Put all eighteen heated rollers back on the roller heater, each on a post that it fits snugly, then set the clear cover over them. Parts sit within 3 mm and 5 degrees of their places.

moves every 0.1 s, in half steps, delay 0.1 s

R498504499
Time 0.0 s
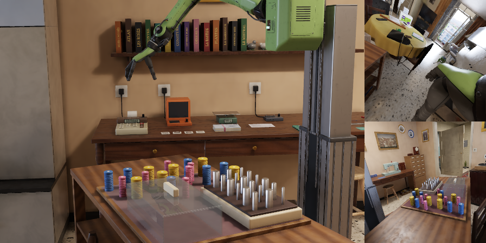C511 R457556794500600500402500480096t515488623i521606624m504606625r487607622e531457804

hold
Ri501500500r500489501
Ri502500500m501500500r500458494
Ri502500500m502500500r502437467
Rm502500500r503450448
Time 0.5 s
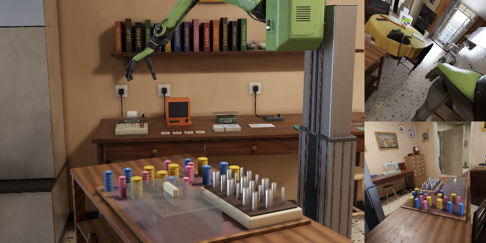C511 R457556793500600500402500480096t515488623i523605624m505606625r487576620e531457804

Rr502479458
Rr501496480
Rr500499493
Rr500500495
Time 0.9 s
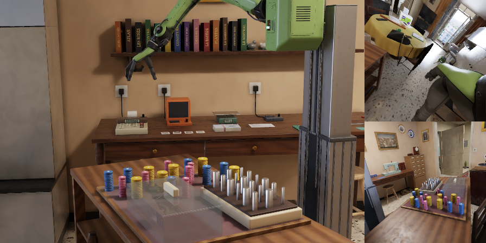C511 R457556793500600500402500480096t515488623i523606624m506606625r490539571e531457804

Rr500501496 B495500506
B482500521
R498504499 B468499538
R506500497 B462498546
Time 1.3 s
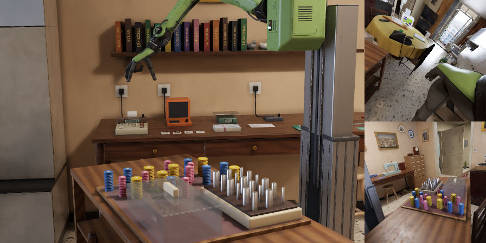C511 R458557789500600500403500476096t515488623i523606624m506606625r490540566e532457803

B468499539
B482500521
R489510502 B495500509
B501500511
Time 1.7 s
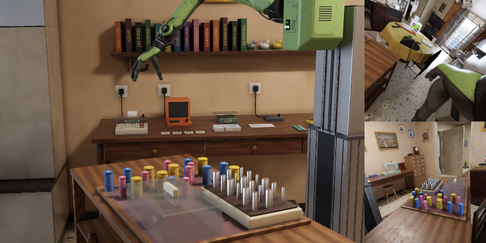C511 R465555776499600500406499467096t515488623i523606624m506606625r490540566e535456796

R486512502 B502500522
R499504496 B502500534
B502500544
R504500492 B501500553
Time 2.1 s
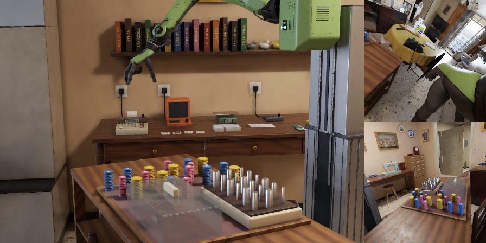C511 R459556764500600500408500461096t515488623i523606624m506606625r490540566e530457791

B501500562
B502500568
R493506497 B502500574
B502500579
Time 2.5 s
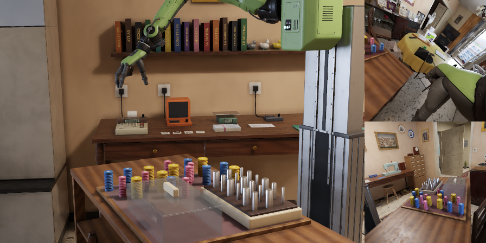C511 R452556731500600500417500445096t515488623i523606624m506606625r490540566e519456772

B502500582
B503500583
B503500584
B502500584
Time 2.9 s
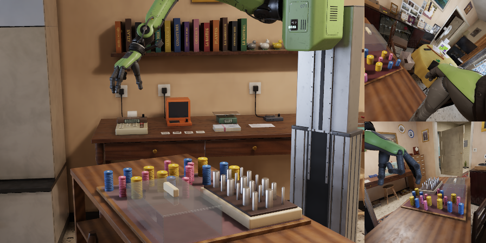C511 R453556688500600500432500427096t515488623i523606624m506606625r490540566e508456743

B502500581
B502500577
B502500572
B502500565
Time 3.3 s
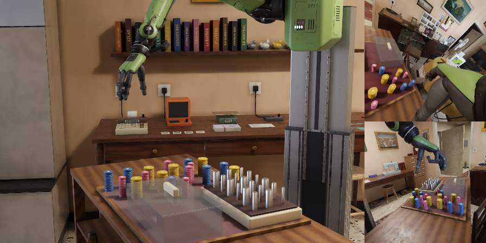C511 R464556647500600500451500413096t515488623i523606624m506606625r490540566e505456713

B502500557
B502500548
R498504502 B501500539
B501500529
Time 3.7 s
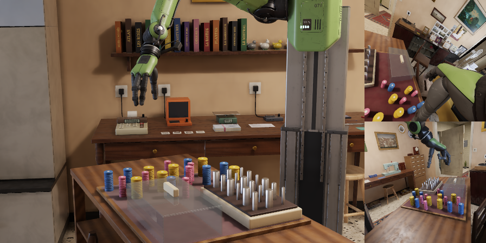C511 R477556621500600500465500406096t515488623i523606624m506606625r490540566e507456691

R500504502 B500500518
hold
R498504502
R496504501
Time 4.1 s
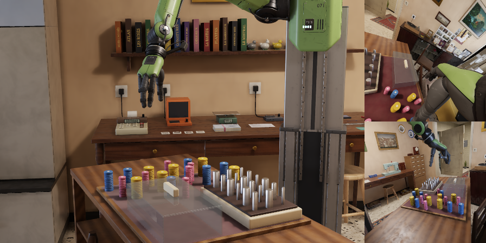C511 R481556614500600500470500405096t515488623i523606624m506606625r490540566e508456684

hold
hold
hold
E498500
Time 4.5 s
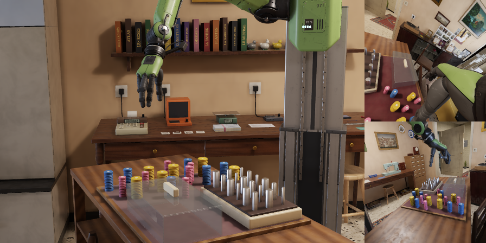C511 R480556615500600500469500405096t515488623i523606624m506606625r490540566e508457684

E484500
E456500
E422500
E389500
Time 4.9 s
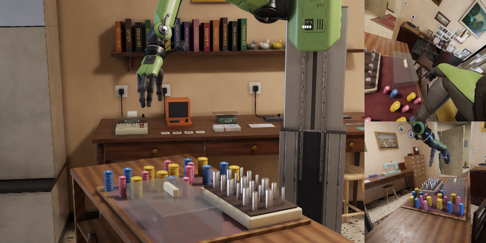C511 R480556615500600500469500405096t515488623i523606624m506606625r490540566e508457684

E365500
E354501
E357501
E373501
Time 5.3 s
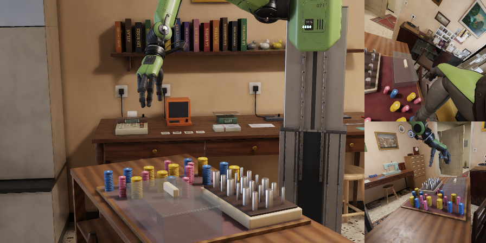C511 R480556615500600500469500405096t515488623i523606624m506606625r490540566e508457684

E401500
E438500
hold
hold
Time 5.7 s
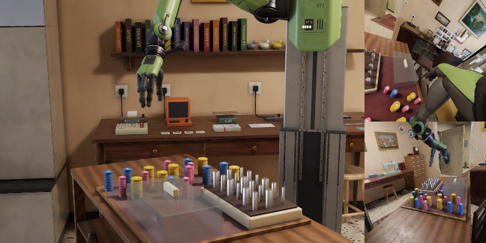C511 R480556615500600500469500405096t515488623i523606624m506606625r490540566e508457684

hold
hold
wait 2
R498508506498502499500t500503501i500494501m500497500
R496514517496502499500t500511501i500485501m500488500
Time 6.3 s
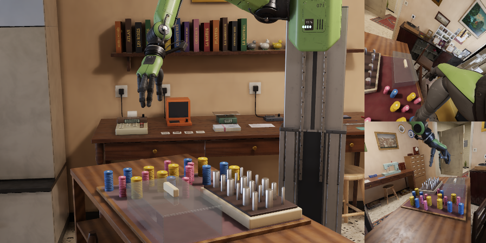C511 R480556615500600500469500405096t515488623i523605624m506606625r490540566e508457684

R493526539493506499500t500512501i500486501m500488500
R491536558488508498500t500513500i501489500m500488500
R494544569487510500500t500511500i501489500m500488500
R496544567486512501500t500513500i500489500m500488500
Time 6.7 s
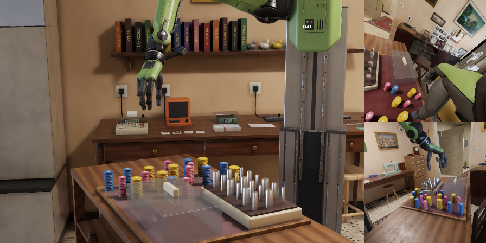C511 R479561624501600494465495407072t515503624i524588626m506592625r490540566e504461694

R501546561486514501500t500514500i500489500m500488500
R503546555486514501500t500511500i500489500m500488500
R507546550487516502500t500510500i500495500m500490500
R508546546489516504500t500502500i500496500m500495500
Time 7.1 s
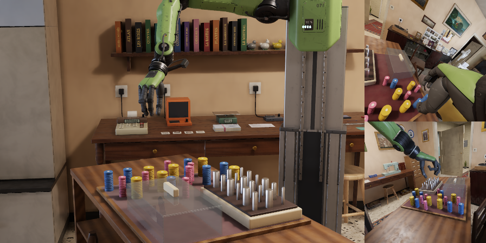C511 R479569637499599484456485412042t515518624i524574626m506576625r490540566e500473715

R509544542489518504500t500503500m500497500
R510544535490518502500i500497499
R514544530490520502500t501510498i499494498m500494498r500500498
R515544523492520501500t500501500i500501500m500499500r500501500
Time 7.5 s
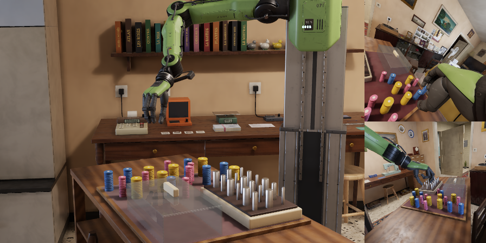C511 R481577645494597477445478419034t515522624i524570625m506571625r490540566e502490733

R517542517492522501500i500502501m500501500r500500501
R516540509493522502500r500500501
R517534496493524502500
R516528484494526500500
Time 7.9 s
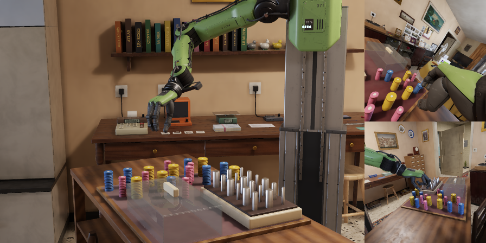C511 R484585649489596473433473431034t515522624i524571626m506571625r490540566e510511744

R517524477499528502500
R515528476504530498500
R513544485510532495500
R509560492516532490500
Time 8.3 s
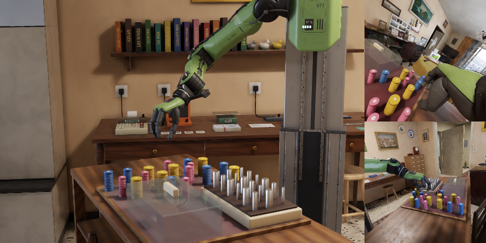C511 R487591644484596476420473446034t515522624i524571626m506571625r490540566e523534743

R510564495520530486500
R508558491523528485500
R506544492519520487500
R505528494513512490500
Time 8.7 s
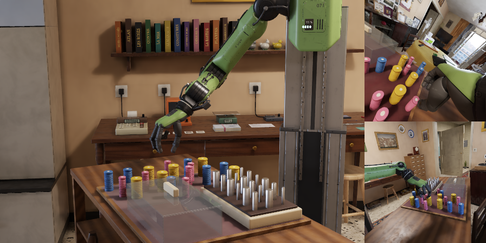C511 R489603644491599493409489461034t515522624i524571626m506571625r490540566e534550731

R503514497507506495500
R501506498
hold
hold
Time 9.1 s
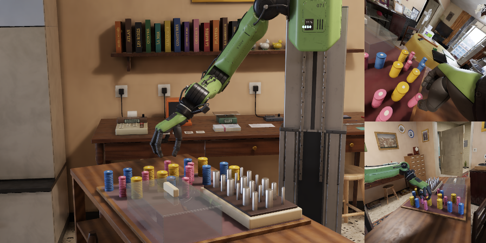C511 R489605644494600498407493464034t515522624i524571626m506571625r490540566e537553725

hold
hold
R503504500
R503506500
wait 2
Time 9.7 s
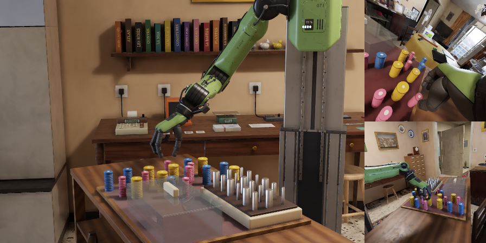C511 R489605644494600497407493464034t515522624i524571626m506571625r490540566e537553725

hold
R503510497500498500500
R504516498500494500500
R504522498500492500500
R504526498500492500500
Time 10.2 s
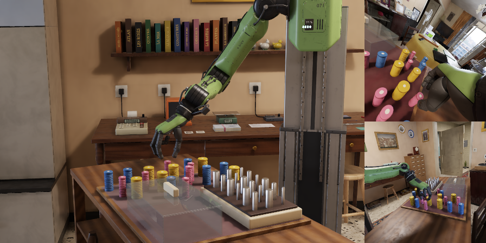C511 R489607643494600497407493463034t515522624i524571626m506571625r490540566e537554725

R503526497500492500500
R501526498500494500500
R501518498500496500500
R503512500
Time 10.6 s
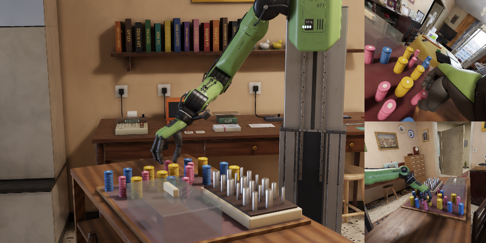C511 R490611643494600497410493458034t515522624i524571626m506571625r490540566e539554725

R503506500500498500500
hold
hold
Rt500505500i500495500m500496500
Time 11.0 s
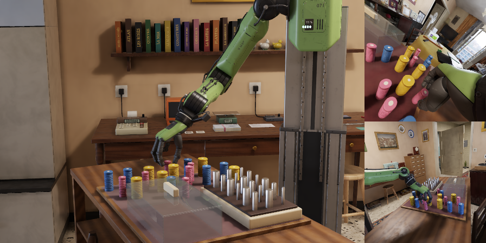C511 R490612643494600497410493456034t515522624i524571626m506571625r490540566e539555726

Rt500506500i500494500
Rt500506500i500494500m500496500
Rt500505500i500494500m500496500
Rt500505500i500494500m500496500
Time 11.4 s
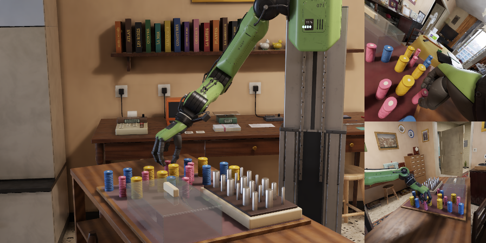C511 R490612643494600497410493456023t515528625i524565626m506567625r490540566e539555726

R501504498t500504500i500494500m500496500
Rt499500500i500498500m500496501
Ri500499499m500496500
Rt500503499i500496499m500500499
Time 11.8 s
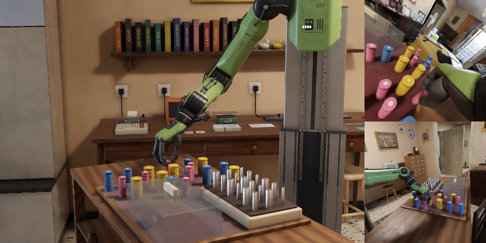C511 R490612643494600497410493456017t515530625i524561626m506562626r490540566e539555725

Rt501509498i499495499m500499499r500500499
Rt502513497i499493499m500497499r500500497
Rt502514496i499493498m500495498
Rt502512497r500500497
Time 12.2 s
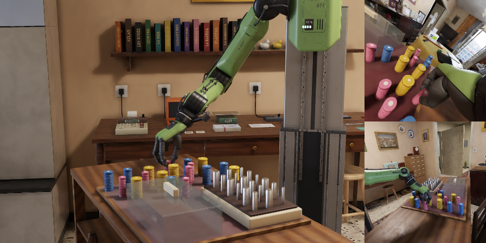C511 R490612643494600497410493456014t515532624i524560626m506562625r490540564e539555725

Ri498492497m500494497r500500497
hold
Rt502513496m500495498r500500497
hold
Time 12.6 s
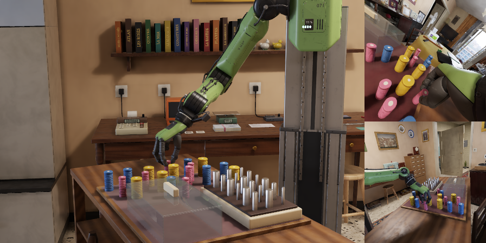C511 R490612643494600497410493456014t515532625i524559626m506562625r490540561e539555725

R501500498t502515496r500501497
R501492498500504500500t502516495i498492497m500494498
R501478498500508500500i498491497r500501498
R504450498500516500500r500501498
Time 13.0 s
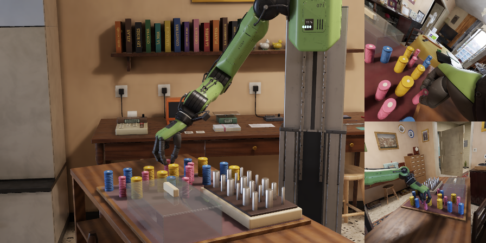C511 R489611643494600497409493458013t515532624i524559626m506562625r490541558e539555725

R508426494500524500500t502515495
R523414482501520498500
R541422470503508497500
R561448455504488495500
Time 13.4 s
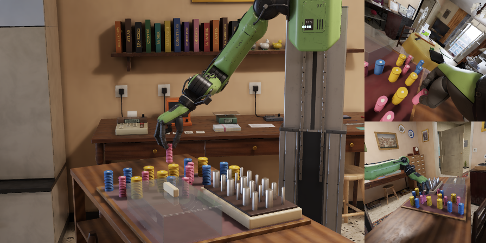C511 R492595641494600498405494470013t515532624i524559626m507562625r490542556e536553724

R574474447504470495500
R579494444503462497500
R579500444500460497500
R579504444500460497500
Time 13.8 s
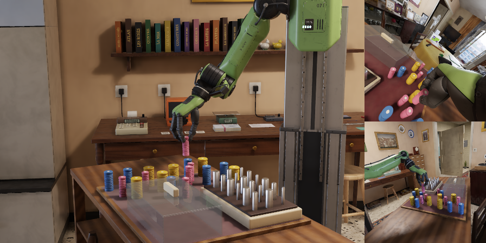C511 R507590631497600499413497451013t515532624i524559626m507562625r490542556e541557716

R580504442498460499500
R582504441498460499500
R584504440497460500500
R586504442497460500500m499493497r500501500
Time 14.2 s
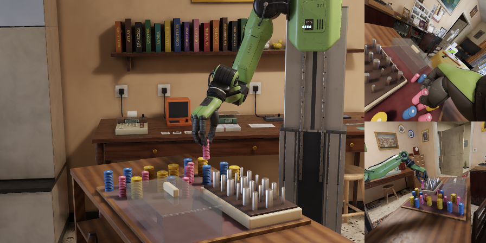C511 R523590619498600498430497428013t515532624i524559626m507562625r490542556e553563709

R587504440496460502500
R587504440496460502500
R579502444495464503500t503516495
R559502458496474502500m500493497
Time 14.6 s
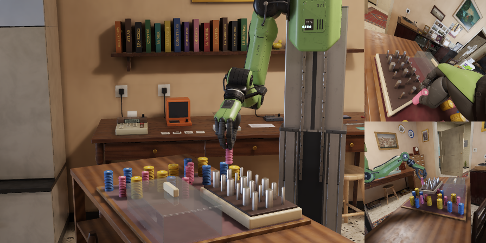C511 R540590607498600495454495412013t515532624i524559626m506562625r490543556e567567700

R536502476499484502500
R516502490t502516495
R505502497
R503502500498500499500
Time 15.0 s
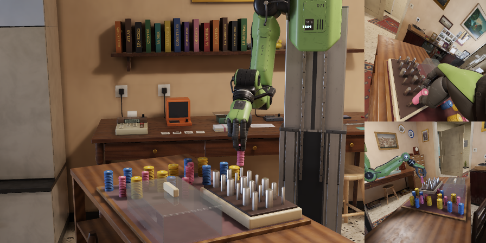C511 R547590603497600494463493407013t515532624i524559626m506562625r490543556e574567696

hold
hold
R504504501
R507504504500500497500
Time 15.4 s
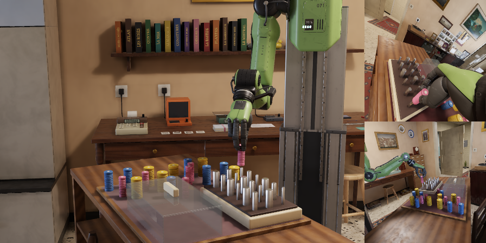C511 R547590602497600493463493407013t515532624i524559626m506562625r490543556e574567696

R506506502
R503508500
R500512500
R500516500
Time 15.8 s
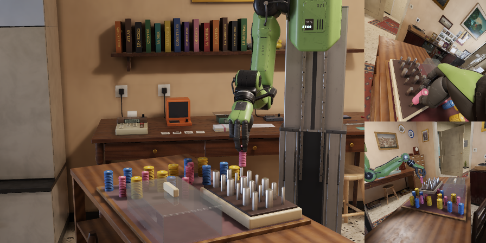C511 R548591603498600493463493407013t515532624i524559626m506562625r490543556e575567696

R500524500
R502530501
R500536503
R500542503
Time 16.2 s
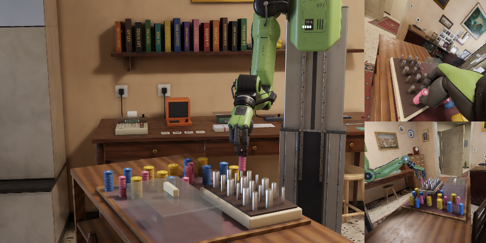C511 R548595603498600493463493407013t515532624i524559626m506561624r490543556e576568697

R500544500
R500542500t501517495i499490497
R502536501m500493498
R502530501
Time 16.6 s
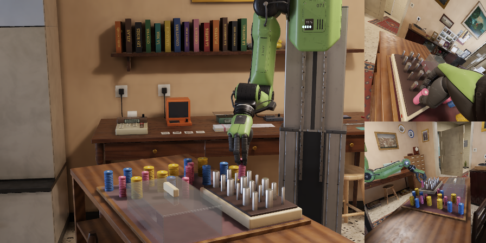C511 R548602603498600493463493407013t514533624i524559626m506562624r490543556e576568699

R502522501t503516495i498491497m500492497
Rt503514495i498493497m500493497
Rt504512497i498494498m500494498
R502510501t504511497
Rt504514496i498492497m499492497
hold
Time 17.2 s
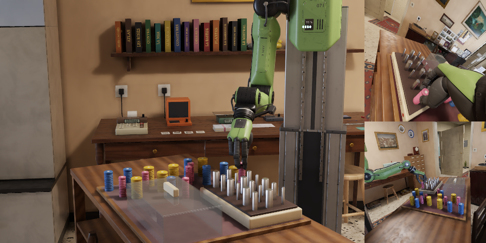C511 R548604603498600493463492407013t514533624i524558626m506563625r490543556e576568699

Rt503511497i499494498m500494498
R502508501t501504499i500498500m501498500
R502504501t500499500i500501500m501501500
R502494501t500498500i500502500m500502500
R502482501t500497500i499503500m500503500
R499470507t500496500i499504500m500504500
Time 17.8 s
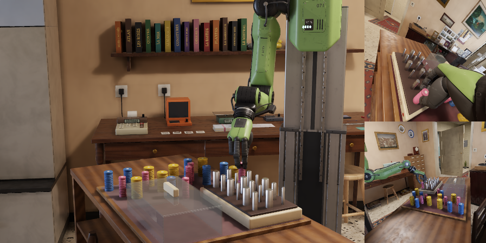C511 R548603603499600493463493407017t514531624i525561626m507565625r490543556e576568699

R496466517500504500500t501489500i499514499m500511500r500498504
R485482542498510499500t501486500i500517499m500513500r500499505
R474504567498516499500i500513500m500508500r500499505
R468530588498518499500i500505500m500503500r500499505
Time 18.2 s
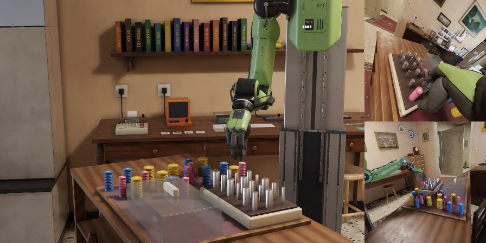C511 R546598609498600493458493409043t514519624i524576625m507577625r490542560e575568702

R466544597499518502500r500499505
R466544597502516501500r500499504
R468530588503512503500
R477516562503508503500
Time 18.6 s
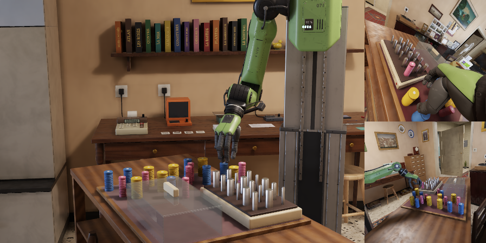C511 R539605628497600493448493415048t514515624i524578625m507578625r490540566e569567722

R487508537502504501500
R496502515
R499502504
hold
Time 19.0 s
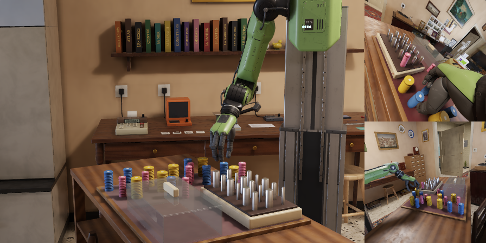C511 R536606635496600494445493417048t514515624i524578625m507578625r490540566e565564732

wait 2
R501512498t501504500i500496500m500496500
R503522500t501505500i500495500m500495500
R503526500500498500500t500505500i500495500m500495500
R503524500t500504500i500495500m500495500
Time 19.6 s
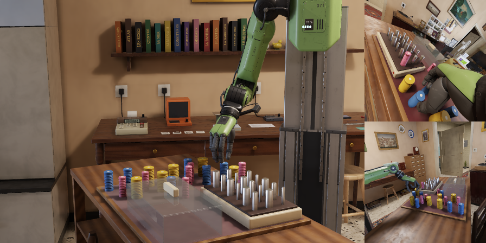C511 R536608635496600494446493416042t515518624i524575625m507575625r490540566e565564732

R501520498500498500500t500504500i500495500m500495500
R501514498t500504500i500495500m500495500
R501510498t500504500i500495500m500495500
Rt500504500i500495500m500495500
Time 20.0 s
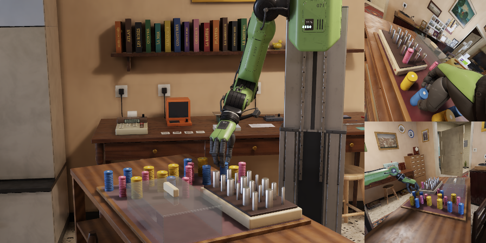C511 R536612635496600494447493416031t515523624i524569625m507569625r490540566e566565731

Rt500504500i500495500m500495500
Rt500504500i500495500m500495500
Rt500501500i500499500m500499500
Rt500509498i499497499m500496498r500500499
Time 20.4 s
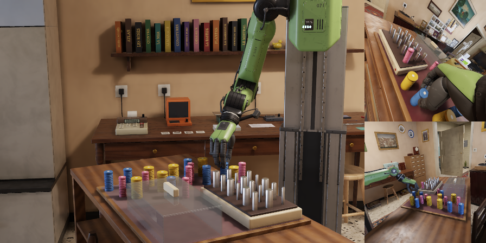C511 R536612635496600494447493416023t515525625i524563626m507564626r490540566e566565731

R502502501t501517495i498493497m499493496r500500497
R502494501t502523493i498490497m499490496
R500480500500502500500t502521493r500500497
R501454498500504500500t502521493i499489497m500490496r500500497
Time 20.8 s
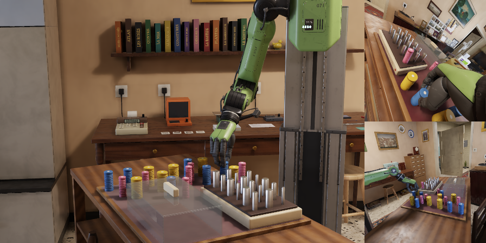C511 R536611635496600494447493416020t516528624i523563625m506563625r490540563e566565732

R504428495500506500500t501520494
R507412482500506500500r500500497
R513410463498504499500
R522424440497498497500r500501497
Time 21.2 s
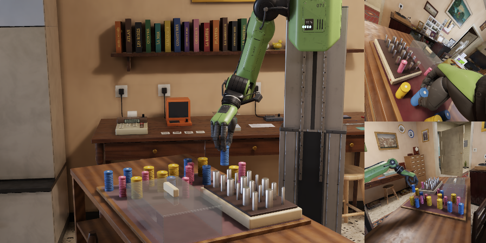C511 R537595633496600493443492418020t516528624i524563625m506563625r490540560e563564730

R529442420498492496500
R535466406500484497500
R537484398498478499500r500501499
R537498398500474500500
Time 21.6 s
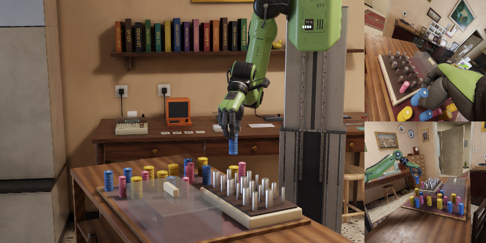C511 R543584616499600492450493414020t516528624i524563625m506563625r490541557e568568710

R535502399500472503500
R531512414502474504500r500501499
R527522431502480504500
R518526460502488501500
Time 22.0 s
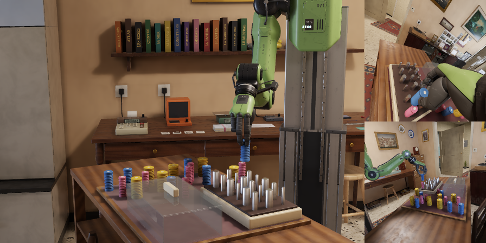C511 R549585597498600493467493406020t516528624i524563625m506563625r490543556e575566691

R509526484
R503518497
hold
R500502500499500502500
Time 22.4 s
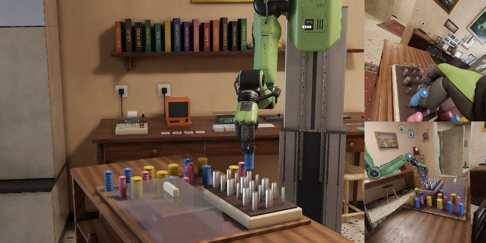C511 R551589593498600494470493405020t516528624i524563625m506563625r490543556e577565687

hold
hold
R500502500500500500500
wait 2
R500500500
hold
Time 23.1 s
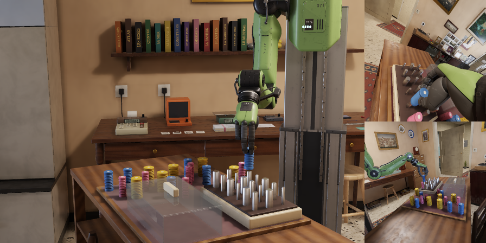C511 R551589593498600493470493405020t516528624i524563625m506563625r490543556e577565687

hold
hold
R500506500501502498500
R500510500500504497500
R501514498
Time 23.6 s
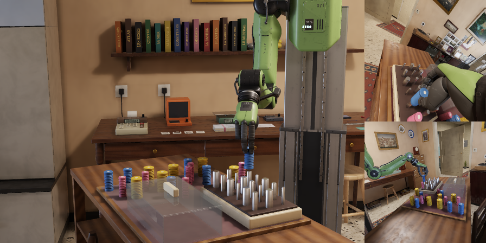C511 R551589593498600493470493405020t516528624i524563625m506563625r490543556e577565687

R502518501
R502524501
R500530500
R500536500
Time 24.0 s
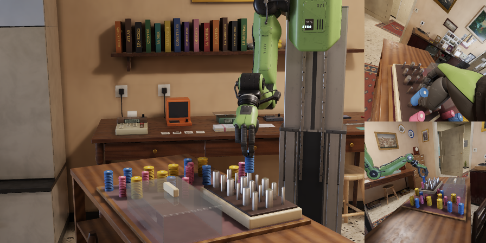C511 R551593593499600493469493405020t516528624i524563625m506563625r490543556e577566688

R500542500
R500544500
R500542500
R500534500
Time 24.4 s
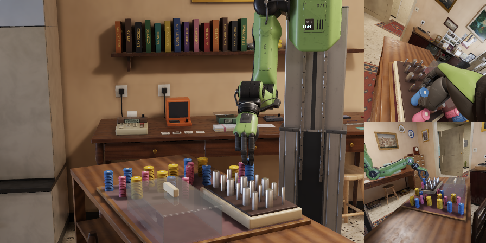C511 R551599593499600493469493405020t516528624i524563625m506563625r490543556e578566689

R500528500
R500520500
R500516500
hold
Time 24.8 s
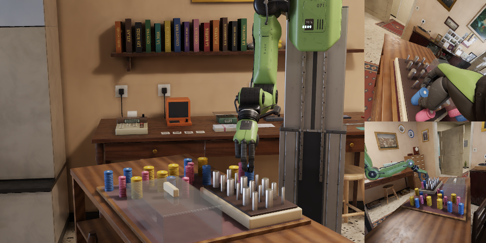C511 R551604593499600493469493405020t516528624i524563625m506563625r490543556e578566690

hold
R500508500t500515496i498491498m500493498
R500504500t500505499i499497499m500498499
R500494500t500499500i500501500m500501500
R499482502t500498500i500502500m500502500
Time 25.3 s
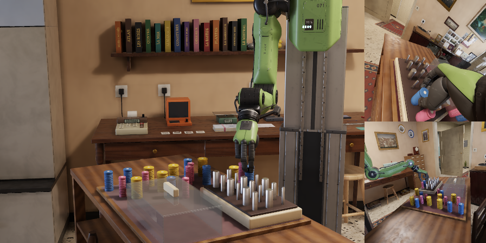C511 R551603593499600493469493405021t515527624i524564626m506564625r490543556e578566690

R495470506500502500500t500497500i500503500m500503500
R488466514498506499500t500497500i500504500m500504500
R471478538500518497500t500489500i500513500m500512500r500498504
R451494561500528494500t500491500m500511500r500499505
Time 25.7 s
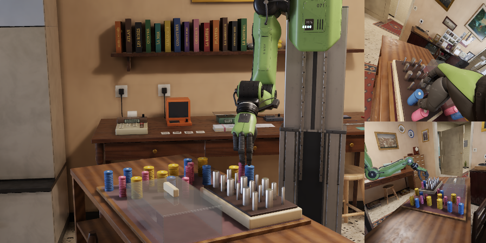C511 R550597595500600493466493406030t515524624i524568626m507568625r490543556e577566690

R436502579500534494500r500499505
R429504587498536496500r500499506
R428502588500536497500m500501500
R428504588501536498500r500499504
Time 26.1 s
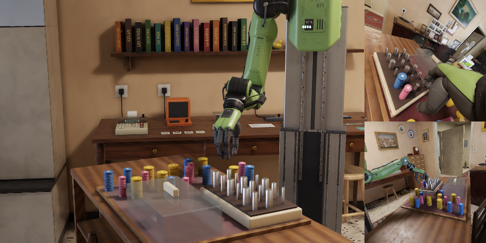C511 R536597611501600492444494418048t515516624i524579626m507578625r490541563e568567704

R429516587502532501500
R429528587502526504500
R431540585502522504500
R432546584503518505500
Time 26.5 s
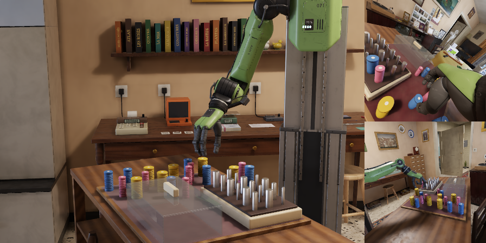C511 R522600629499600492428494431048t515515624i524579626m507578625r490540566e555564721

R436534582505518504500
R440516575505520504500
R456504555503516503500
R473504532503510503500
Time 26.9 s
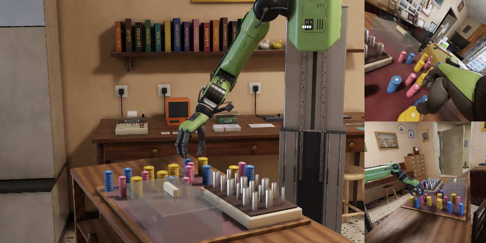C511 R509606646495600495419493442048t515515624i524579626m507578625r490540566e545555735

R490502512
hold
hold
hold
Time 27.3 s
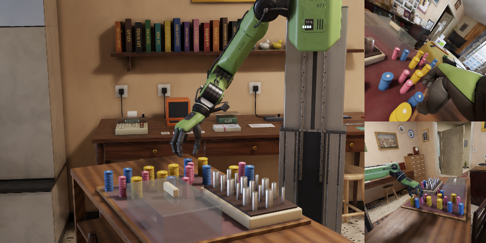C511 R506606649494600496417493444048t515515624i524579626m507578625r490540566e542553738

R503512500500496500500t500505500i500494499m500495500
R504524498500494500500
R506528500500492500500t500505500i500494500m500495500
R504526498500492500500t500504500i500496500m500495500
R503522500t500504500i500496500m500495500
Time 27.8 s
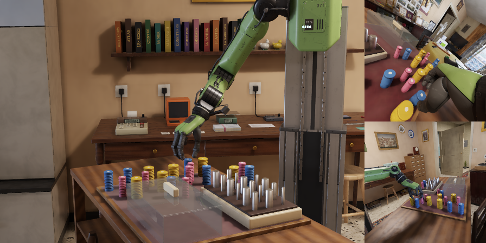C511 R506609649494600496420493441038t515520624i524573625m507573625r490540566e543553738

R503516500500498500500t500504500i500495500m500495500
Rt500504500i500495500m500495500
R503506500t499504500i499495500m500495500
Rt499504500i499495500m500495500
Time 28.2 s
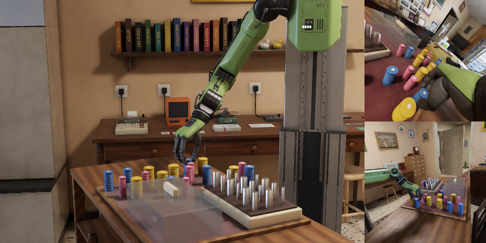C511 R507612648494600496421493439028t516524624i524567625m506567625r490540566e544554738

Rt500504500i500495500m500495500
Rt500503499i500499499m500498499
Rt501512497i499496499m500495498r500500498
Rt502520494i499493497m499492496r500500497
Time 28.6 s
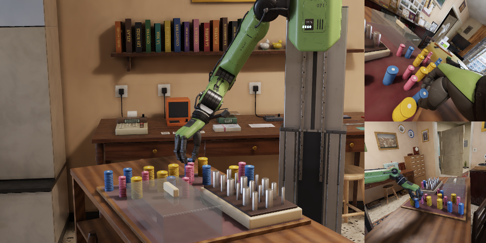C511 R507612649494600496421493439023t515525625i524563625m507563626r490540566e544554738

Rt502522493i499491497m499490496r500500497
Ri499490497m499489496r500500497
Ri498490497r500500497
Rr500500497
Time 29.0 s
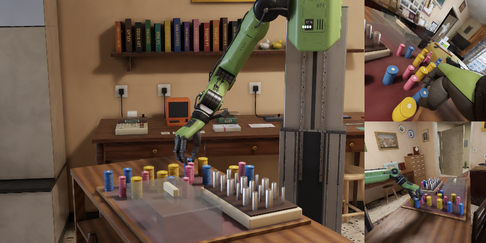C511 R507612649495600496421493439020t515528624i524563625m506564625r490540563e544554738

Rm500489495r500500497
hold
Rr500501497
R503500500
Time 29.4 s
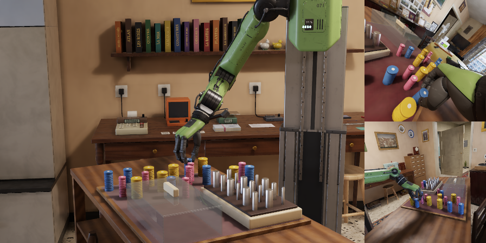C511 R507612649495600496421493439020t515528624i524563625m506563625r490540559e544554738

R503492500500502500500
R501470498500508500500r500501499
R503444497500516500500
R508426491500522500500
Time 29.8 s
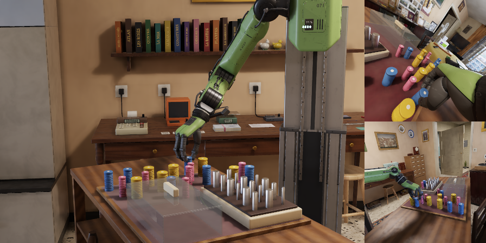C511 R507609649494600496420493441020t515528624i524563625m506563625r490541557e543553738

R515418479498522499500r500501499
R528428458500512497500
R541452433498494496500
R550474416498480496500
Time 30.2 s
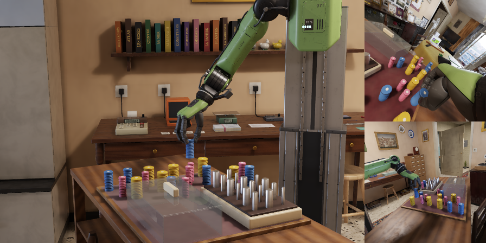C511 R509593644495600496412494452020t515528624i524563625m506563625r490543556e540554733

R554492412498470496500
R555500410498466499500
R555504410498464499500
R556502409497464500500
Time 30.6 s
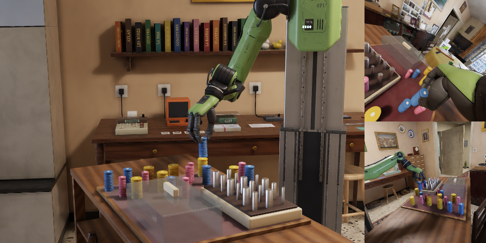C511 R520589627498600495423495437020t515528624i524563625m506563625r490543555e550562717

R556504409499464502500
R555502413499464504500t500520494
R551502418500466506500
R541502435500472506500
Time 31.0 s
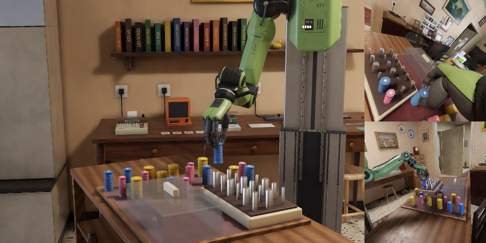C511 R531589608499600494442494419020t515528624i524563625m506563625r490543555e562565700

R528502458500482503500
R514502480499492502500
R505502494
hold
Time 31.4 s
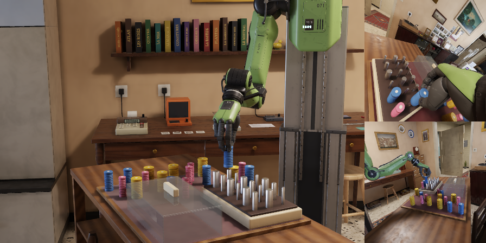C511 R537589598497600494454493411020t514528624i524563625m506563625r490543555e567565691

R503502500500500500500
hold
hold
R501508498501500498500
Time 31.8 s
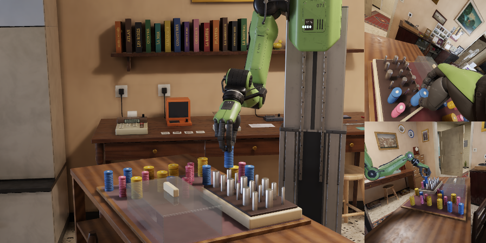C511 R537589598497600493454493411020t514528624i524563625m506563625r490543555e567565691

R503512497504500498500
R503516497
R501516498
R502522501
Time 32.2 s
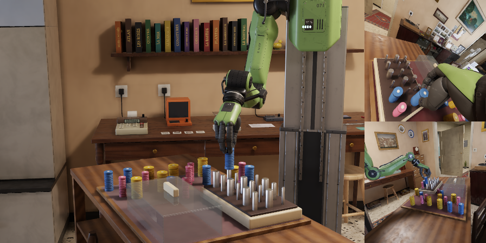C511 R537591598498600495455495411020t514528624i524563625m506563625r490543555e567565690

R502528501500500500500
R502538501
R500544500500498500500
R500546500t502521493m500490496
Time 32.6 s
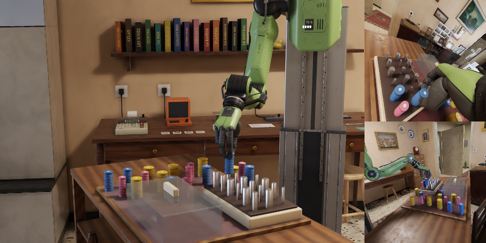C511 R537595598498600495455494411020t514528624i524563625m506563625r490543555e568565691

R502542501
R500536503
R500530503
R502522501
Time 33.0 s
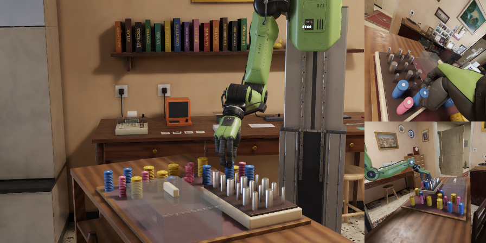C511 R537602598498600494456494411020t514528624i524563625m506563625r490543555e569566692

R502516501
R502512501503500500500
hold
hold
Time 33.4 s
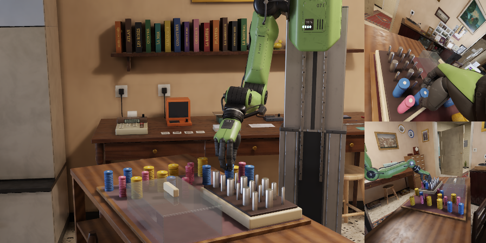C511 R537603598498600494456494411020t514528624i524563625m506563625r490543555e569566692

R502508501t502515496i499493498m500492497
R502504501t501505499i500498499m500497499
R502496501t500499500i500501500m500501500
R500484503t500498500i500502500m500502500
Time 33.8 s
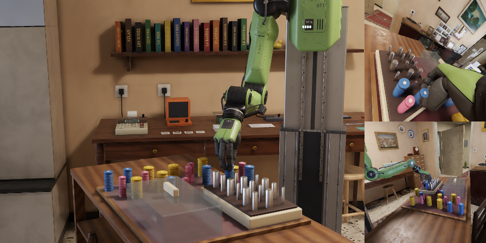C511 R537603598498600495456494411021t514528624i524563625m507564625r490543555e569566692

R497472503500502500500t500497500i500503500m500503500
R492464509500506500500t500496500i500503500m500503500
R474476525500512500500t500494500i500508500m500508500r500498505
R454496542498520499500r500499505
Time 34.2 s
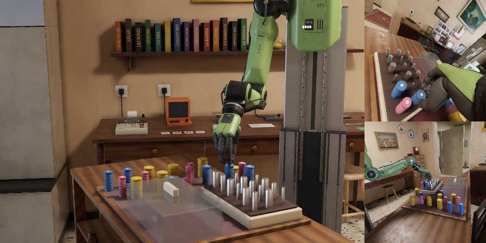C511 R537598599498600495454495411028t514524624i524567625m506567625r490543555e568565692

R438520558498526499500t501497500i500505500r500499505
R430536567500528500500r500499506
R428544570500526500500
R428542570499526502500r500499504
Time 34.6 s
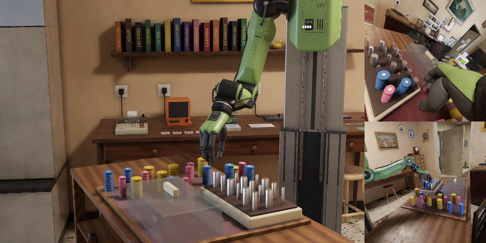C511 R525600610498600495440495420039t515520624i524574625m507574625r490541562e560565702

R430528567500526503500
R436512561500524503500r500500501
R455504543500516503500i500501500
R475502526500510503500
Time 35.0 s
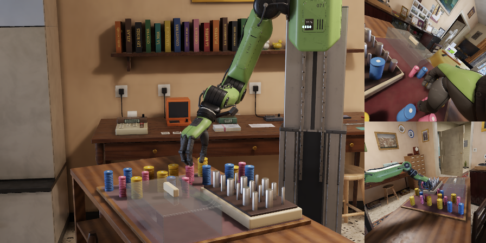C511 R511606623496600495426494433039t515520624i524574625m507574625r490540566e550562714

R489500509
hold
hold
R501514498500498500500t500504500i500497500m500496500
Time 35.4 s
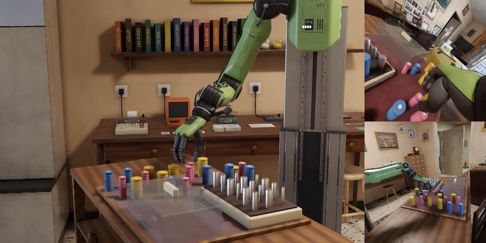C511 R507606627495600495424493436040t515520624i524575625m507574625r490540566e548561717

R504524498500496500500i500496500m500495500
R504528498t500504500i500496500m500495500
R504524498500496500500t500503500i500496500m500495500
R501520498t500503500i500496500m500495500
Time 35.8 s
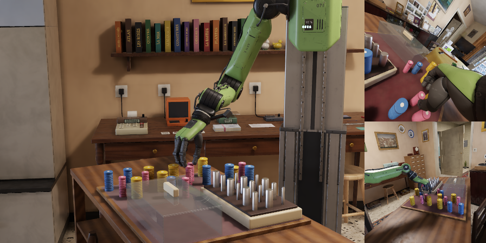C511 R507609627495600495425493435032t515523624i524571625m506570625r490540566e549561717

R501514498t500503500i500496500m500495500
R500508500t500503500i500496500m500495500
Rt500503500i500496500m500495500
R503504500t500503500i500496500m500495500
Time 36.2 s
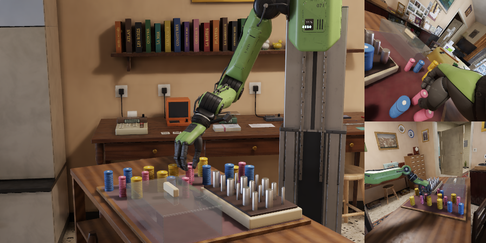C511 R507612627495600495426493434023t515527624i524566625m506563625r490540566e549562716

Rt500503500i500496500m500495500
Rt500499500i500496500m500500499
Ri500496500m500501499
Rt500503499i499500500m500497499
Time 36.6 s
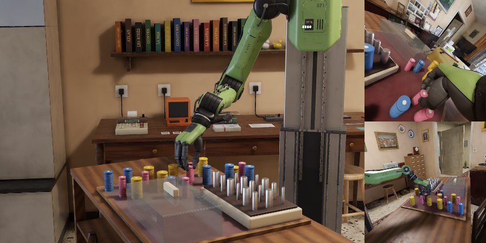C511 R507612627495600495426493434018t516528624i524561625m507560626r490540566e550562716

Rt500511498i499498499m499493499r500500498
Rt501513497i499496498m499493498r500500497
Rt501514497i499494498m499492497r500500497
R503502497t500514496m500492496r500500497
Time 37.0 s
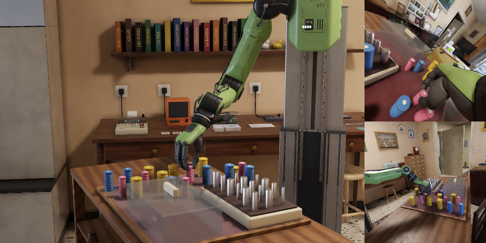C511 R507612627495600495426493434015t516529624i523560625m506559626r490540564e550562716

R508494491500498500500t500514496i499494498m500491496r500500497
R518480481501498498500r500500497
R538456467501494498500r500500497
R557434451501490496500
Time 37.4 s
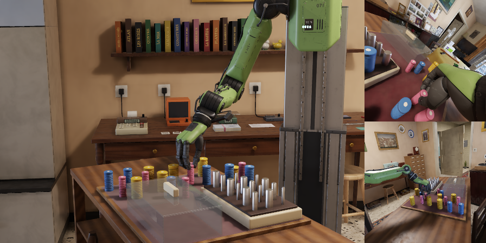C511 R509610625495600496426494433015t516530624i523559625m506559625r490540561e550562715

R565424442500488497500r500501497
R567422439500484497500
R567426442500480497500
R570430439498478499500r500501499
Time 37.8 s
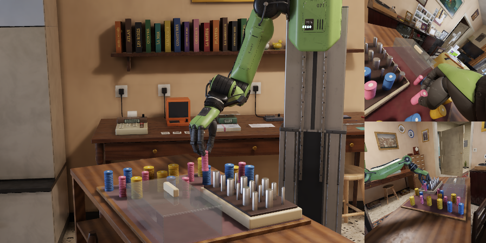C511 R521594614498600495432495427015t516530624i523559625m506559625r490541557e555564705

R577448434498472499500
R582468428498466499500
R584488425500462500500t499514496r500501499
R584500425499460502500
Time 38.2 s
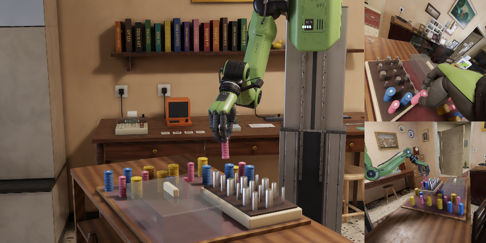C511 R536583601500600494448495415015t516530624i523559625m506559625r490542556e565564691

R579516431499462504500
R572530440499466504500t500515496m500490496
R550536459497478503500t501518495i499494498m499489495
R528532479499488502500t501520494i499493498
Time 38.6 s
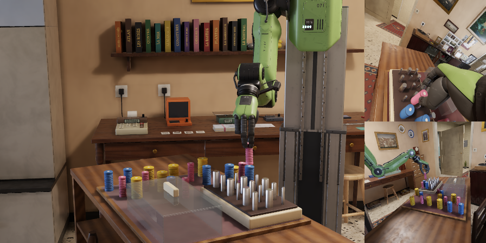C511 R552585587499600494473494404015t515529624i523559625m506559625r490543555e577563680

R511520493t501521493i499492498m499488494
Rt500513496i499495499m500490496
Ri499495498
hold
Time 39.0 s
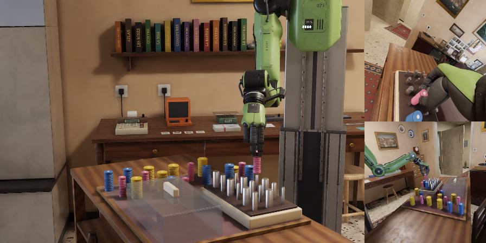C511 R555589584498600494478494403014t515530624i524559625m506559625r490543555e579563678

R501504498t500514496
R501508496502498501500
R500512494
R500514494502498501500
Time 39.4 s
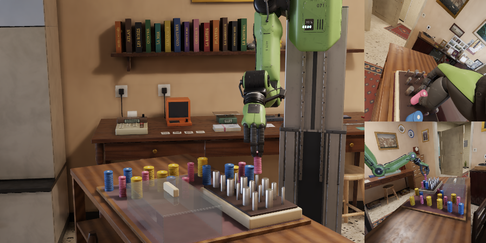C511 R556590584498600494479494403014t515530624i524559625m506559626r490543555e579562678

R500518497
R500522500
R500530503
R502538501t500515496m500490495
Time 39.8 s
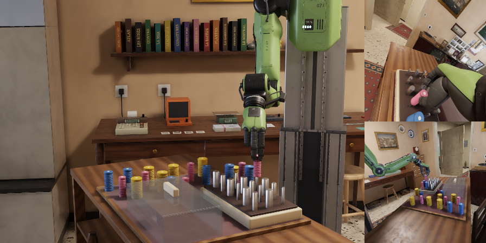C511 R556592583498600495480494402014t515530624i524559625m506559626r490543555e579562678

R500544500t500517494i499494498m500489494
R500546500t501520494i499493498m500488494
R500544500t501521493
R500536503
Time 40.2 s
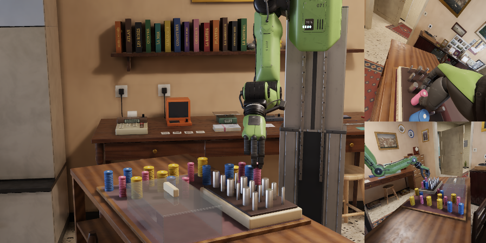C511 R556599583498600494479494402014t515530624i524559625m506558625r490543555e579563679

R500530503
R500522500
R500518500
hold
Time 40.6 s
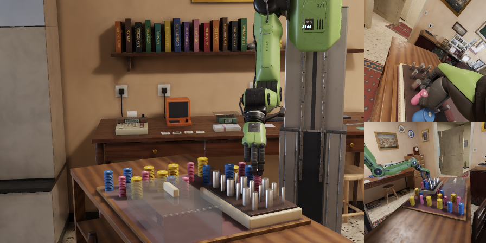C511 R556603583497600494479494402014t515530624i524558625m507558625r490543555e579563679

hold
R500510500t501516496i499496499m499491496
R500504500t500505499i500499500m500497499
R500494500t500499500i500501500m500501500
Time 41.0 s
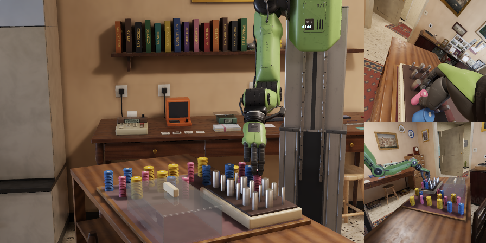C511 R556603583497600494479494402014t515529624i524559625m507558625r490543555e579563679

R500484503501500498500t500498500i500502500m500502500
R495470506501502498500t500497500i500503500m500503500
R488466514500506497500t500496500i500504500m500503500
R469478537498516496500t500490500i500512500m500513500r500498505
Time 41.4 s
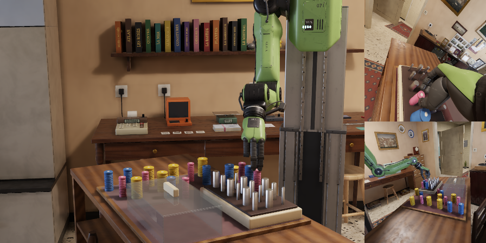C511 R555598583498600495478495403020t515526624i524561625m507562625r490543555e579563679

R448496558498526496500t500494500i500512500r500499505
R431502575498534496500r500499505
R425502583498538496500r500499506
R424502587498538496500
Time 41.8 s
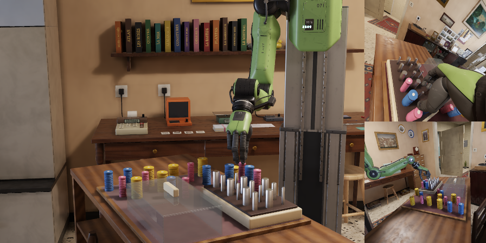C511 R544596596500600494459494409039t515520624i524574625m507574625r490541561e574566689

R425506586498536499500r500499504
R425516586500532500500i499500500
R426528584502530501500
R429542581502524504500
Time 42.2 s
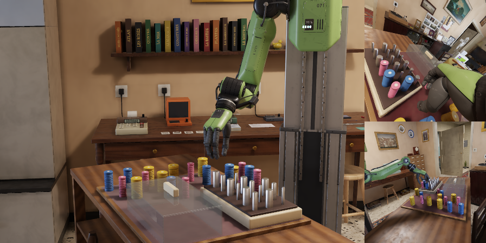C511 R529598614500600493438494422040t515519624i524574625m507574625r490540566e563566705

R430548580502522504500
R431536578502522504500
R435516574502522504500
R452506554502516504500
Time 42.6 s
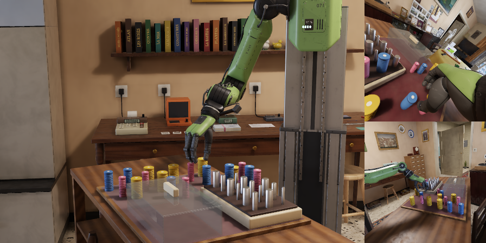C511 R514606630496600494426493433040t515519624i523574625m507574625r490540566e552562721

R471502531503510503500
R488502511
hold
R503502500500500500500
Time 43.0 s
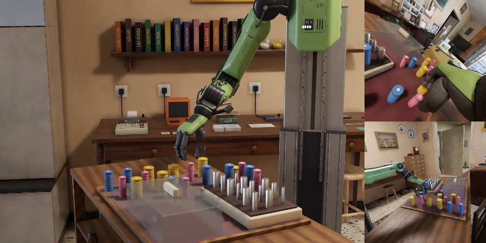C511 R508606636495600496422493438040t515519624i523574625m507574625r490540566e546559727

R503502500
R503504500t500505500i500497500m499496500
R503514500500498500500i500496500m499495500
R504522498500496500500t500505500m500495500
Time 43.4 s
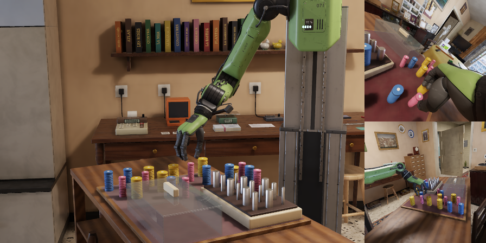C511 R509606637495600496422493438035t515522624i523572625m506572625r490540566e546559727

R506528500500494500500t500504500i500496500m500495500
R504526501t500504500m500495500
R502522501500496500500t500504500i500496500m500495500
R501516498t500504500i500496500m500495500
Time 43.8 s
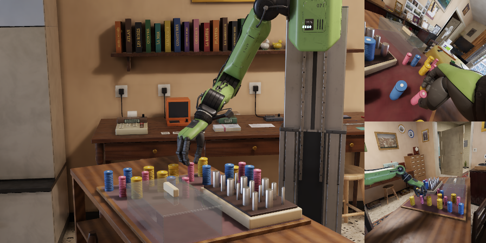C511 R509611637495600495424493435025t515527624i523568625m506565625r490540566e548559727

Rt500505500m500495500
R501504498t500504500i500496500m500495500
Rt500499500m500500499
Ri500496500m500500499
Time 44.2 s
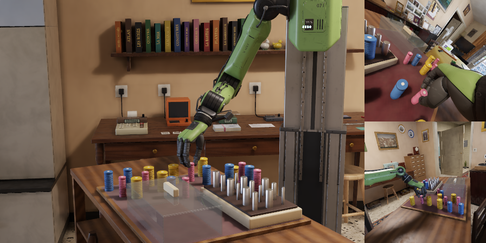C511 R509612636495600495425493435017t515530625i523563625m506561626r490540566e548560727

Ri500496500
Rt500502499i500501500
Rt501508498i500500499m500498499
Rt501512497i499497499m500496498r500500497
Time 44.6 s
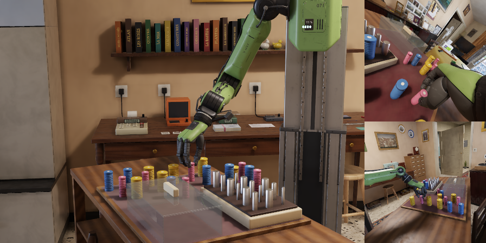C511 R509612637495600495425493435018t515529624i524562625m506562625r490540566e548560727

Rt501514497i499494499m500494498
R503496500t501514496i499492498m500493497r500500497
R503484500500504500500r500500497
R504458495500508500500t501515496i499491497m499492497r500500497
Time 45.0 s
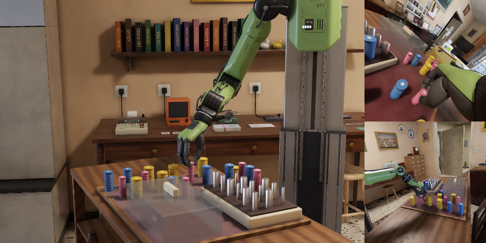C511 R509611637495600495424493435015t515532624i524562625m507561625r490540563e548560727

R506432490500512500500t501515495r500500497
R518418473500510500500t501516495r500501497
R530418458500506497500
R542422441498498496500i498491497m500492497r500501498
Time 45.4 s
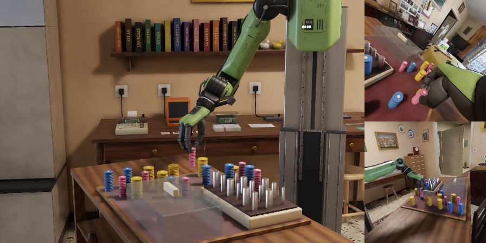C511 R511596633495600495420493440014t515532624i524562625m506560625r490541559e546559725

R547432432498490496500t501517495r500501498
R552450423498480496500
R556466419500474497500t501518494i498490497r500501499
R558484416498468499500r499501499
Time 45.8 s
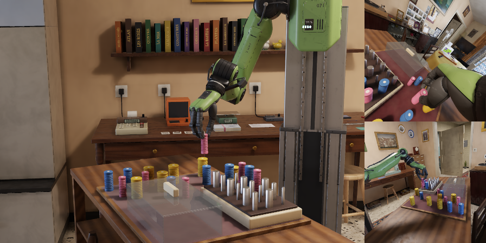C511 R521583619498600494426495433014t515532624i524562625m506560625r490542556e550562710

R559496411499464502500m500491496
R559504411499464502500t502519493i499490496
R558506416500464503500t502520493i499489496r500501500
R555520423499466504500
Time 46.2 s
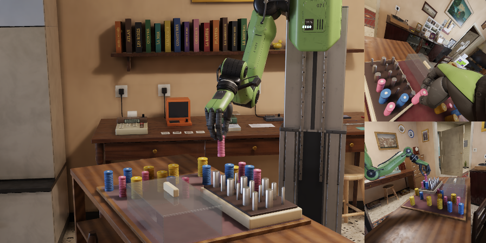C511 R533582601499600494445494417014t515532624i524561625m506560625r489543556e561564693

R548532433499470504500
R533536457500480503500
R517528477499490502500
R506518492499496502500
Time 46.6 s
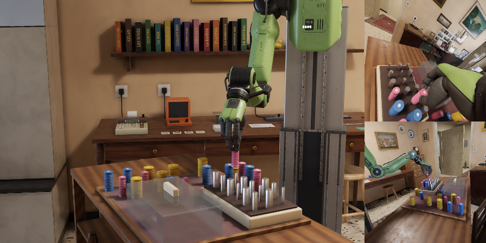C511 R541587589498600494461493408014t515532624i524561625m506560625r489543556e569563683

R503508500
hold
hold
hold
hold
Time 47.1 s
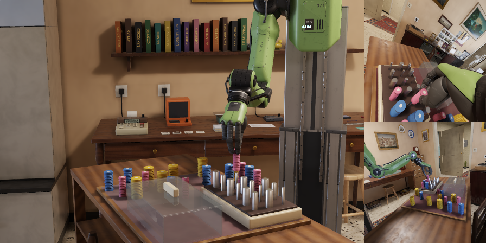C511 R541589589497600493462493408014t515532624i524561625m506560625r489543556e570563683

hold
hold
R500502500
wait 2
R498506499501500498500
R500512497504500498500
R501516498
R501518498
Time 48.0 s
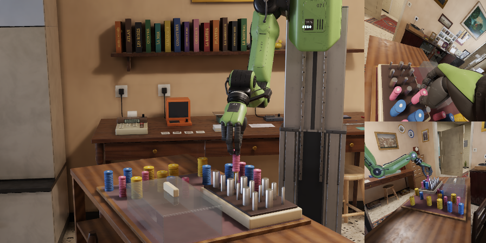C511 R541590589498600495462494408014t515532624i524561625m506560625r489543556e570563682

R500524500t503520493i497489496m500490496
R500528500
R502536501
R502544501
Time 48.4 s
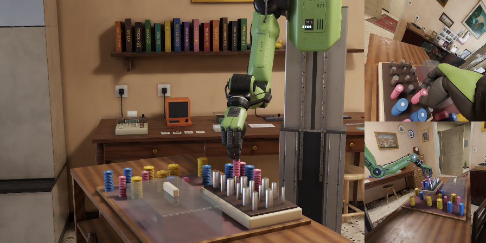C511 R541593589498600495462494408014t515532624i523561625m507560625r489543556e570563683

R500546500
R500542500
R500536500
R500528503
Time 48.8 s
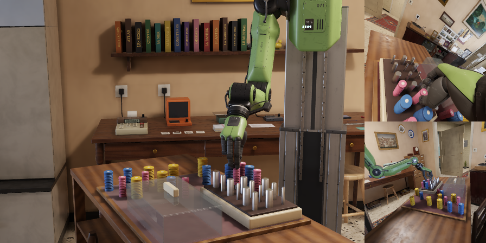C511 R541600588498600495462494408014t516532624i523561625m507560625r489543556e571563684

R500522503
hold
R500512500
hold
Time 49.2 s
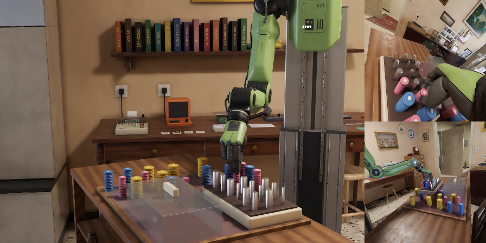C511 R541603589498600494462494408014t516532624i523561625m507560625r489543556e571564684

hold
R502508501t501515495i499492497m499493497
R502502501t500505499i500497499m500498499
R502494501t500499500i500501500m500501500
R500482503t500498500i500502500m500502500
R499470504500502500500t500497500i499503500m500503500
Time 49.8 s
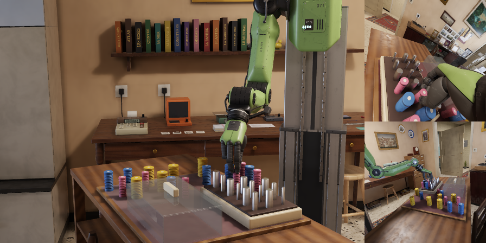C511 R541602589498600495462495408017t515530625i524563625m507562625r489543556e571564684

R494464510500504500500t500496500i500504500m500504500
R482476534498512499500t500489500i500512500m500512500r500498504
R468494559497520497500t500487500i500512500m500514500r501497506
R458508580497524497500i500509500r501497507
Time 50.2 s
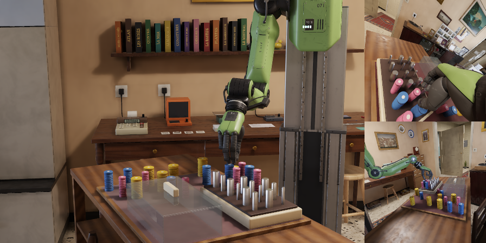C511 R539596594499600494457494410033t515522625i523572625m507570625r490542558e569564686

R454516592498524499500r500499506
R453532593499522502500
R454546589500520503500r500500502
R456544586502518501500r500500501
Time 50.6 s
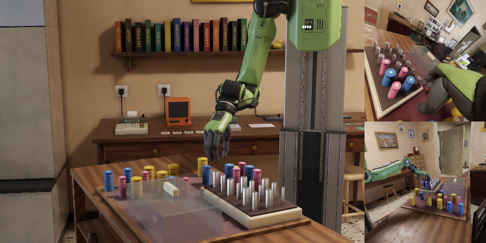C511 R529601612497600493442493419047t515515625i523578625m507578625r490540565e563566704

R460530579503516503500r500500501
R471516556503510503500
R483506533502506501500
R492502512
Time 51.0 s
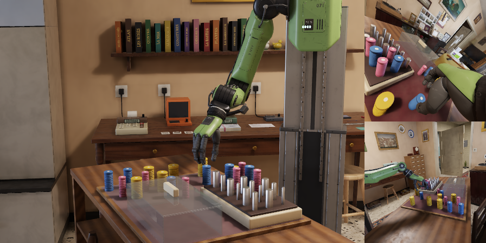C511 R522606626496600495435493424048t515515625i523578625m507578625r490540566e557564719

hold
hold
R501502498500500500500
R502504501t500505500i500497500m500496500
R503512500500498500500i500496500m500495500
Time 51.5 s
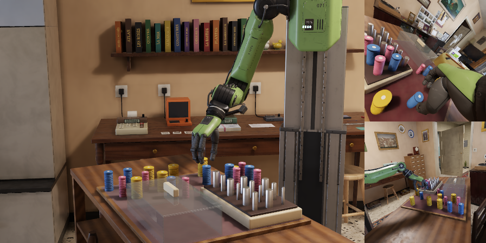C511 R521606627495600495434493425048t515515625i523578625m507578625r490540566e556564721

R504522498500496500500t500505500i500496500
R504528498500496500500t500505500i500496500m500495500
R503528500t500504500i500496500m500495500
R503522500500498500500t500504500i500496500m500495500
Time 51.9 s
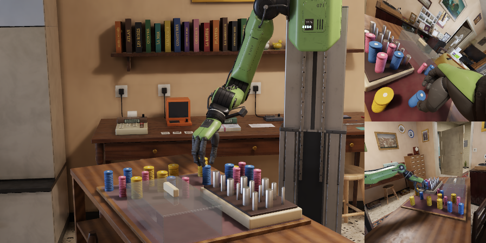C511 R521609627495600495436493424037t515521625i523573625m507572625r490540566e557564721

R501514498t500505500i500496500m500495500
R501508498t500505500i500496500m500495500
R501506498t500505500i500496500m500495500
Rt500502500i500496500m500498500
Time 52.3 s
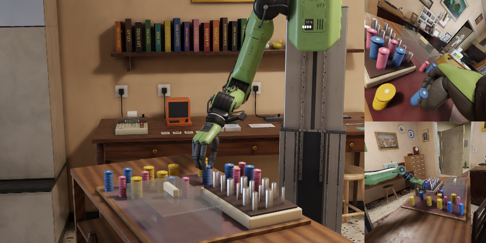C511 R521612627496600495436493423026t515526625i523568625m507566625r490540566e557564720

Rt499500500i500496500m500501500
Rt500505499i500499500m499498499
Rt501514497i500497499m499494498r500500498
Rt502518495i499495498m499492497r500500497
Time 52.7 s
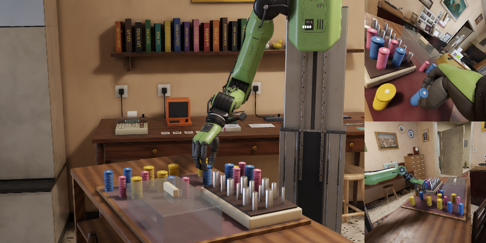C511 R521612627496600495436493423024t515526625i523565625m506565625r490540566e557564720

Ri499493498r500500497
R501498498i499492498m500491497r500500497
R503488497i499491498r500500497
R504468483500502500500t501516495r500500497
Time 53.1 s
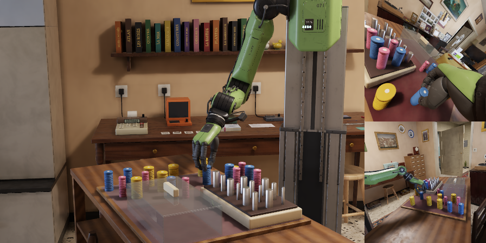C511 R521612627496600495436493423020t516530624i524566625m506564625r490540563e557564720

R509444461m500491497r500501497
R515428439500500497500t501517495r500501497
R518424426498498499500i499491497r500501497
R520426417497494497500t501518494m500490496r500501498
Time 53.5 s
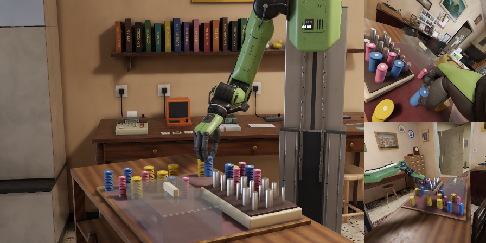C511 R523601620496600495436493424020t516529624i524565625m506564625r490541559e557565713

R521430416497490500500i498490497
R521442410499484502500t501519494r500501499
R522460403500480500500r500501499
R523486404502480501500
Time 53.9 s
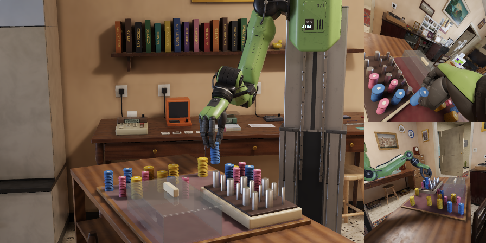C511 R527586603497600493441492419020t516529624i524565625m507564625r490542556e559564694

R521508416502480501500t502520494
R515522442500484503500t502521493i499489497m499489496
R507526470500490503500
R503522490
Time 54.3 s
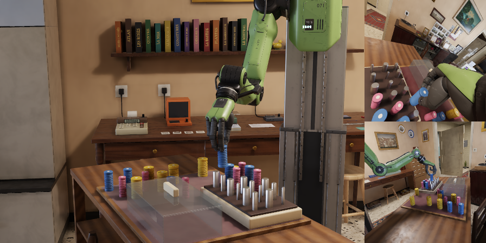C511 R531586586497600494453493412020t516529624i524565625m506564625r490543556e563560679

R501512498
hold
hold
hold
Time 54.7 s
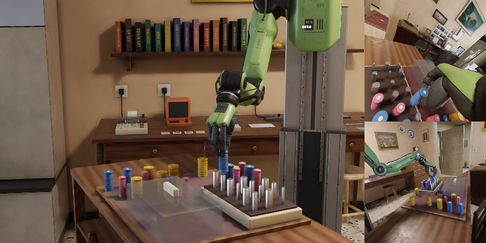C511 R531589584497600494455493411020t516529624i524565625m506563625r490543556e564560678

R502508501497498503500
R502514501496496505500
R502516501497496503500
R503518500499498502500
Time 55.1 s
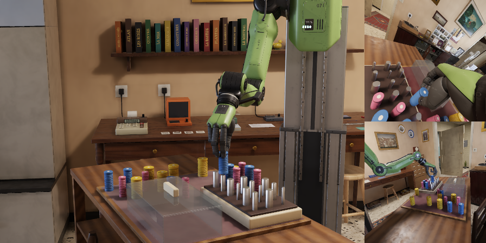C511 R531590584495600492456491411020t516529624i524565625m506563625r490543556e564560679

R503524500
R502530501
R502536501
R502544501
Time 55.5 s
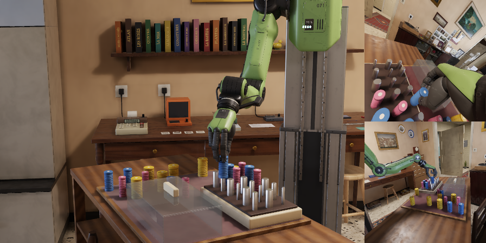C511 R531594584495599491457490410020t516530624i524565625m506563625r490543556e565561680

R502546501500498500500
R502544501
R502536501
R500530503
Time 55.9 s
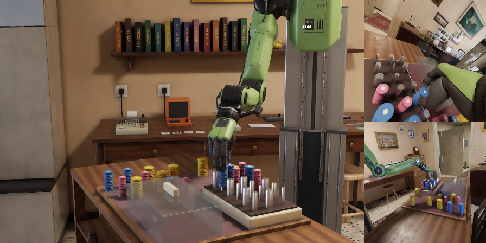C511 R531600584494599490458489410019t516530624i524565625m506563625r490543556e565561681

R500524503
R500518500
Ri497488496
R502512501
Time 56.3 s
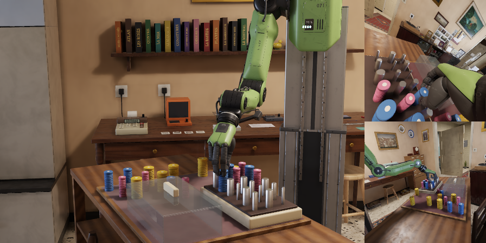C511 R531603584494599490458489410019t516530624i524565625m506563625r490543556e565561681

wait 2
R502508501t501510497i500494498m500495498
R502504501t501500500i501500500m500499500
R502494501t500499500i500501500m500501500
R499480504503502500500t500498500i499503500m500502500
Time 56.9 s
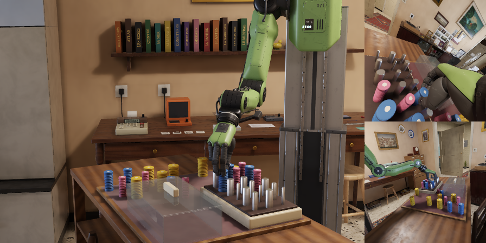C511 R531603584495599491458489410021t516529624i524566625m506564625r490543556e565562681

R491456514501506498500t500497500i499503500m500503500
R480440527500514497500t500492500i500507500m500509500r500499502
R460452550501524496500t500485500i500515500m500516500r500498506
R443474570502532494500i501512500r500497507
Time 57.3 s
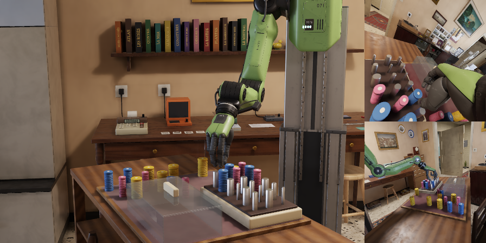C511 R529595587495600491454490412030t516525624i523570625m506569626r490543556e563562683

R434498581501534496500r500498506
R432516584500534497500m501502500r500500504
R436538582501530498500r500500503
R440556577503526500500
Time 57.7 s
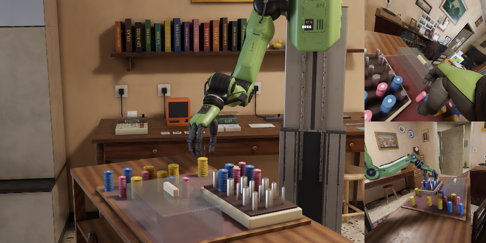C511 R517593603497600493434492425055t515512624i524582625m506582626r490540564e554562695

R440562575502522501500r500500501
R438554576502522501500
R437534578502524501500
R441516573503526503500
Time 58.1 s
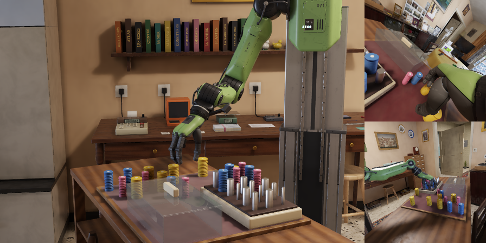C511 R504604619496600494422493438056t515512624i524582625m507582626r490540566e547561708

R458504553502520501500
R477502530502512501500
R491502511
hold
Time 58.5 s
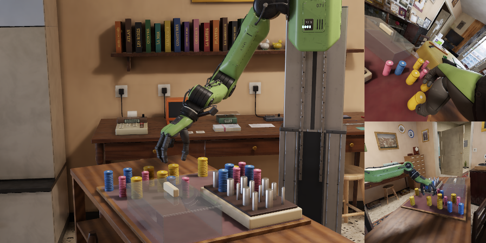C511 R495606631494600496414493449056t515512624i524582625m507582626r490540566e542558716

hold
hold
R503514500500498500500t500505500i500495500m500494500
R506524500500494500500
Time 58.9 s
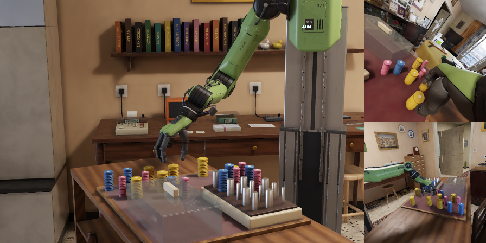C511 R494606631494600496414493449055t515512624i524582625m507582626r490540566e541557716

R506528500500494500500t499505500i500495500m500494500
R503526500500494500500t499504500i500495500m500494500
R501522498t500504500i500495500m500494500
R501516498500498500500t500504500i500495500m500494500
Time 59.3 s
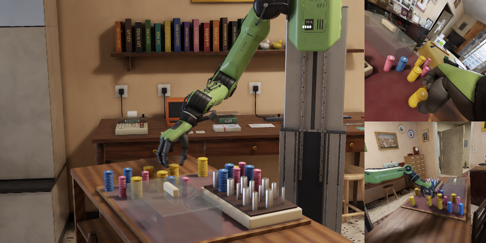C511 R495611631494600496416493446041t515518624i524575625m507573626r490540566e543558717

Rt500504500i500495500m500494500
R503506500t500504500i500495500m500494500
Rt500504500i500495500m500494500
Rt500499500i500495500m500499499
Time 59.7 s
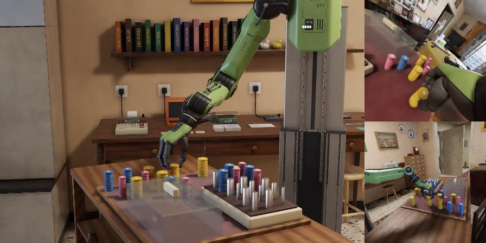C511 R495612631494600496416493446031t515522624i524569625m507567626r490540566e543558716

Rt500499500i500495500
Rt500505500i500499500m500496499
Rt501514497i499497498m500493498r500500498
Rt501515497i499496498m499493498r500500497
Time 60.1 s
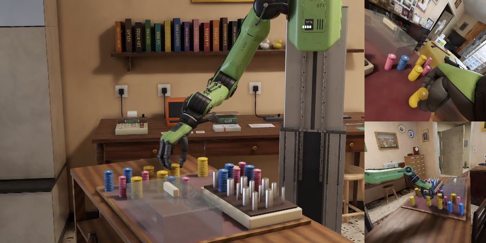C511 R495612631494600496416493446029t515522625i524566626m507565625r490540566e543558716

Rt501515496i499494498m499492497r500500497
R503504497t501515497i499492499m499491497r500500497
Rr500500497
Rm500491497r500500497
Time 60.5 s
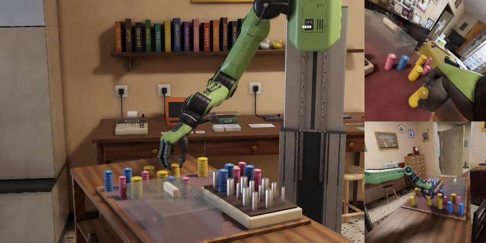C511 R495612631494600496416493446027t515524624i524566625m506565625r490540562e543558716

Ri499493498r500501497
hold
R505498497t501516496m500492497r500501497
R513490488500498500500
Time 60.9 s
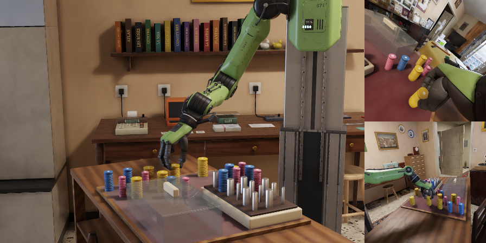C511 R495612631494600496416493446027t515523625i524565625m506564625r490541558e543558716

R529470472501496498500
R544444454501496496500r500501499
R556426440500494497500
R561422437500490497500
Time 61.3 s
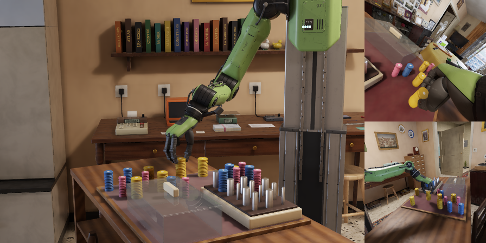C511 R501603624496600496418495444027t515523624i524565625m506564625r490542556e545559713

R564422436500484497500
R564424436500482497500
R567432433500478497500
R572446427500472497500
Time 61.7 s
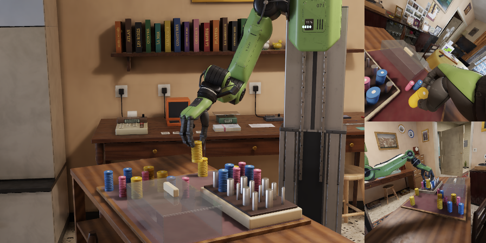C511 R514587612499600496424496435027t515523624i524565625m506564625r490542556e549561701

R577466421498466499500
R580486418497462500500
R578500420499460502500
R580504421497460503500
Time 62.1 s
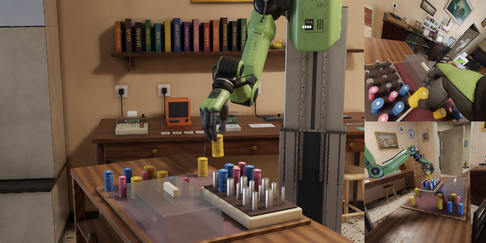C511 R529580596500600495443496418027t515523624i524566625m506564625r490542556e559561686

R575516427497464503500t500517496i499493498m500491497r500501500
R565534435498468506500t500520495i499492497m500490496
R547544453499476504500t501522494i499490497m500489495
R526540475499486502500
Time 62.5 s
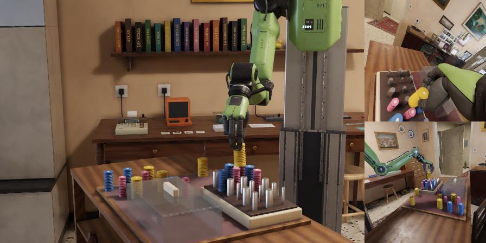C511 R543585581498600494466494406026t514523624i524565625m507564626r490543556e570560675

R512528492i498491497
R503514500t501515497i498494499m499492497
hold
hold
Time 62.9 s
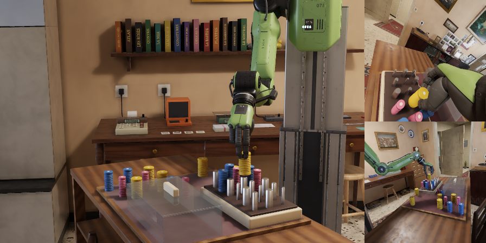C511 R545589579498600494469493405027t514523624i524565625m506564625r490543556e572560674

Ri499494498
hold
hold
R499502502500500500500
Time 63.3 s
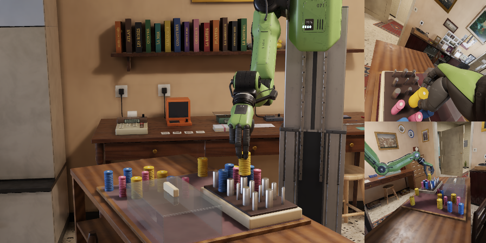C511 R545589579498600494469493405027t514523625i523565625m506564625r490543556e572560674

hold
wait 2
R500502497500496503500
R500504494502494504500
R500506494
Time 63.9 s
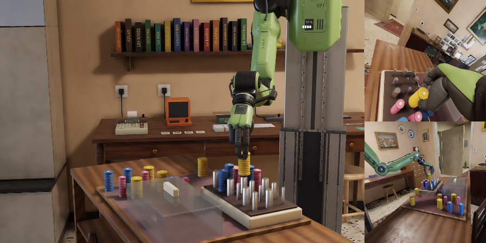C511 R545589579497600494471493405027t514523625i523565625m506564625r490543556e572560674

R500508497
R500512500
R500516500
R500524500
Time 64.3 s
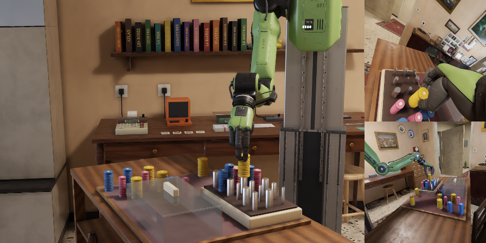C511 R545591579496600494472494404027t514523625i523565625m506564625r490543556e572560674

R500528500
R502536501
R502544501t502518495i499493498m500490496
R502546501t502520495i499492498
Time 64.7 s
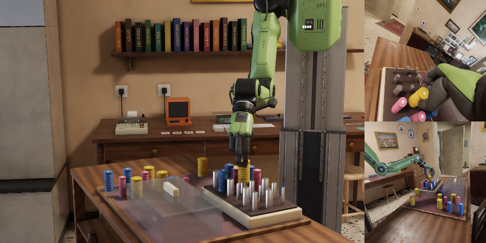C511 R545596578496600494472493404027t514523625i523565625m506564625r490543556e572560674

R502544501t502522494i499491498m499488495
R502536501
R502530501
R499522502i499491497
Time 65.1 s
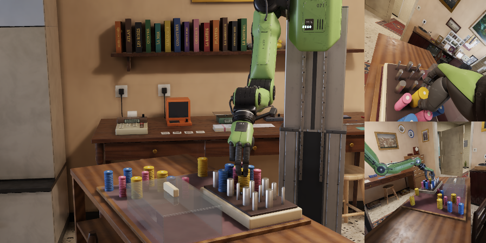C511 R545602578496600494472493404026t515524624i524565625m505564625r490543556e573560675

R500516500
hold
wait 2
R500508500t501511498i499496499m500494498
R499504502t500501500i500500501m500499500
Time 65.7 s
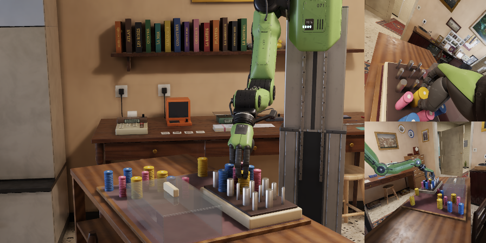C511 R545603578496600494472493404026t515524624i524565625m505564625r490543556e573560675

R499494502t500499500i500501500m500501500
R500484503t500498500i500502500m500503500
R499470504t500497499i500503499m500503499
R497464513498504499500t500493500i500509500m500511500r500499502
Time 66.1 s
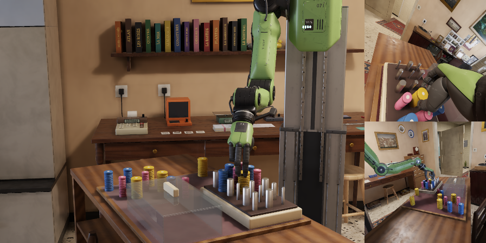C511 R545601579496600494472494404031t515521625i524568625m505567625r490543556e573561675

R487476537495512496500t500489500i500514500m500515500r500499505
R477494562494520495500t500492500m501512500r500499505
R467502585495526493500r500499505
R464502598495530493500r500499505
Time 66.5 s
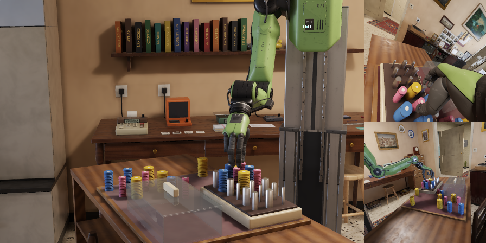C511 R542597588498600491462491408055t515512624i524581625m506581625r490542561e572563682

R462504604495530493500m500501500r500498504
R462504604495528496500r500499503
R462504601497526497500
R463506602498524499500
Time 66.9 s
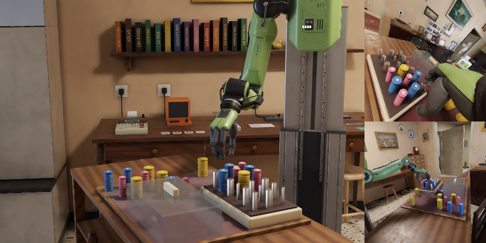C511 R534597609500599488443490418056t515511624i524582625m506582625r490540566e566567703

R464520598500518500500
R466534597503514503500
R467544595505510504500
R467542592507508504500
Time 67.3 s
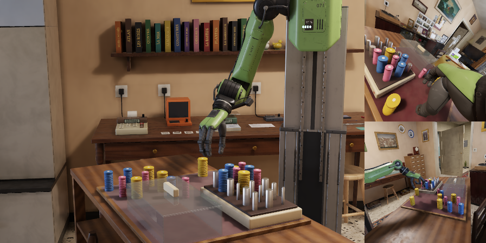C511 R527601630498599488433490426056t515511624i524582625m506582625r490540566e558564724

R468530591507508504500
R469514584507508504500
R478506560506506502500
R490504533504504501500
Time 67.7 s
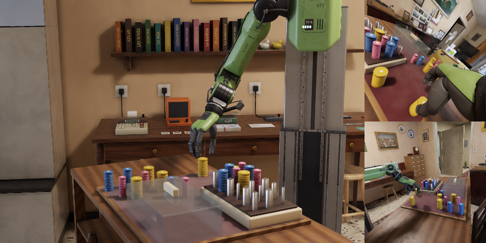C511 R520606648495600493430492429056t515511624i524582625m506582625r490540566e549556741

R498504512
R500502503
hold
hold
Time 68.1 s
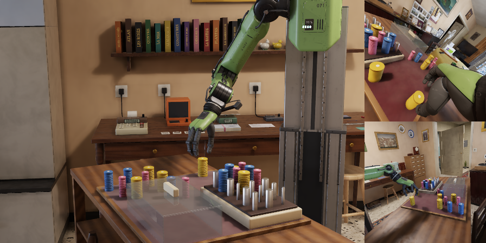C511 R519606651495600494429493430056t515511624i524582625m506582625r490540566e546552745

hold
hold
R504504498
hold
hold
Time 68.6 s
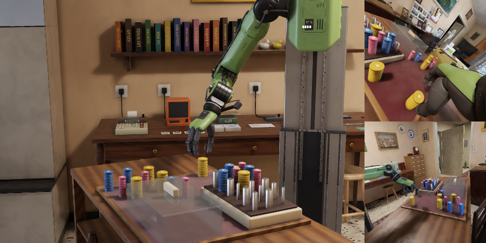C511 R519606651495600495429493430056t515511624i524582625m506582625r490540566e546553745

hold
R506508500502498501500t500506500i500495500m500495500
R507514498502496501500
R507520498500496500500i500495500m500495500
R506524500500496500500t500503500i500499500m500499500
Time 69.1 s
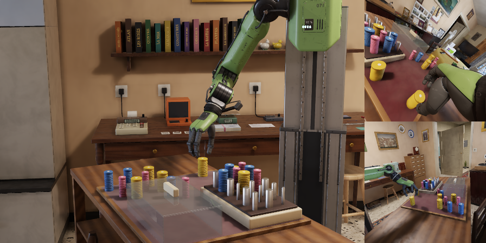C511 R519607651495600495430493429049t515515624i524578625m506579625r490540566e547553744

R504526501500496500500t501509499i499496499m500496499r500500498
R502524501500496500500t500502500i500499500m500499500r500499500
R500518500t501509499i500494500m500495499r500500498
R501510498t500496501i500501501m500501501r500500501
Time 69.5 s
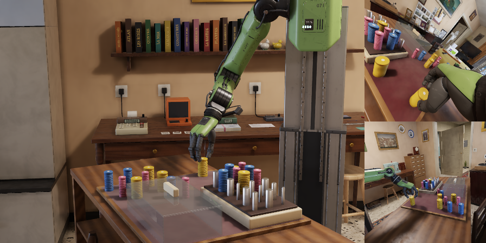C511 R520611651495600495432493427039t515521624i523575625m506575625r490540565e550554744

hold
Ri500503500
hold
hold
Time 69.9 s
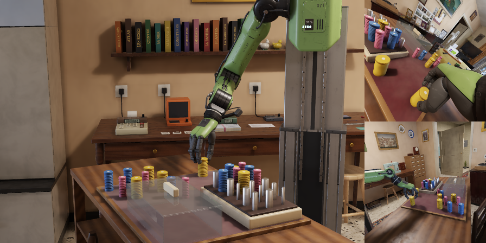C511 R520612650495600495432493427043t515518625i524576625m506576626r490540566e550555744

Rt500506500i500496500m500495500
Rt500507500i500495500
Ri500495500m500494500
Rt500505500i500495500m500495500
Rt500505500i500495500m500494500
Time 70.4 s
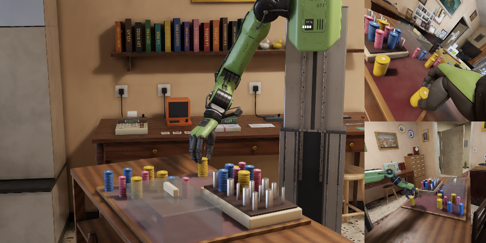C511 R520612650495600495432493427031t515524625i524570625m506570626r490540566e550555744

Rt500500499i500495500m500500499
Rt500503499i500499500m500498499
Rt500512497i500497499m500495498r500500499
Rt501520495i499494498m500491497r500500497
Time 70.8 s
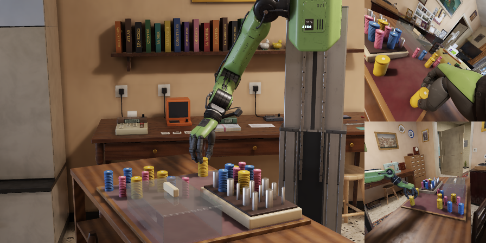C511 R520612650495600495432493427029t515524624i524568626m506569625r490540566e550555744

Rt501517496
Ri499493498r500500497
Rm500491497r500500497
hold
Rr500500497
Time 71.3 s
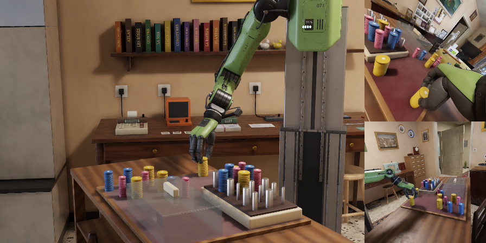C511 R520612650495600495432493427026t515527624i524567625m506569625r490540562e550555744

hold
R503502500r500501497
R503494490500502500500
R505480475498504499500
R509456450496508499500t502516496r500501499
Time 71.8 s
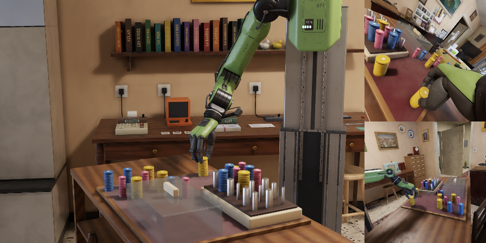C511 R520612650495600495432493427026t515526624i524567625m507569625r490541558e550555743

R511434428496510499500
R511424415496508499500
R512424411496504499500r500501499
R515434405496498499500
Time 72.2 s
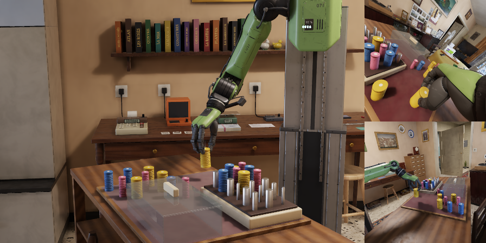C511 R521599637496600492428492431026t516527624i524567625m507569625r490542557e551560731

R514448399498490499500
R515472392502482501500
R515492389503478503500
R515506389503474503500i499492498m499491497
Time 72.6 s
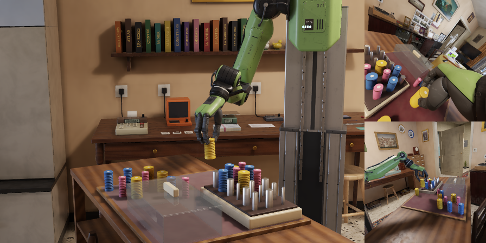C511 R524588616497600491432492427026t516527624i524567625m507569625r490543556e555564708

R514512399505474504500t501519495i499491498m499490497
R511510425503480503500t502521494i498490497m499489496
R506506458502488501500
R503504484m500488496
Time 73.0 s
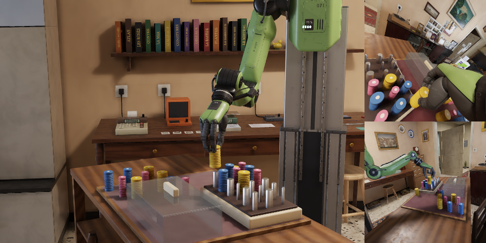C511 R526589596497600494445493416026t516527624i524567625m506568625r490543556e560563688

Rt501514496i499493498m500492497
hold
R502502501500500500500
hold
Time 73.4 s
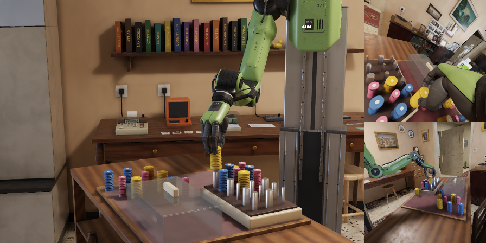C511 R527589594496600494447493415026t516526624i523567625m506568625r490543556e561562686

R503504500497496503500
R506506500495492506500
R506508500
R503508500496498502500
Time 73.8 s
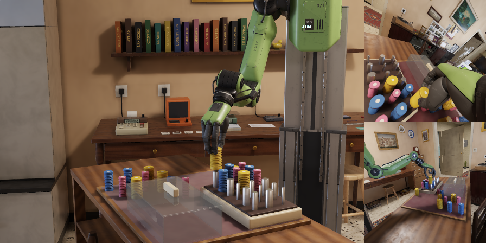C511 R527590594494600492450491414026t516526624i523567625m506568625r490543556e561563687

R501512498
R501518498500500500500
R501524498
R502528501500498500500
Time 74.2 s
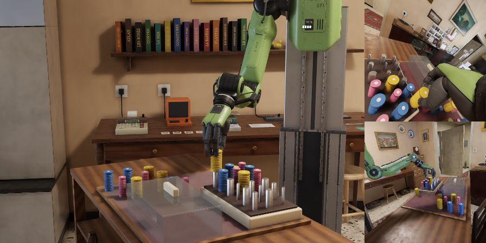C511 R527592594494599491451489414026t516526624i523567625m506568625r490543556e562563688

R503536503t500515496m500493498
R502542501t500517495i499492498m500492497
R500544500501498498500t500519495i499491498m500490497
R500542500t501521494i499490498m500489497
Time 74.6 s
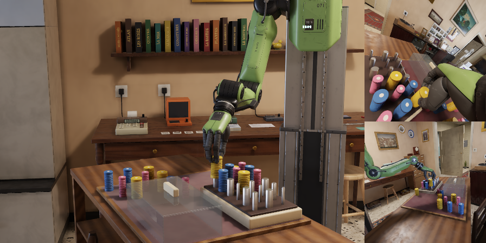C511 R528597594494599490452488413026t515527624i523567625m506568625r490543556e563564689

R502534501
R502528501i499490497
R502520501t501520494
R502516501
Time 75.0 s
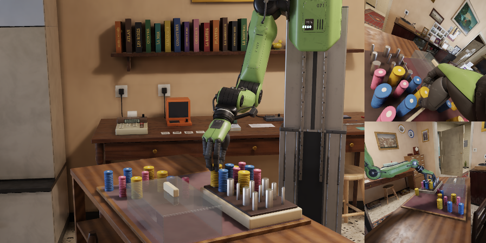C511 R528603594494599491452489413025t515527624i524567625m506569625r490543556e563564690

hold
hold
R502508501t501515496i499493498m500491497
R502504501t500505499i500497499m500497499
R502496501t500499500i500501500m500501500
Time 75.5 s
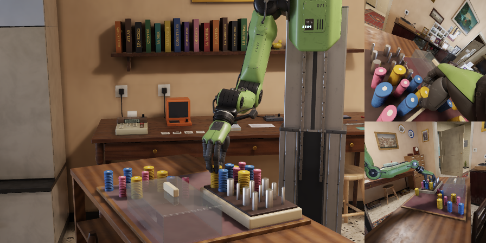C511 R528604594494599490452489413026t515527624i524567625m506569625r490543556e563564690

R500486503t500498500i500502500m500502500
R499478502500502500500t500497500i500503500m500503500
R493474505500504500500t500497500i500503500m500503500
R473484516500510500500t500488500i500511500m500510500r500498504
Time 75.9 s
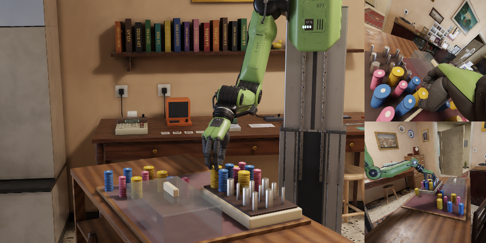C511 R527600594494599491451489413032t515524624i524570625m506572626r490543556e563564690

R450496528503518500500t500488500i499511500m500510499r500497506
R428502542504524498500r500498507
R417504548504530498500r500500506
R412504554504532498500r500500504
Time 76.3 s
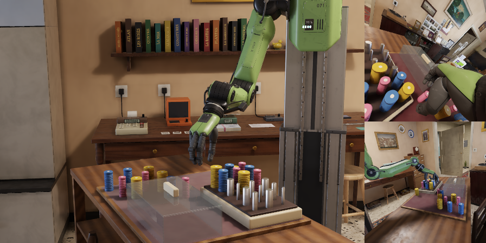C511 R516599601494600494440491421054t515512624i523581625m506582625r490540563e557563693

R411502553503534500500
R411508553503534500500
R412518551501534498500
R414530553500530500500
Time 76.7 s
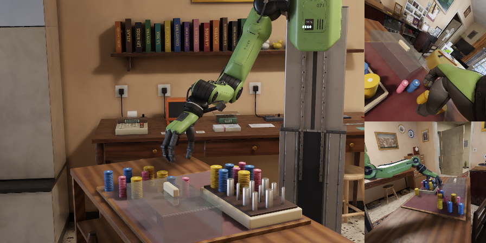C511 R498600612494600497422493437056t515512624i523582625m506583625r490540566e546559698

R415536551500528500500
R419530549500530500500
R427514543497528500500
R447504531499522502500
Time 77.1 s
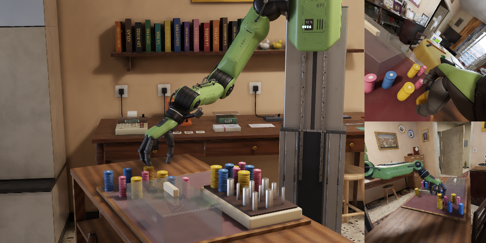C511 R481606622494600498411494455056t515512624i523582625m506583625r490540566e538555701

R470502520499512502500
R488502508
R497502503500502500500
hold
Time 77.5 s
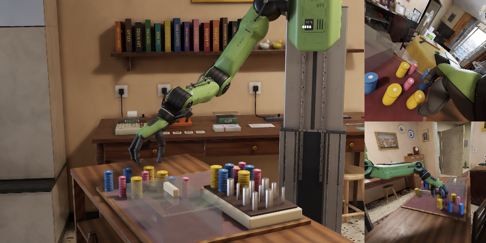C511 R475606626493600497408493463056t515512624i523582625m506583625r490540566e535553703

R501502498
R501504498t500505500i500496500m500496500
R503514497500496500500i500495500
R504522495500494500500t500505500i500495500m501496500
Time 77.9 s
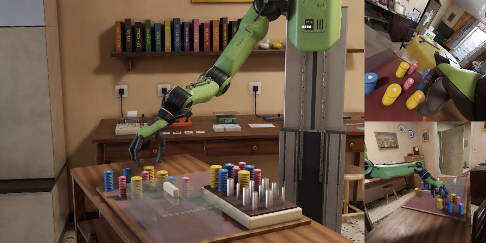C511 R475606626494600497407493463051t515514624i523580625m506581625r490540566e535553702

R503526497500494500500t500504500i500496500m501496500
R503526497500496500500t500504500i500496500m500496500
R503522497500496500500t500504500i500496500m500496500
R501514498t500504500i500496500m500496500
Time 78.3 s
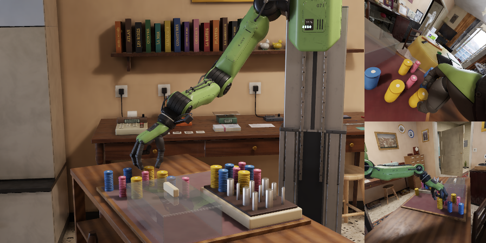C511 R475611625494600497409493459041t515519624i523574625m506576625r490540566e536554702

R501508498t500504500i500496500m500496500
R501506498t500504500i500496500m500496500
Rt500504500i500496500m500496500
Rt500504500i500496500m500496500
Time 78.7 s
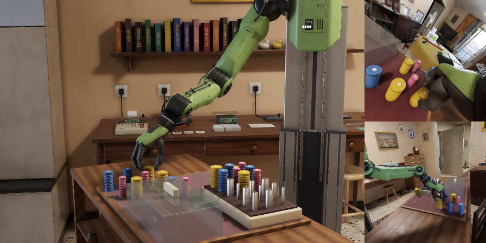C511 R475612625494600497409493459032t515523624i523569625m506571625r490540566e536554701

Rt500499500i500501500m500496500
Rt500504499i500499500m500499500
R501502498t501513497i500495499m500496499r500500498
R501494498t502520495i499492498m500494497r500500497
R501480498500504500500t501515497i499494499m500494498
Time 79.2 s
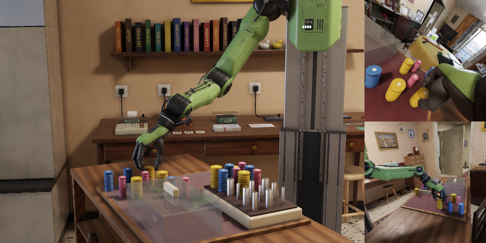C511 R475612625494600497409493459029t515525624i524568625m506569625r490540565e536554701

R505452497500508500500t501515496i499492498m499492497r500500497
R512426489500510500500r500500497
R529414475501506498500t501516496i499491498
R548414459503498497500t501517495m500491497r500501497
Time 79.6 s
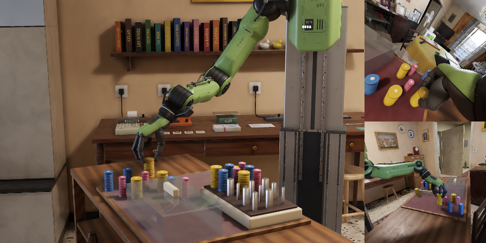C511 R476602625493600497407493463027t515526624i524568625m506569625r490540561e535553702

R565424445503488497500t501519494i499490497m500490497
R573440436503478497500t502520494i499489497r500501497
R579466431501470496500r500501498
R585486428500466497500
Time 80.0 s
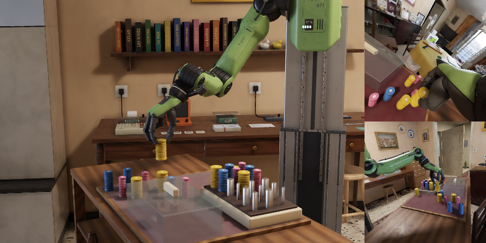C511 R487586615495600498410495456027t515526624i524567625m506568625r490541558e537553696

R588498427500462497500
R588502427498462499500r500501499
R588502427498462499500
R588502427498462499500
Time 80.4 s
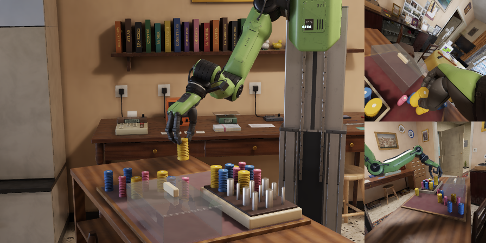C511 R505584600498600497424497435027t515526624i524567625m506568625r490542556e546556686

R588502427497462500500
R588504427496464502500
R585502430496464502500
R578504435497468503500
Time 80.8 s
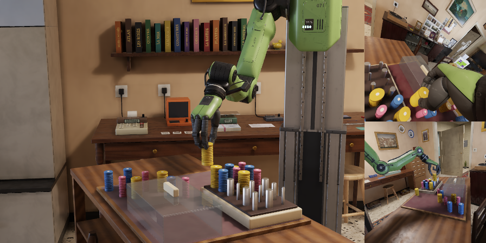C511 R522584586498600496445495417027t515526624i524567625m506568625r490543556e557557676

R558510452497476503500
R537520471499484502500
R519526487
R507528495
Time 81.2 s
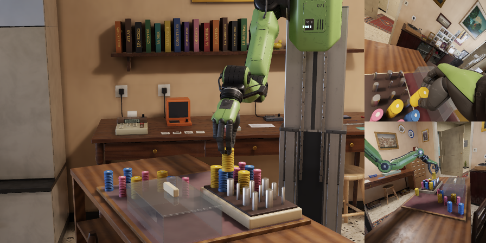C511 R535585575497600494461493408027t515526624i524567625m506568625r490543556e565556669

R502520501
hold
hold
hold
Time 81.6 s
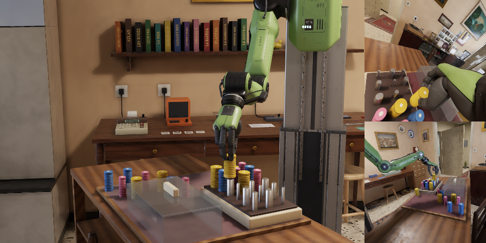C511 R535589575497600494462493408027t515526624i524567625m506568625r490543556e566556670

hold
hold
R498500499
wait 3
R503506497
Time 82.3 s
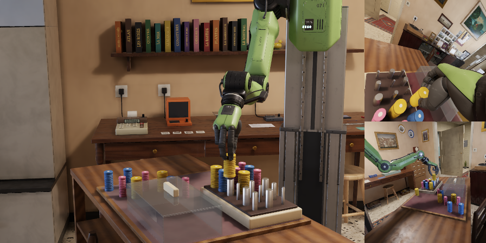C511 R535589575497600494462493408027t515526624i524567625m506568625r490543556e566556670

R504512495503498500500
R503516497
R501518498
R500524500
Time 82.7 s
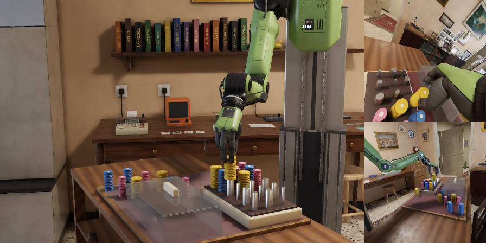C511 R536591574497600495462494408027t515526624i524567625m506568625r490543556e566556669

R502528501
R502536501
R502544501
R500546500
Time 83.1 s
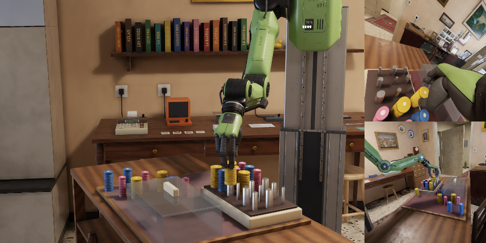C511 R536595574497600494463494407026t515527624i524567625m506568625r490543556e566556669

R499544502
R500536503
R500530503
R500524500
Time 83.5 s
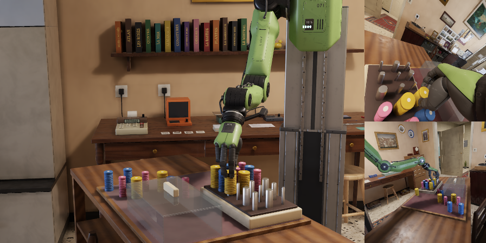C511 R536602574498600494463494407026t515527624i524567625m506568625r490543556e566556670

R500518500
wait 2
Rt501510498i499495499m500495499
R500508500t500499500i500499500m500499500
R500506500t500499500i500502500m500501500
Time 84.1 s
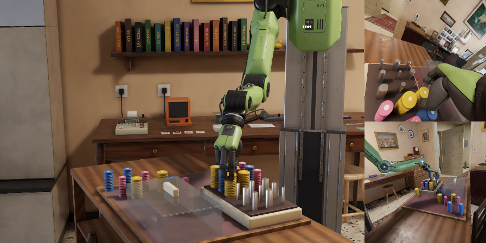C511 R536603574498600494463494407026t515526624i524567625m506568625r490543556e566556670

R500502500t500498500i500503500m500503500
R500492500t500497500i500504500m500504500
R497478503t500496500i500504500m500505500r500499502
R485468508500504500500i500504500m500503500r500499505
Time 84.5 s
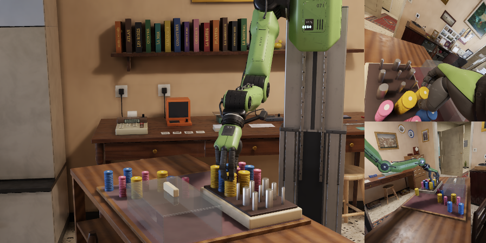C511 R536603574498600495463494407033t515523624i524570625m506571625r490543556e566556670

R469468518500510500500t500498500r500499505
R443478533501518498500r500499506
R423494548503526500500t500499500r500499505
R410502554503530500500i499500500r500499504
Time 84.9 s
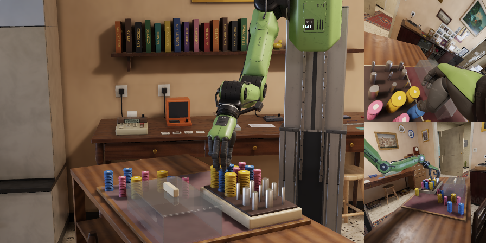C511 R529596578497600495456495410039t515520624i524574625m506574625r490541562e563557672

R404504558502532501500m500501500
R404502558502532501500
R404504558502532501500r500500501
R407516558502530501500
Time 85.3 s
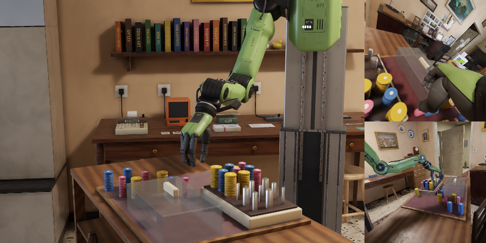C511 R510596590497600497437496422040t515519624i523574625m506574625r490540565e552556679

R407530558500528503500
R408542556499526502500
R408546556499526502500
R412532554497526500500
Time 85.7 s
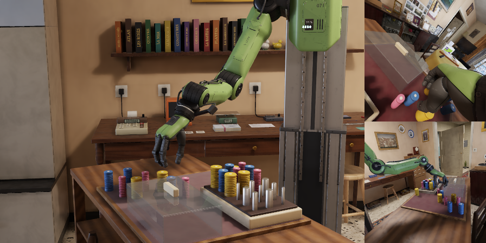C511 R491602601495600498423495437040t515519624i523574625m506575625r490540566e543554685

R419514549496526502500
R439504538496520502500
R465502523499512502500
R485500508
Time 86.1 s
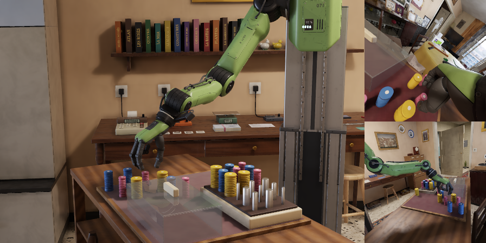C511 R475606611494600497413493452040t515519624i523574625m506575625r490540566e536551689

hold
hold
hold
R503512500t500505500i500496500m500496500
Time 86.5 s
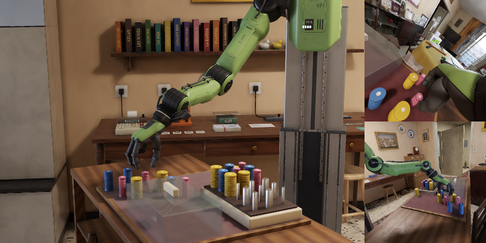C511 R473606612494600497412493453040t515519624i523574625m506575625r490540566e536550689

R503524500500498500500
R504528498500496500500i500496500m500496500
R503526497500496500500t500504500i500496500m500496500
R503520497i500496500m500496500
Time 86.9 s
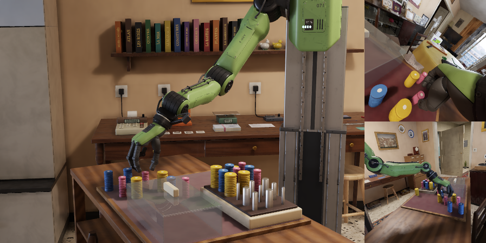C511 R473609613494600497413493452032t515524624i523570625m506571625r490540566e536551688

R501514498500498500500t500504500i500496500m500496500
R500508497t500504500i500496500m500496500
R501508498t500504500i500496500m500496500
Rt500504500i500496500m500496500
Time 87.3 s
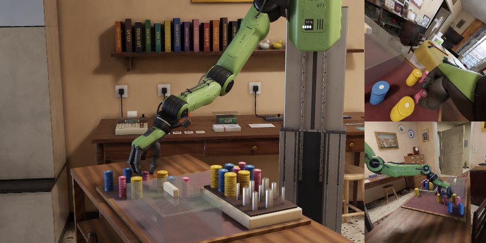C511 R473611613494600497413493451022t515528624i523565625m506566625r490540566e536551687

Rt500504500i500496500m500496500
Rt500499500i500501500m500496500
Rt500502500i500499500m500499500
Rt501507498i500497499m500499499r500500499
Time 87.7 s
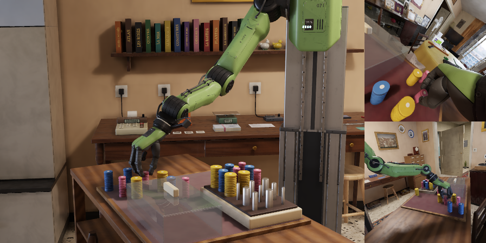C511 R473612612494600497413493451017t515530625i524562625m506562625r490540566e537551687

Rt501510498i500496499m500498499r500500497
Rt500507498
R501504498t500507498m500497499r500500497
Ri499496499m500496498r500500497
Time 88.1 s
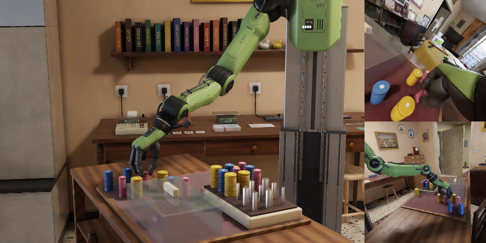C511 R473612613494600497413493451016t515532624i524562625m506562625r490540564e537551687

Rt501508498i499495499m500495498
Rr500500497
Rt501509498
R501498498t501514496i499493498m500494498r500501497
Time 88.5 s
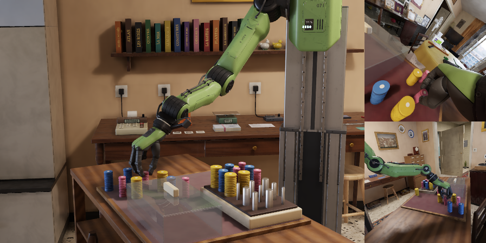C511 R473612613494600497413493451015t515532624i524562626m506562625r490540560e537551687

R501490498500502500500t502517494i498491497m500492497
R500466497500506500500t502518494r500501498
R501436496500510500500t502518494i498490497m499491497r500501498
R513414490500508500500t502518494m499491496
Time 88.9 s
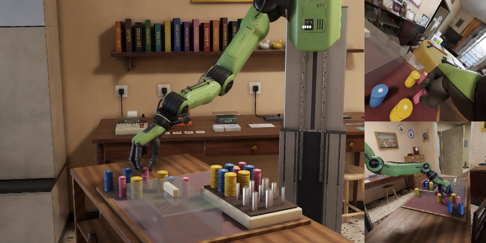C511 R473607612494600497412493453014t515533624i524562626m506562625r490542557e536551688

R530406480t502519494r500501499
R551414467504496498500t502520493i498489496m500490496
R573432454505486497500t502521493
R586458444504476495500
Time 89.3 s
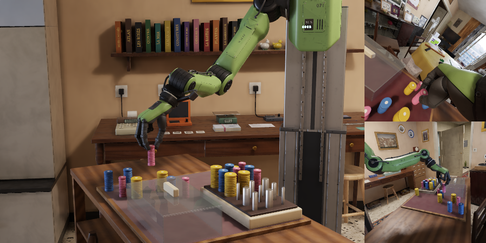C511 R480588608495600498412495453014t515533624i524561625m506561625r490543556e535550689

R594482441503470497500
R597496441503466497500
R598502439501466496500
R597502438501466496500
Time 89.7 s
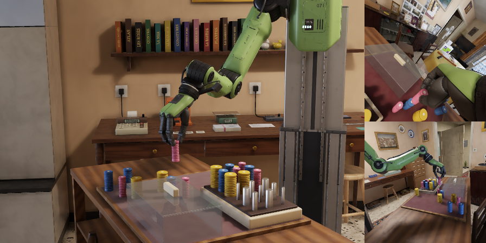C511 R499584597497600499424498435014t515533624i523561625m506561625r490543556e543553682

R597504438501468496500
R598504439498468496500
R598502439498468496500
R600502440500466497500
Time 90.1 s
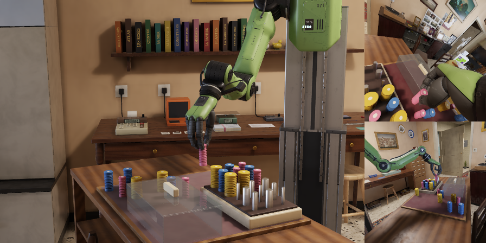C511 R519584584500600499441499419014t515533624i523561625m506561625r490543556e554554674

R599502442498466499500
R599504442496466499500
R599506442496468499500
R597514441496468499500
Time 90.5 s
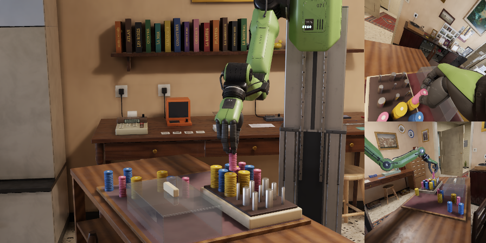C511 R539584572501600498463499407014t515533624i523561625m506561625r490543556e565554666

R597530441496468502500
R595532444495468503500
R592520447495470503500
R575506458495476503500
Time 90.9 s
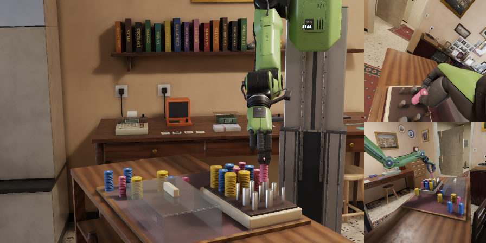C511 R559589560501600496485496401014t515533624i523561625m506561625r490543556e576550658

R550502472496484502500
R524502487497492500500
R510500495
hold
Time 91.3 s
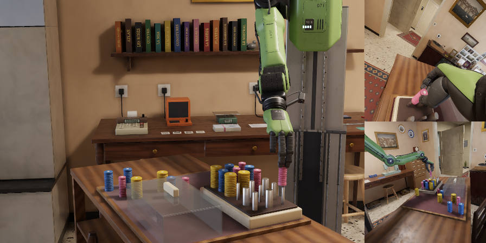C511 R568589555500600493495493400014t515533624i523561625m506561625r490543556e581547654

hold
hold
Rt501520492
hold
hold
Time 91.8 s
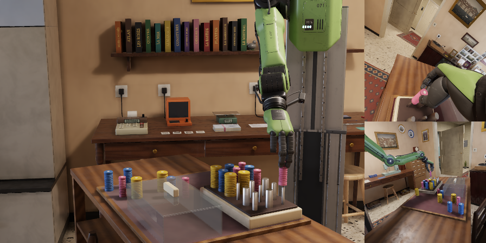C511 R568589555500600493495493400014t515533624i523561625m506561625r490543556e581547654

hold
R502508501501502498500
R502512501
R502516501501502498500
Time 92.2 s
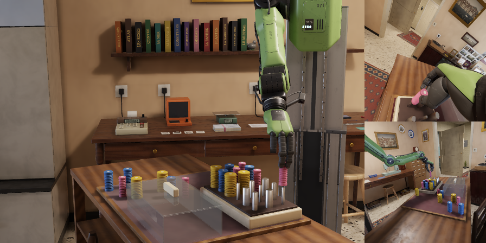C511 R568590555501600494494494400014t515533624i523561625m506561625r490543556e581547654

R500518500
R498524499
R498528499500502500500
R499536502
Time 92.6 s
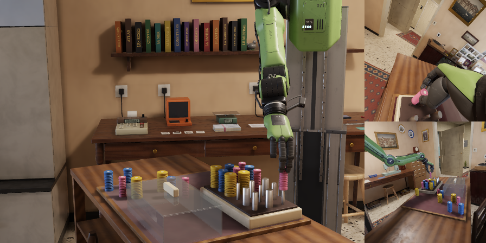C511 R568593555501600494494494400014t515533624i523561625m506561625r490543556e581547654

R500544503
R499546502
R500542500
R500536500501502498500
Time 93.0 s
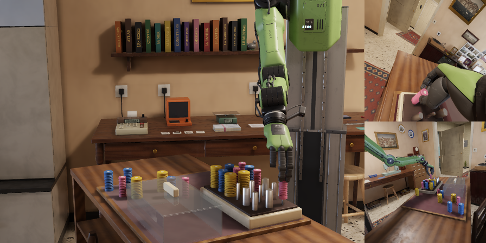C511 R568600555501600494493494400014t515533624i523561625m506561625r490543556e580547654

R500530503
R499522502
R500516500
hold
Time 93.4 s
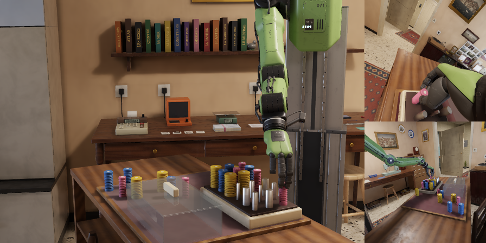C511 R568603555501600494492494401014t515532624i523561625m506561625r490543556e580547653

hold
R499508502t501515496i499492498m500493497
R499502502t500505499i500497499m500497499
R499494502t500499500i500501500m500501500
R499482504t500498500i499502500m500502500
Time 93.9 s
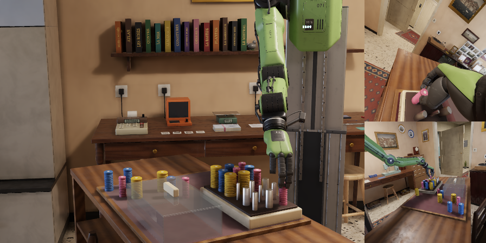C511 R568603555501600494492494401015t515532624i524561625m506561625r490543556e580547653

R494464516t500497500i499503500m500503500
R489454532500506497500t500496500i500503500m500504500
R477468562498514496500t500489500i500511500m500512500r500498504
R466488587497520495500t500483500i500517500m500517500r500497506
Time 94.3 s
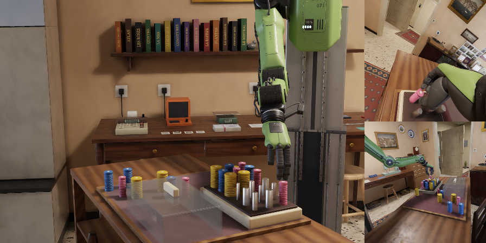C511 R567597558502600494490494401021t515528624i523565626m506565625r490543556e581550657

R460502603497524495500m500514500r500498507
R458504606495524496500r500500506
R461504606496522499500
R461502606497520500500
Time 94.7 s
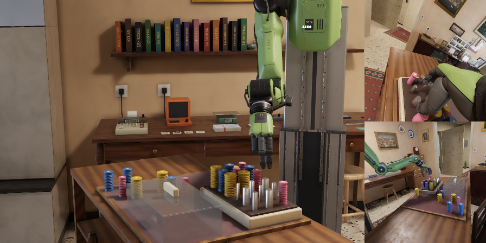C511 R560595578504599490475492404054t514512624i523581626m506581625r490540563e581561676

R459502604500520500500r500500501
R459504604502518501500
R460508603505516504500
R462516601506514505500
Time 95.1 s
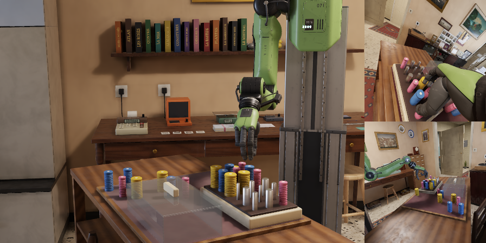C511 R552595599502599488461490408056t514511624i523582626m506582625r490540566e578568696

R464536592506510505500
R468554581506508505500
R479552556505504504500
R488538529503500503500
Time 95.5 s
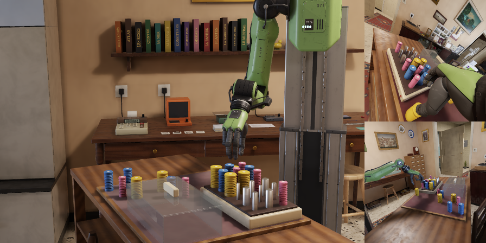C511 R544601619498600492454492411056t514511624i523582626m506582625r490540566e573568715

R495520509
hold
hold
hold
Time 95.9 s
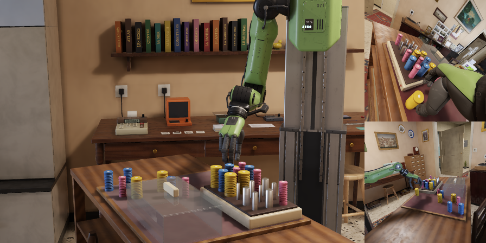C511 R543606623497600493454493411056t514511624i523582626m506582625r490540566e572568719

R503506500t501505500i500496500m500496500
R507512501i500495500m500495500
R507520501501498498500t500505500i500495500m500495500
R506524500t500503500i500499500m500499500
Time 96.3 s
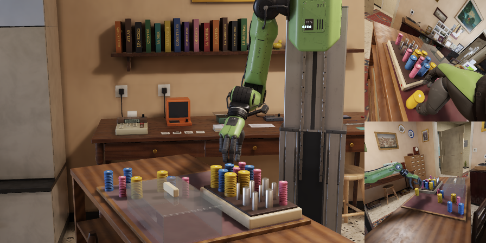C511 R543607623497600493454493411049t515515624i523579626m506579625r490540566e572568719

R501524498500498500500t500510499i500496499m500496499r500500498
R500522500t500502500i500498500m500499500r500500501
R500516500t501508499i500494499m500494499r500500499
R502510501t500496501i500501501m500501501r500500501
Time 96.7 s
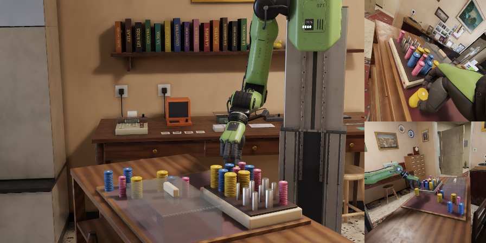C511 R543611623497600494455493411038t515522624i523575625m506575625r490540565e573568719

Ri500502500
hold
Rt500498500m500501500
hold
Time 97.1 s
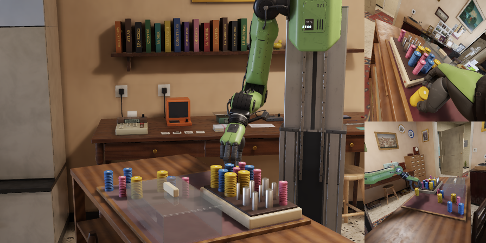C511 R544612623497600494455493411043t515518625i523576625m506576626r490540566e574568720

Rt500506500i500496500m500495500
hold
Ri500496500m500495500
Rt500505500i500496500m500494500
Rt500505500i500496500m500494500
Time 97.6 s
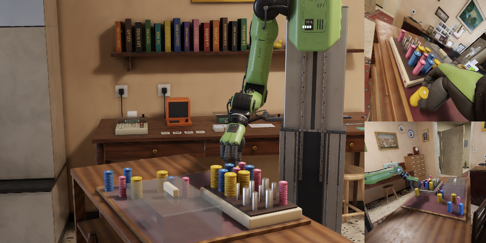C511 R544612623497600494455493411032t515524625i523571625m506571626r490540566e574568720

Rt500500499i500496500m500499499
Rt500505499i500499500m500497499
Rt501514497i500496499m500494498r500500498
Rt502522494i499493498m500490497r500500497
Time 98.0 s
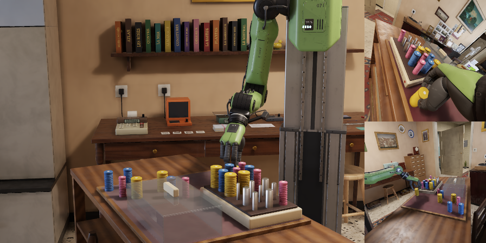C511 R544612623497600494455493411029t515525624i523569625m506568626r490540566e574568720

Rt502522493i499490497m500489496
R501502498t502522493m500487495r500500497
Rt501521494r500500497
Rt500514497i499493499m500490497
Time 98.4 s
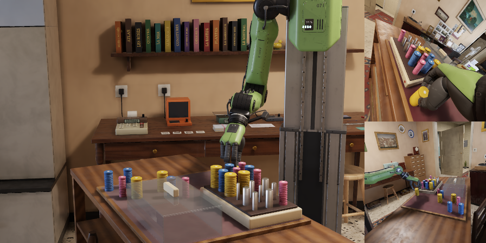C511 R544612623497600494455493411027t516527624i524569625m507568625r490541562e574568720

Rt501515496m499491497r500500497
hold
Rr500501497
R500496500
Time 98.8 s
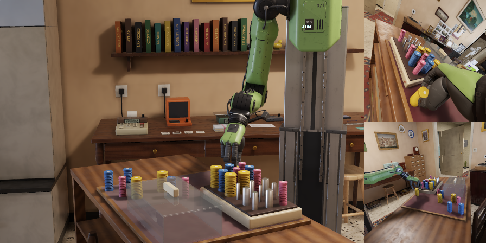C511 R544612623497600494455493411027t515526624i524568625m506568625r490541558e574568719

R501484498
R502460488504502498500r500501499
R505440475508502496500
R511424459510500495500t501517495i499493498r500501499
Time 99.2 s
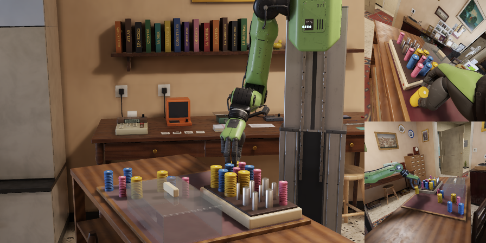C511 R544606622498600495455495411027t515526624i524568625m506568625r490542557e573568718

R514420452508496496500
R511420462500494500500
R508428478492494504500t501515496
R504450493490496505500
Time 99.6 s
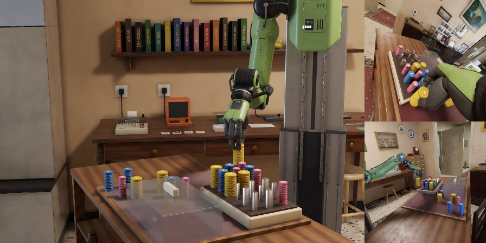C511 R546589614499600498457498410027t516527624i524568625m506568626r490543556e573568705

R503472500493498502500
hold
hold
R501502498500500500500
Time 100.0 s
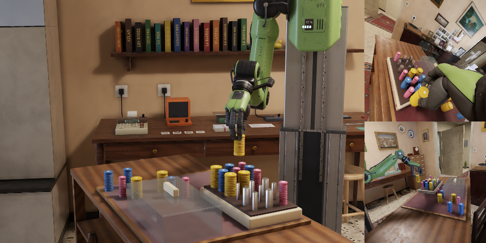C511 R546584613497600494458493410027t516526624i524568625m506568625r490543556e572568704

R500502500
R500500500
R500494500e498490499
R500482500e500478497
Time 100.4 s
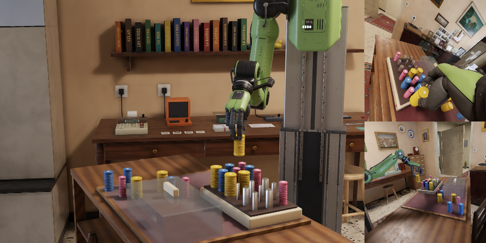C511 R546583613497600494458493410027t516526624i524568625m506568625r490543556e572568704

R500476500e498472499
R500482500e498480499
hold
hold
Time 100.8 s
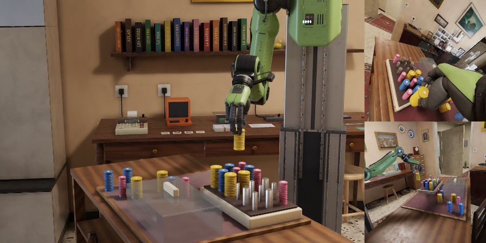C511 R546579613497600494458493410027t516526624i524568625m506568625r490543556e572564704

hold
B504500504
B517500516
B531501530
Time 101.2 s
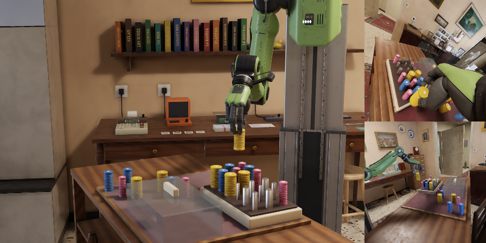C511 R547579612497600494458493409027t516526624i524568625m506568625r490543556e572564703

R501506490 B540501538
R501510484 B538501535
B526501524
hold
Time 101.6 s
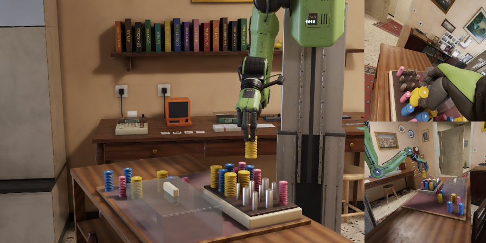C511 R553580588498600494468494406027t516526624i524568625m506568625r490543556e570564684

R502494517
hold
R498500504
hold
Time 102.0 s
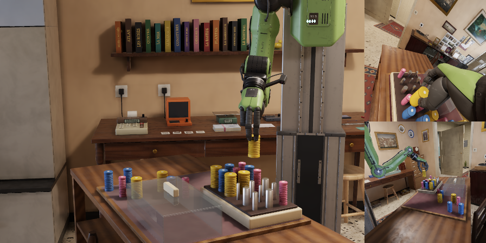C511 R554579590498600493468493405027t516526624i524568625m506568625r490543556e570563681

hold
hold
hold
hold
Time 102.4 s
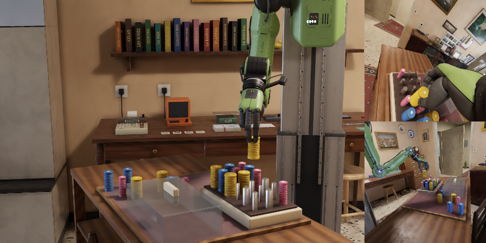C511 R554579588498600494468493405027t516526624i524568625m506568625r490543556e570564681

R501502499
hold
R503502492500498500500
R507502485500496500500
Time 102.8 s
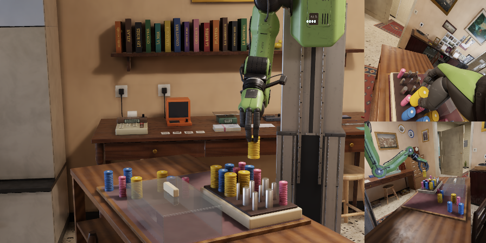C511 R554579588498600494468493405027t516526624i524568625m506568625r490543556e570564681

R515506464500492500500
R521514444500488500500
R523530440500488500500
R521546450500490500500t500516496i498492498m501491497
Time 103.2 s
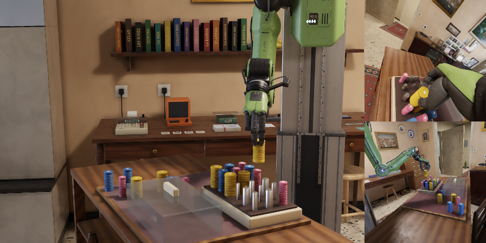C511 R557581580498600494475493404027t516526624i524568625m506568625r490543556e572563675

R514544471500494500500t500518495i498491498m501490497
R507532490499496501500t500521494i498490497m500489496
R501516499t501522493i499489497
hold
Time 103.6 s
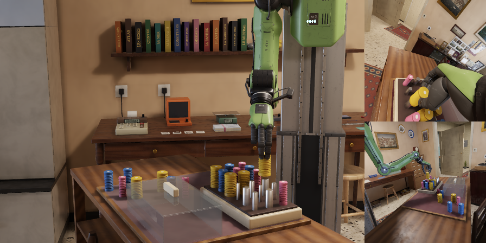C511 R559589574498600494479493402027t514526624i523568625m507568626r490543556e575562671

hold
R503508500501500499500t502518495i498491498m500490497
R506512500503498500500t502515496i498493498m500491497
R504516502
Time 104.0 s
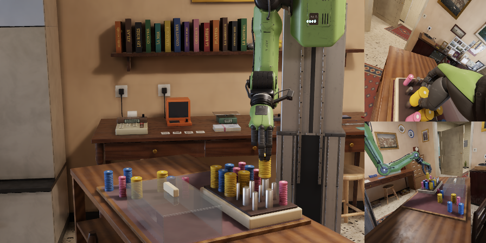C511 R560590574499600494479494402027t515527624i523568625m506568626r490543556e576562671

R501516499
R500524500m500492497
R500530500
R501538501t501517495i499492498m500491497
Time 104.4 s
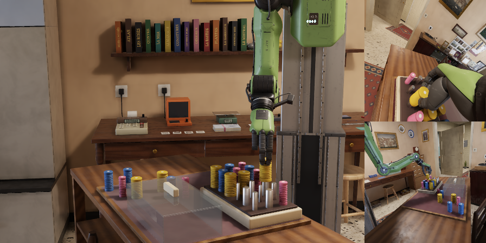C511 R560593574498600494480494402027t515526624i523568625m506568625r490543556e576562671

R501542501t502519495i499491498m500490497
R501544501t502521494i499490498m500489497
R500542503
R500536503i499489497
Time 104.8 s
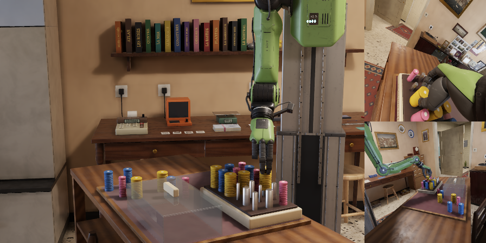C511 R560600574498600494480494402026t515527624i523568625m507568626r490543556e576563672

R500530503
R501522501
hold
hold
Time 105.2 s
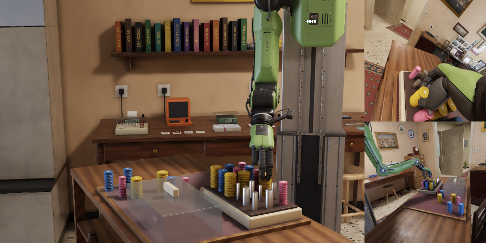C511 R560603574498600494480494402026t515527624i524568625m507568626r490543556e576563673

Rt502516496i498493498m499491497
R500508503t500506499i499497499m500497499
R500506503t500499500i500501500m500501500
R500504503t500498500i501502500m501502500
R501494501t500497500i500503500m500503500
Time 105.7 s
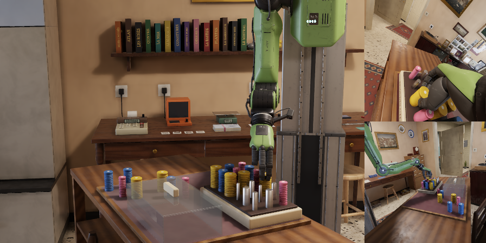C511 R560603574498600494480494402029t515525625i524569625m507569626r490543556e577563673

R499478501t500496500i500503500m500504500
R484458504501504501500t500495500i500505501m500505500r500498504
R464448509501508501500m500503500r500497506
R436460514503516503500i500501500r500498507
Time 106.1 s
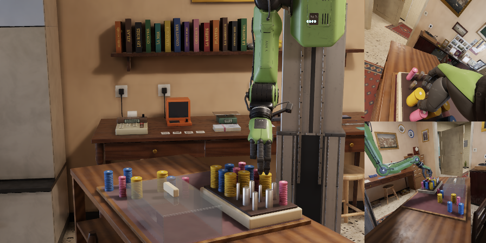C511 R558597575498600495478495403039t515521624i524575625m507575626r490541558e576563673

R412482520504522504500m499499500r500500506
R396498527505528506500
R392502528505530506500
R392502528505530506500r500500501
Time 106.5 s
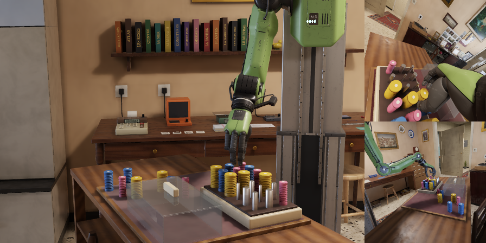C511 R539593580494600499462496407040t515520624i524574625m506574626r490540565e564562674

R392502525504532504500
R390502527504532504500
R390502527504534504500
R392500528503534503500
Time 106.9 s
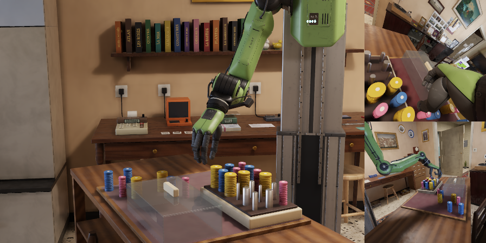C511 R517593585491600504442498418040t515520624i524574625m506574626r490540566e549558676

R392502528501536504500
R392508528500536503500
R392516528500536503500
R396536527499532501500
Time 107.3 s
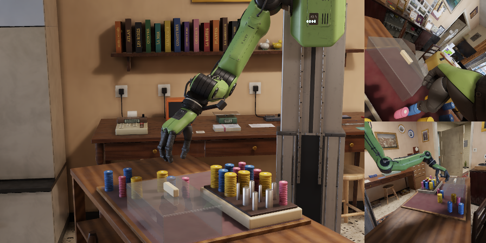C511 R495594591491599507423497436040t515520624i524574625m506574626r490540566e538552676

R400552526496526501500
R402556527493526501500
R400546528492528500500
R402526527489532500500
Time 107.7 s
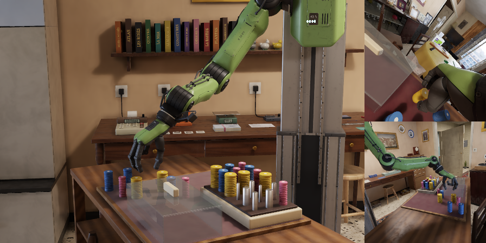C511 R474604596492600505412496453040t515520624i524574625m506574626r490540566e531547673

R410510524487532501500
R434502518489524500500
R464502512493514501500
R486500505497506500500
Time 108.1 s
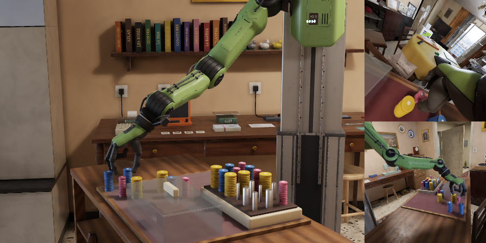C511 R457606600494600499404494472040t515520624i524574625m506574626r490540566e526541667

hold
hold
hold
R500514497500496500500t500504500i500496500m500495499
R500524494500494500500t500505500m500494499
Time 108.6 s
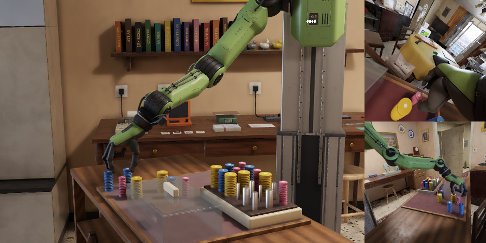C511 R456606601493600498404493474040t515520624i524574625m506574626r490540566e525540667

R502528493500492500500t500505500i500496500
R500524494500492500500t500505500i500496500m500496500
R501520499t500504500i500496500m500496500
R501516499t500504500i500496500m500496500
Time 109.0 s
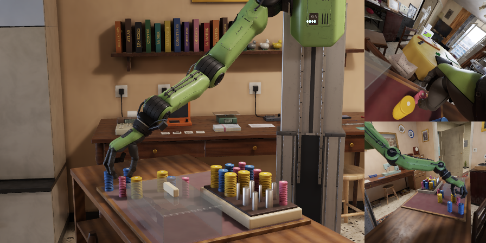C511 R456610600493600498405493469029t515525624i524569625m506568625r490540566e526540665

R501510499500498500500t500505500i500496500m500496500
Rt500505500i500496500m500496500
Rt500504500i500496500m500496500
Rt499500500i500495500m501500500
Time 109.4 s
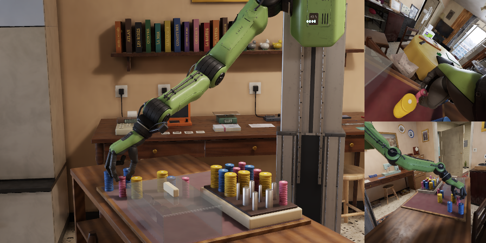C511 R456612601493600498406493467018t515530625i524564625m506563625r490540566e526540664

Rt500501500i500499500
Rt500506498i499499499m500498499
Rt502512497i499498499m499495499r500500497
R500494497500502500500t502514496i499495498m499494498
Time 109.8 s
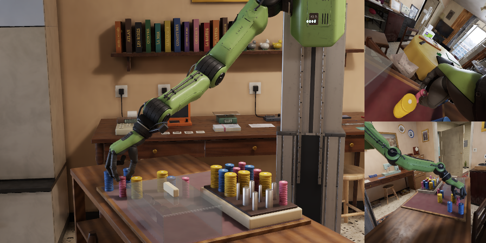C511 R456612601493600498406493467017t515531625i524563625m507563625r490540566e526540664

R500480497500506500500t502515495i499493498m500493497r500500497
R500450497500514500500i499492498m500493497r500500497
R503426497500520500500t501514496
R510408493501520501500m500492497r500500497
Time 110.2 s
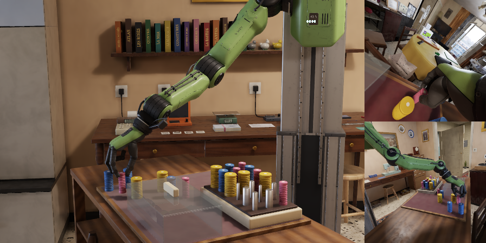C511 R456606600493600499404493472014t516533624i524563625m506562625r490540562e525540666

R524406488503516500500t501517494i498491497m500491496r500501497
R552420476507500499500t501519493i498490497m500490496
R576444464511484497500t501520493r500501498
R593474459511470497500m499490496r500501498
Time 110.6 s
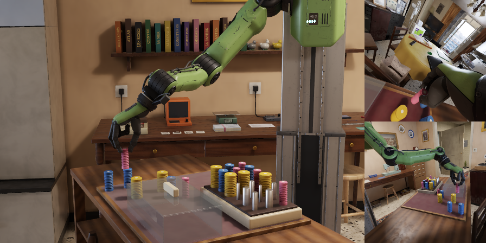C511 R461587598493600501402493481014t515533624i524562625m507562625r490541558e523539669

R596492456509464497500
R597504457506460497500
R599504456504460499500
R602504456501460499500
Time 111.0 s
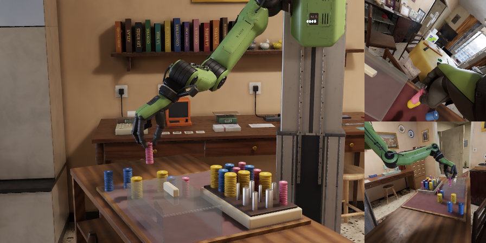C511 R481583591494600506409497458014t515533624i524562625m506562625r490542556e529544669

R604504456500460497500
R606504455500462497500
R606504455497462497500
R606504455496462498500
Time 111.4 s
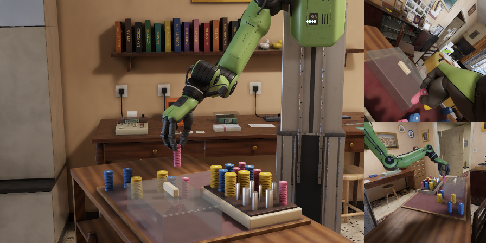C511 R501583582493600505425498434014t515533624i524562625m506562625r490542556e539550668

R606504458494464497500
R607504456496466496500
R607504456496466496500
R607504456494466497500
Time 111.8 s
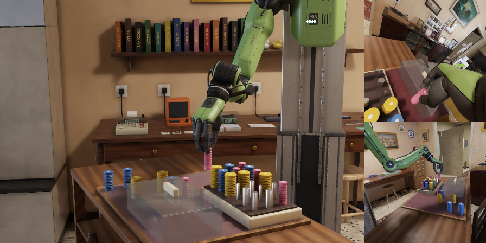C511 R523584573495600500445497417014t515533624i524562625m506562625r490542556e551555664

R606510458494466497500
R602522459494468497500
R592532463494472497500
R566526474496482498500
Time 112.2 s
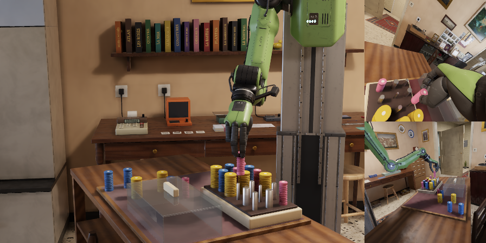C511 R544586564497600496467495406014t515533624i524562625m506562625r490542556e565558660

R540514484497490497500i498489496r500501499
R519506493499496499500
hold
hold
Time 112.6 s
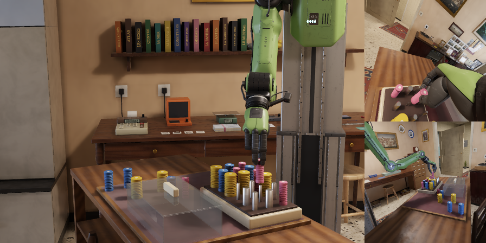C511 R554589560498600493476493403014t515533624i524562625m506562625r490543556e571558658

hold
R503506497500496503500
R506512497501494504500
R504516499
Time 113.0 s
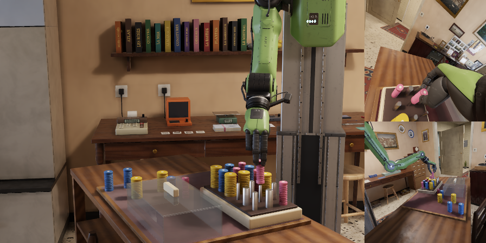C511 R554590560497600493478493403014t515533624i524562625m506562625r490543555e571558658

R501518499
R500524500
R500530500
R501538501500498500500
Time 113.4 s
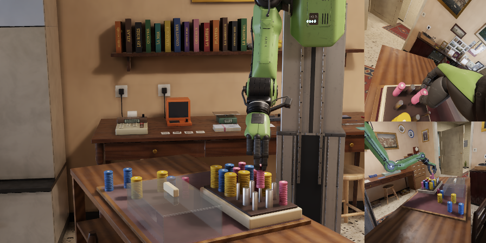C511 R554593560497600493479493403013t515533624i524562625m506562625r490543555e572558658

R501544501
R500544500
R499542501
R499536501
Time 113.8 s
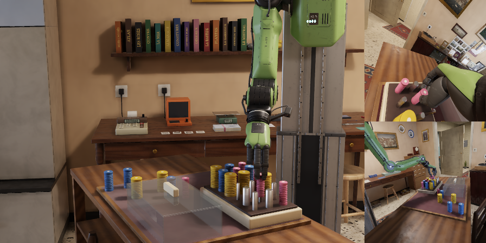C511 R554600560497600493479493402013t515533624i524562625m506562625r490543555e572559659

R500530503
R501522501
R500516500
hold
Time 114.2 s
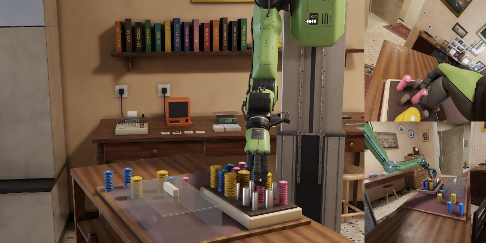C511 R554603560497600493479492402013t514533624i524561625m506561625r490543555e572559659

hold
R500510500t502515495i499493498m500493497
R499504501t501505498i499498499m500497499
R497496503t500499500i500501500m500501500
R494484505501502499500t500498500i500502500m500502500
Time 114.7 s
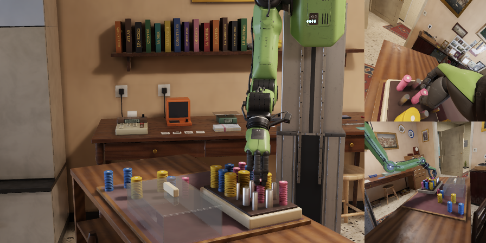C511 R554603560497600493479493402014t515532624i524562625m506561625r490543555e572559659

R477470519500510497500t500497500i500503500m500503500
R455464534502520496500t500496500i500503500m500504500
R433478552502528496500t500488500i500511500m500512500r500498504
R419492560502534496500t500482500i500517500m500517500r500497506
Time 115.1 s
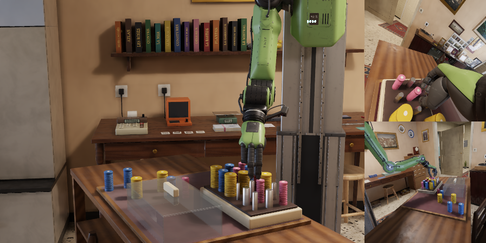C511 R550598564498600494472494404021t515529624i524565625m506565625r490543555e569559662

R413502563502536496500r500498508
R413502563503538497500
R412502564503538497500r500500504
R413502566503536500500
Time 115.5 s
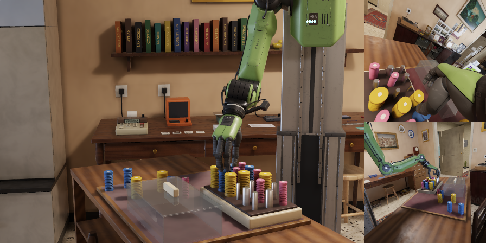C511 R533596576500600496449496414055t514512624i524582625m506581625r490540563e558560672

R413504566503536500500r500500502
R415506564501536501500
R416520563500532503500
R419536563500528503500
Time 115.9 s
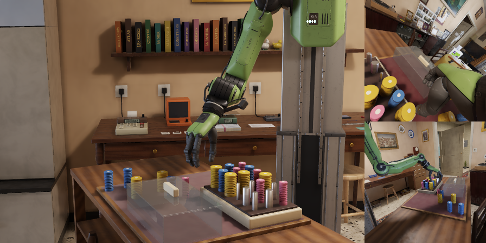C511 R515597590499600497428497431056t514511624i524582625m506582625r490540566e545557682

R419544563498524504500
R419542560498522504500
R421530559498524504500
R429514553500526503500
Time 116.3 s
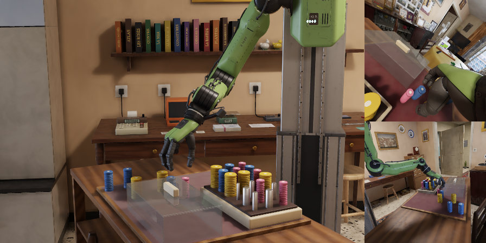C511 R498604603496600497417495445056t514511624i524582625m506582625r490540566e537553691

R449504540500520503500
R472502523500512503500
R488500508
hold
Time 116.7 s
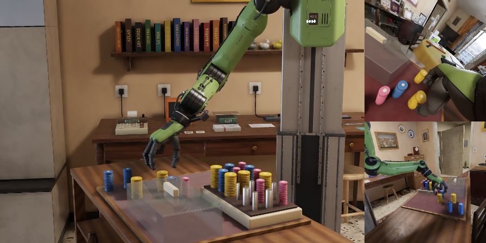C511 R486606611494600497410493457056t514511624i524582625m506582625r490540566e531549695

hold
hold
R501514499500498500500t501506500i500495500m501495500
R504524499500494500500
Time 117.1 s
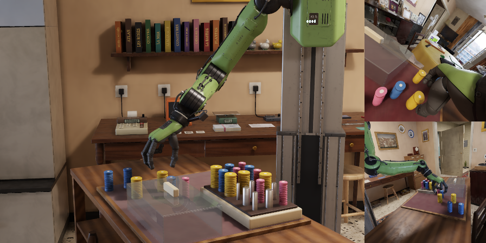C511 R486606612493600497410493458056t515511624i524582625m506582625r490540566e531548695

R504528499500492500500t500505500i500495500m500495500
R503526497500492500500t500504500i500495500m500495500
R501522499t500504500m500495500
R501514499500498500500i500495500m500496500
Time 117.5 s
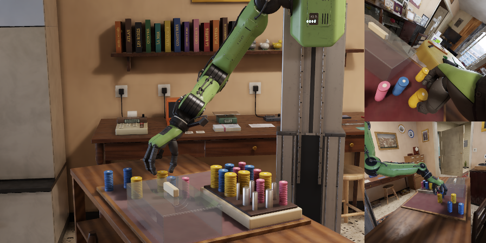C511 R486611612494600497412493453042t515518624i524575625m506575625r490540566e532549695

R503508500500498500500t500504500i500496500m500496500
R503506497t500504500i500496500m500496500
Rt500504500i500496500m500496500
R501504499t500504500i500496500m500496500
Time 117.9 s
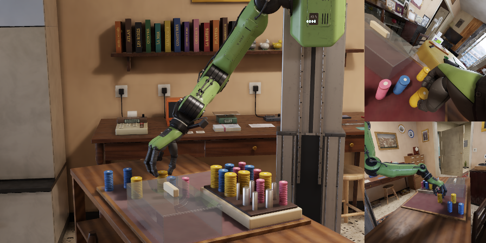C511 R486612612494600497412493452033t515522624i524570625m506569625r490540566e533550695

Rt500504500i500496500m500495500
Rt500499500i500496500m500501500
R503502500t500507499i499498500m500497499r500500499
R503494500500504500500t501516496i499495498m500494497r500500497
R503478497500508500500t502520495i499493498m499492497
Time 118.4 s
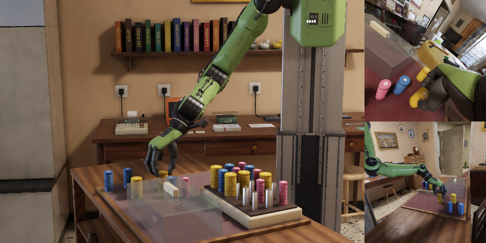C511 R486612612494600497412493452030t515522625i524567626m506568625r490540566e533550695

R507448493500516500500m499492497r500500497
R515422486501522499500t501519495i499491498m500490497r500500497
R532412473501518499500t501519495i498490497
R551412455502510496500t501521494i498489497m500489496r500500497
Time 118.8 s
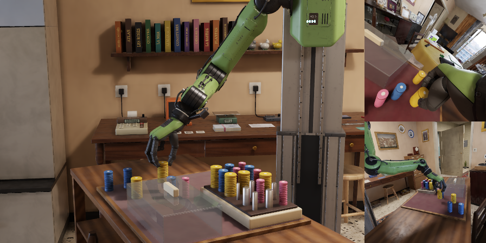C511 R487601611494600497408493462027t515525624i524567625m506567625r490541562e531548694

R565420444503498494500
R572430437503488492500t502521494r500501497
R578454434503476492500
R581474432502468493500
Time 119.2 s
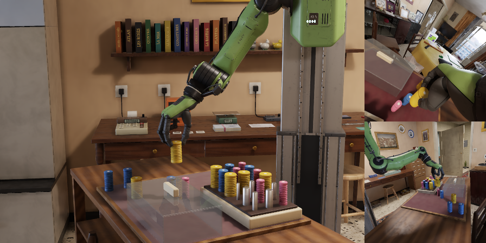C511 R499584600498600499408498462027t515525624i524566625m506567625r490541559e533550684

R581492432500462494500r500501498
R580500430499460496500
R583504430497458497500
R583502430496458498500
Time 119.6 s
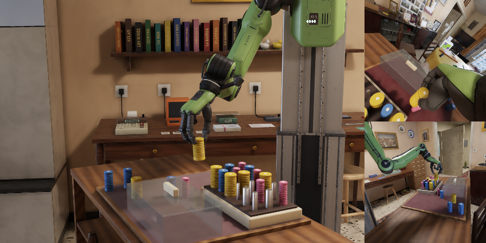C511 R515580587503600499420502440027t515525624i524566625m506567625r490542556e543554673

R584502432496460498500
R583502430494460500500
R584504432496460501500
R584502432496460504500
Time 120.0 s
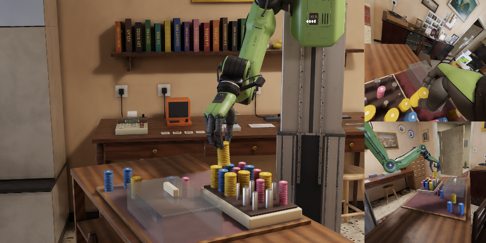C511 R532580572504600498441500419027t515525624i524567625m506567625r490542556e555556663

R584502432496460504500
R582508433494460505500
R575524440494464505500
R565540449494470505500
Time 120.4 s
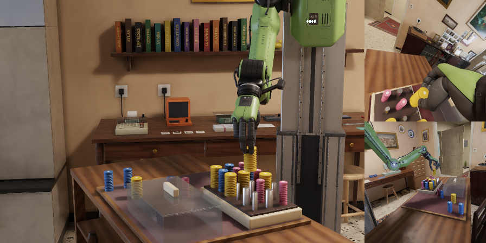C511 R549581558501600496467496406027t515525624i524567625m506567625r490542556e567555653

R542544469496482504500
R519536485499492501500
R506522497500498500500
hold
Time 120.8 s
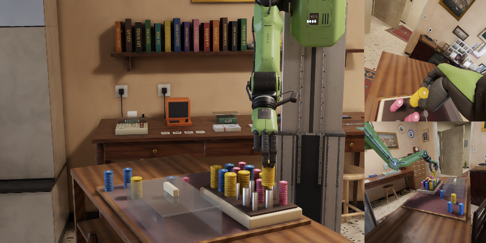C511 R558588551499600494482494402027t515525624i524567625m506567625r490542556e573554649

hold
hold
R502506496501500499500
R502510496503502497500
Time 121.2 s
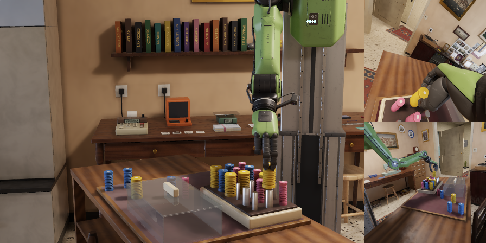C511 R558589551499600494482494402027t515525624i524566625m506567625r490542556e573554649

R502514496
R500518497
R500522500
R500528500
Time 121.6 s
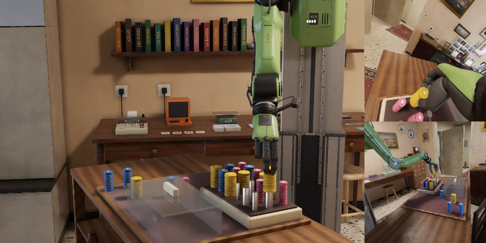C511 R558592550500600495481495402027t515525624i524566625m506567625r490542556e573554648

R499538501
R499544501
R499546501
R500542500
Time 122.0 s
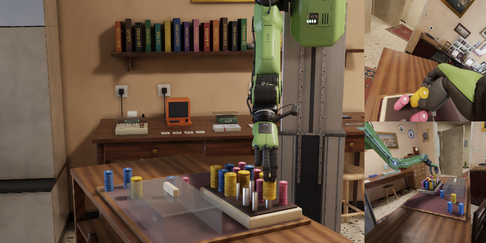C511 R558598550500600494481494402027t515525624i524566625m506567625r490542556e573554649

R500536500
R499530501
R499522501
R499516501m500490497r500501500
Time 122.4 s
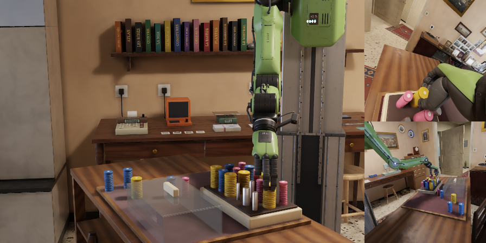C511 R558603550500600494481494402027t515525624i524566625m506567625r490542556e573554648

hold
hold
R500510500t501511498i499495499m500495499
R500504500t500501500i500500501m499500500r500499500
R501494501t500499500i500502500m500501500
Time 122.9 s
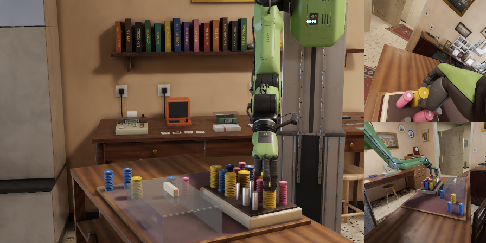C511 R558603550500600494481494402027t515525624i524567625m506567625r490543556e573554648

R499484501t500498500i500503500m500503500
R496472501t500497499i500503499m500503499
R488466508500502500500t500492500i500508500m500508500r500499502
R467478520503510500500i500508500m500508500r500499505
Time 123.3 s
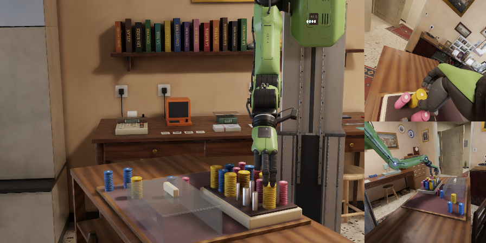C511 R558599550500600495481495402034t515521624i524570625m506571625r490542556e573554649

R443494532504518499500i500506500r500498507
R421502542506524500500
R411502548506526500500i500501500r500499505
R408502551507528502500r500500503
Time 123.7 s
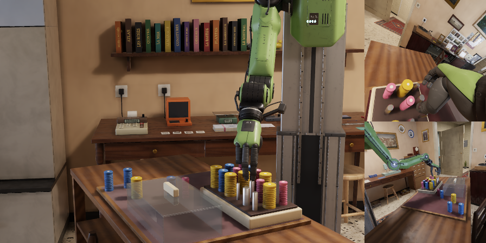C511 R545596557499600498468498405048t515515624i524578625m506578625r490540563e568555653

R407502553507530502500
R405502551508530503500
R405502551508530503500
R405502551508532503500
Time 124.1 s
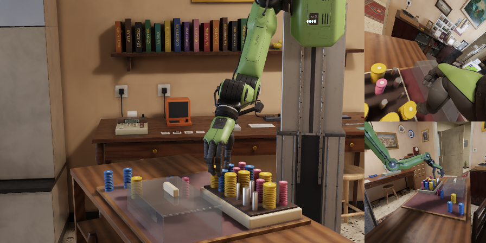C511 R526596568498600503448502414048t515515624i524578625m506578625r490540566e556555659

R404502553508532503500
R407502553508532503500
R407502553507534504500
R407502553506534503500
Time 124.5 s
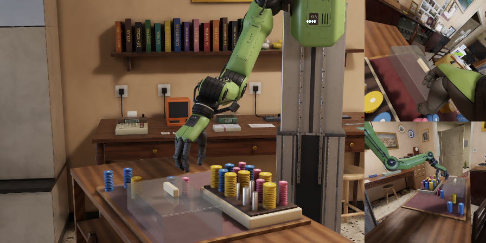C511 R507596579498600509430505429048t515515624i524578625m506578625r490540566e545553663

R407502553504534504500
R405502551504536504500
R405502554503536506500
R405502554500536506500
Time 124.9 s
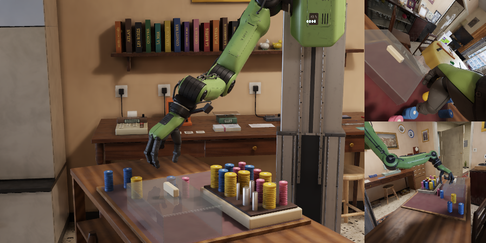C511 R487597590499599513414505449048t515515624i524578625m506578625r490540566e536548667

R408504554498536507500
R409518553497532506500
R411534551494526505500
R412544550493522507500
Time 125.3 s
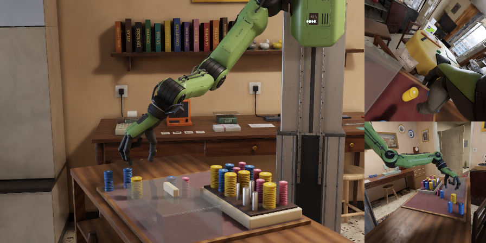C511 R468599601498599511404501471048t515515624i524578625m506578625r490540566e528543669

R414542551491520505500
R418528550487522507500
R424512547486524508500
R444502534489518505500
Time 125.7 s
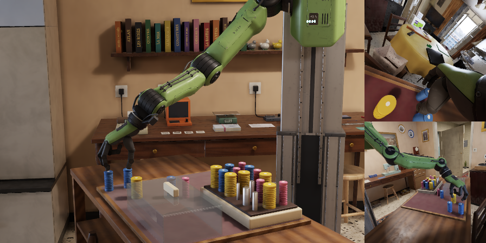C511 R450606611495600504401496487048t515515624i524578625m506578625r490540566e523539668

R467500520493512504500
R488502508
hold
hold
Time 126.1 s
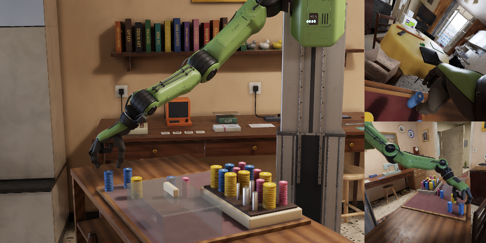C511 R444606615493600500400493495048t515515624i524578625m506578625r490540566e520536668

R500514497499496501500t500505500i500496500m500496500
R500524497499492501500i500495500m500495500
R501530499500490500500t500505500i500495500
R500526497500492500500t500505500i500495500m500495500
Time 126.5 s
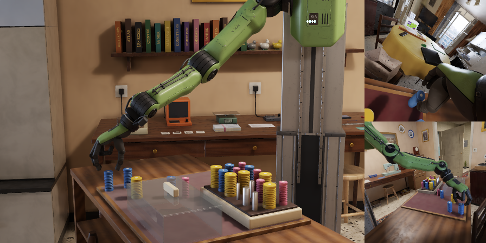C511 R444608615493600499401493491040t515519625i524574625m506574625r490540566e521536668

R500522497500494500500t500504500i500495500m500496500
R500514497500496500500t500504500i500495500m500495500
R501510499t500505500i500495500m500496500
R500506497500498500500t500505500i500495500m500496500
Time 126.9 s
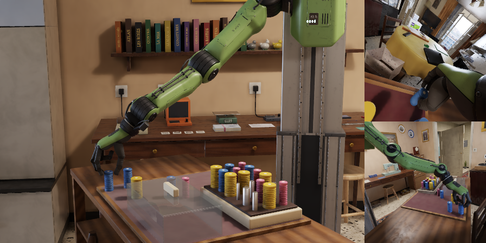C511 R444612615493600499401493487030t515523625i524568625m506569625r490540566e521536666

Rt500505500i500495500m500495500
Rt500505500i500495500
Rt500500499i500500499m500495500
Rt501509498i499496499m500498499
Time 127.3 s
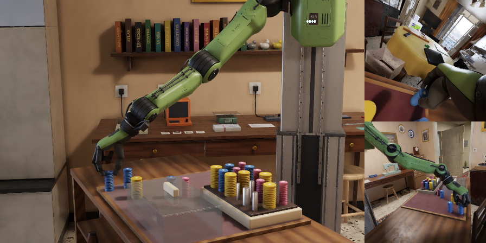C511 R444612615493600499401493486023t515526625i524564626m506564625r490540566e521536665

R501504499500502500500t501517495i499493498m500495497r500500497
R504496496499508499500t502521494i499491498m500494497
R512486492497514497500i498490497m500492497r500500497
R520470489496524496500i498489497m500491497r500500497
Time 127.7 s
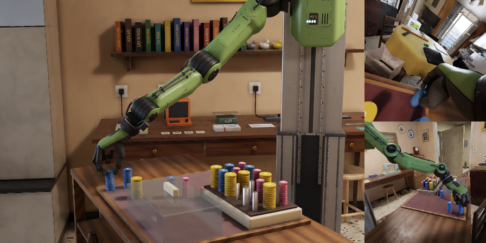C511 R444611615494600498401494490020t515529624i524564626m506564625r490540563e521536666

R529458487496532493500
R534438484499532496500t502519494m499491496r500500497
R536420480501526499500t502521494i498488496m499490496r500501497
R526414487504514502500
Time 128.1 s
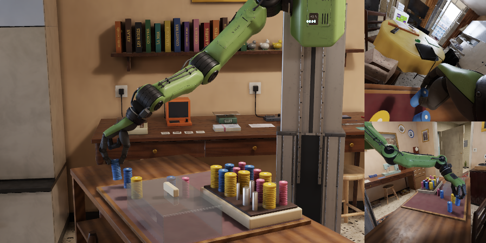C511 R451600612496600497401497511020t515529624i524564626m506564625r490540559e521538669

R514418492507504504500r500501498
R504442496505498506500r500501498
R502468496
hold
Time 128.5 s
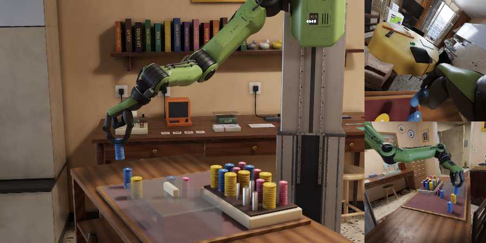C511 R453585612493600501401493514020t515529624i524564626m506564625r490542557e519536672

Rt503521493r500501499
hold
R501502499
hold
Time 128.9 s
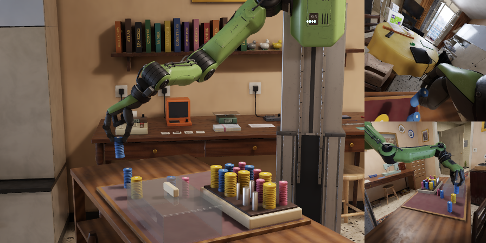C511 R453584611493600501401493514020t515529624i524564626m506564625r490543555e519536673

B499500501
B491500510
B477499527
R501500501 B461498549
R506496503 B450496568
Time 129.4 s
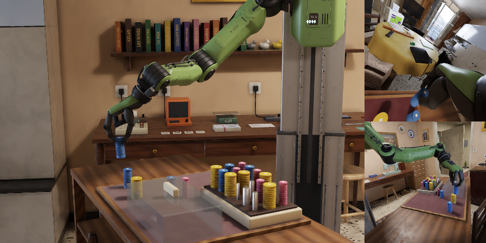C511 R455585612493600501401493512020t515529624i524564626m506564625r490543555e520536675

B444495574
R504500499 B443495574
B449495565
B460496552
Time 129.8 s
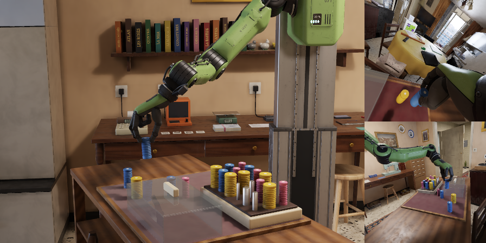C511 R477583605493600499400493494020t515529624i524564626m506564625r490543555e529536677

R497506495 B475497532
R499506494 B493498514
B511498511
R500508491 B527498522
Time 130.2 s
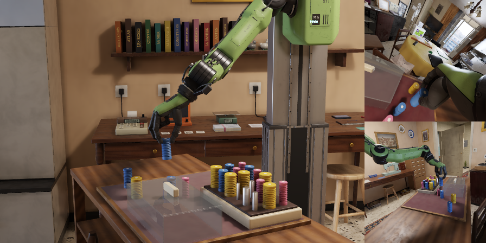C511 R490583601493600498402493483020t515529624i524564626m506564625r490543555e534536679

R501508488 B541499540
B552501554
R509502490 B559502562
R508502493 B560502563
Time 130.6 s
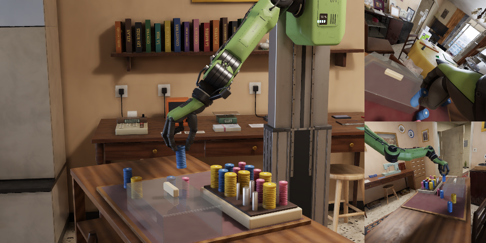C511 R504584574494600498404493474020t515529624i524564626m506564625r490543555e542536655

B557502560
B550501554
B538501543
B524500529
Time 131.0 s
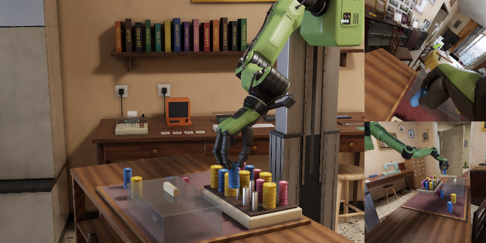C511 R537584532494600498409493459020t515529624i524564626m506564625r490543555e560536619

R499500506 B509500513
R495498509 B502500494
B499500476
R494502503 B500500460
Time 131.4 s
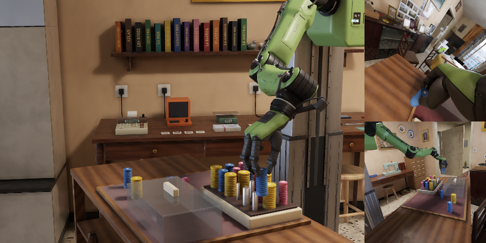C511 R547584522494600497411493455020t515529624i524564626m506564625r490543555e566536610

B501500448
R499506496500500500500 B502500439
B501500432
B501500425
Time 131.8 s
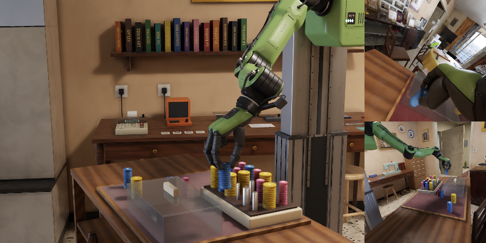C511 R524584536493600498406493467020t515529624i524564626m506564625r490543555e555536621

B501500421
B501500421
B500499423
B500499427
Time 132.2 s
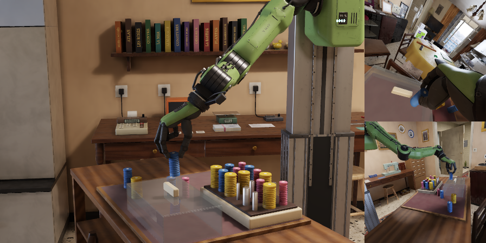C511 R493584565493600499401493489020t515529624i524564626m506564625r490543555e542536640

B501499435
B501499444
B500499455
R502502496 B500499468
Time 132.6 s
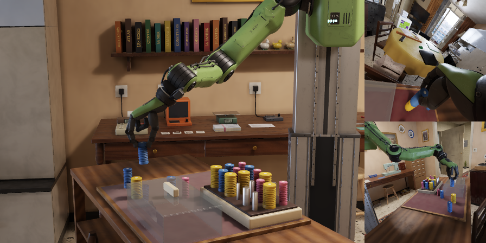C511 R471584595493600501401493508020t515529624i524564626m506564625r490543555e534536660

B500499482
hold
R503502494
hold
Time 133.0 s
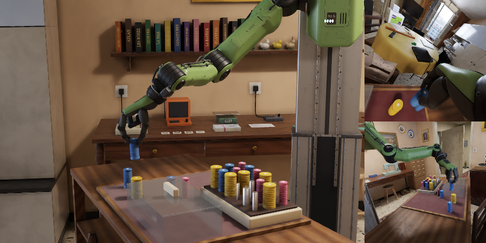C511 R465584606493600501401493515020t515529624i524564626m506564625r490543555e532536666

hold
hold
R509492495501498499500 B500500500
R520484489504496499500
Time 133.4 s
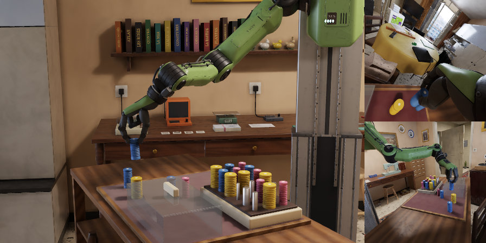C511 R466584605493600501401493514020t515529624i524564626m506564625r490543555e532536666

R543484478507486499500
R563490470509474497500
R576498466509466497500
R577500465509462497500
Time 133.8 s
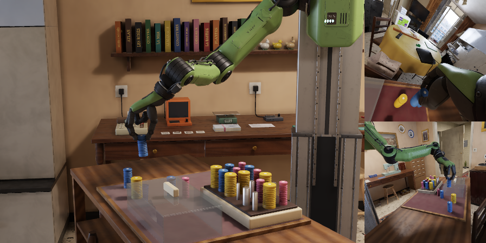C511 R474581602494600505400494504020t515529624i524564626m506564625r490543555e534538667

R577504465506462497500
R577504462506462497500
R581504461503462497500
R583502462501462499500
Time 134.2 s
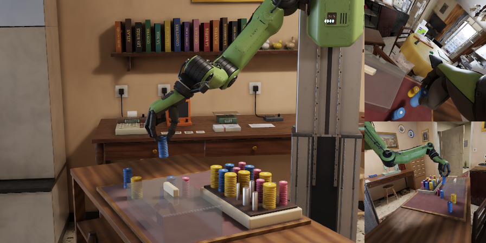C511 R489580595494600508403496477020t515529624i524564626m506564625r490543555e538543668

R586504462500462497500
R587504461499462499500
R590504461497462497500
R593504461496462499500i498487495
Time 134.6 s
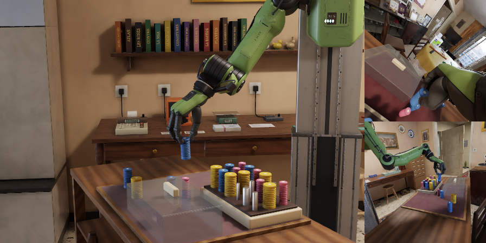C511 R506580588493600506413497451020t515529624i524564626m506564625r490543555e545548669

R596504458494462497500
R598504458494462497500
R598504458494464497500
R597504459494466497500
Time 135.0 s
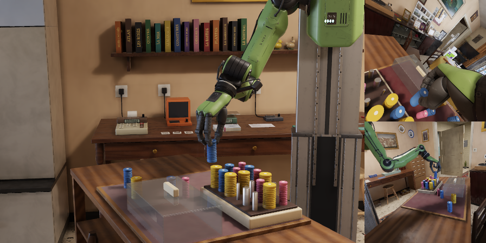C511 R525580580493600501430496429020t515529624i524563625m506564625r490543555e555554667

R597504459493468496500
R590508464493470496500
R567526472494476497500
R543544484496484499500
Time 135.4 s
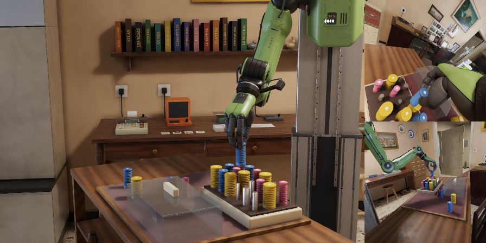C511 R544581572496600496448494415020t515529624i525563625m506564625r490543555e568559664

R520546492499492499500
R509534497
R501518499
hold
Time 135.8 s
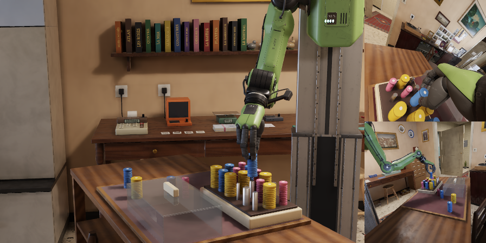C511 R550588569497600494455493411020t515529624i525563625m506564625r490543555e573560665

hold
hold
R503504500496494504500
R504506501494492506500
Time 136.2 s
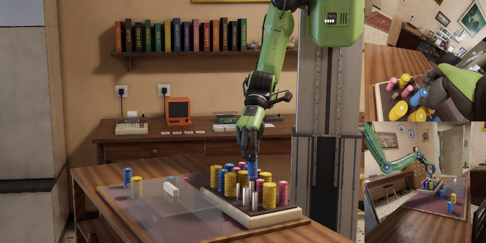C511 R550589569497600494455493411020t515529624i525563625m506564625r490543555e573560665

R506508503496494504500
R503508500
R501512499499498501500
R500518500
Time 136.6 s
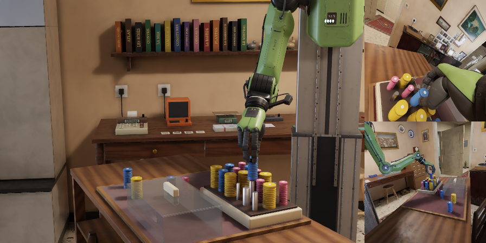C511 R550590569494599491458489410020t515529624i525563625m506564625r490543555e574561667

R501524501
R501528501500498500500
R501536501
R501544501503498500500
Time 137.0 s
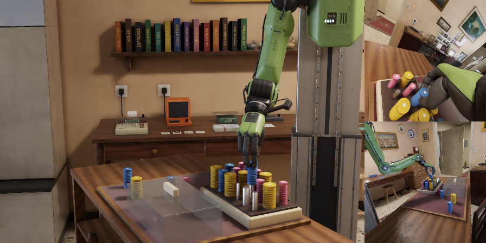C511 R550594569494599490460488409019t515529624i524563625m506564625r490543555e574561668

R501546501
R501542501501498499500
R501534501
R501528501
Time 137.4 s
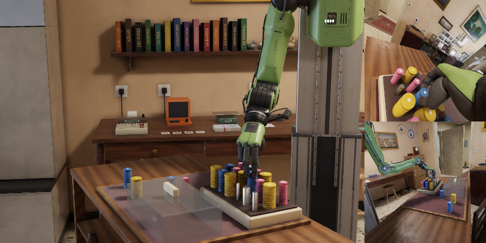C511 R550601569494599490461489409019t515529624i524563625m506564625r490543555e575561669

R501522501
hold
R503512500
hold
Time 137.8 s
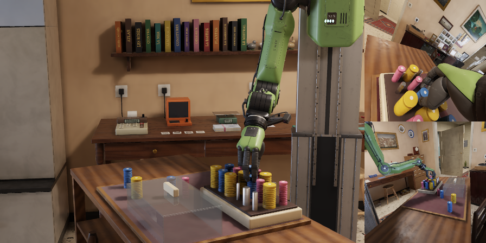C511 R550603569494599490461489409019t515529624i524563625m506564625r490543555e575562669

R501510501
hold
Rt502516495i498491497m500493497
Rt501505499i499497499m500498499
R501508501t500499500i500501500m500501500
Rt500498500i500502500m500502500
R501504501t500497500i500503500m500503500
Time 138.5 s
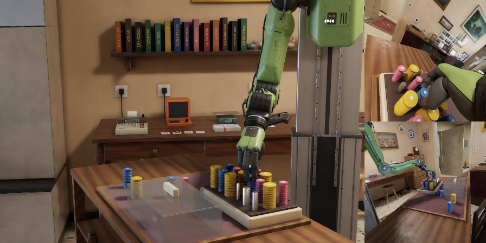C511 R550603569494599490461489409023t515528624i524565625m506565625r490543555e576562669

R501494499t500496500i500503500m500504500
R500480500t500495500i500505500m500506500r500498505
R497464500499502501500m500504500r500499505
R491456505499504501500r500499505
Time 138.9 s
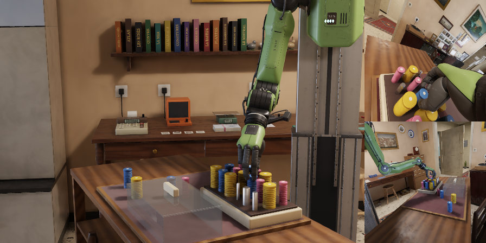C511 R550601570494599491461489409032t515523624i524570625m506571625r490542558e575562669

R470468518496510501500i499501500r500499506
R447486532494516503500
R426500544493518504500r500499504
R416502551491520505500i500501500
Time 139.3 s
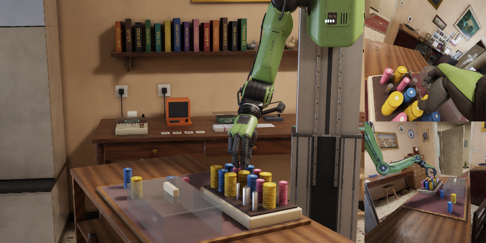C511 R542595574492599488453486413035t515522624i524571625m506572625r490540565e570561673

R410504553491520505500
R410504551491520505500
R410508551493518504500
R410514551493516504500
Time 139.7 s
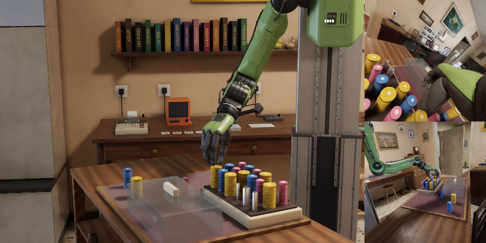C511 R524595585487598483442479421035t515522624i524572625m506572625r490540566e557556684

R414532549494512503500
R424548545496506504500
R447546532497502503500
R471532516
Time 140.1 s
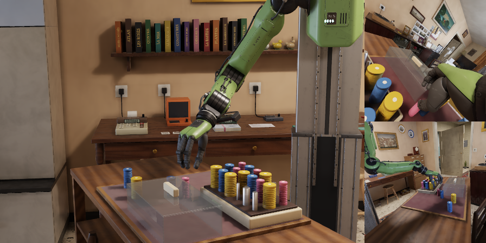C511 R507602594483597481438475426035t515522624i524572625m506572625r490540566e547550693

R489518505
hold
hold
hold
R501508501t500502500i500498500m501498500
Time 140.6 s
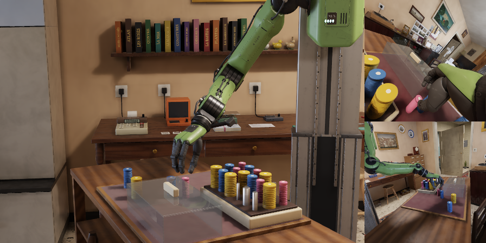C511 R504605595483597480438474426035t515522624i524572625m506572625r490540566e546549693

R503516500500498500500t501506499
R504524501500496500500t500502500
R503528500500496500500t500506499i500498500m500498500r500500499
R501530501t500498500i500501500m500501500r500501500
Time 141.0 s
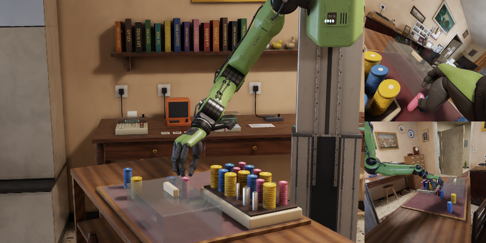C511 R504608596484597480439474425030t515525624i524570625m507570625r490540566e547550693

R501528499500498500500i500500501m500500501
R501520499500498500500t500497501r500500501
R501512499i500499500
hold
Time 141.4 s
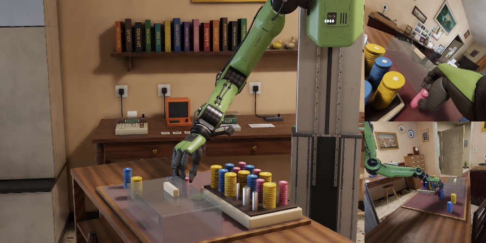C511 R504612596484597480440474424031t515524624i524570626m507570626r490540566e549551691

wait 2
Rt500506500i500495500m500494500
hold
Rt500506500i500495500m500494500
Rt500505500i500495500m500494500
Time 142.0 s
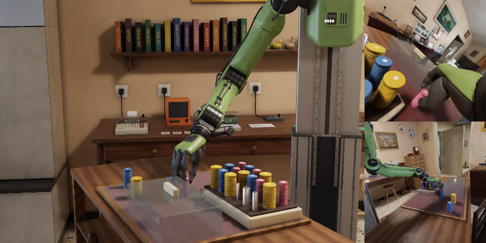C511 R504613596484597480440474424023t515528625i524566625m507565626r490540566e549551691

Rt500505500i500495500m500494500
Rt500500499i500495500m500499499
Rt500505498i500499499m499497498
Rt500510497i499498499m499495498r500500498
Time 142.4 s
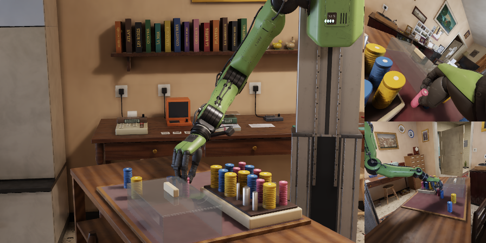C511 R504613596484597480440474424017t515530625i524561626m507562626r490540566e549551691

Rt501513497i499497499m500494498r500500497
Rt500510498m500495498r500500497
Rr500500497
Rr500500497
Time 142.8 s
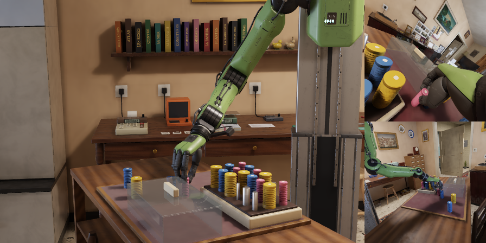C511 R504613596484597480440474424015t515532624i524562626m506562626r490540564e549551691

Rr500500497
hold
Rr500501497
R501498501t500513496i499494498m500493498
R501490501t501515495m500493497r500501498
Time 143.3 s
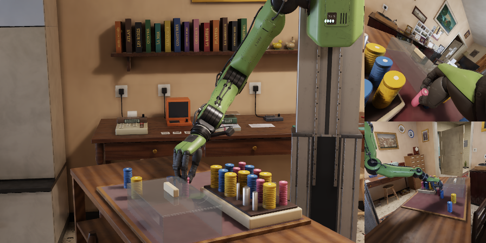C511 R504613596484597480440474424015t515531625i524561626m506561626r490541560e549551691

R506470494500504500500i499493497m500492497r500501498
R516442485501508499500i499493498
R532422472501510499500t501515495r500501499
R547420460503508497500
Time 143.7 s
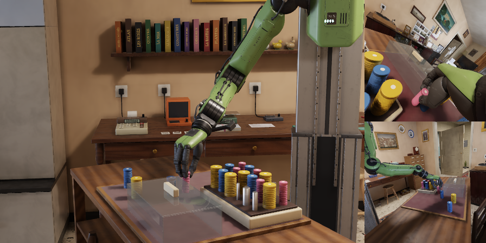C511 R506606595484597481438475426014t515532624i524561625m507561625r490542557e547550692

R559424449504506496500r500501499
R565430443506504494500
R569442439507500493500
R575458434509492492500
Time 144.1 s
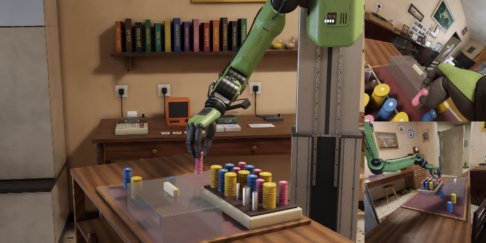C511 R516589585486598484434479428014t515532624i524561625m507561625r490543556e550552684

R579476429509486492500
R579492429511480492500
R570510438511480492500
R553526451509482495500
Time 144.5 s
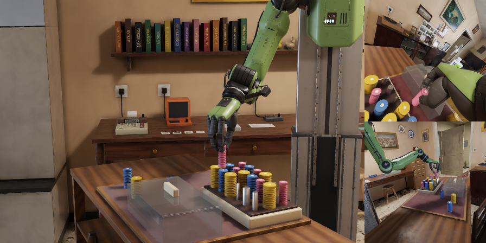C511 R532583572493599490439488422014t515532624i524561625m507561625r490543556e561557667

R533536471506486497500
R516534488
R506524497
hold
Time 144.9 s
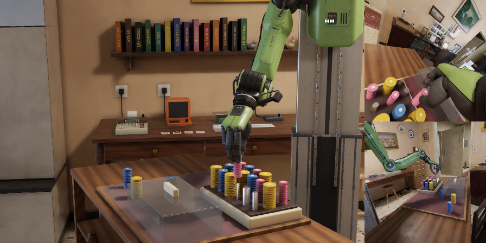C511 R539588565496600494447493415014t515532624i524561625m507561625r490543556e567557660

hold
hold
hold
R503506500491498503500
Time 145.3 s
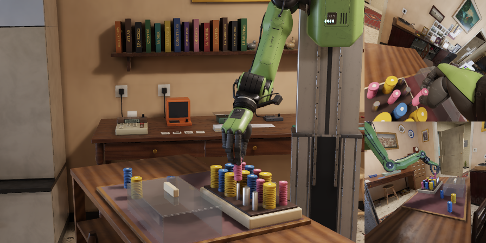C511 R540590565496600494447493415014t515532624i524561625m507561625r490543556e568557660

R503508500484498504500
R503508500489498503500
R503508500t500515496
R501512499
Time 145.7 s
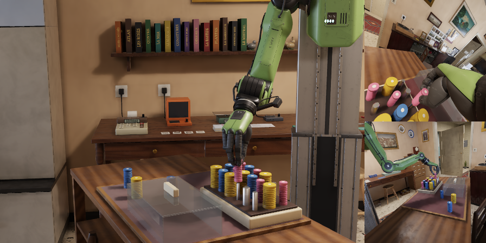C511 R540591565495599487449486415014t515532624i524561625m507561625r490543556e568558664

R501518499500500500500
R501524499
R503530503500498500500t500513496i499494498m499494498
R503536503t500512496i499495498
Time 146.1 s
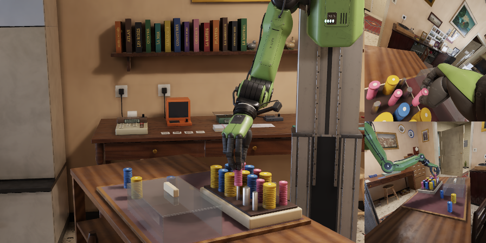C511 R540594564495599487449486415014t515532625i524560625m507561625r490543556e568559664

R500544503500498500500i499494498m500494498
R500544500500498500500t501513496m500493498
R500542500t501518494i498491497m500491497
R500534500500498500500t501520493i498490497m500490496
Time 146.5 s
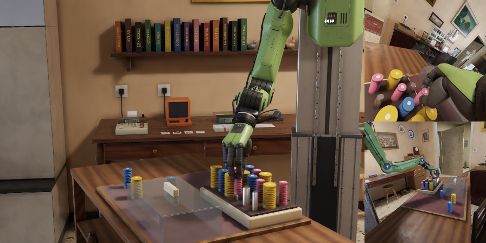C511 R540601565495599486450486414013t515532624i524560625m506561626r490543556e569559665

R500528500
R500520500
R500514500t502519494i498491497m499491496
hold
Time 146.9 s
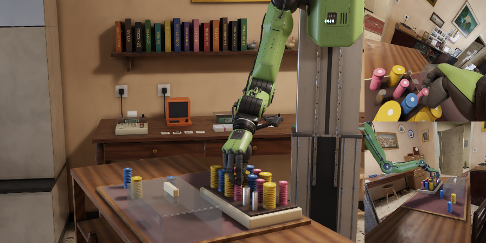C511 R540604565495599486451485414013t515533624i524560625m506560626r490543556e570559665

Rt502517494i498492497
R500512500503500500500m500492497
Rt502517495
Rt502518494
R500510500t502515496i499493498m500493498
R500508500t500505499i500498499m500498499
R500504500t500499500i500501500m500501500
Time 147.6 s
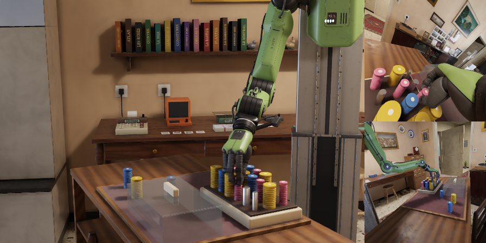C511 R540604565495599486451486414013t514532624i524560625m506561626r490543556e570559665

R500496500t500498500i500502500m500502500
R497482500500502500500t500497500i499503500m500503500
R487462504500506500500t500496500i499504500m500504500
R473448512501510501500t500488500i500512500m500512500r500498504
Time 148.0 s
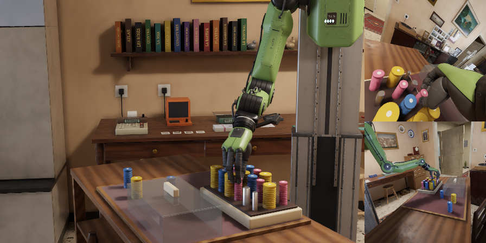C511 R540602565495599487450486414020t514529624i523563625m506564626r490543556e570559665

R447458523504518501500t501482499i500518500m500518499r500499505
R423478532507524502500t501486500r500499505
R409494538507528502500i500508500m500508500r500499506
R404502539507528502500
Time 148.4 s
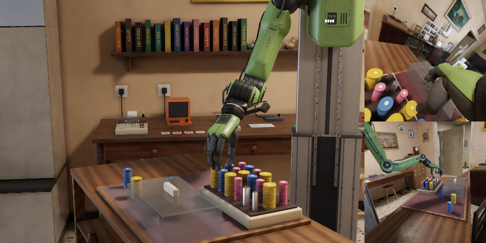C511 R527594571493599491439488421054t515512624i523581625m506581625r490542561e562557666

R403502541507530502500r500499504
R402502542507532502500
R402502542506534500500
R402506542506536500500
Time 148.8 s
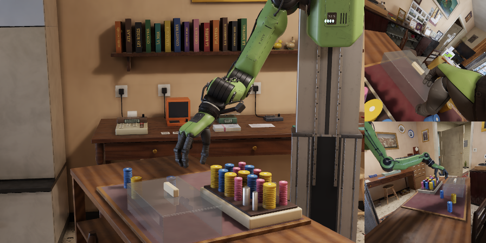C511 R507594579491600497423491436056t515511624i523582625m506583626r490540566e552552668

R403520541503532500500
R406538541500528500500
R409550541500526500500
R412552541499524499500
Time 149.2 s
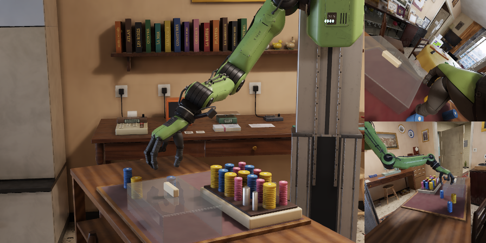C511 R487599588492600500411493455056t515511624i523582625m506583626r490540566e544547667

R413538539496526499500
R419518537494528500500
R440504527494522500500
R466502516497514500500
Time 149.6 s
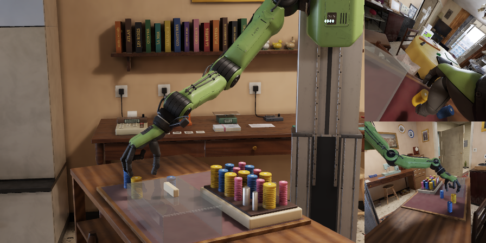C511 R470606595493600499404493473056t515511624i523582625m506583626r490540566e539542662

R487502507
hold
hold
hold
R501512501500498500500t500504500i500496500m500495500
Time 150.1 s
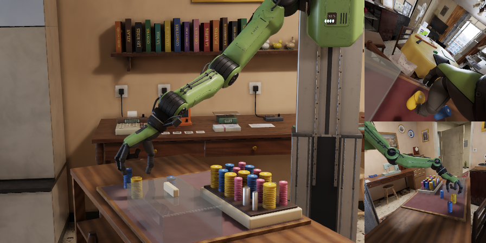C511 R467606597493600499403493477056t515511624i523582625m506583626r490540566e538540661

R503522500500496500500t500505500i500495500
R503530500500494500500t500505500i500495500m500495500
R503526497500494500500t500504500i500495500m500494500
R501522499500496500500t500504500i500495500m500494500
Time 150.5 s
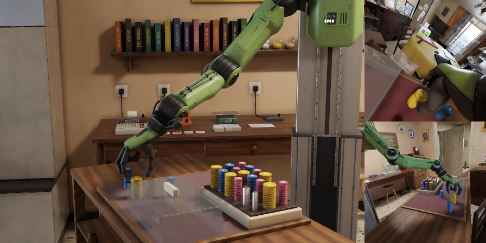C511 R467609597493600498404493474047t515516625i523577625m506578626r490540566e538540660

R500514497499496501500t500504500i500495500m500494500
R500508497t500504500i500495500m500494500
Rt500504500i500495500m500494500
R500506497t500505500i500495500m500494500
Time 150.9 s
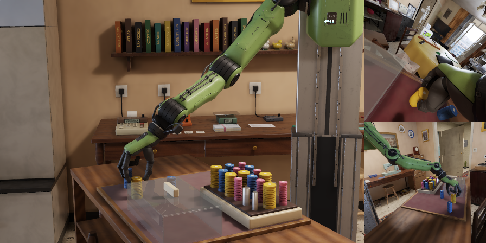C511 R467611597493600498404493472036t515520625i523571625m506570626r490540566e539540660

Rt500505500i500495500m500494500
Rt499500500i500495500m500499500
R501504499t500508498i500497499m500496498
Rt501517496i499494498m500493497r500500497
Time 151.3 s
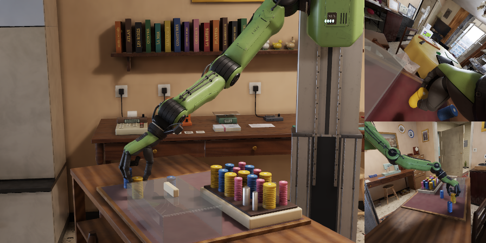C511 R467612597493600498404493471029t515522625i524566626m506566626r490540566e539540659

Rt502524493i499492497m500490495
Ri499491497r500500497
Ri499489497m499488496r500500497
hold
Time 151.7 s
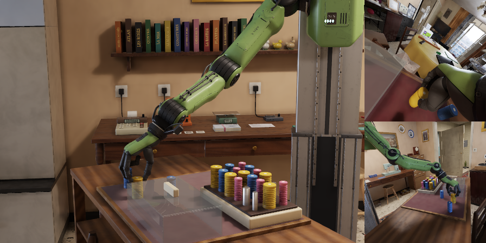C511 R468612597493600498404493472027t515524624i524566625m506566625r490540563e539541659

R499504496r500500497
hold
R501504496t502522494r500501497
hold
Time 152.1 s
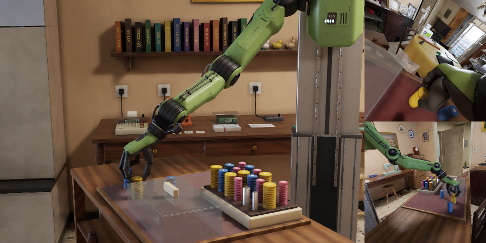C511 R467612597493600498404493471026t515524624i524566625m505565626r490540559e539540659

hold
R503494497501502499500r500501498
R507482493503504500500
R523458483503504500500
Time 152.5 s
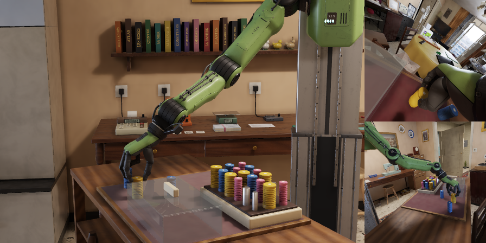C511 R468611597493600498404493472026t515524624i524566625m505565626r490542557e539540659

R544436474506502500500
R561426466507498499500
R570424460507492499500
R576430455506488497500
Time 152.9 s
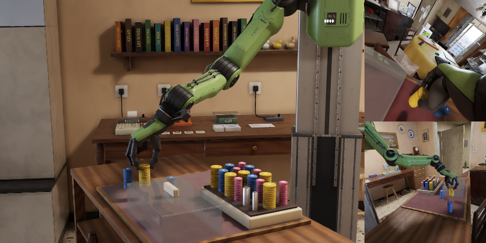C511 R475599593494600501404494473026t515524624i524566625m505565626r490542556e539542663

R579436452504482499500
R584454449503474497500
R592474448501468499500
R594490448500464497500
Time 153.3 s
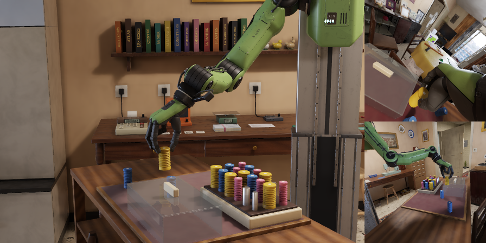C511 R491585584494600504408496461026t515524624i524566625m505565626r490542556e542544662

R596498447499464499500
R596504447497464497500
R597504445496464499500
R599504447496464499500
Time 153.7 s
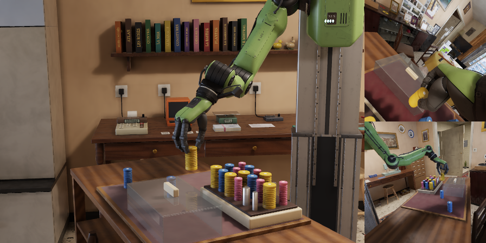C511 R510583574494600502421497438026t515524624i524566625m505565626r490542556e551549659

R597502448496464499500
R597502448494466500500
R594504448493468498500
R583514456496472499500
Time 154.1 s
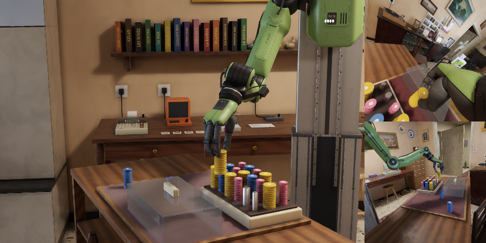C511 R530583563495600497440495420026t515524624i524566625m505565626r490542556e562553655

R566522464496478499500
R540528478499486499500
R519526490499494499500
R506518497
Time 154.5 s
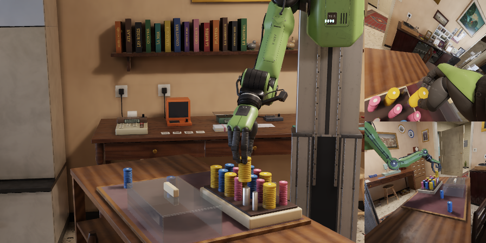C511 R543587555496600494453493412026t515524624i524566625m505565626r490542556e570555651

R503510500
hold
hold
hold
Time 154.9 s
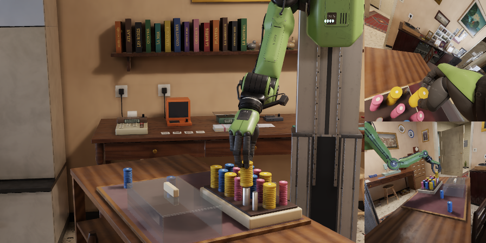C511 R544589555497600494454493412026t515524624i524566625m505565626r490542556e571556651

hold
R501500501
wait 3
R500506497501498501500
R500512497504496501500
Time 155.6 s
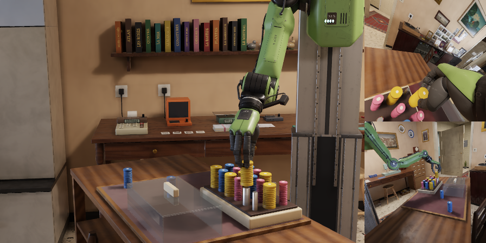C511 R544589555497600494454493412026t515524624i524566625m505565626r490542556e571556652

R501516499t502522494i497489497m501488495r499501500
R501518499
R501524499
R500528500500498500500
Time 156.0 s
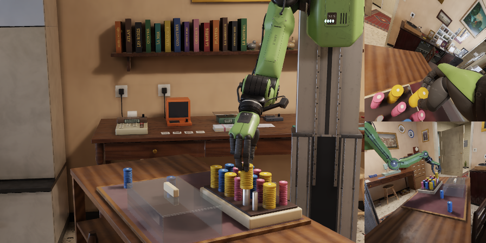C511 R544591555496600495455494411027t516524624i523566625m507565626r489543556e571555651

R501538501
R501544501500498500500
R501544501
R499540501
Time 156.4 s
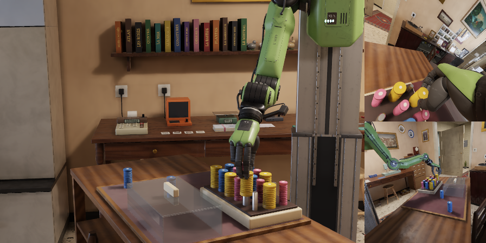C511 R544597555496600495456494410027t516524624i523566625m507565625r489543556e572556651

R500536500
R501528501501498501500
R501520501
R501516501
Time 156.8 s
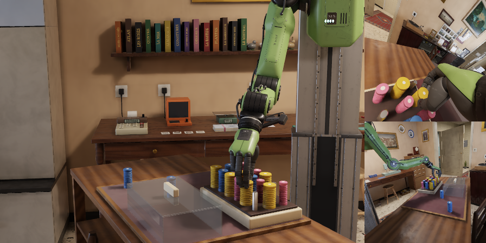C511 R544603555496600495457494410027t516524624i523566625m507565625r489543556e572556651

hold
R501512501
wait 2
R501508501t501512498i500495499m499494498
R501504501t500501500i500500501m500499500
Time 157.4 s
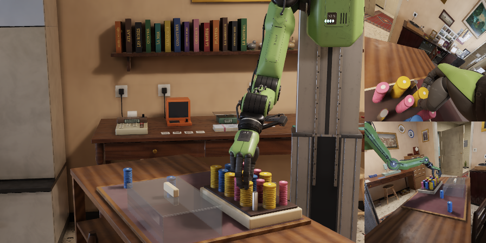C511 R544603555496600494458493410027t516524624i523566625m507565625r489543556e572556651

R501494501501502499500t500499500i500502500m500501500
R500482503t500498500i499503500m501503500
R496470504500504500500t500496499i499503499m500503499
R487466510501506499500t500493500i500507500m500510500r500499502
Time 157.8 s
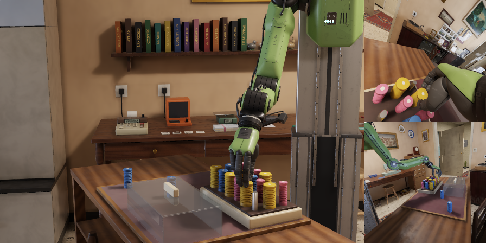C511 R544601555496600495457494410032t516521625i522569626m507567626r489543556e572556651

R466478528504514499500i501509500m500511500r501498506
R441492543504524499500m500508500r501497507
R423502558506532497500r500498506
R415504565509536497500t499500500r500500504
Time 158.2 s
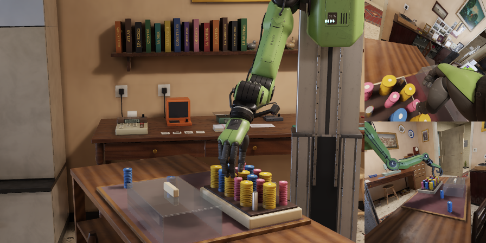C511 R535596562497600498446497416048t516515625i523578626m507578625r490540562e568556654

R411502566510538499500m499500500r500500503
R412502565508538500500
R415502565508538500500
R417502563508540500500
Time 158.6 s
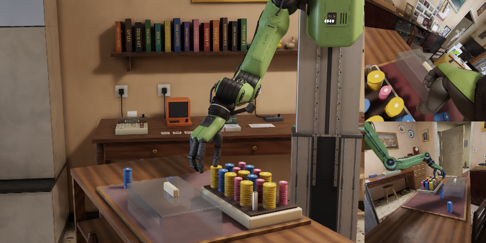C511 R517596576498600505425502434048t515515625i523578625m506579625r490540566e557553661

R418502562507540502500
R420502561506538503500
R424502559506538503500
R425502558504540501500
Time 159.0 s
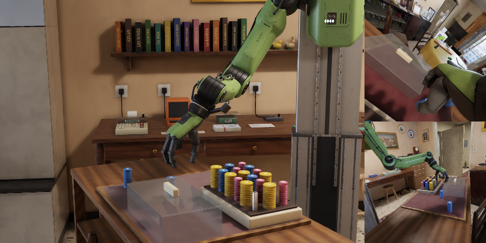C511 R500596589500600509409504458048t515515625i523578625m506579625r490540566e548549665

R427502557503540503500
R425504558501540504500
R424516559498536507500
R421532562496530507500
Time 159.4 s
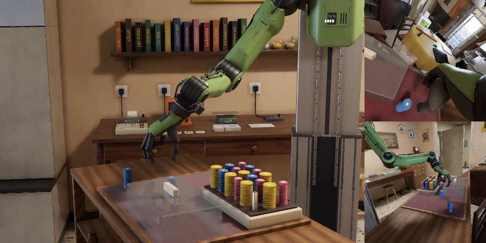C511 R485597601501599511401502486048t515515625i523578625m506579625r490540566e541545667

R418544565494526508500
R418544565493524510500
R424530562491526508500
R431514558490530510500
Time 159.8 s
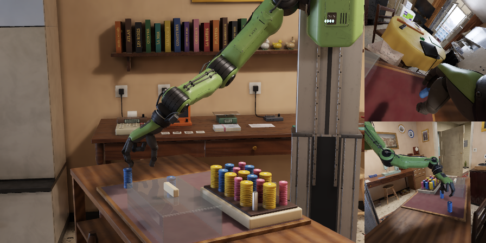C511 R468605614497600506400496505048t515515625i523578625m506579625r490540566e536541670

R450504540491524508500
R468500525494516506500
R487502510
R497502503
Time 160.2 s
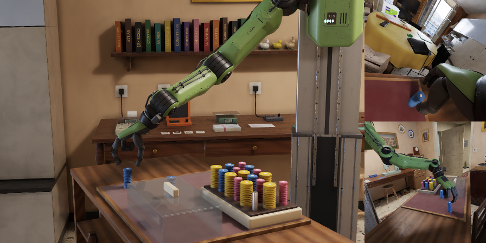C511 R458606622493600501402493520048t515515625i523578625m506579625r490540566e533538670

hold
hold
R500514497500494500500t500505500i501496500m500496500
R500524497500488500500i501495500m500495500
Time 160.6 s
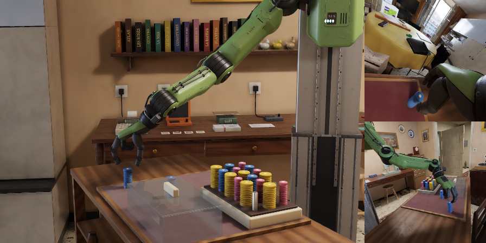C511 R458606622493600501402493520048t515515625i523578625m506578625r490540566e533538670

R500530497500486500500t500505500i500495500m500495500
R500526497500488500500t500505500i500494500m500495500
R500522497500490500500t500504500i500494500m500495500
R501516496t500505500i500494500m500495500
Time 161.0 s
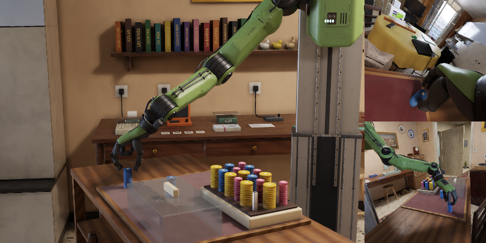C511 R458610622493600501401493511035t515522625i524571626m506572625r490540566e534539670

R501510499500496500500t500505500i500494500m500495500
R500506497t500505500i500494500m500495500
Rt500505500i500494500m500495500
Rt500501500i500499500m500495500
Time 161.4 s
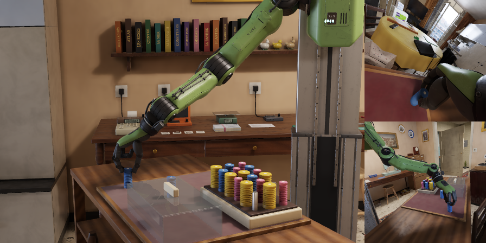C511 R458612622493600501401493508024t515526625i524564626m506565626r490540566e534539670

Rt500503499i499497499m500499499
Rt501511497i499494498m500496498r500500499
Rt502520494i498490497m500493497r500500497
Rt502524492i498488496m500490496
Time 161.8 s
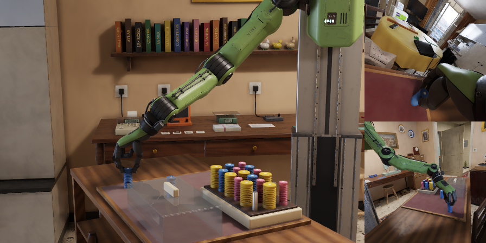C511 R458612622493600501401493508022t515527625i524563626m506564625r490540565e534539670

R500506497r500500497
Rt502522493r500500497
hold
Rr500500497
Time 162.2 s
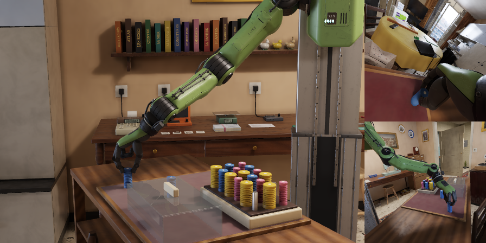C511 R458612622493600501401493508020t515528624i524563626m506564625r490540561e534539670

hold
Ri498488496r500501497
R503500494
R510492487501502499500
R525472474506506497500r500501499
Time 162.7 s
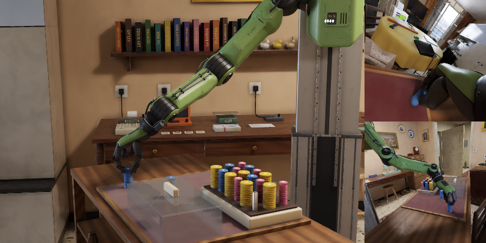C511 R459611621493600501401493508020t515528624i524563626m506564625r490541557e534539670

R543448458509508495500
R556432446509508492500
R562428443510506490500r500501499
R563426442509500489500
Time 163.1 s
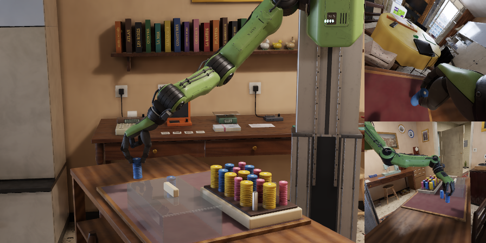C511 R468600613498600506401497513020t515528624i524563626m506564625r490542557e535540669

R565430440507492490500
R568442438506482489500
R570460438504472490500
R570478438502466493500
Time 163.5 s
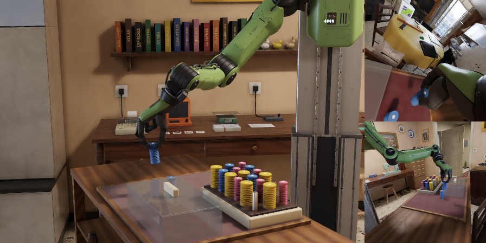C511 R482586601504599511400503505020t515528624i524563626m506564625r490543556e536540663

R568492440500464494500
R566500442497462494500
R565504443496462496500
R566504442494462497500
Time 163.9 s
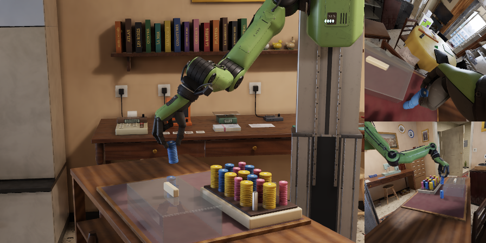C511 R496584590505599512403507479020t515528624i524563626m506564625r490543556e542543660

R568504443494462497500
R569504442494462497500
R570502441493462498500
R570502441492462500500
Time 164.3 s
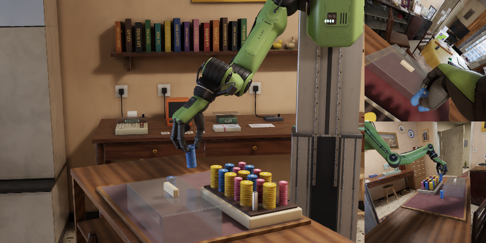C511 R509584578503599510412508453020t515528624i524563626m506564625r490543556e549547657

R573502441492462500500
R575504439490462501500
R576504438490464501500
R579504438490464501500
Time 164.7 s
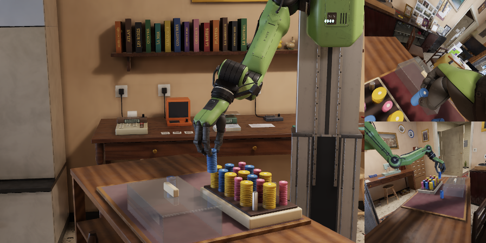C511 R524584566501600504429503430020t515528624i524563626m506564625r490543556e557550653

R582502435491464503500
R580502434490464504500
R579502435490466504500
R566508448493472504500
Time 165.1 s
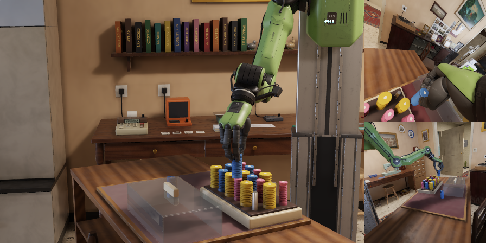C511 R540584552498600497449497414020t515528624i524563626m506564625r490543556e567552646

R546516464494480503500
R524526482496490501500
R511530495497496500500
R503524500
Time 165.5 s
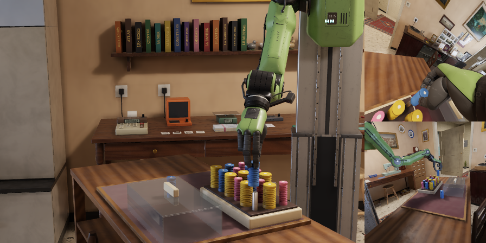C511 R548587546497600494460493409020t515528624i524563626m506564625r490543556e573552643

hold
hold
hold
hold
hold
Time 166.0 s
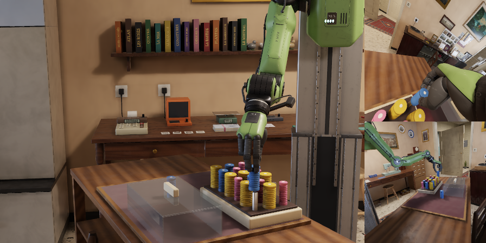C511 R548589546497600493460493408020t515528624i524563626m506564625r490543556e574552643

R500500500
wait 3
R503504500501500499500
R504506499503502497500
R504508496503502497500
R503508497
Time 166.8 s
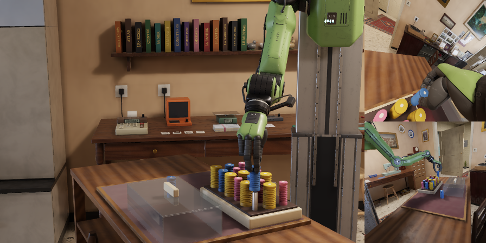C511 R548589546499600495460495409020t515528624i524563626m506564625r490543556e574552643

R501512499
R501516501
R500522500
R500528500
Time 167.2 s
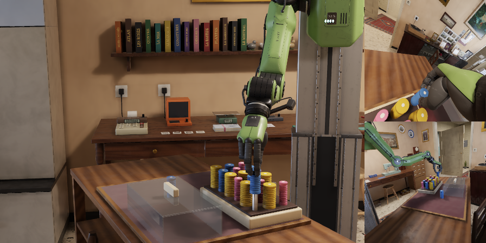C511 R549592546499600495460495409020t515528624i524563626m506564625r490543556e574552642

R500536500500498500500
R501544501
R501546501
R500544500
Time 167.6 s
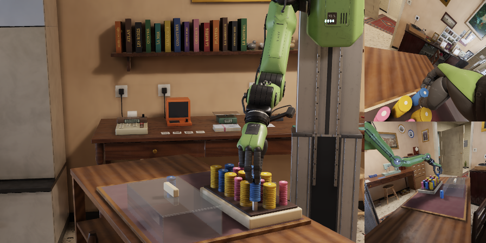C511 R549597545499600494460494408020t515528624i524563625m506564625r490543556e574552642

R500538500
R501530501
R501522501
R500516500
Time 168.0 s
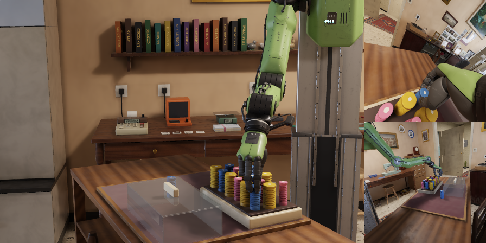C511 R549603545499600494460494408020t515528624i524563625m506564625r490543556e575552642

R500512500
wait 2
R500508500503500500500t502511497i499494498m500495498
R500502500t500501500i500500501m500499500
R500494500t500499500i500501500m500501500
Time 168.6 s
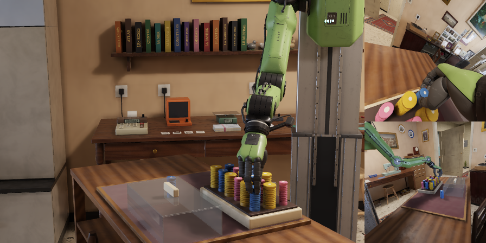C511 R549603545499600495461495408020t515528624i524563625m506564625r490543556e575552642

R500482503t500498500i500502500m500503500
R499470504500502500500t500497499i500503499m500504499
R491464508500506500500t500493500i500509500m500508500r500499502
R473478526500512497500t500489500i500513500m500511500r500499505
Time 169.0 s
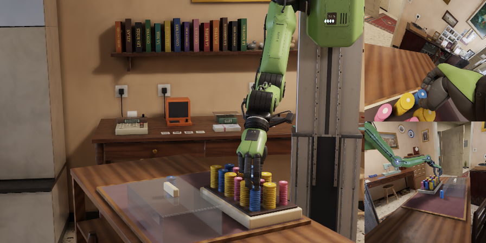C511 R548599546499600495460495408026t515525624i524566626m506567625r490543556e574552642

R453492543500520497500r500499505
R435502560500528497500t500495500m500505500r500499506
R425502569500532497500t500499500r500499505
R422504575501534499500r500499504
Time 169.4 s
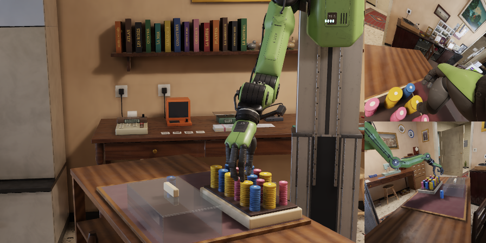C511 R540596554500600495448496415048t515515624i524578626m506578625r490541562e569554649

R421502573503532500500
R422502572501532501500r500500501
R422502572501534501500
R421504573501534501500
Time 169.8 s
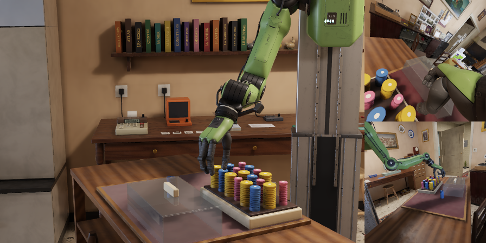C511 R523596569499600496429497429048t515515624i524579626m506578625r490540566e559554660

R422506572501532504500
R425518572501528504500
R427532571501526504500
R431544567500520506500
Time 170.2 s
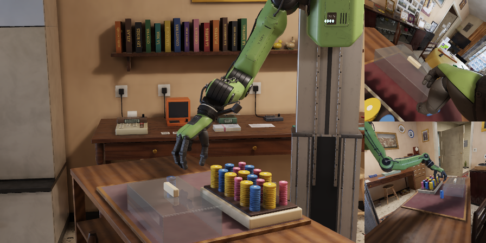C511 R507598584497600497415496447048t515515624i524579626m506578625r490540566e550552671

R437544558499516504500
R455532543500512503500
R474514525500508503500
R490504510
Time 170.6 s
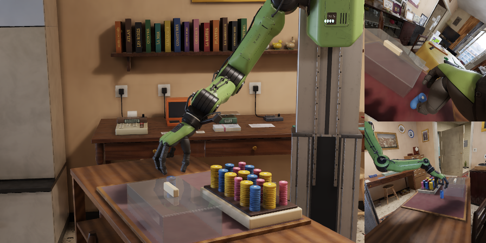C511 R494605596494600497409494458048t515515624i524579626m506578625r490540566e545549678

hold
hold
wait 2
R503504497500500500500
hold
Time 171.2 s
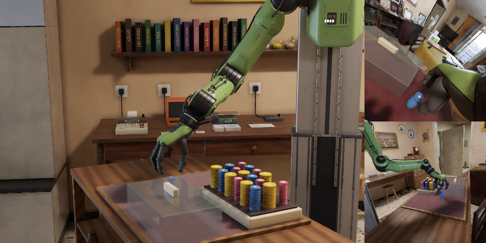C511 R493605598494600497409493459048t515515624i524579626m506578625r490540566e544549679

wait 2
R504514499500496500500t500505500i499494500m500495500
R506524497500494500500
R504530499500492500500t500505500i500494500
R503526497500494500500t500504500i500494500m500496500
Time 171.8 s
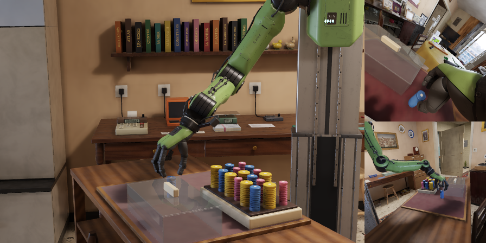C511 R494608598494600497410493457039t515519624i523573626m506574625r490540566e545549679

R503522500500496500500t500504500i500494500m500496500
R501516499500496500500t500504500i500494500m500496500
Rt500504500i500494500m500496500
R501506499t500504500i500494500m500496500
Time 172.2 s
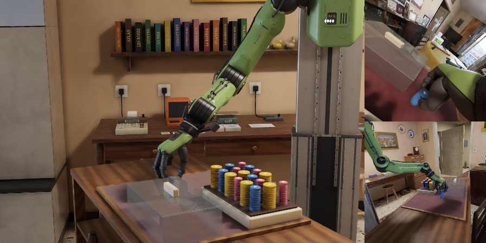C511 R494612598494600497412493454029t515524624i524566626m506569625r490540566e546550678

Rt500504500i500494500m500496500
Rt500499500i500498499m500496500
Rt500499500i500499499m500496500
Rm500496500
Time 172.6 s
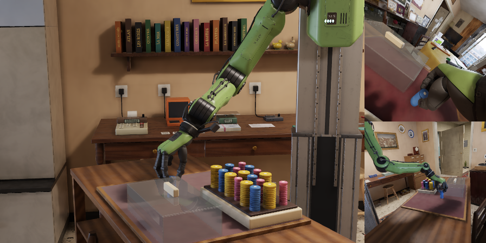C511 R494612598494600497412493454024t515524625i524562626m506564625r490540566e546550678

R501502499m500495500
R501496499500502500500t501510498i499496499m500498499
R501482499500506500500t502518495i499493498m500495497r500500497
R503456497500512500500t502524493i498490497m499492496
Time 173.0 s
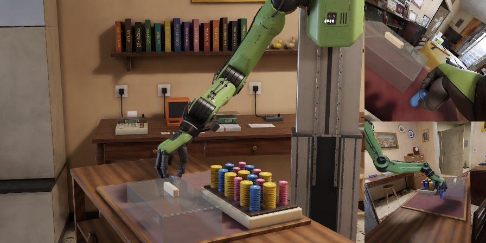C511 R494611598494600497411493454022t515525624i524562625m506562625r490540566e546550678

R506430497500518500500t501519495i498491497m499492496r500500497
R519414490500518500500t501514497i499492498m500493497r500500497
R536410482503512500500t501514496i499491497
R557420470504498499500t501517495m500492497r500500497
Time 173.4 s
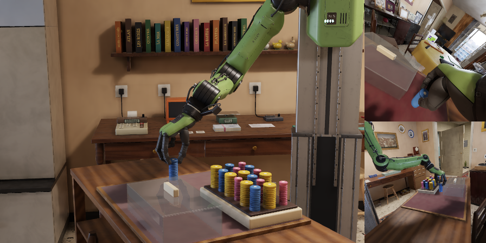C511 R496596597494600498407493465020t515527624i524562625m506563625r490541561e543548679

R574438462506484497500t501520494i498490496m499491496r500501497
R584464458506472497500t501521494
R587486458504466496500t501517495i498492497m500492496r500501497
R587498458503462497500t501515496i499493498m500493497
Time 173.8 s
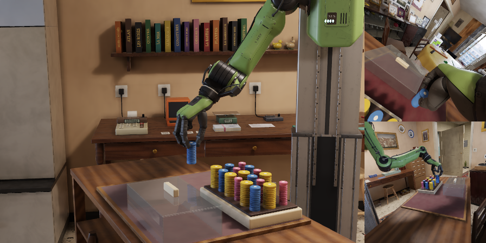C511 R511584590495600501412496453020t514527624i524561625m505563625r490541558e546550674

R587502458500462497500t501514497m500494498r500501498
R587504458499462499500
R590504458499462499500r500501500
R593504455499462499500
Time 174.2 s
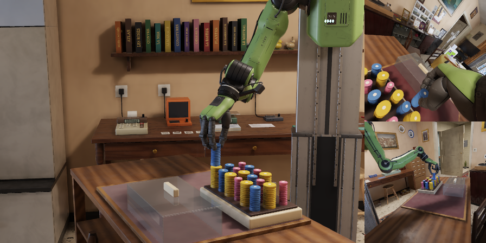C511 R528584581496600500428497431021t514527624i524562625m506563625r490542556e556555671

R596504455496462499500
R596504455496462499500
R597502457494462500500
R594502457494464500500
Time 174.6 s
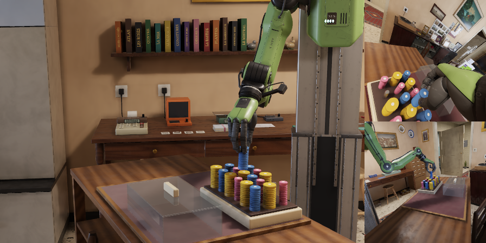C511 R547584572497600497450496414021t514527624i524562625m506563625r490543556e568559666

R587504461496468501500
R566512470497476500500
R540522484497486500500
R519528493499494499500
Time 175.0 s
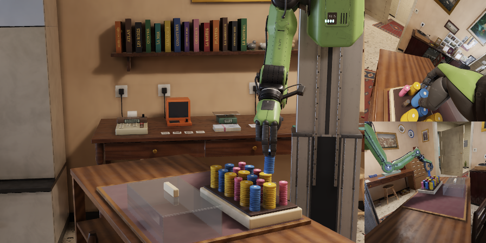C511 R562585565498600494468493405021t514527624i524562625m506563625r490543556e581561661

R507528499
R500518500
R500508500
hold
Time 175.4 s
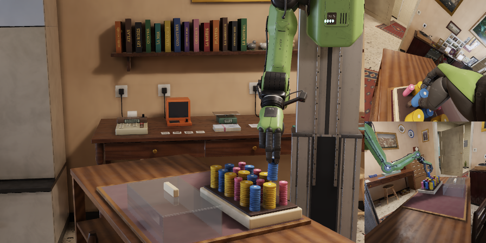C511 R564589564498600493470493405021t514527624i524562625m506563625r490543556e583561661

hold
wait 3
R500500500
hold
hold
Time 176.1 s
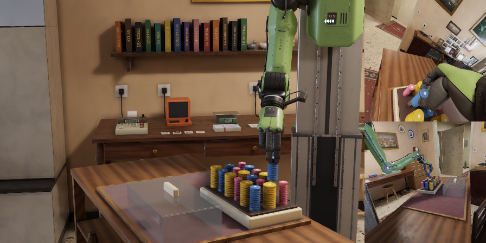C511 R564589565498600493470493405021t514527624i524562625m506563625r490543556e583561661

hold
R503504497500504497500
R504508493499506493500
R504508496
R501508499499502499500
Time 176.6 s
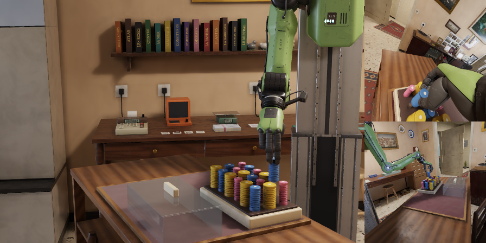C511 R564590564501600493467494406021t514527624i524562625m506563625r490543556e583561661

R500512500
R500516500
R500522500
R501530501
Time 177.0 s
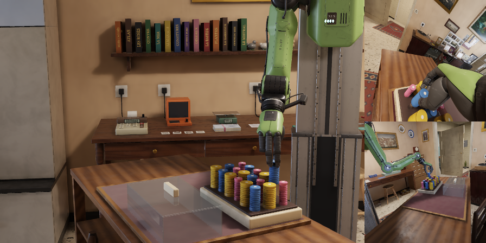C511 R564592564501600492467493406021t514527624i524562625m506563625r490543556e583561661

R501536501
R501542501t501516495i498491497m500492496
R500544500t501518495i498490497m500491496
R500542500t502520494i498489497m500490496
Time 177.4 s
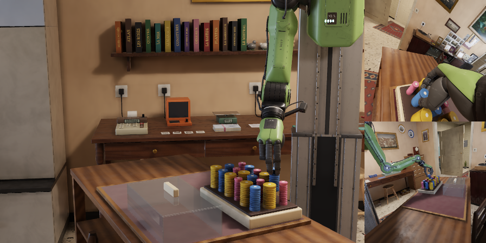C511 R564598564501600492467493406020t514527624i524561625m506563624r490543556e584562662

R500536500
R501528501
R500522503
R500516503
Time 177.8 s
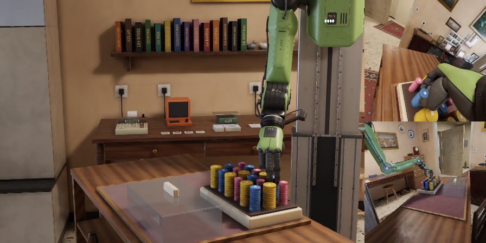C511 R564603564501600492467493406020t514527624i524561625m506563625r490543556e584562663

hold
hold
R500508500503500500500t501510497i499495498m500495498
R500502500t501500500i500499500m500499500
R501492501t500499500i500502500m500501500
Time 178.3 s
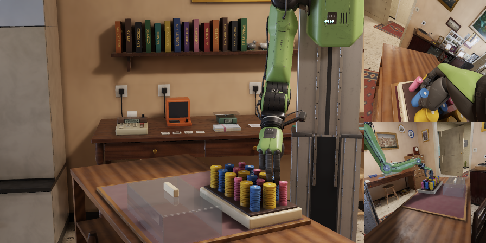C511 R564603564501600492467493406020t514527624i524561625m506563625r490543556e584562663

R499480501t500498500i500503500m500503500
R494466500499502501500t500497500i500504500m500504500
R483462497499506501500t500493500i500510500m500508500r500499502
R452476491497514500500t500492500i500512500m500510500r500499505
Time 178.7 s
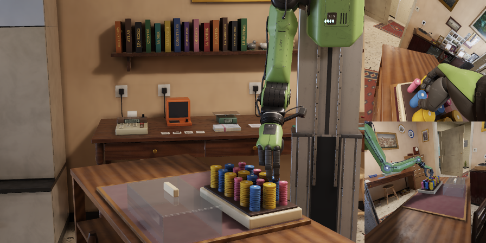C511 R564599564501600493467493406027t515524624i524565625m506566625r490543556e584562662

R421494484497522500500t500495500m500508500r500499505
R400502480496528499500r500499506
R390504478496530499500r500499505
R386502479494532497500r500499504
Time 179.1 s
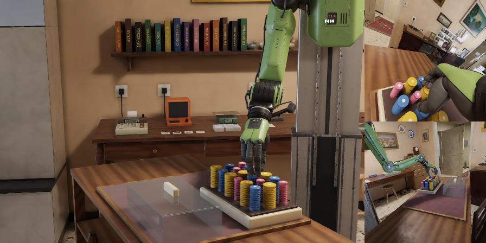C511 R550596561500600491454492412044t514517624i524576625m506576625r490541562e575559659

R386502479493534496500
R384500481493536493500
R383500479493538493500
R387502481493538490500
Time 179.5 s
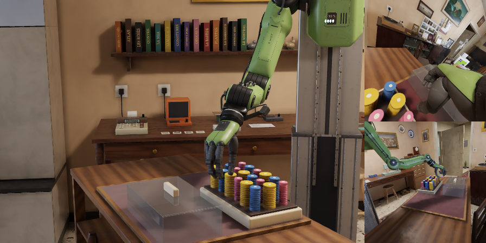C511 R526596556501599486433490426045t515517624i524576625m506576625r490540566e562553653

R391502482492538489500
R398502484489538488500
R410502487486534488500
R432502493489526491500
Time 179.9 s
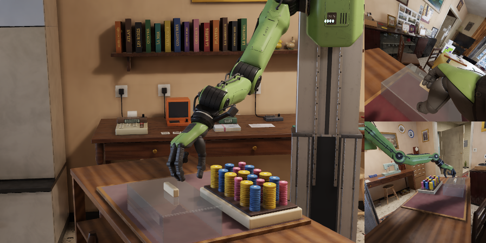C511 R504596552505598480415493448045t515517624i524576625m506576625r490540566e553543642

R458500496493516496500
R480500500496506499500
hold
hold
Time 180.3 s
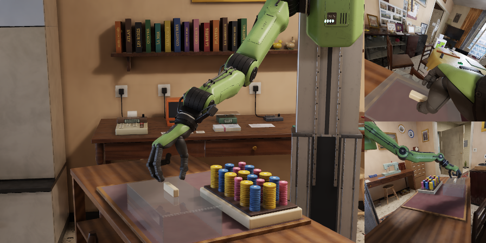C511 R494596550506596473409494460045t515517624i524576625m506576625r490540566e550537637

R501502501500500500500
hold
R501504499
hold
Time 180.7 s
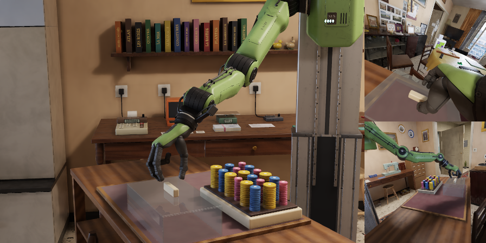C511 R494596551506596473409494460045t515517624i524576625m506576625r490540566e550537637

hold
hold
hold
R500504497
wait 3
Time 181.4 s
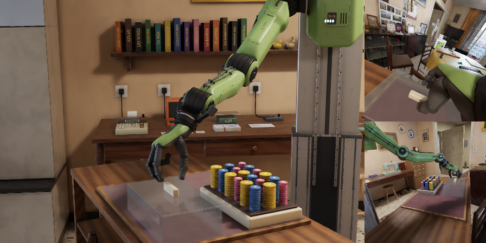C511 R494596551506596473409494460045t515517624i524576625m506576625r490540566e550537637

R499512496t500505500i500495500m500496500
R497522494500498500500t500512500i500488500m500489500
R497528494500496500500t500512500i500488500m500489500
R499528496t500511500i500487500m500488500
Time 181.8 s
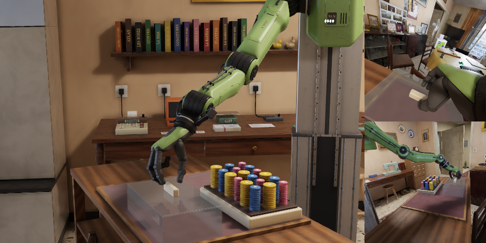C511 R494599550506596473409494459030t515524624i524568626m506569625r490540566e550535635

R501526499500498500500t500510500i499494500m500495500
R501520499500498500500t500503500i499494500m500495500
R500514500t501504498i499496499m500497499
R499510499t502517493i498488496m499491496r500500498
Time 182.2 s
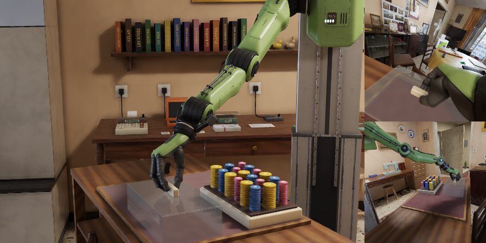C511 R494603550507596472410494457014t515532625i524561626m506561625r490540566e550532632

Rt504530486i497483492m499486493r500500497
R500508500t504533485i497482492m499486493
Rt504534484i497481492m499485493r500500497
Rr500500497
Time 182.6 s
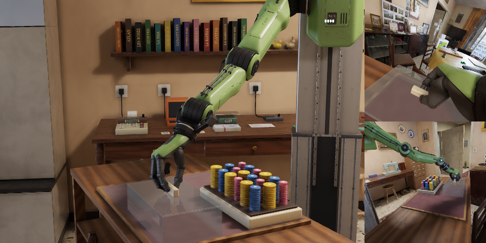C511 R494603550507596472410494457010t515534623i524559625m506558624r490540563e550531631

hold
Rt503531485i496482492m501486493r500500497
R500506500t503529487i496483493m501488494
R499496501506500497500t502528488i497484493r500501497
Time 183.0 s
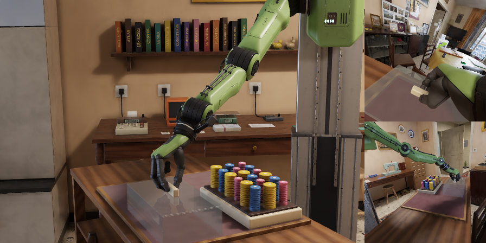C511 R494603550507596472410494457010t515534623i523559625m506558624r490541559e550531631

R501484504510504496500t502526489m499489495
R507462516514512492500i498484494
R514444529519520488500t502525490i498485495r500501499
R519432540517526486500i498486495
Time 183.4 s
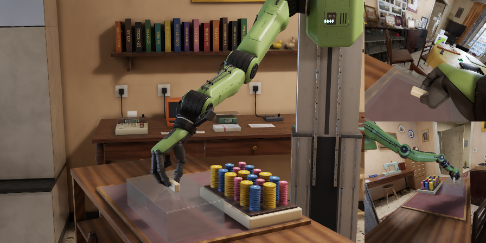C511 R495598552510597480407501462010t514534623i523558625m507559625r490541557e550534633

R523432547514532486500t504523491i498487495m499489495r500501499
R526426550509534489500t504522492i498489495m499490495
R525416549504532493500t504520493i498490496
R521404536499522501500
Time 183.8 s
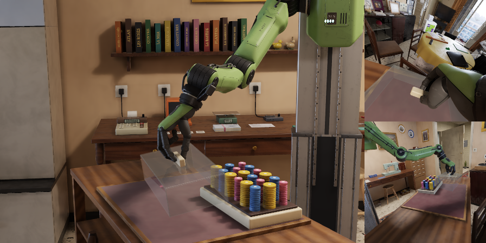C511 R499584563514598485402512484011t513533624i524558625m507559625r490543556e548539641

R512396519496508507500t504521492
R506392506491498511500t504522492
R504392499488494514500t504523491i497489495
R504398499488494514500t504524491i497488495m499490495
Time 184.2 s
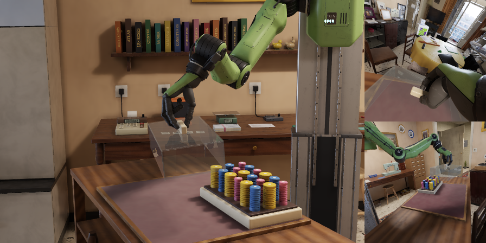C511 R501563567508598480401506489011t514533624i524558625m507559625r490543556e545539646

R506402500488494514500m499489495
R504424501490496513500t504526490i498487495
R504452501493498507500t504526489
R503480500m498488494
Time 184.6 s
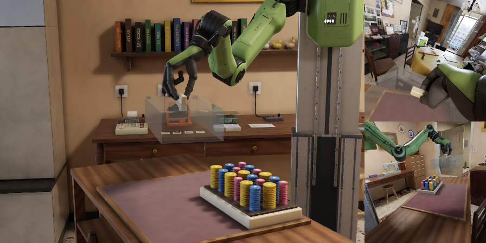C511 R501545567500596473401496485010t514533624i524558625m507559625r490543556e541537647

R501492499499500501500t504525490
R501500499
hold
hold
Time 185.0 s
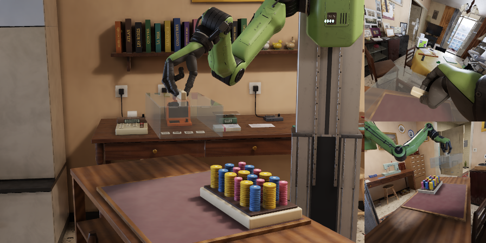C511 R501543567499596472401495485010t514533624i524558625m506559625r490543556e541537647

hold
hold
R503500500
hold
hold
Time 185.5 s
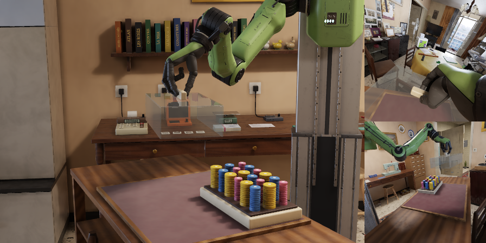C511 R502543567499596472401495485010t514533624i524558625m505559625r490543556e541537647

hold
B496500507
B486500522
R503498500 B473499541
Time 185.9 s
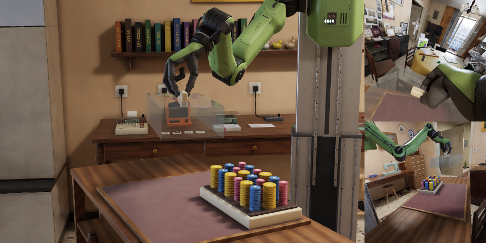C511 R503544566500596472401495484010t514533624i524558625m505559625r490543556e541537647

R507494505 B463498555
R509492508498498501500 B459498561
B460498559
R500500500500500500500 B466498550
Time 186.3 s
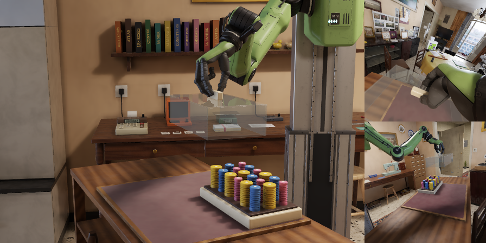C511 R527543562504596472405494468010t514533624i524558625m505559625r490543556e550537647

R497504495 B478499534
R497504495 B491500512
R497504495
hold
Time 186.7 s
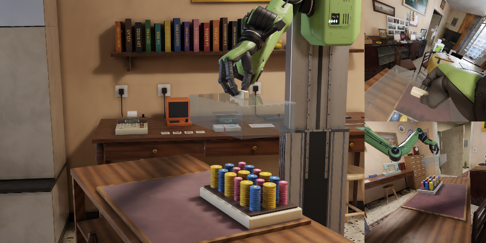C511 R539543561506596473408495461010t514533624i524558625m505559625r490543556e557537648

hold
hold
hold
R501502502t505525490
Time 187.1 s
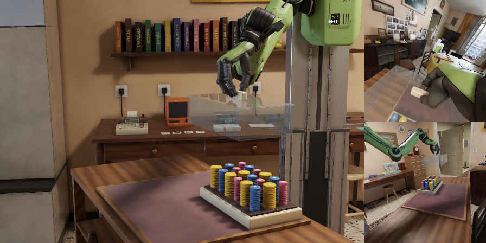C511 R538543561506596473408495461010t514533624i524558625m505559625r490543556e556537648

R502516499e501512497
R500532500e500528496
R501544502e501540497
R501550502e500544500
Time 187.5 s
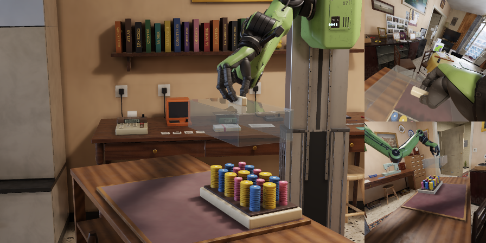C511 R538548561506596473408495461010t514533624i524558625m505559625r490543556e557540649

R503550501e500544500
R502546499e501542497
R502540499e500540496
R503540501e500540496
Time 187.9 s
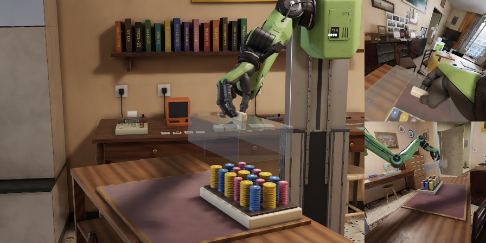C511 R538558561506596473408495461010t514533624i524558625m505559625r490543556e557549649

R501540502e500540496
R501540502e500540496
R500542500e500540496
R502542499e500540496
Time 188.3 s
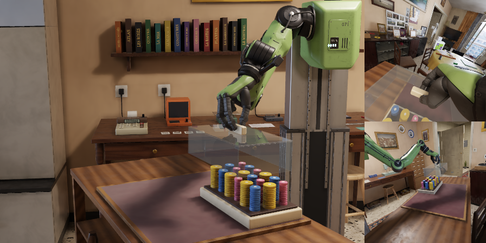C511 R538567561506596473408495461010t514533624i524558625m505559625r490543556e557558649

R503540501e500540496
R503530501e500536493
R501518502e500524491
hold
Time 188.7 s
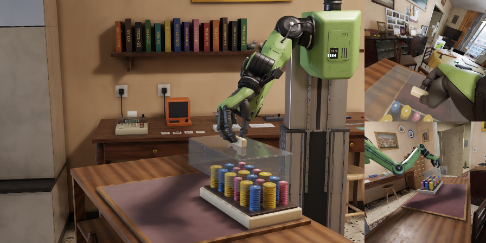C511 R538574561506596473408495461010t514533624i524558625m505559625r490543556e557567649

hold
hold
hold
hold
R506492506500502500500
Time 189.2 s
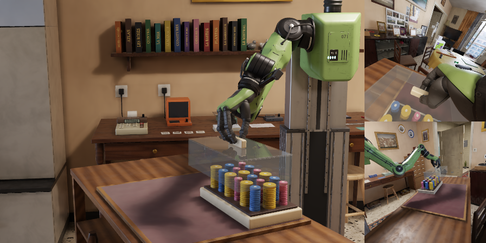C511 R538574561506596473408495461010t514533624i524558625m505559625r490543556e556568648

R511484515
R523482533499504498500
R535488549501506497500
R538500554500508496500
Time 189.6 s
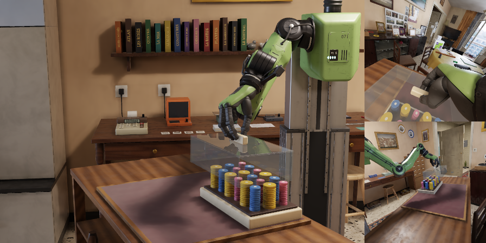C511 R540572564506596472407495463010t514533624i524558625m505559625r490543556e556569649

R533514550500506496500
R524522534
R514524517
R507532505502498499500
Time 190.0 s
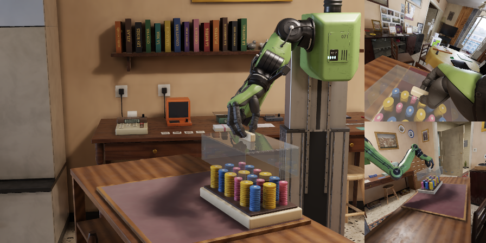C511 R546574574507596472406497467010t514533624i524558625m505559624r490543556e556573656

R503542501
R502552499502496499500t504524490i497486494m500489495
R502554499500494500500
R501550502
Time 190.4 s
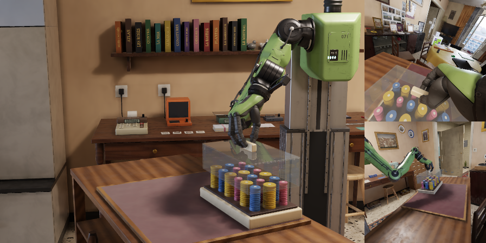C511 R547582574508596473406498465010t514533624i524558625m506559624r490543556e556576660

R501542502497498499500
R502526503
R502512503497502499500
R503502501497502499500
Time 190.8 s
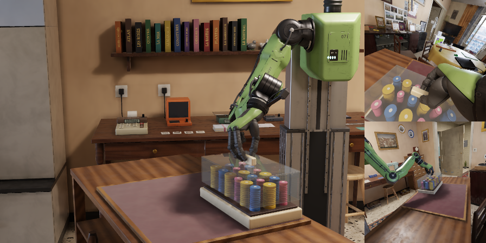C511 R547591575509596472407498463010t514533624i523558625m506559625r490543556e557578665

hold
hold
hold
R500504500
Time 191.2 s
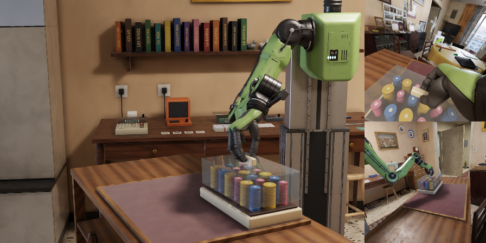C511 R547591575509595471407498464010t514533624i523558625m506559625r490543556e556578665

R497510499
R498514501
R503512501500498500500
R506510499500496500500
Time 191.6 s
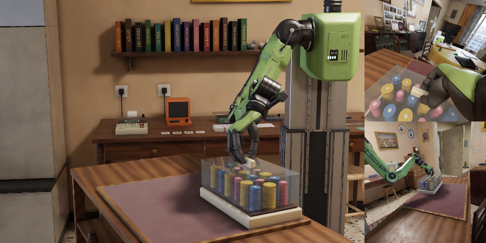C511 R546593575509595471407498464010t514533624i523558625m506559625r490543556e556579666

R507508496
R506508494500496500500
R506508494
R505508497
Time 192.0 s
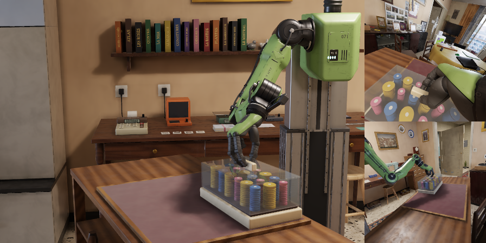C511 R547595574510595472408498462010t514533624i523558625m506559625r490543556e557579666

R504508500498498501500
R503506501
R503504501500500500500
R502504499
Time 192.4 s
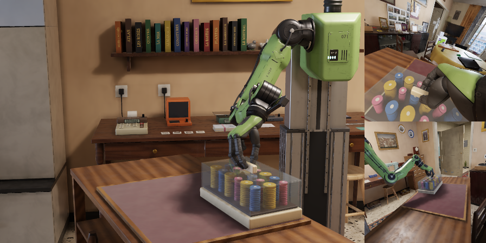C511 R547596574510595471408497460010t514533624i523558625m506559624r490543556e557580667

Rt504525490i498485494m499489494
R502506499t503520493i498489496m500491496
R502504499t501507498i499496499m500497499
R502502499t500499500i499501500m500501500
R502500499t500498500i500502500m500502500
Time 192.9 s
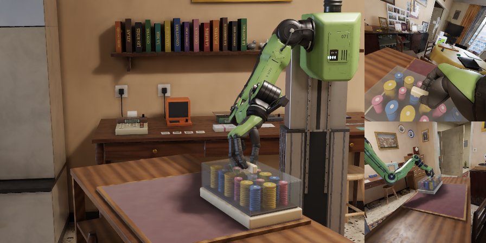C511 R547596574510595471408498460012t514532624i523559625m506559625r490543556e557580667

R502494499t500497500i500503500m500503500
R502480499500502500500t500496500i500504500m500504500
R503466501500504500500t500489500i500512500m500512500r500498504
R505448501500506500500t501482500i500520500m500519501r500499505
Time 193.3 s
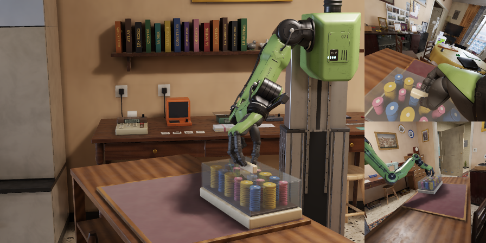C511 R547592574510595471408497461020t514528624i523563625m506563625r490543556e557579666

R511434503500506500500t501483500i500519500m500519501r500499505
R519422505r500499506
R527420510500500500500r500499505
R536428514500496500500
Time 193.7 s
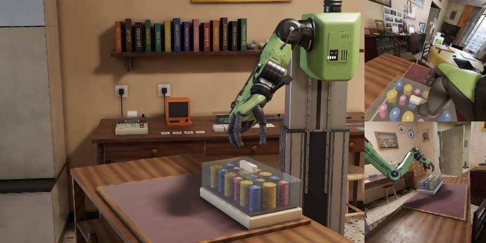C511 R550578575509595470407498464059t515510624i523583626m506584626r490540563e557576660

R538440515500492500500
R533460513498492501500r500500501
R522476510497494502500
R513492506
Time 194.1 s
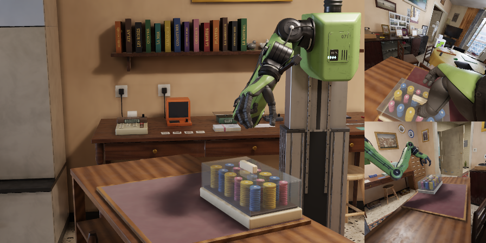C511 R557567578510595470408497460060t515509624i523584626m506584626r490540566e559574654

hold
R502502499500500500500
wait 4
R499502498
hold
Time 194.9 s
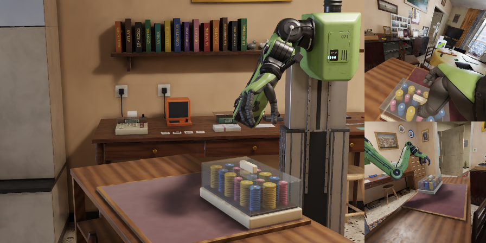C511 R558566578510595469409496459060t515509624i523584626m506584626r490540566e559574654

hold
hold
hold
hold
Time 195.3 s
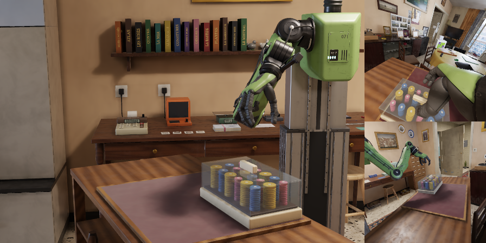C511 R557566578510595469409496459060t515509624i523584626m506584626r490540566e559574654

hold
hold
hold
hold
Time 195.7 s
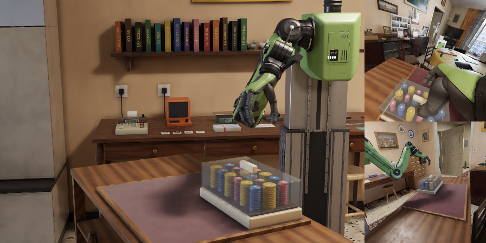C511 R557566578510595469409496459060t515509624i523584626m506584626r490540566e559574654

done
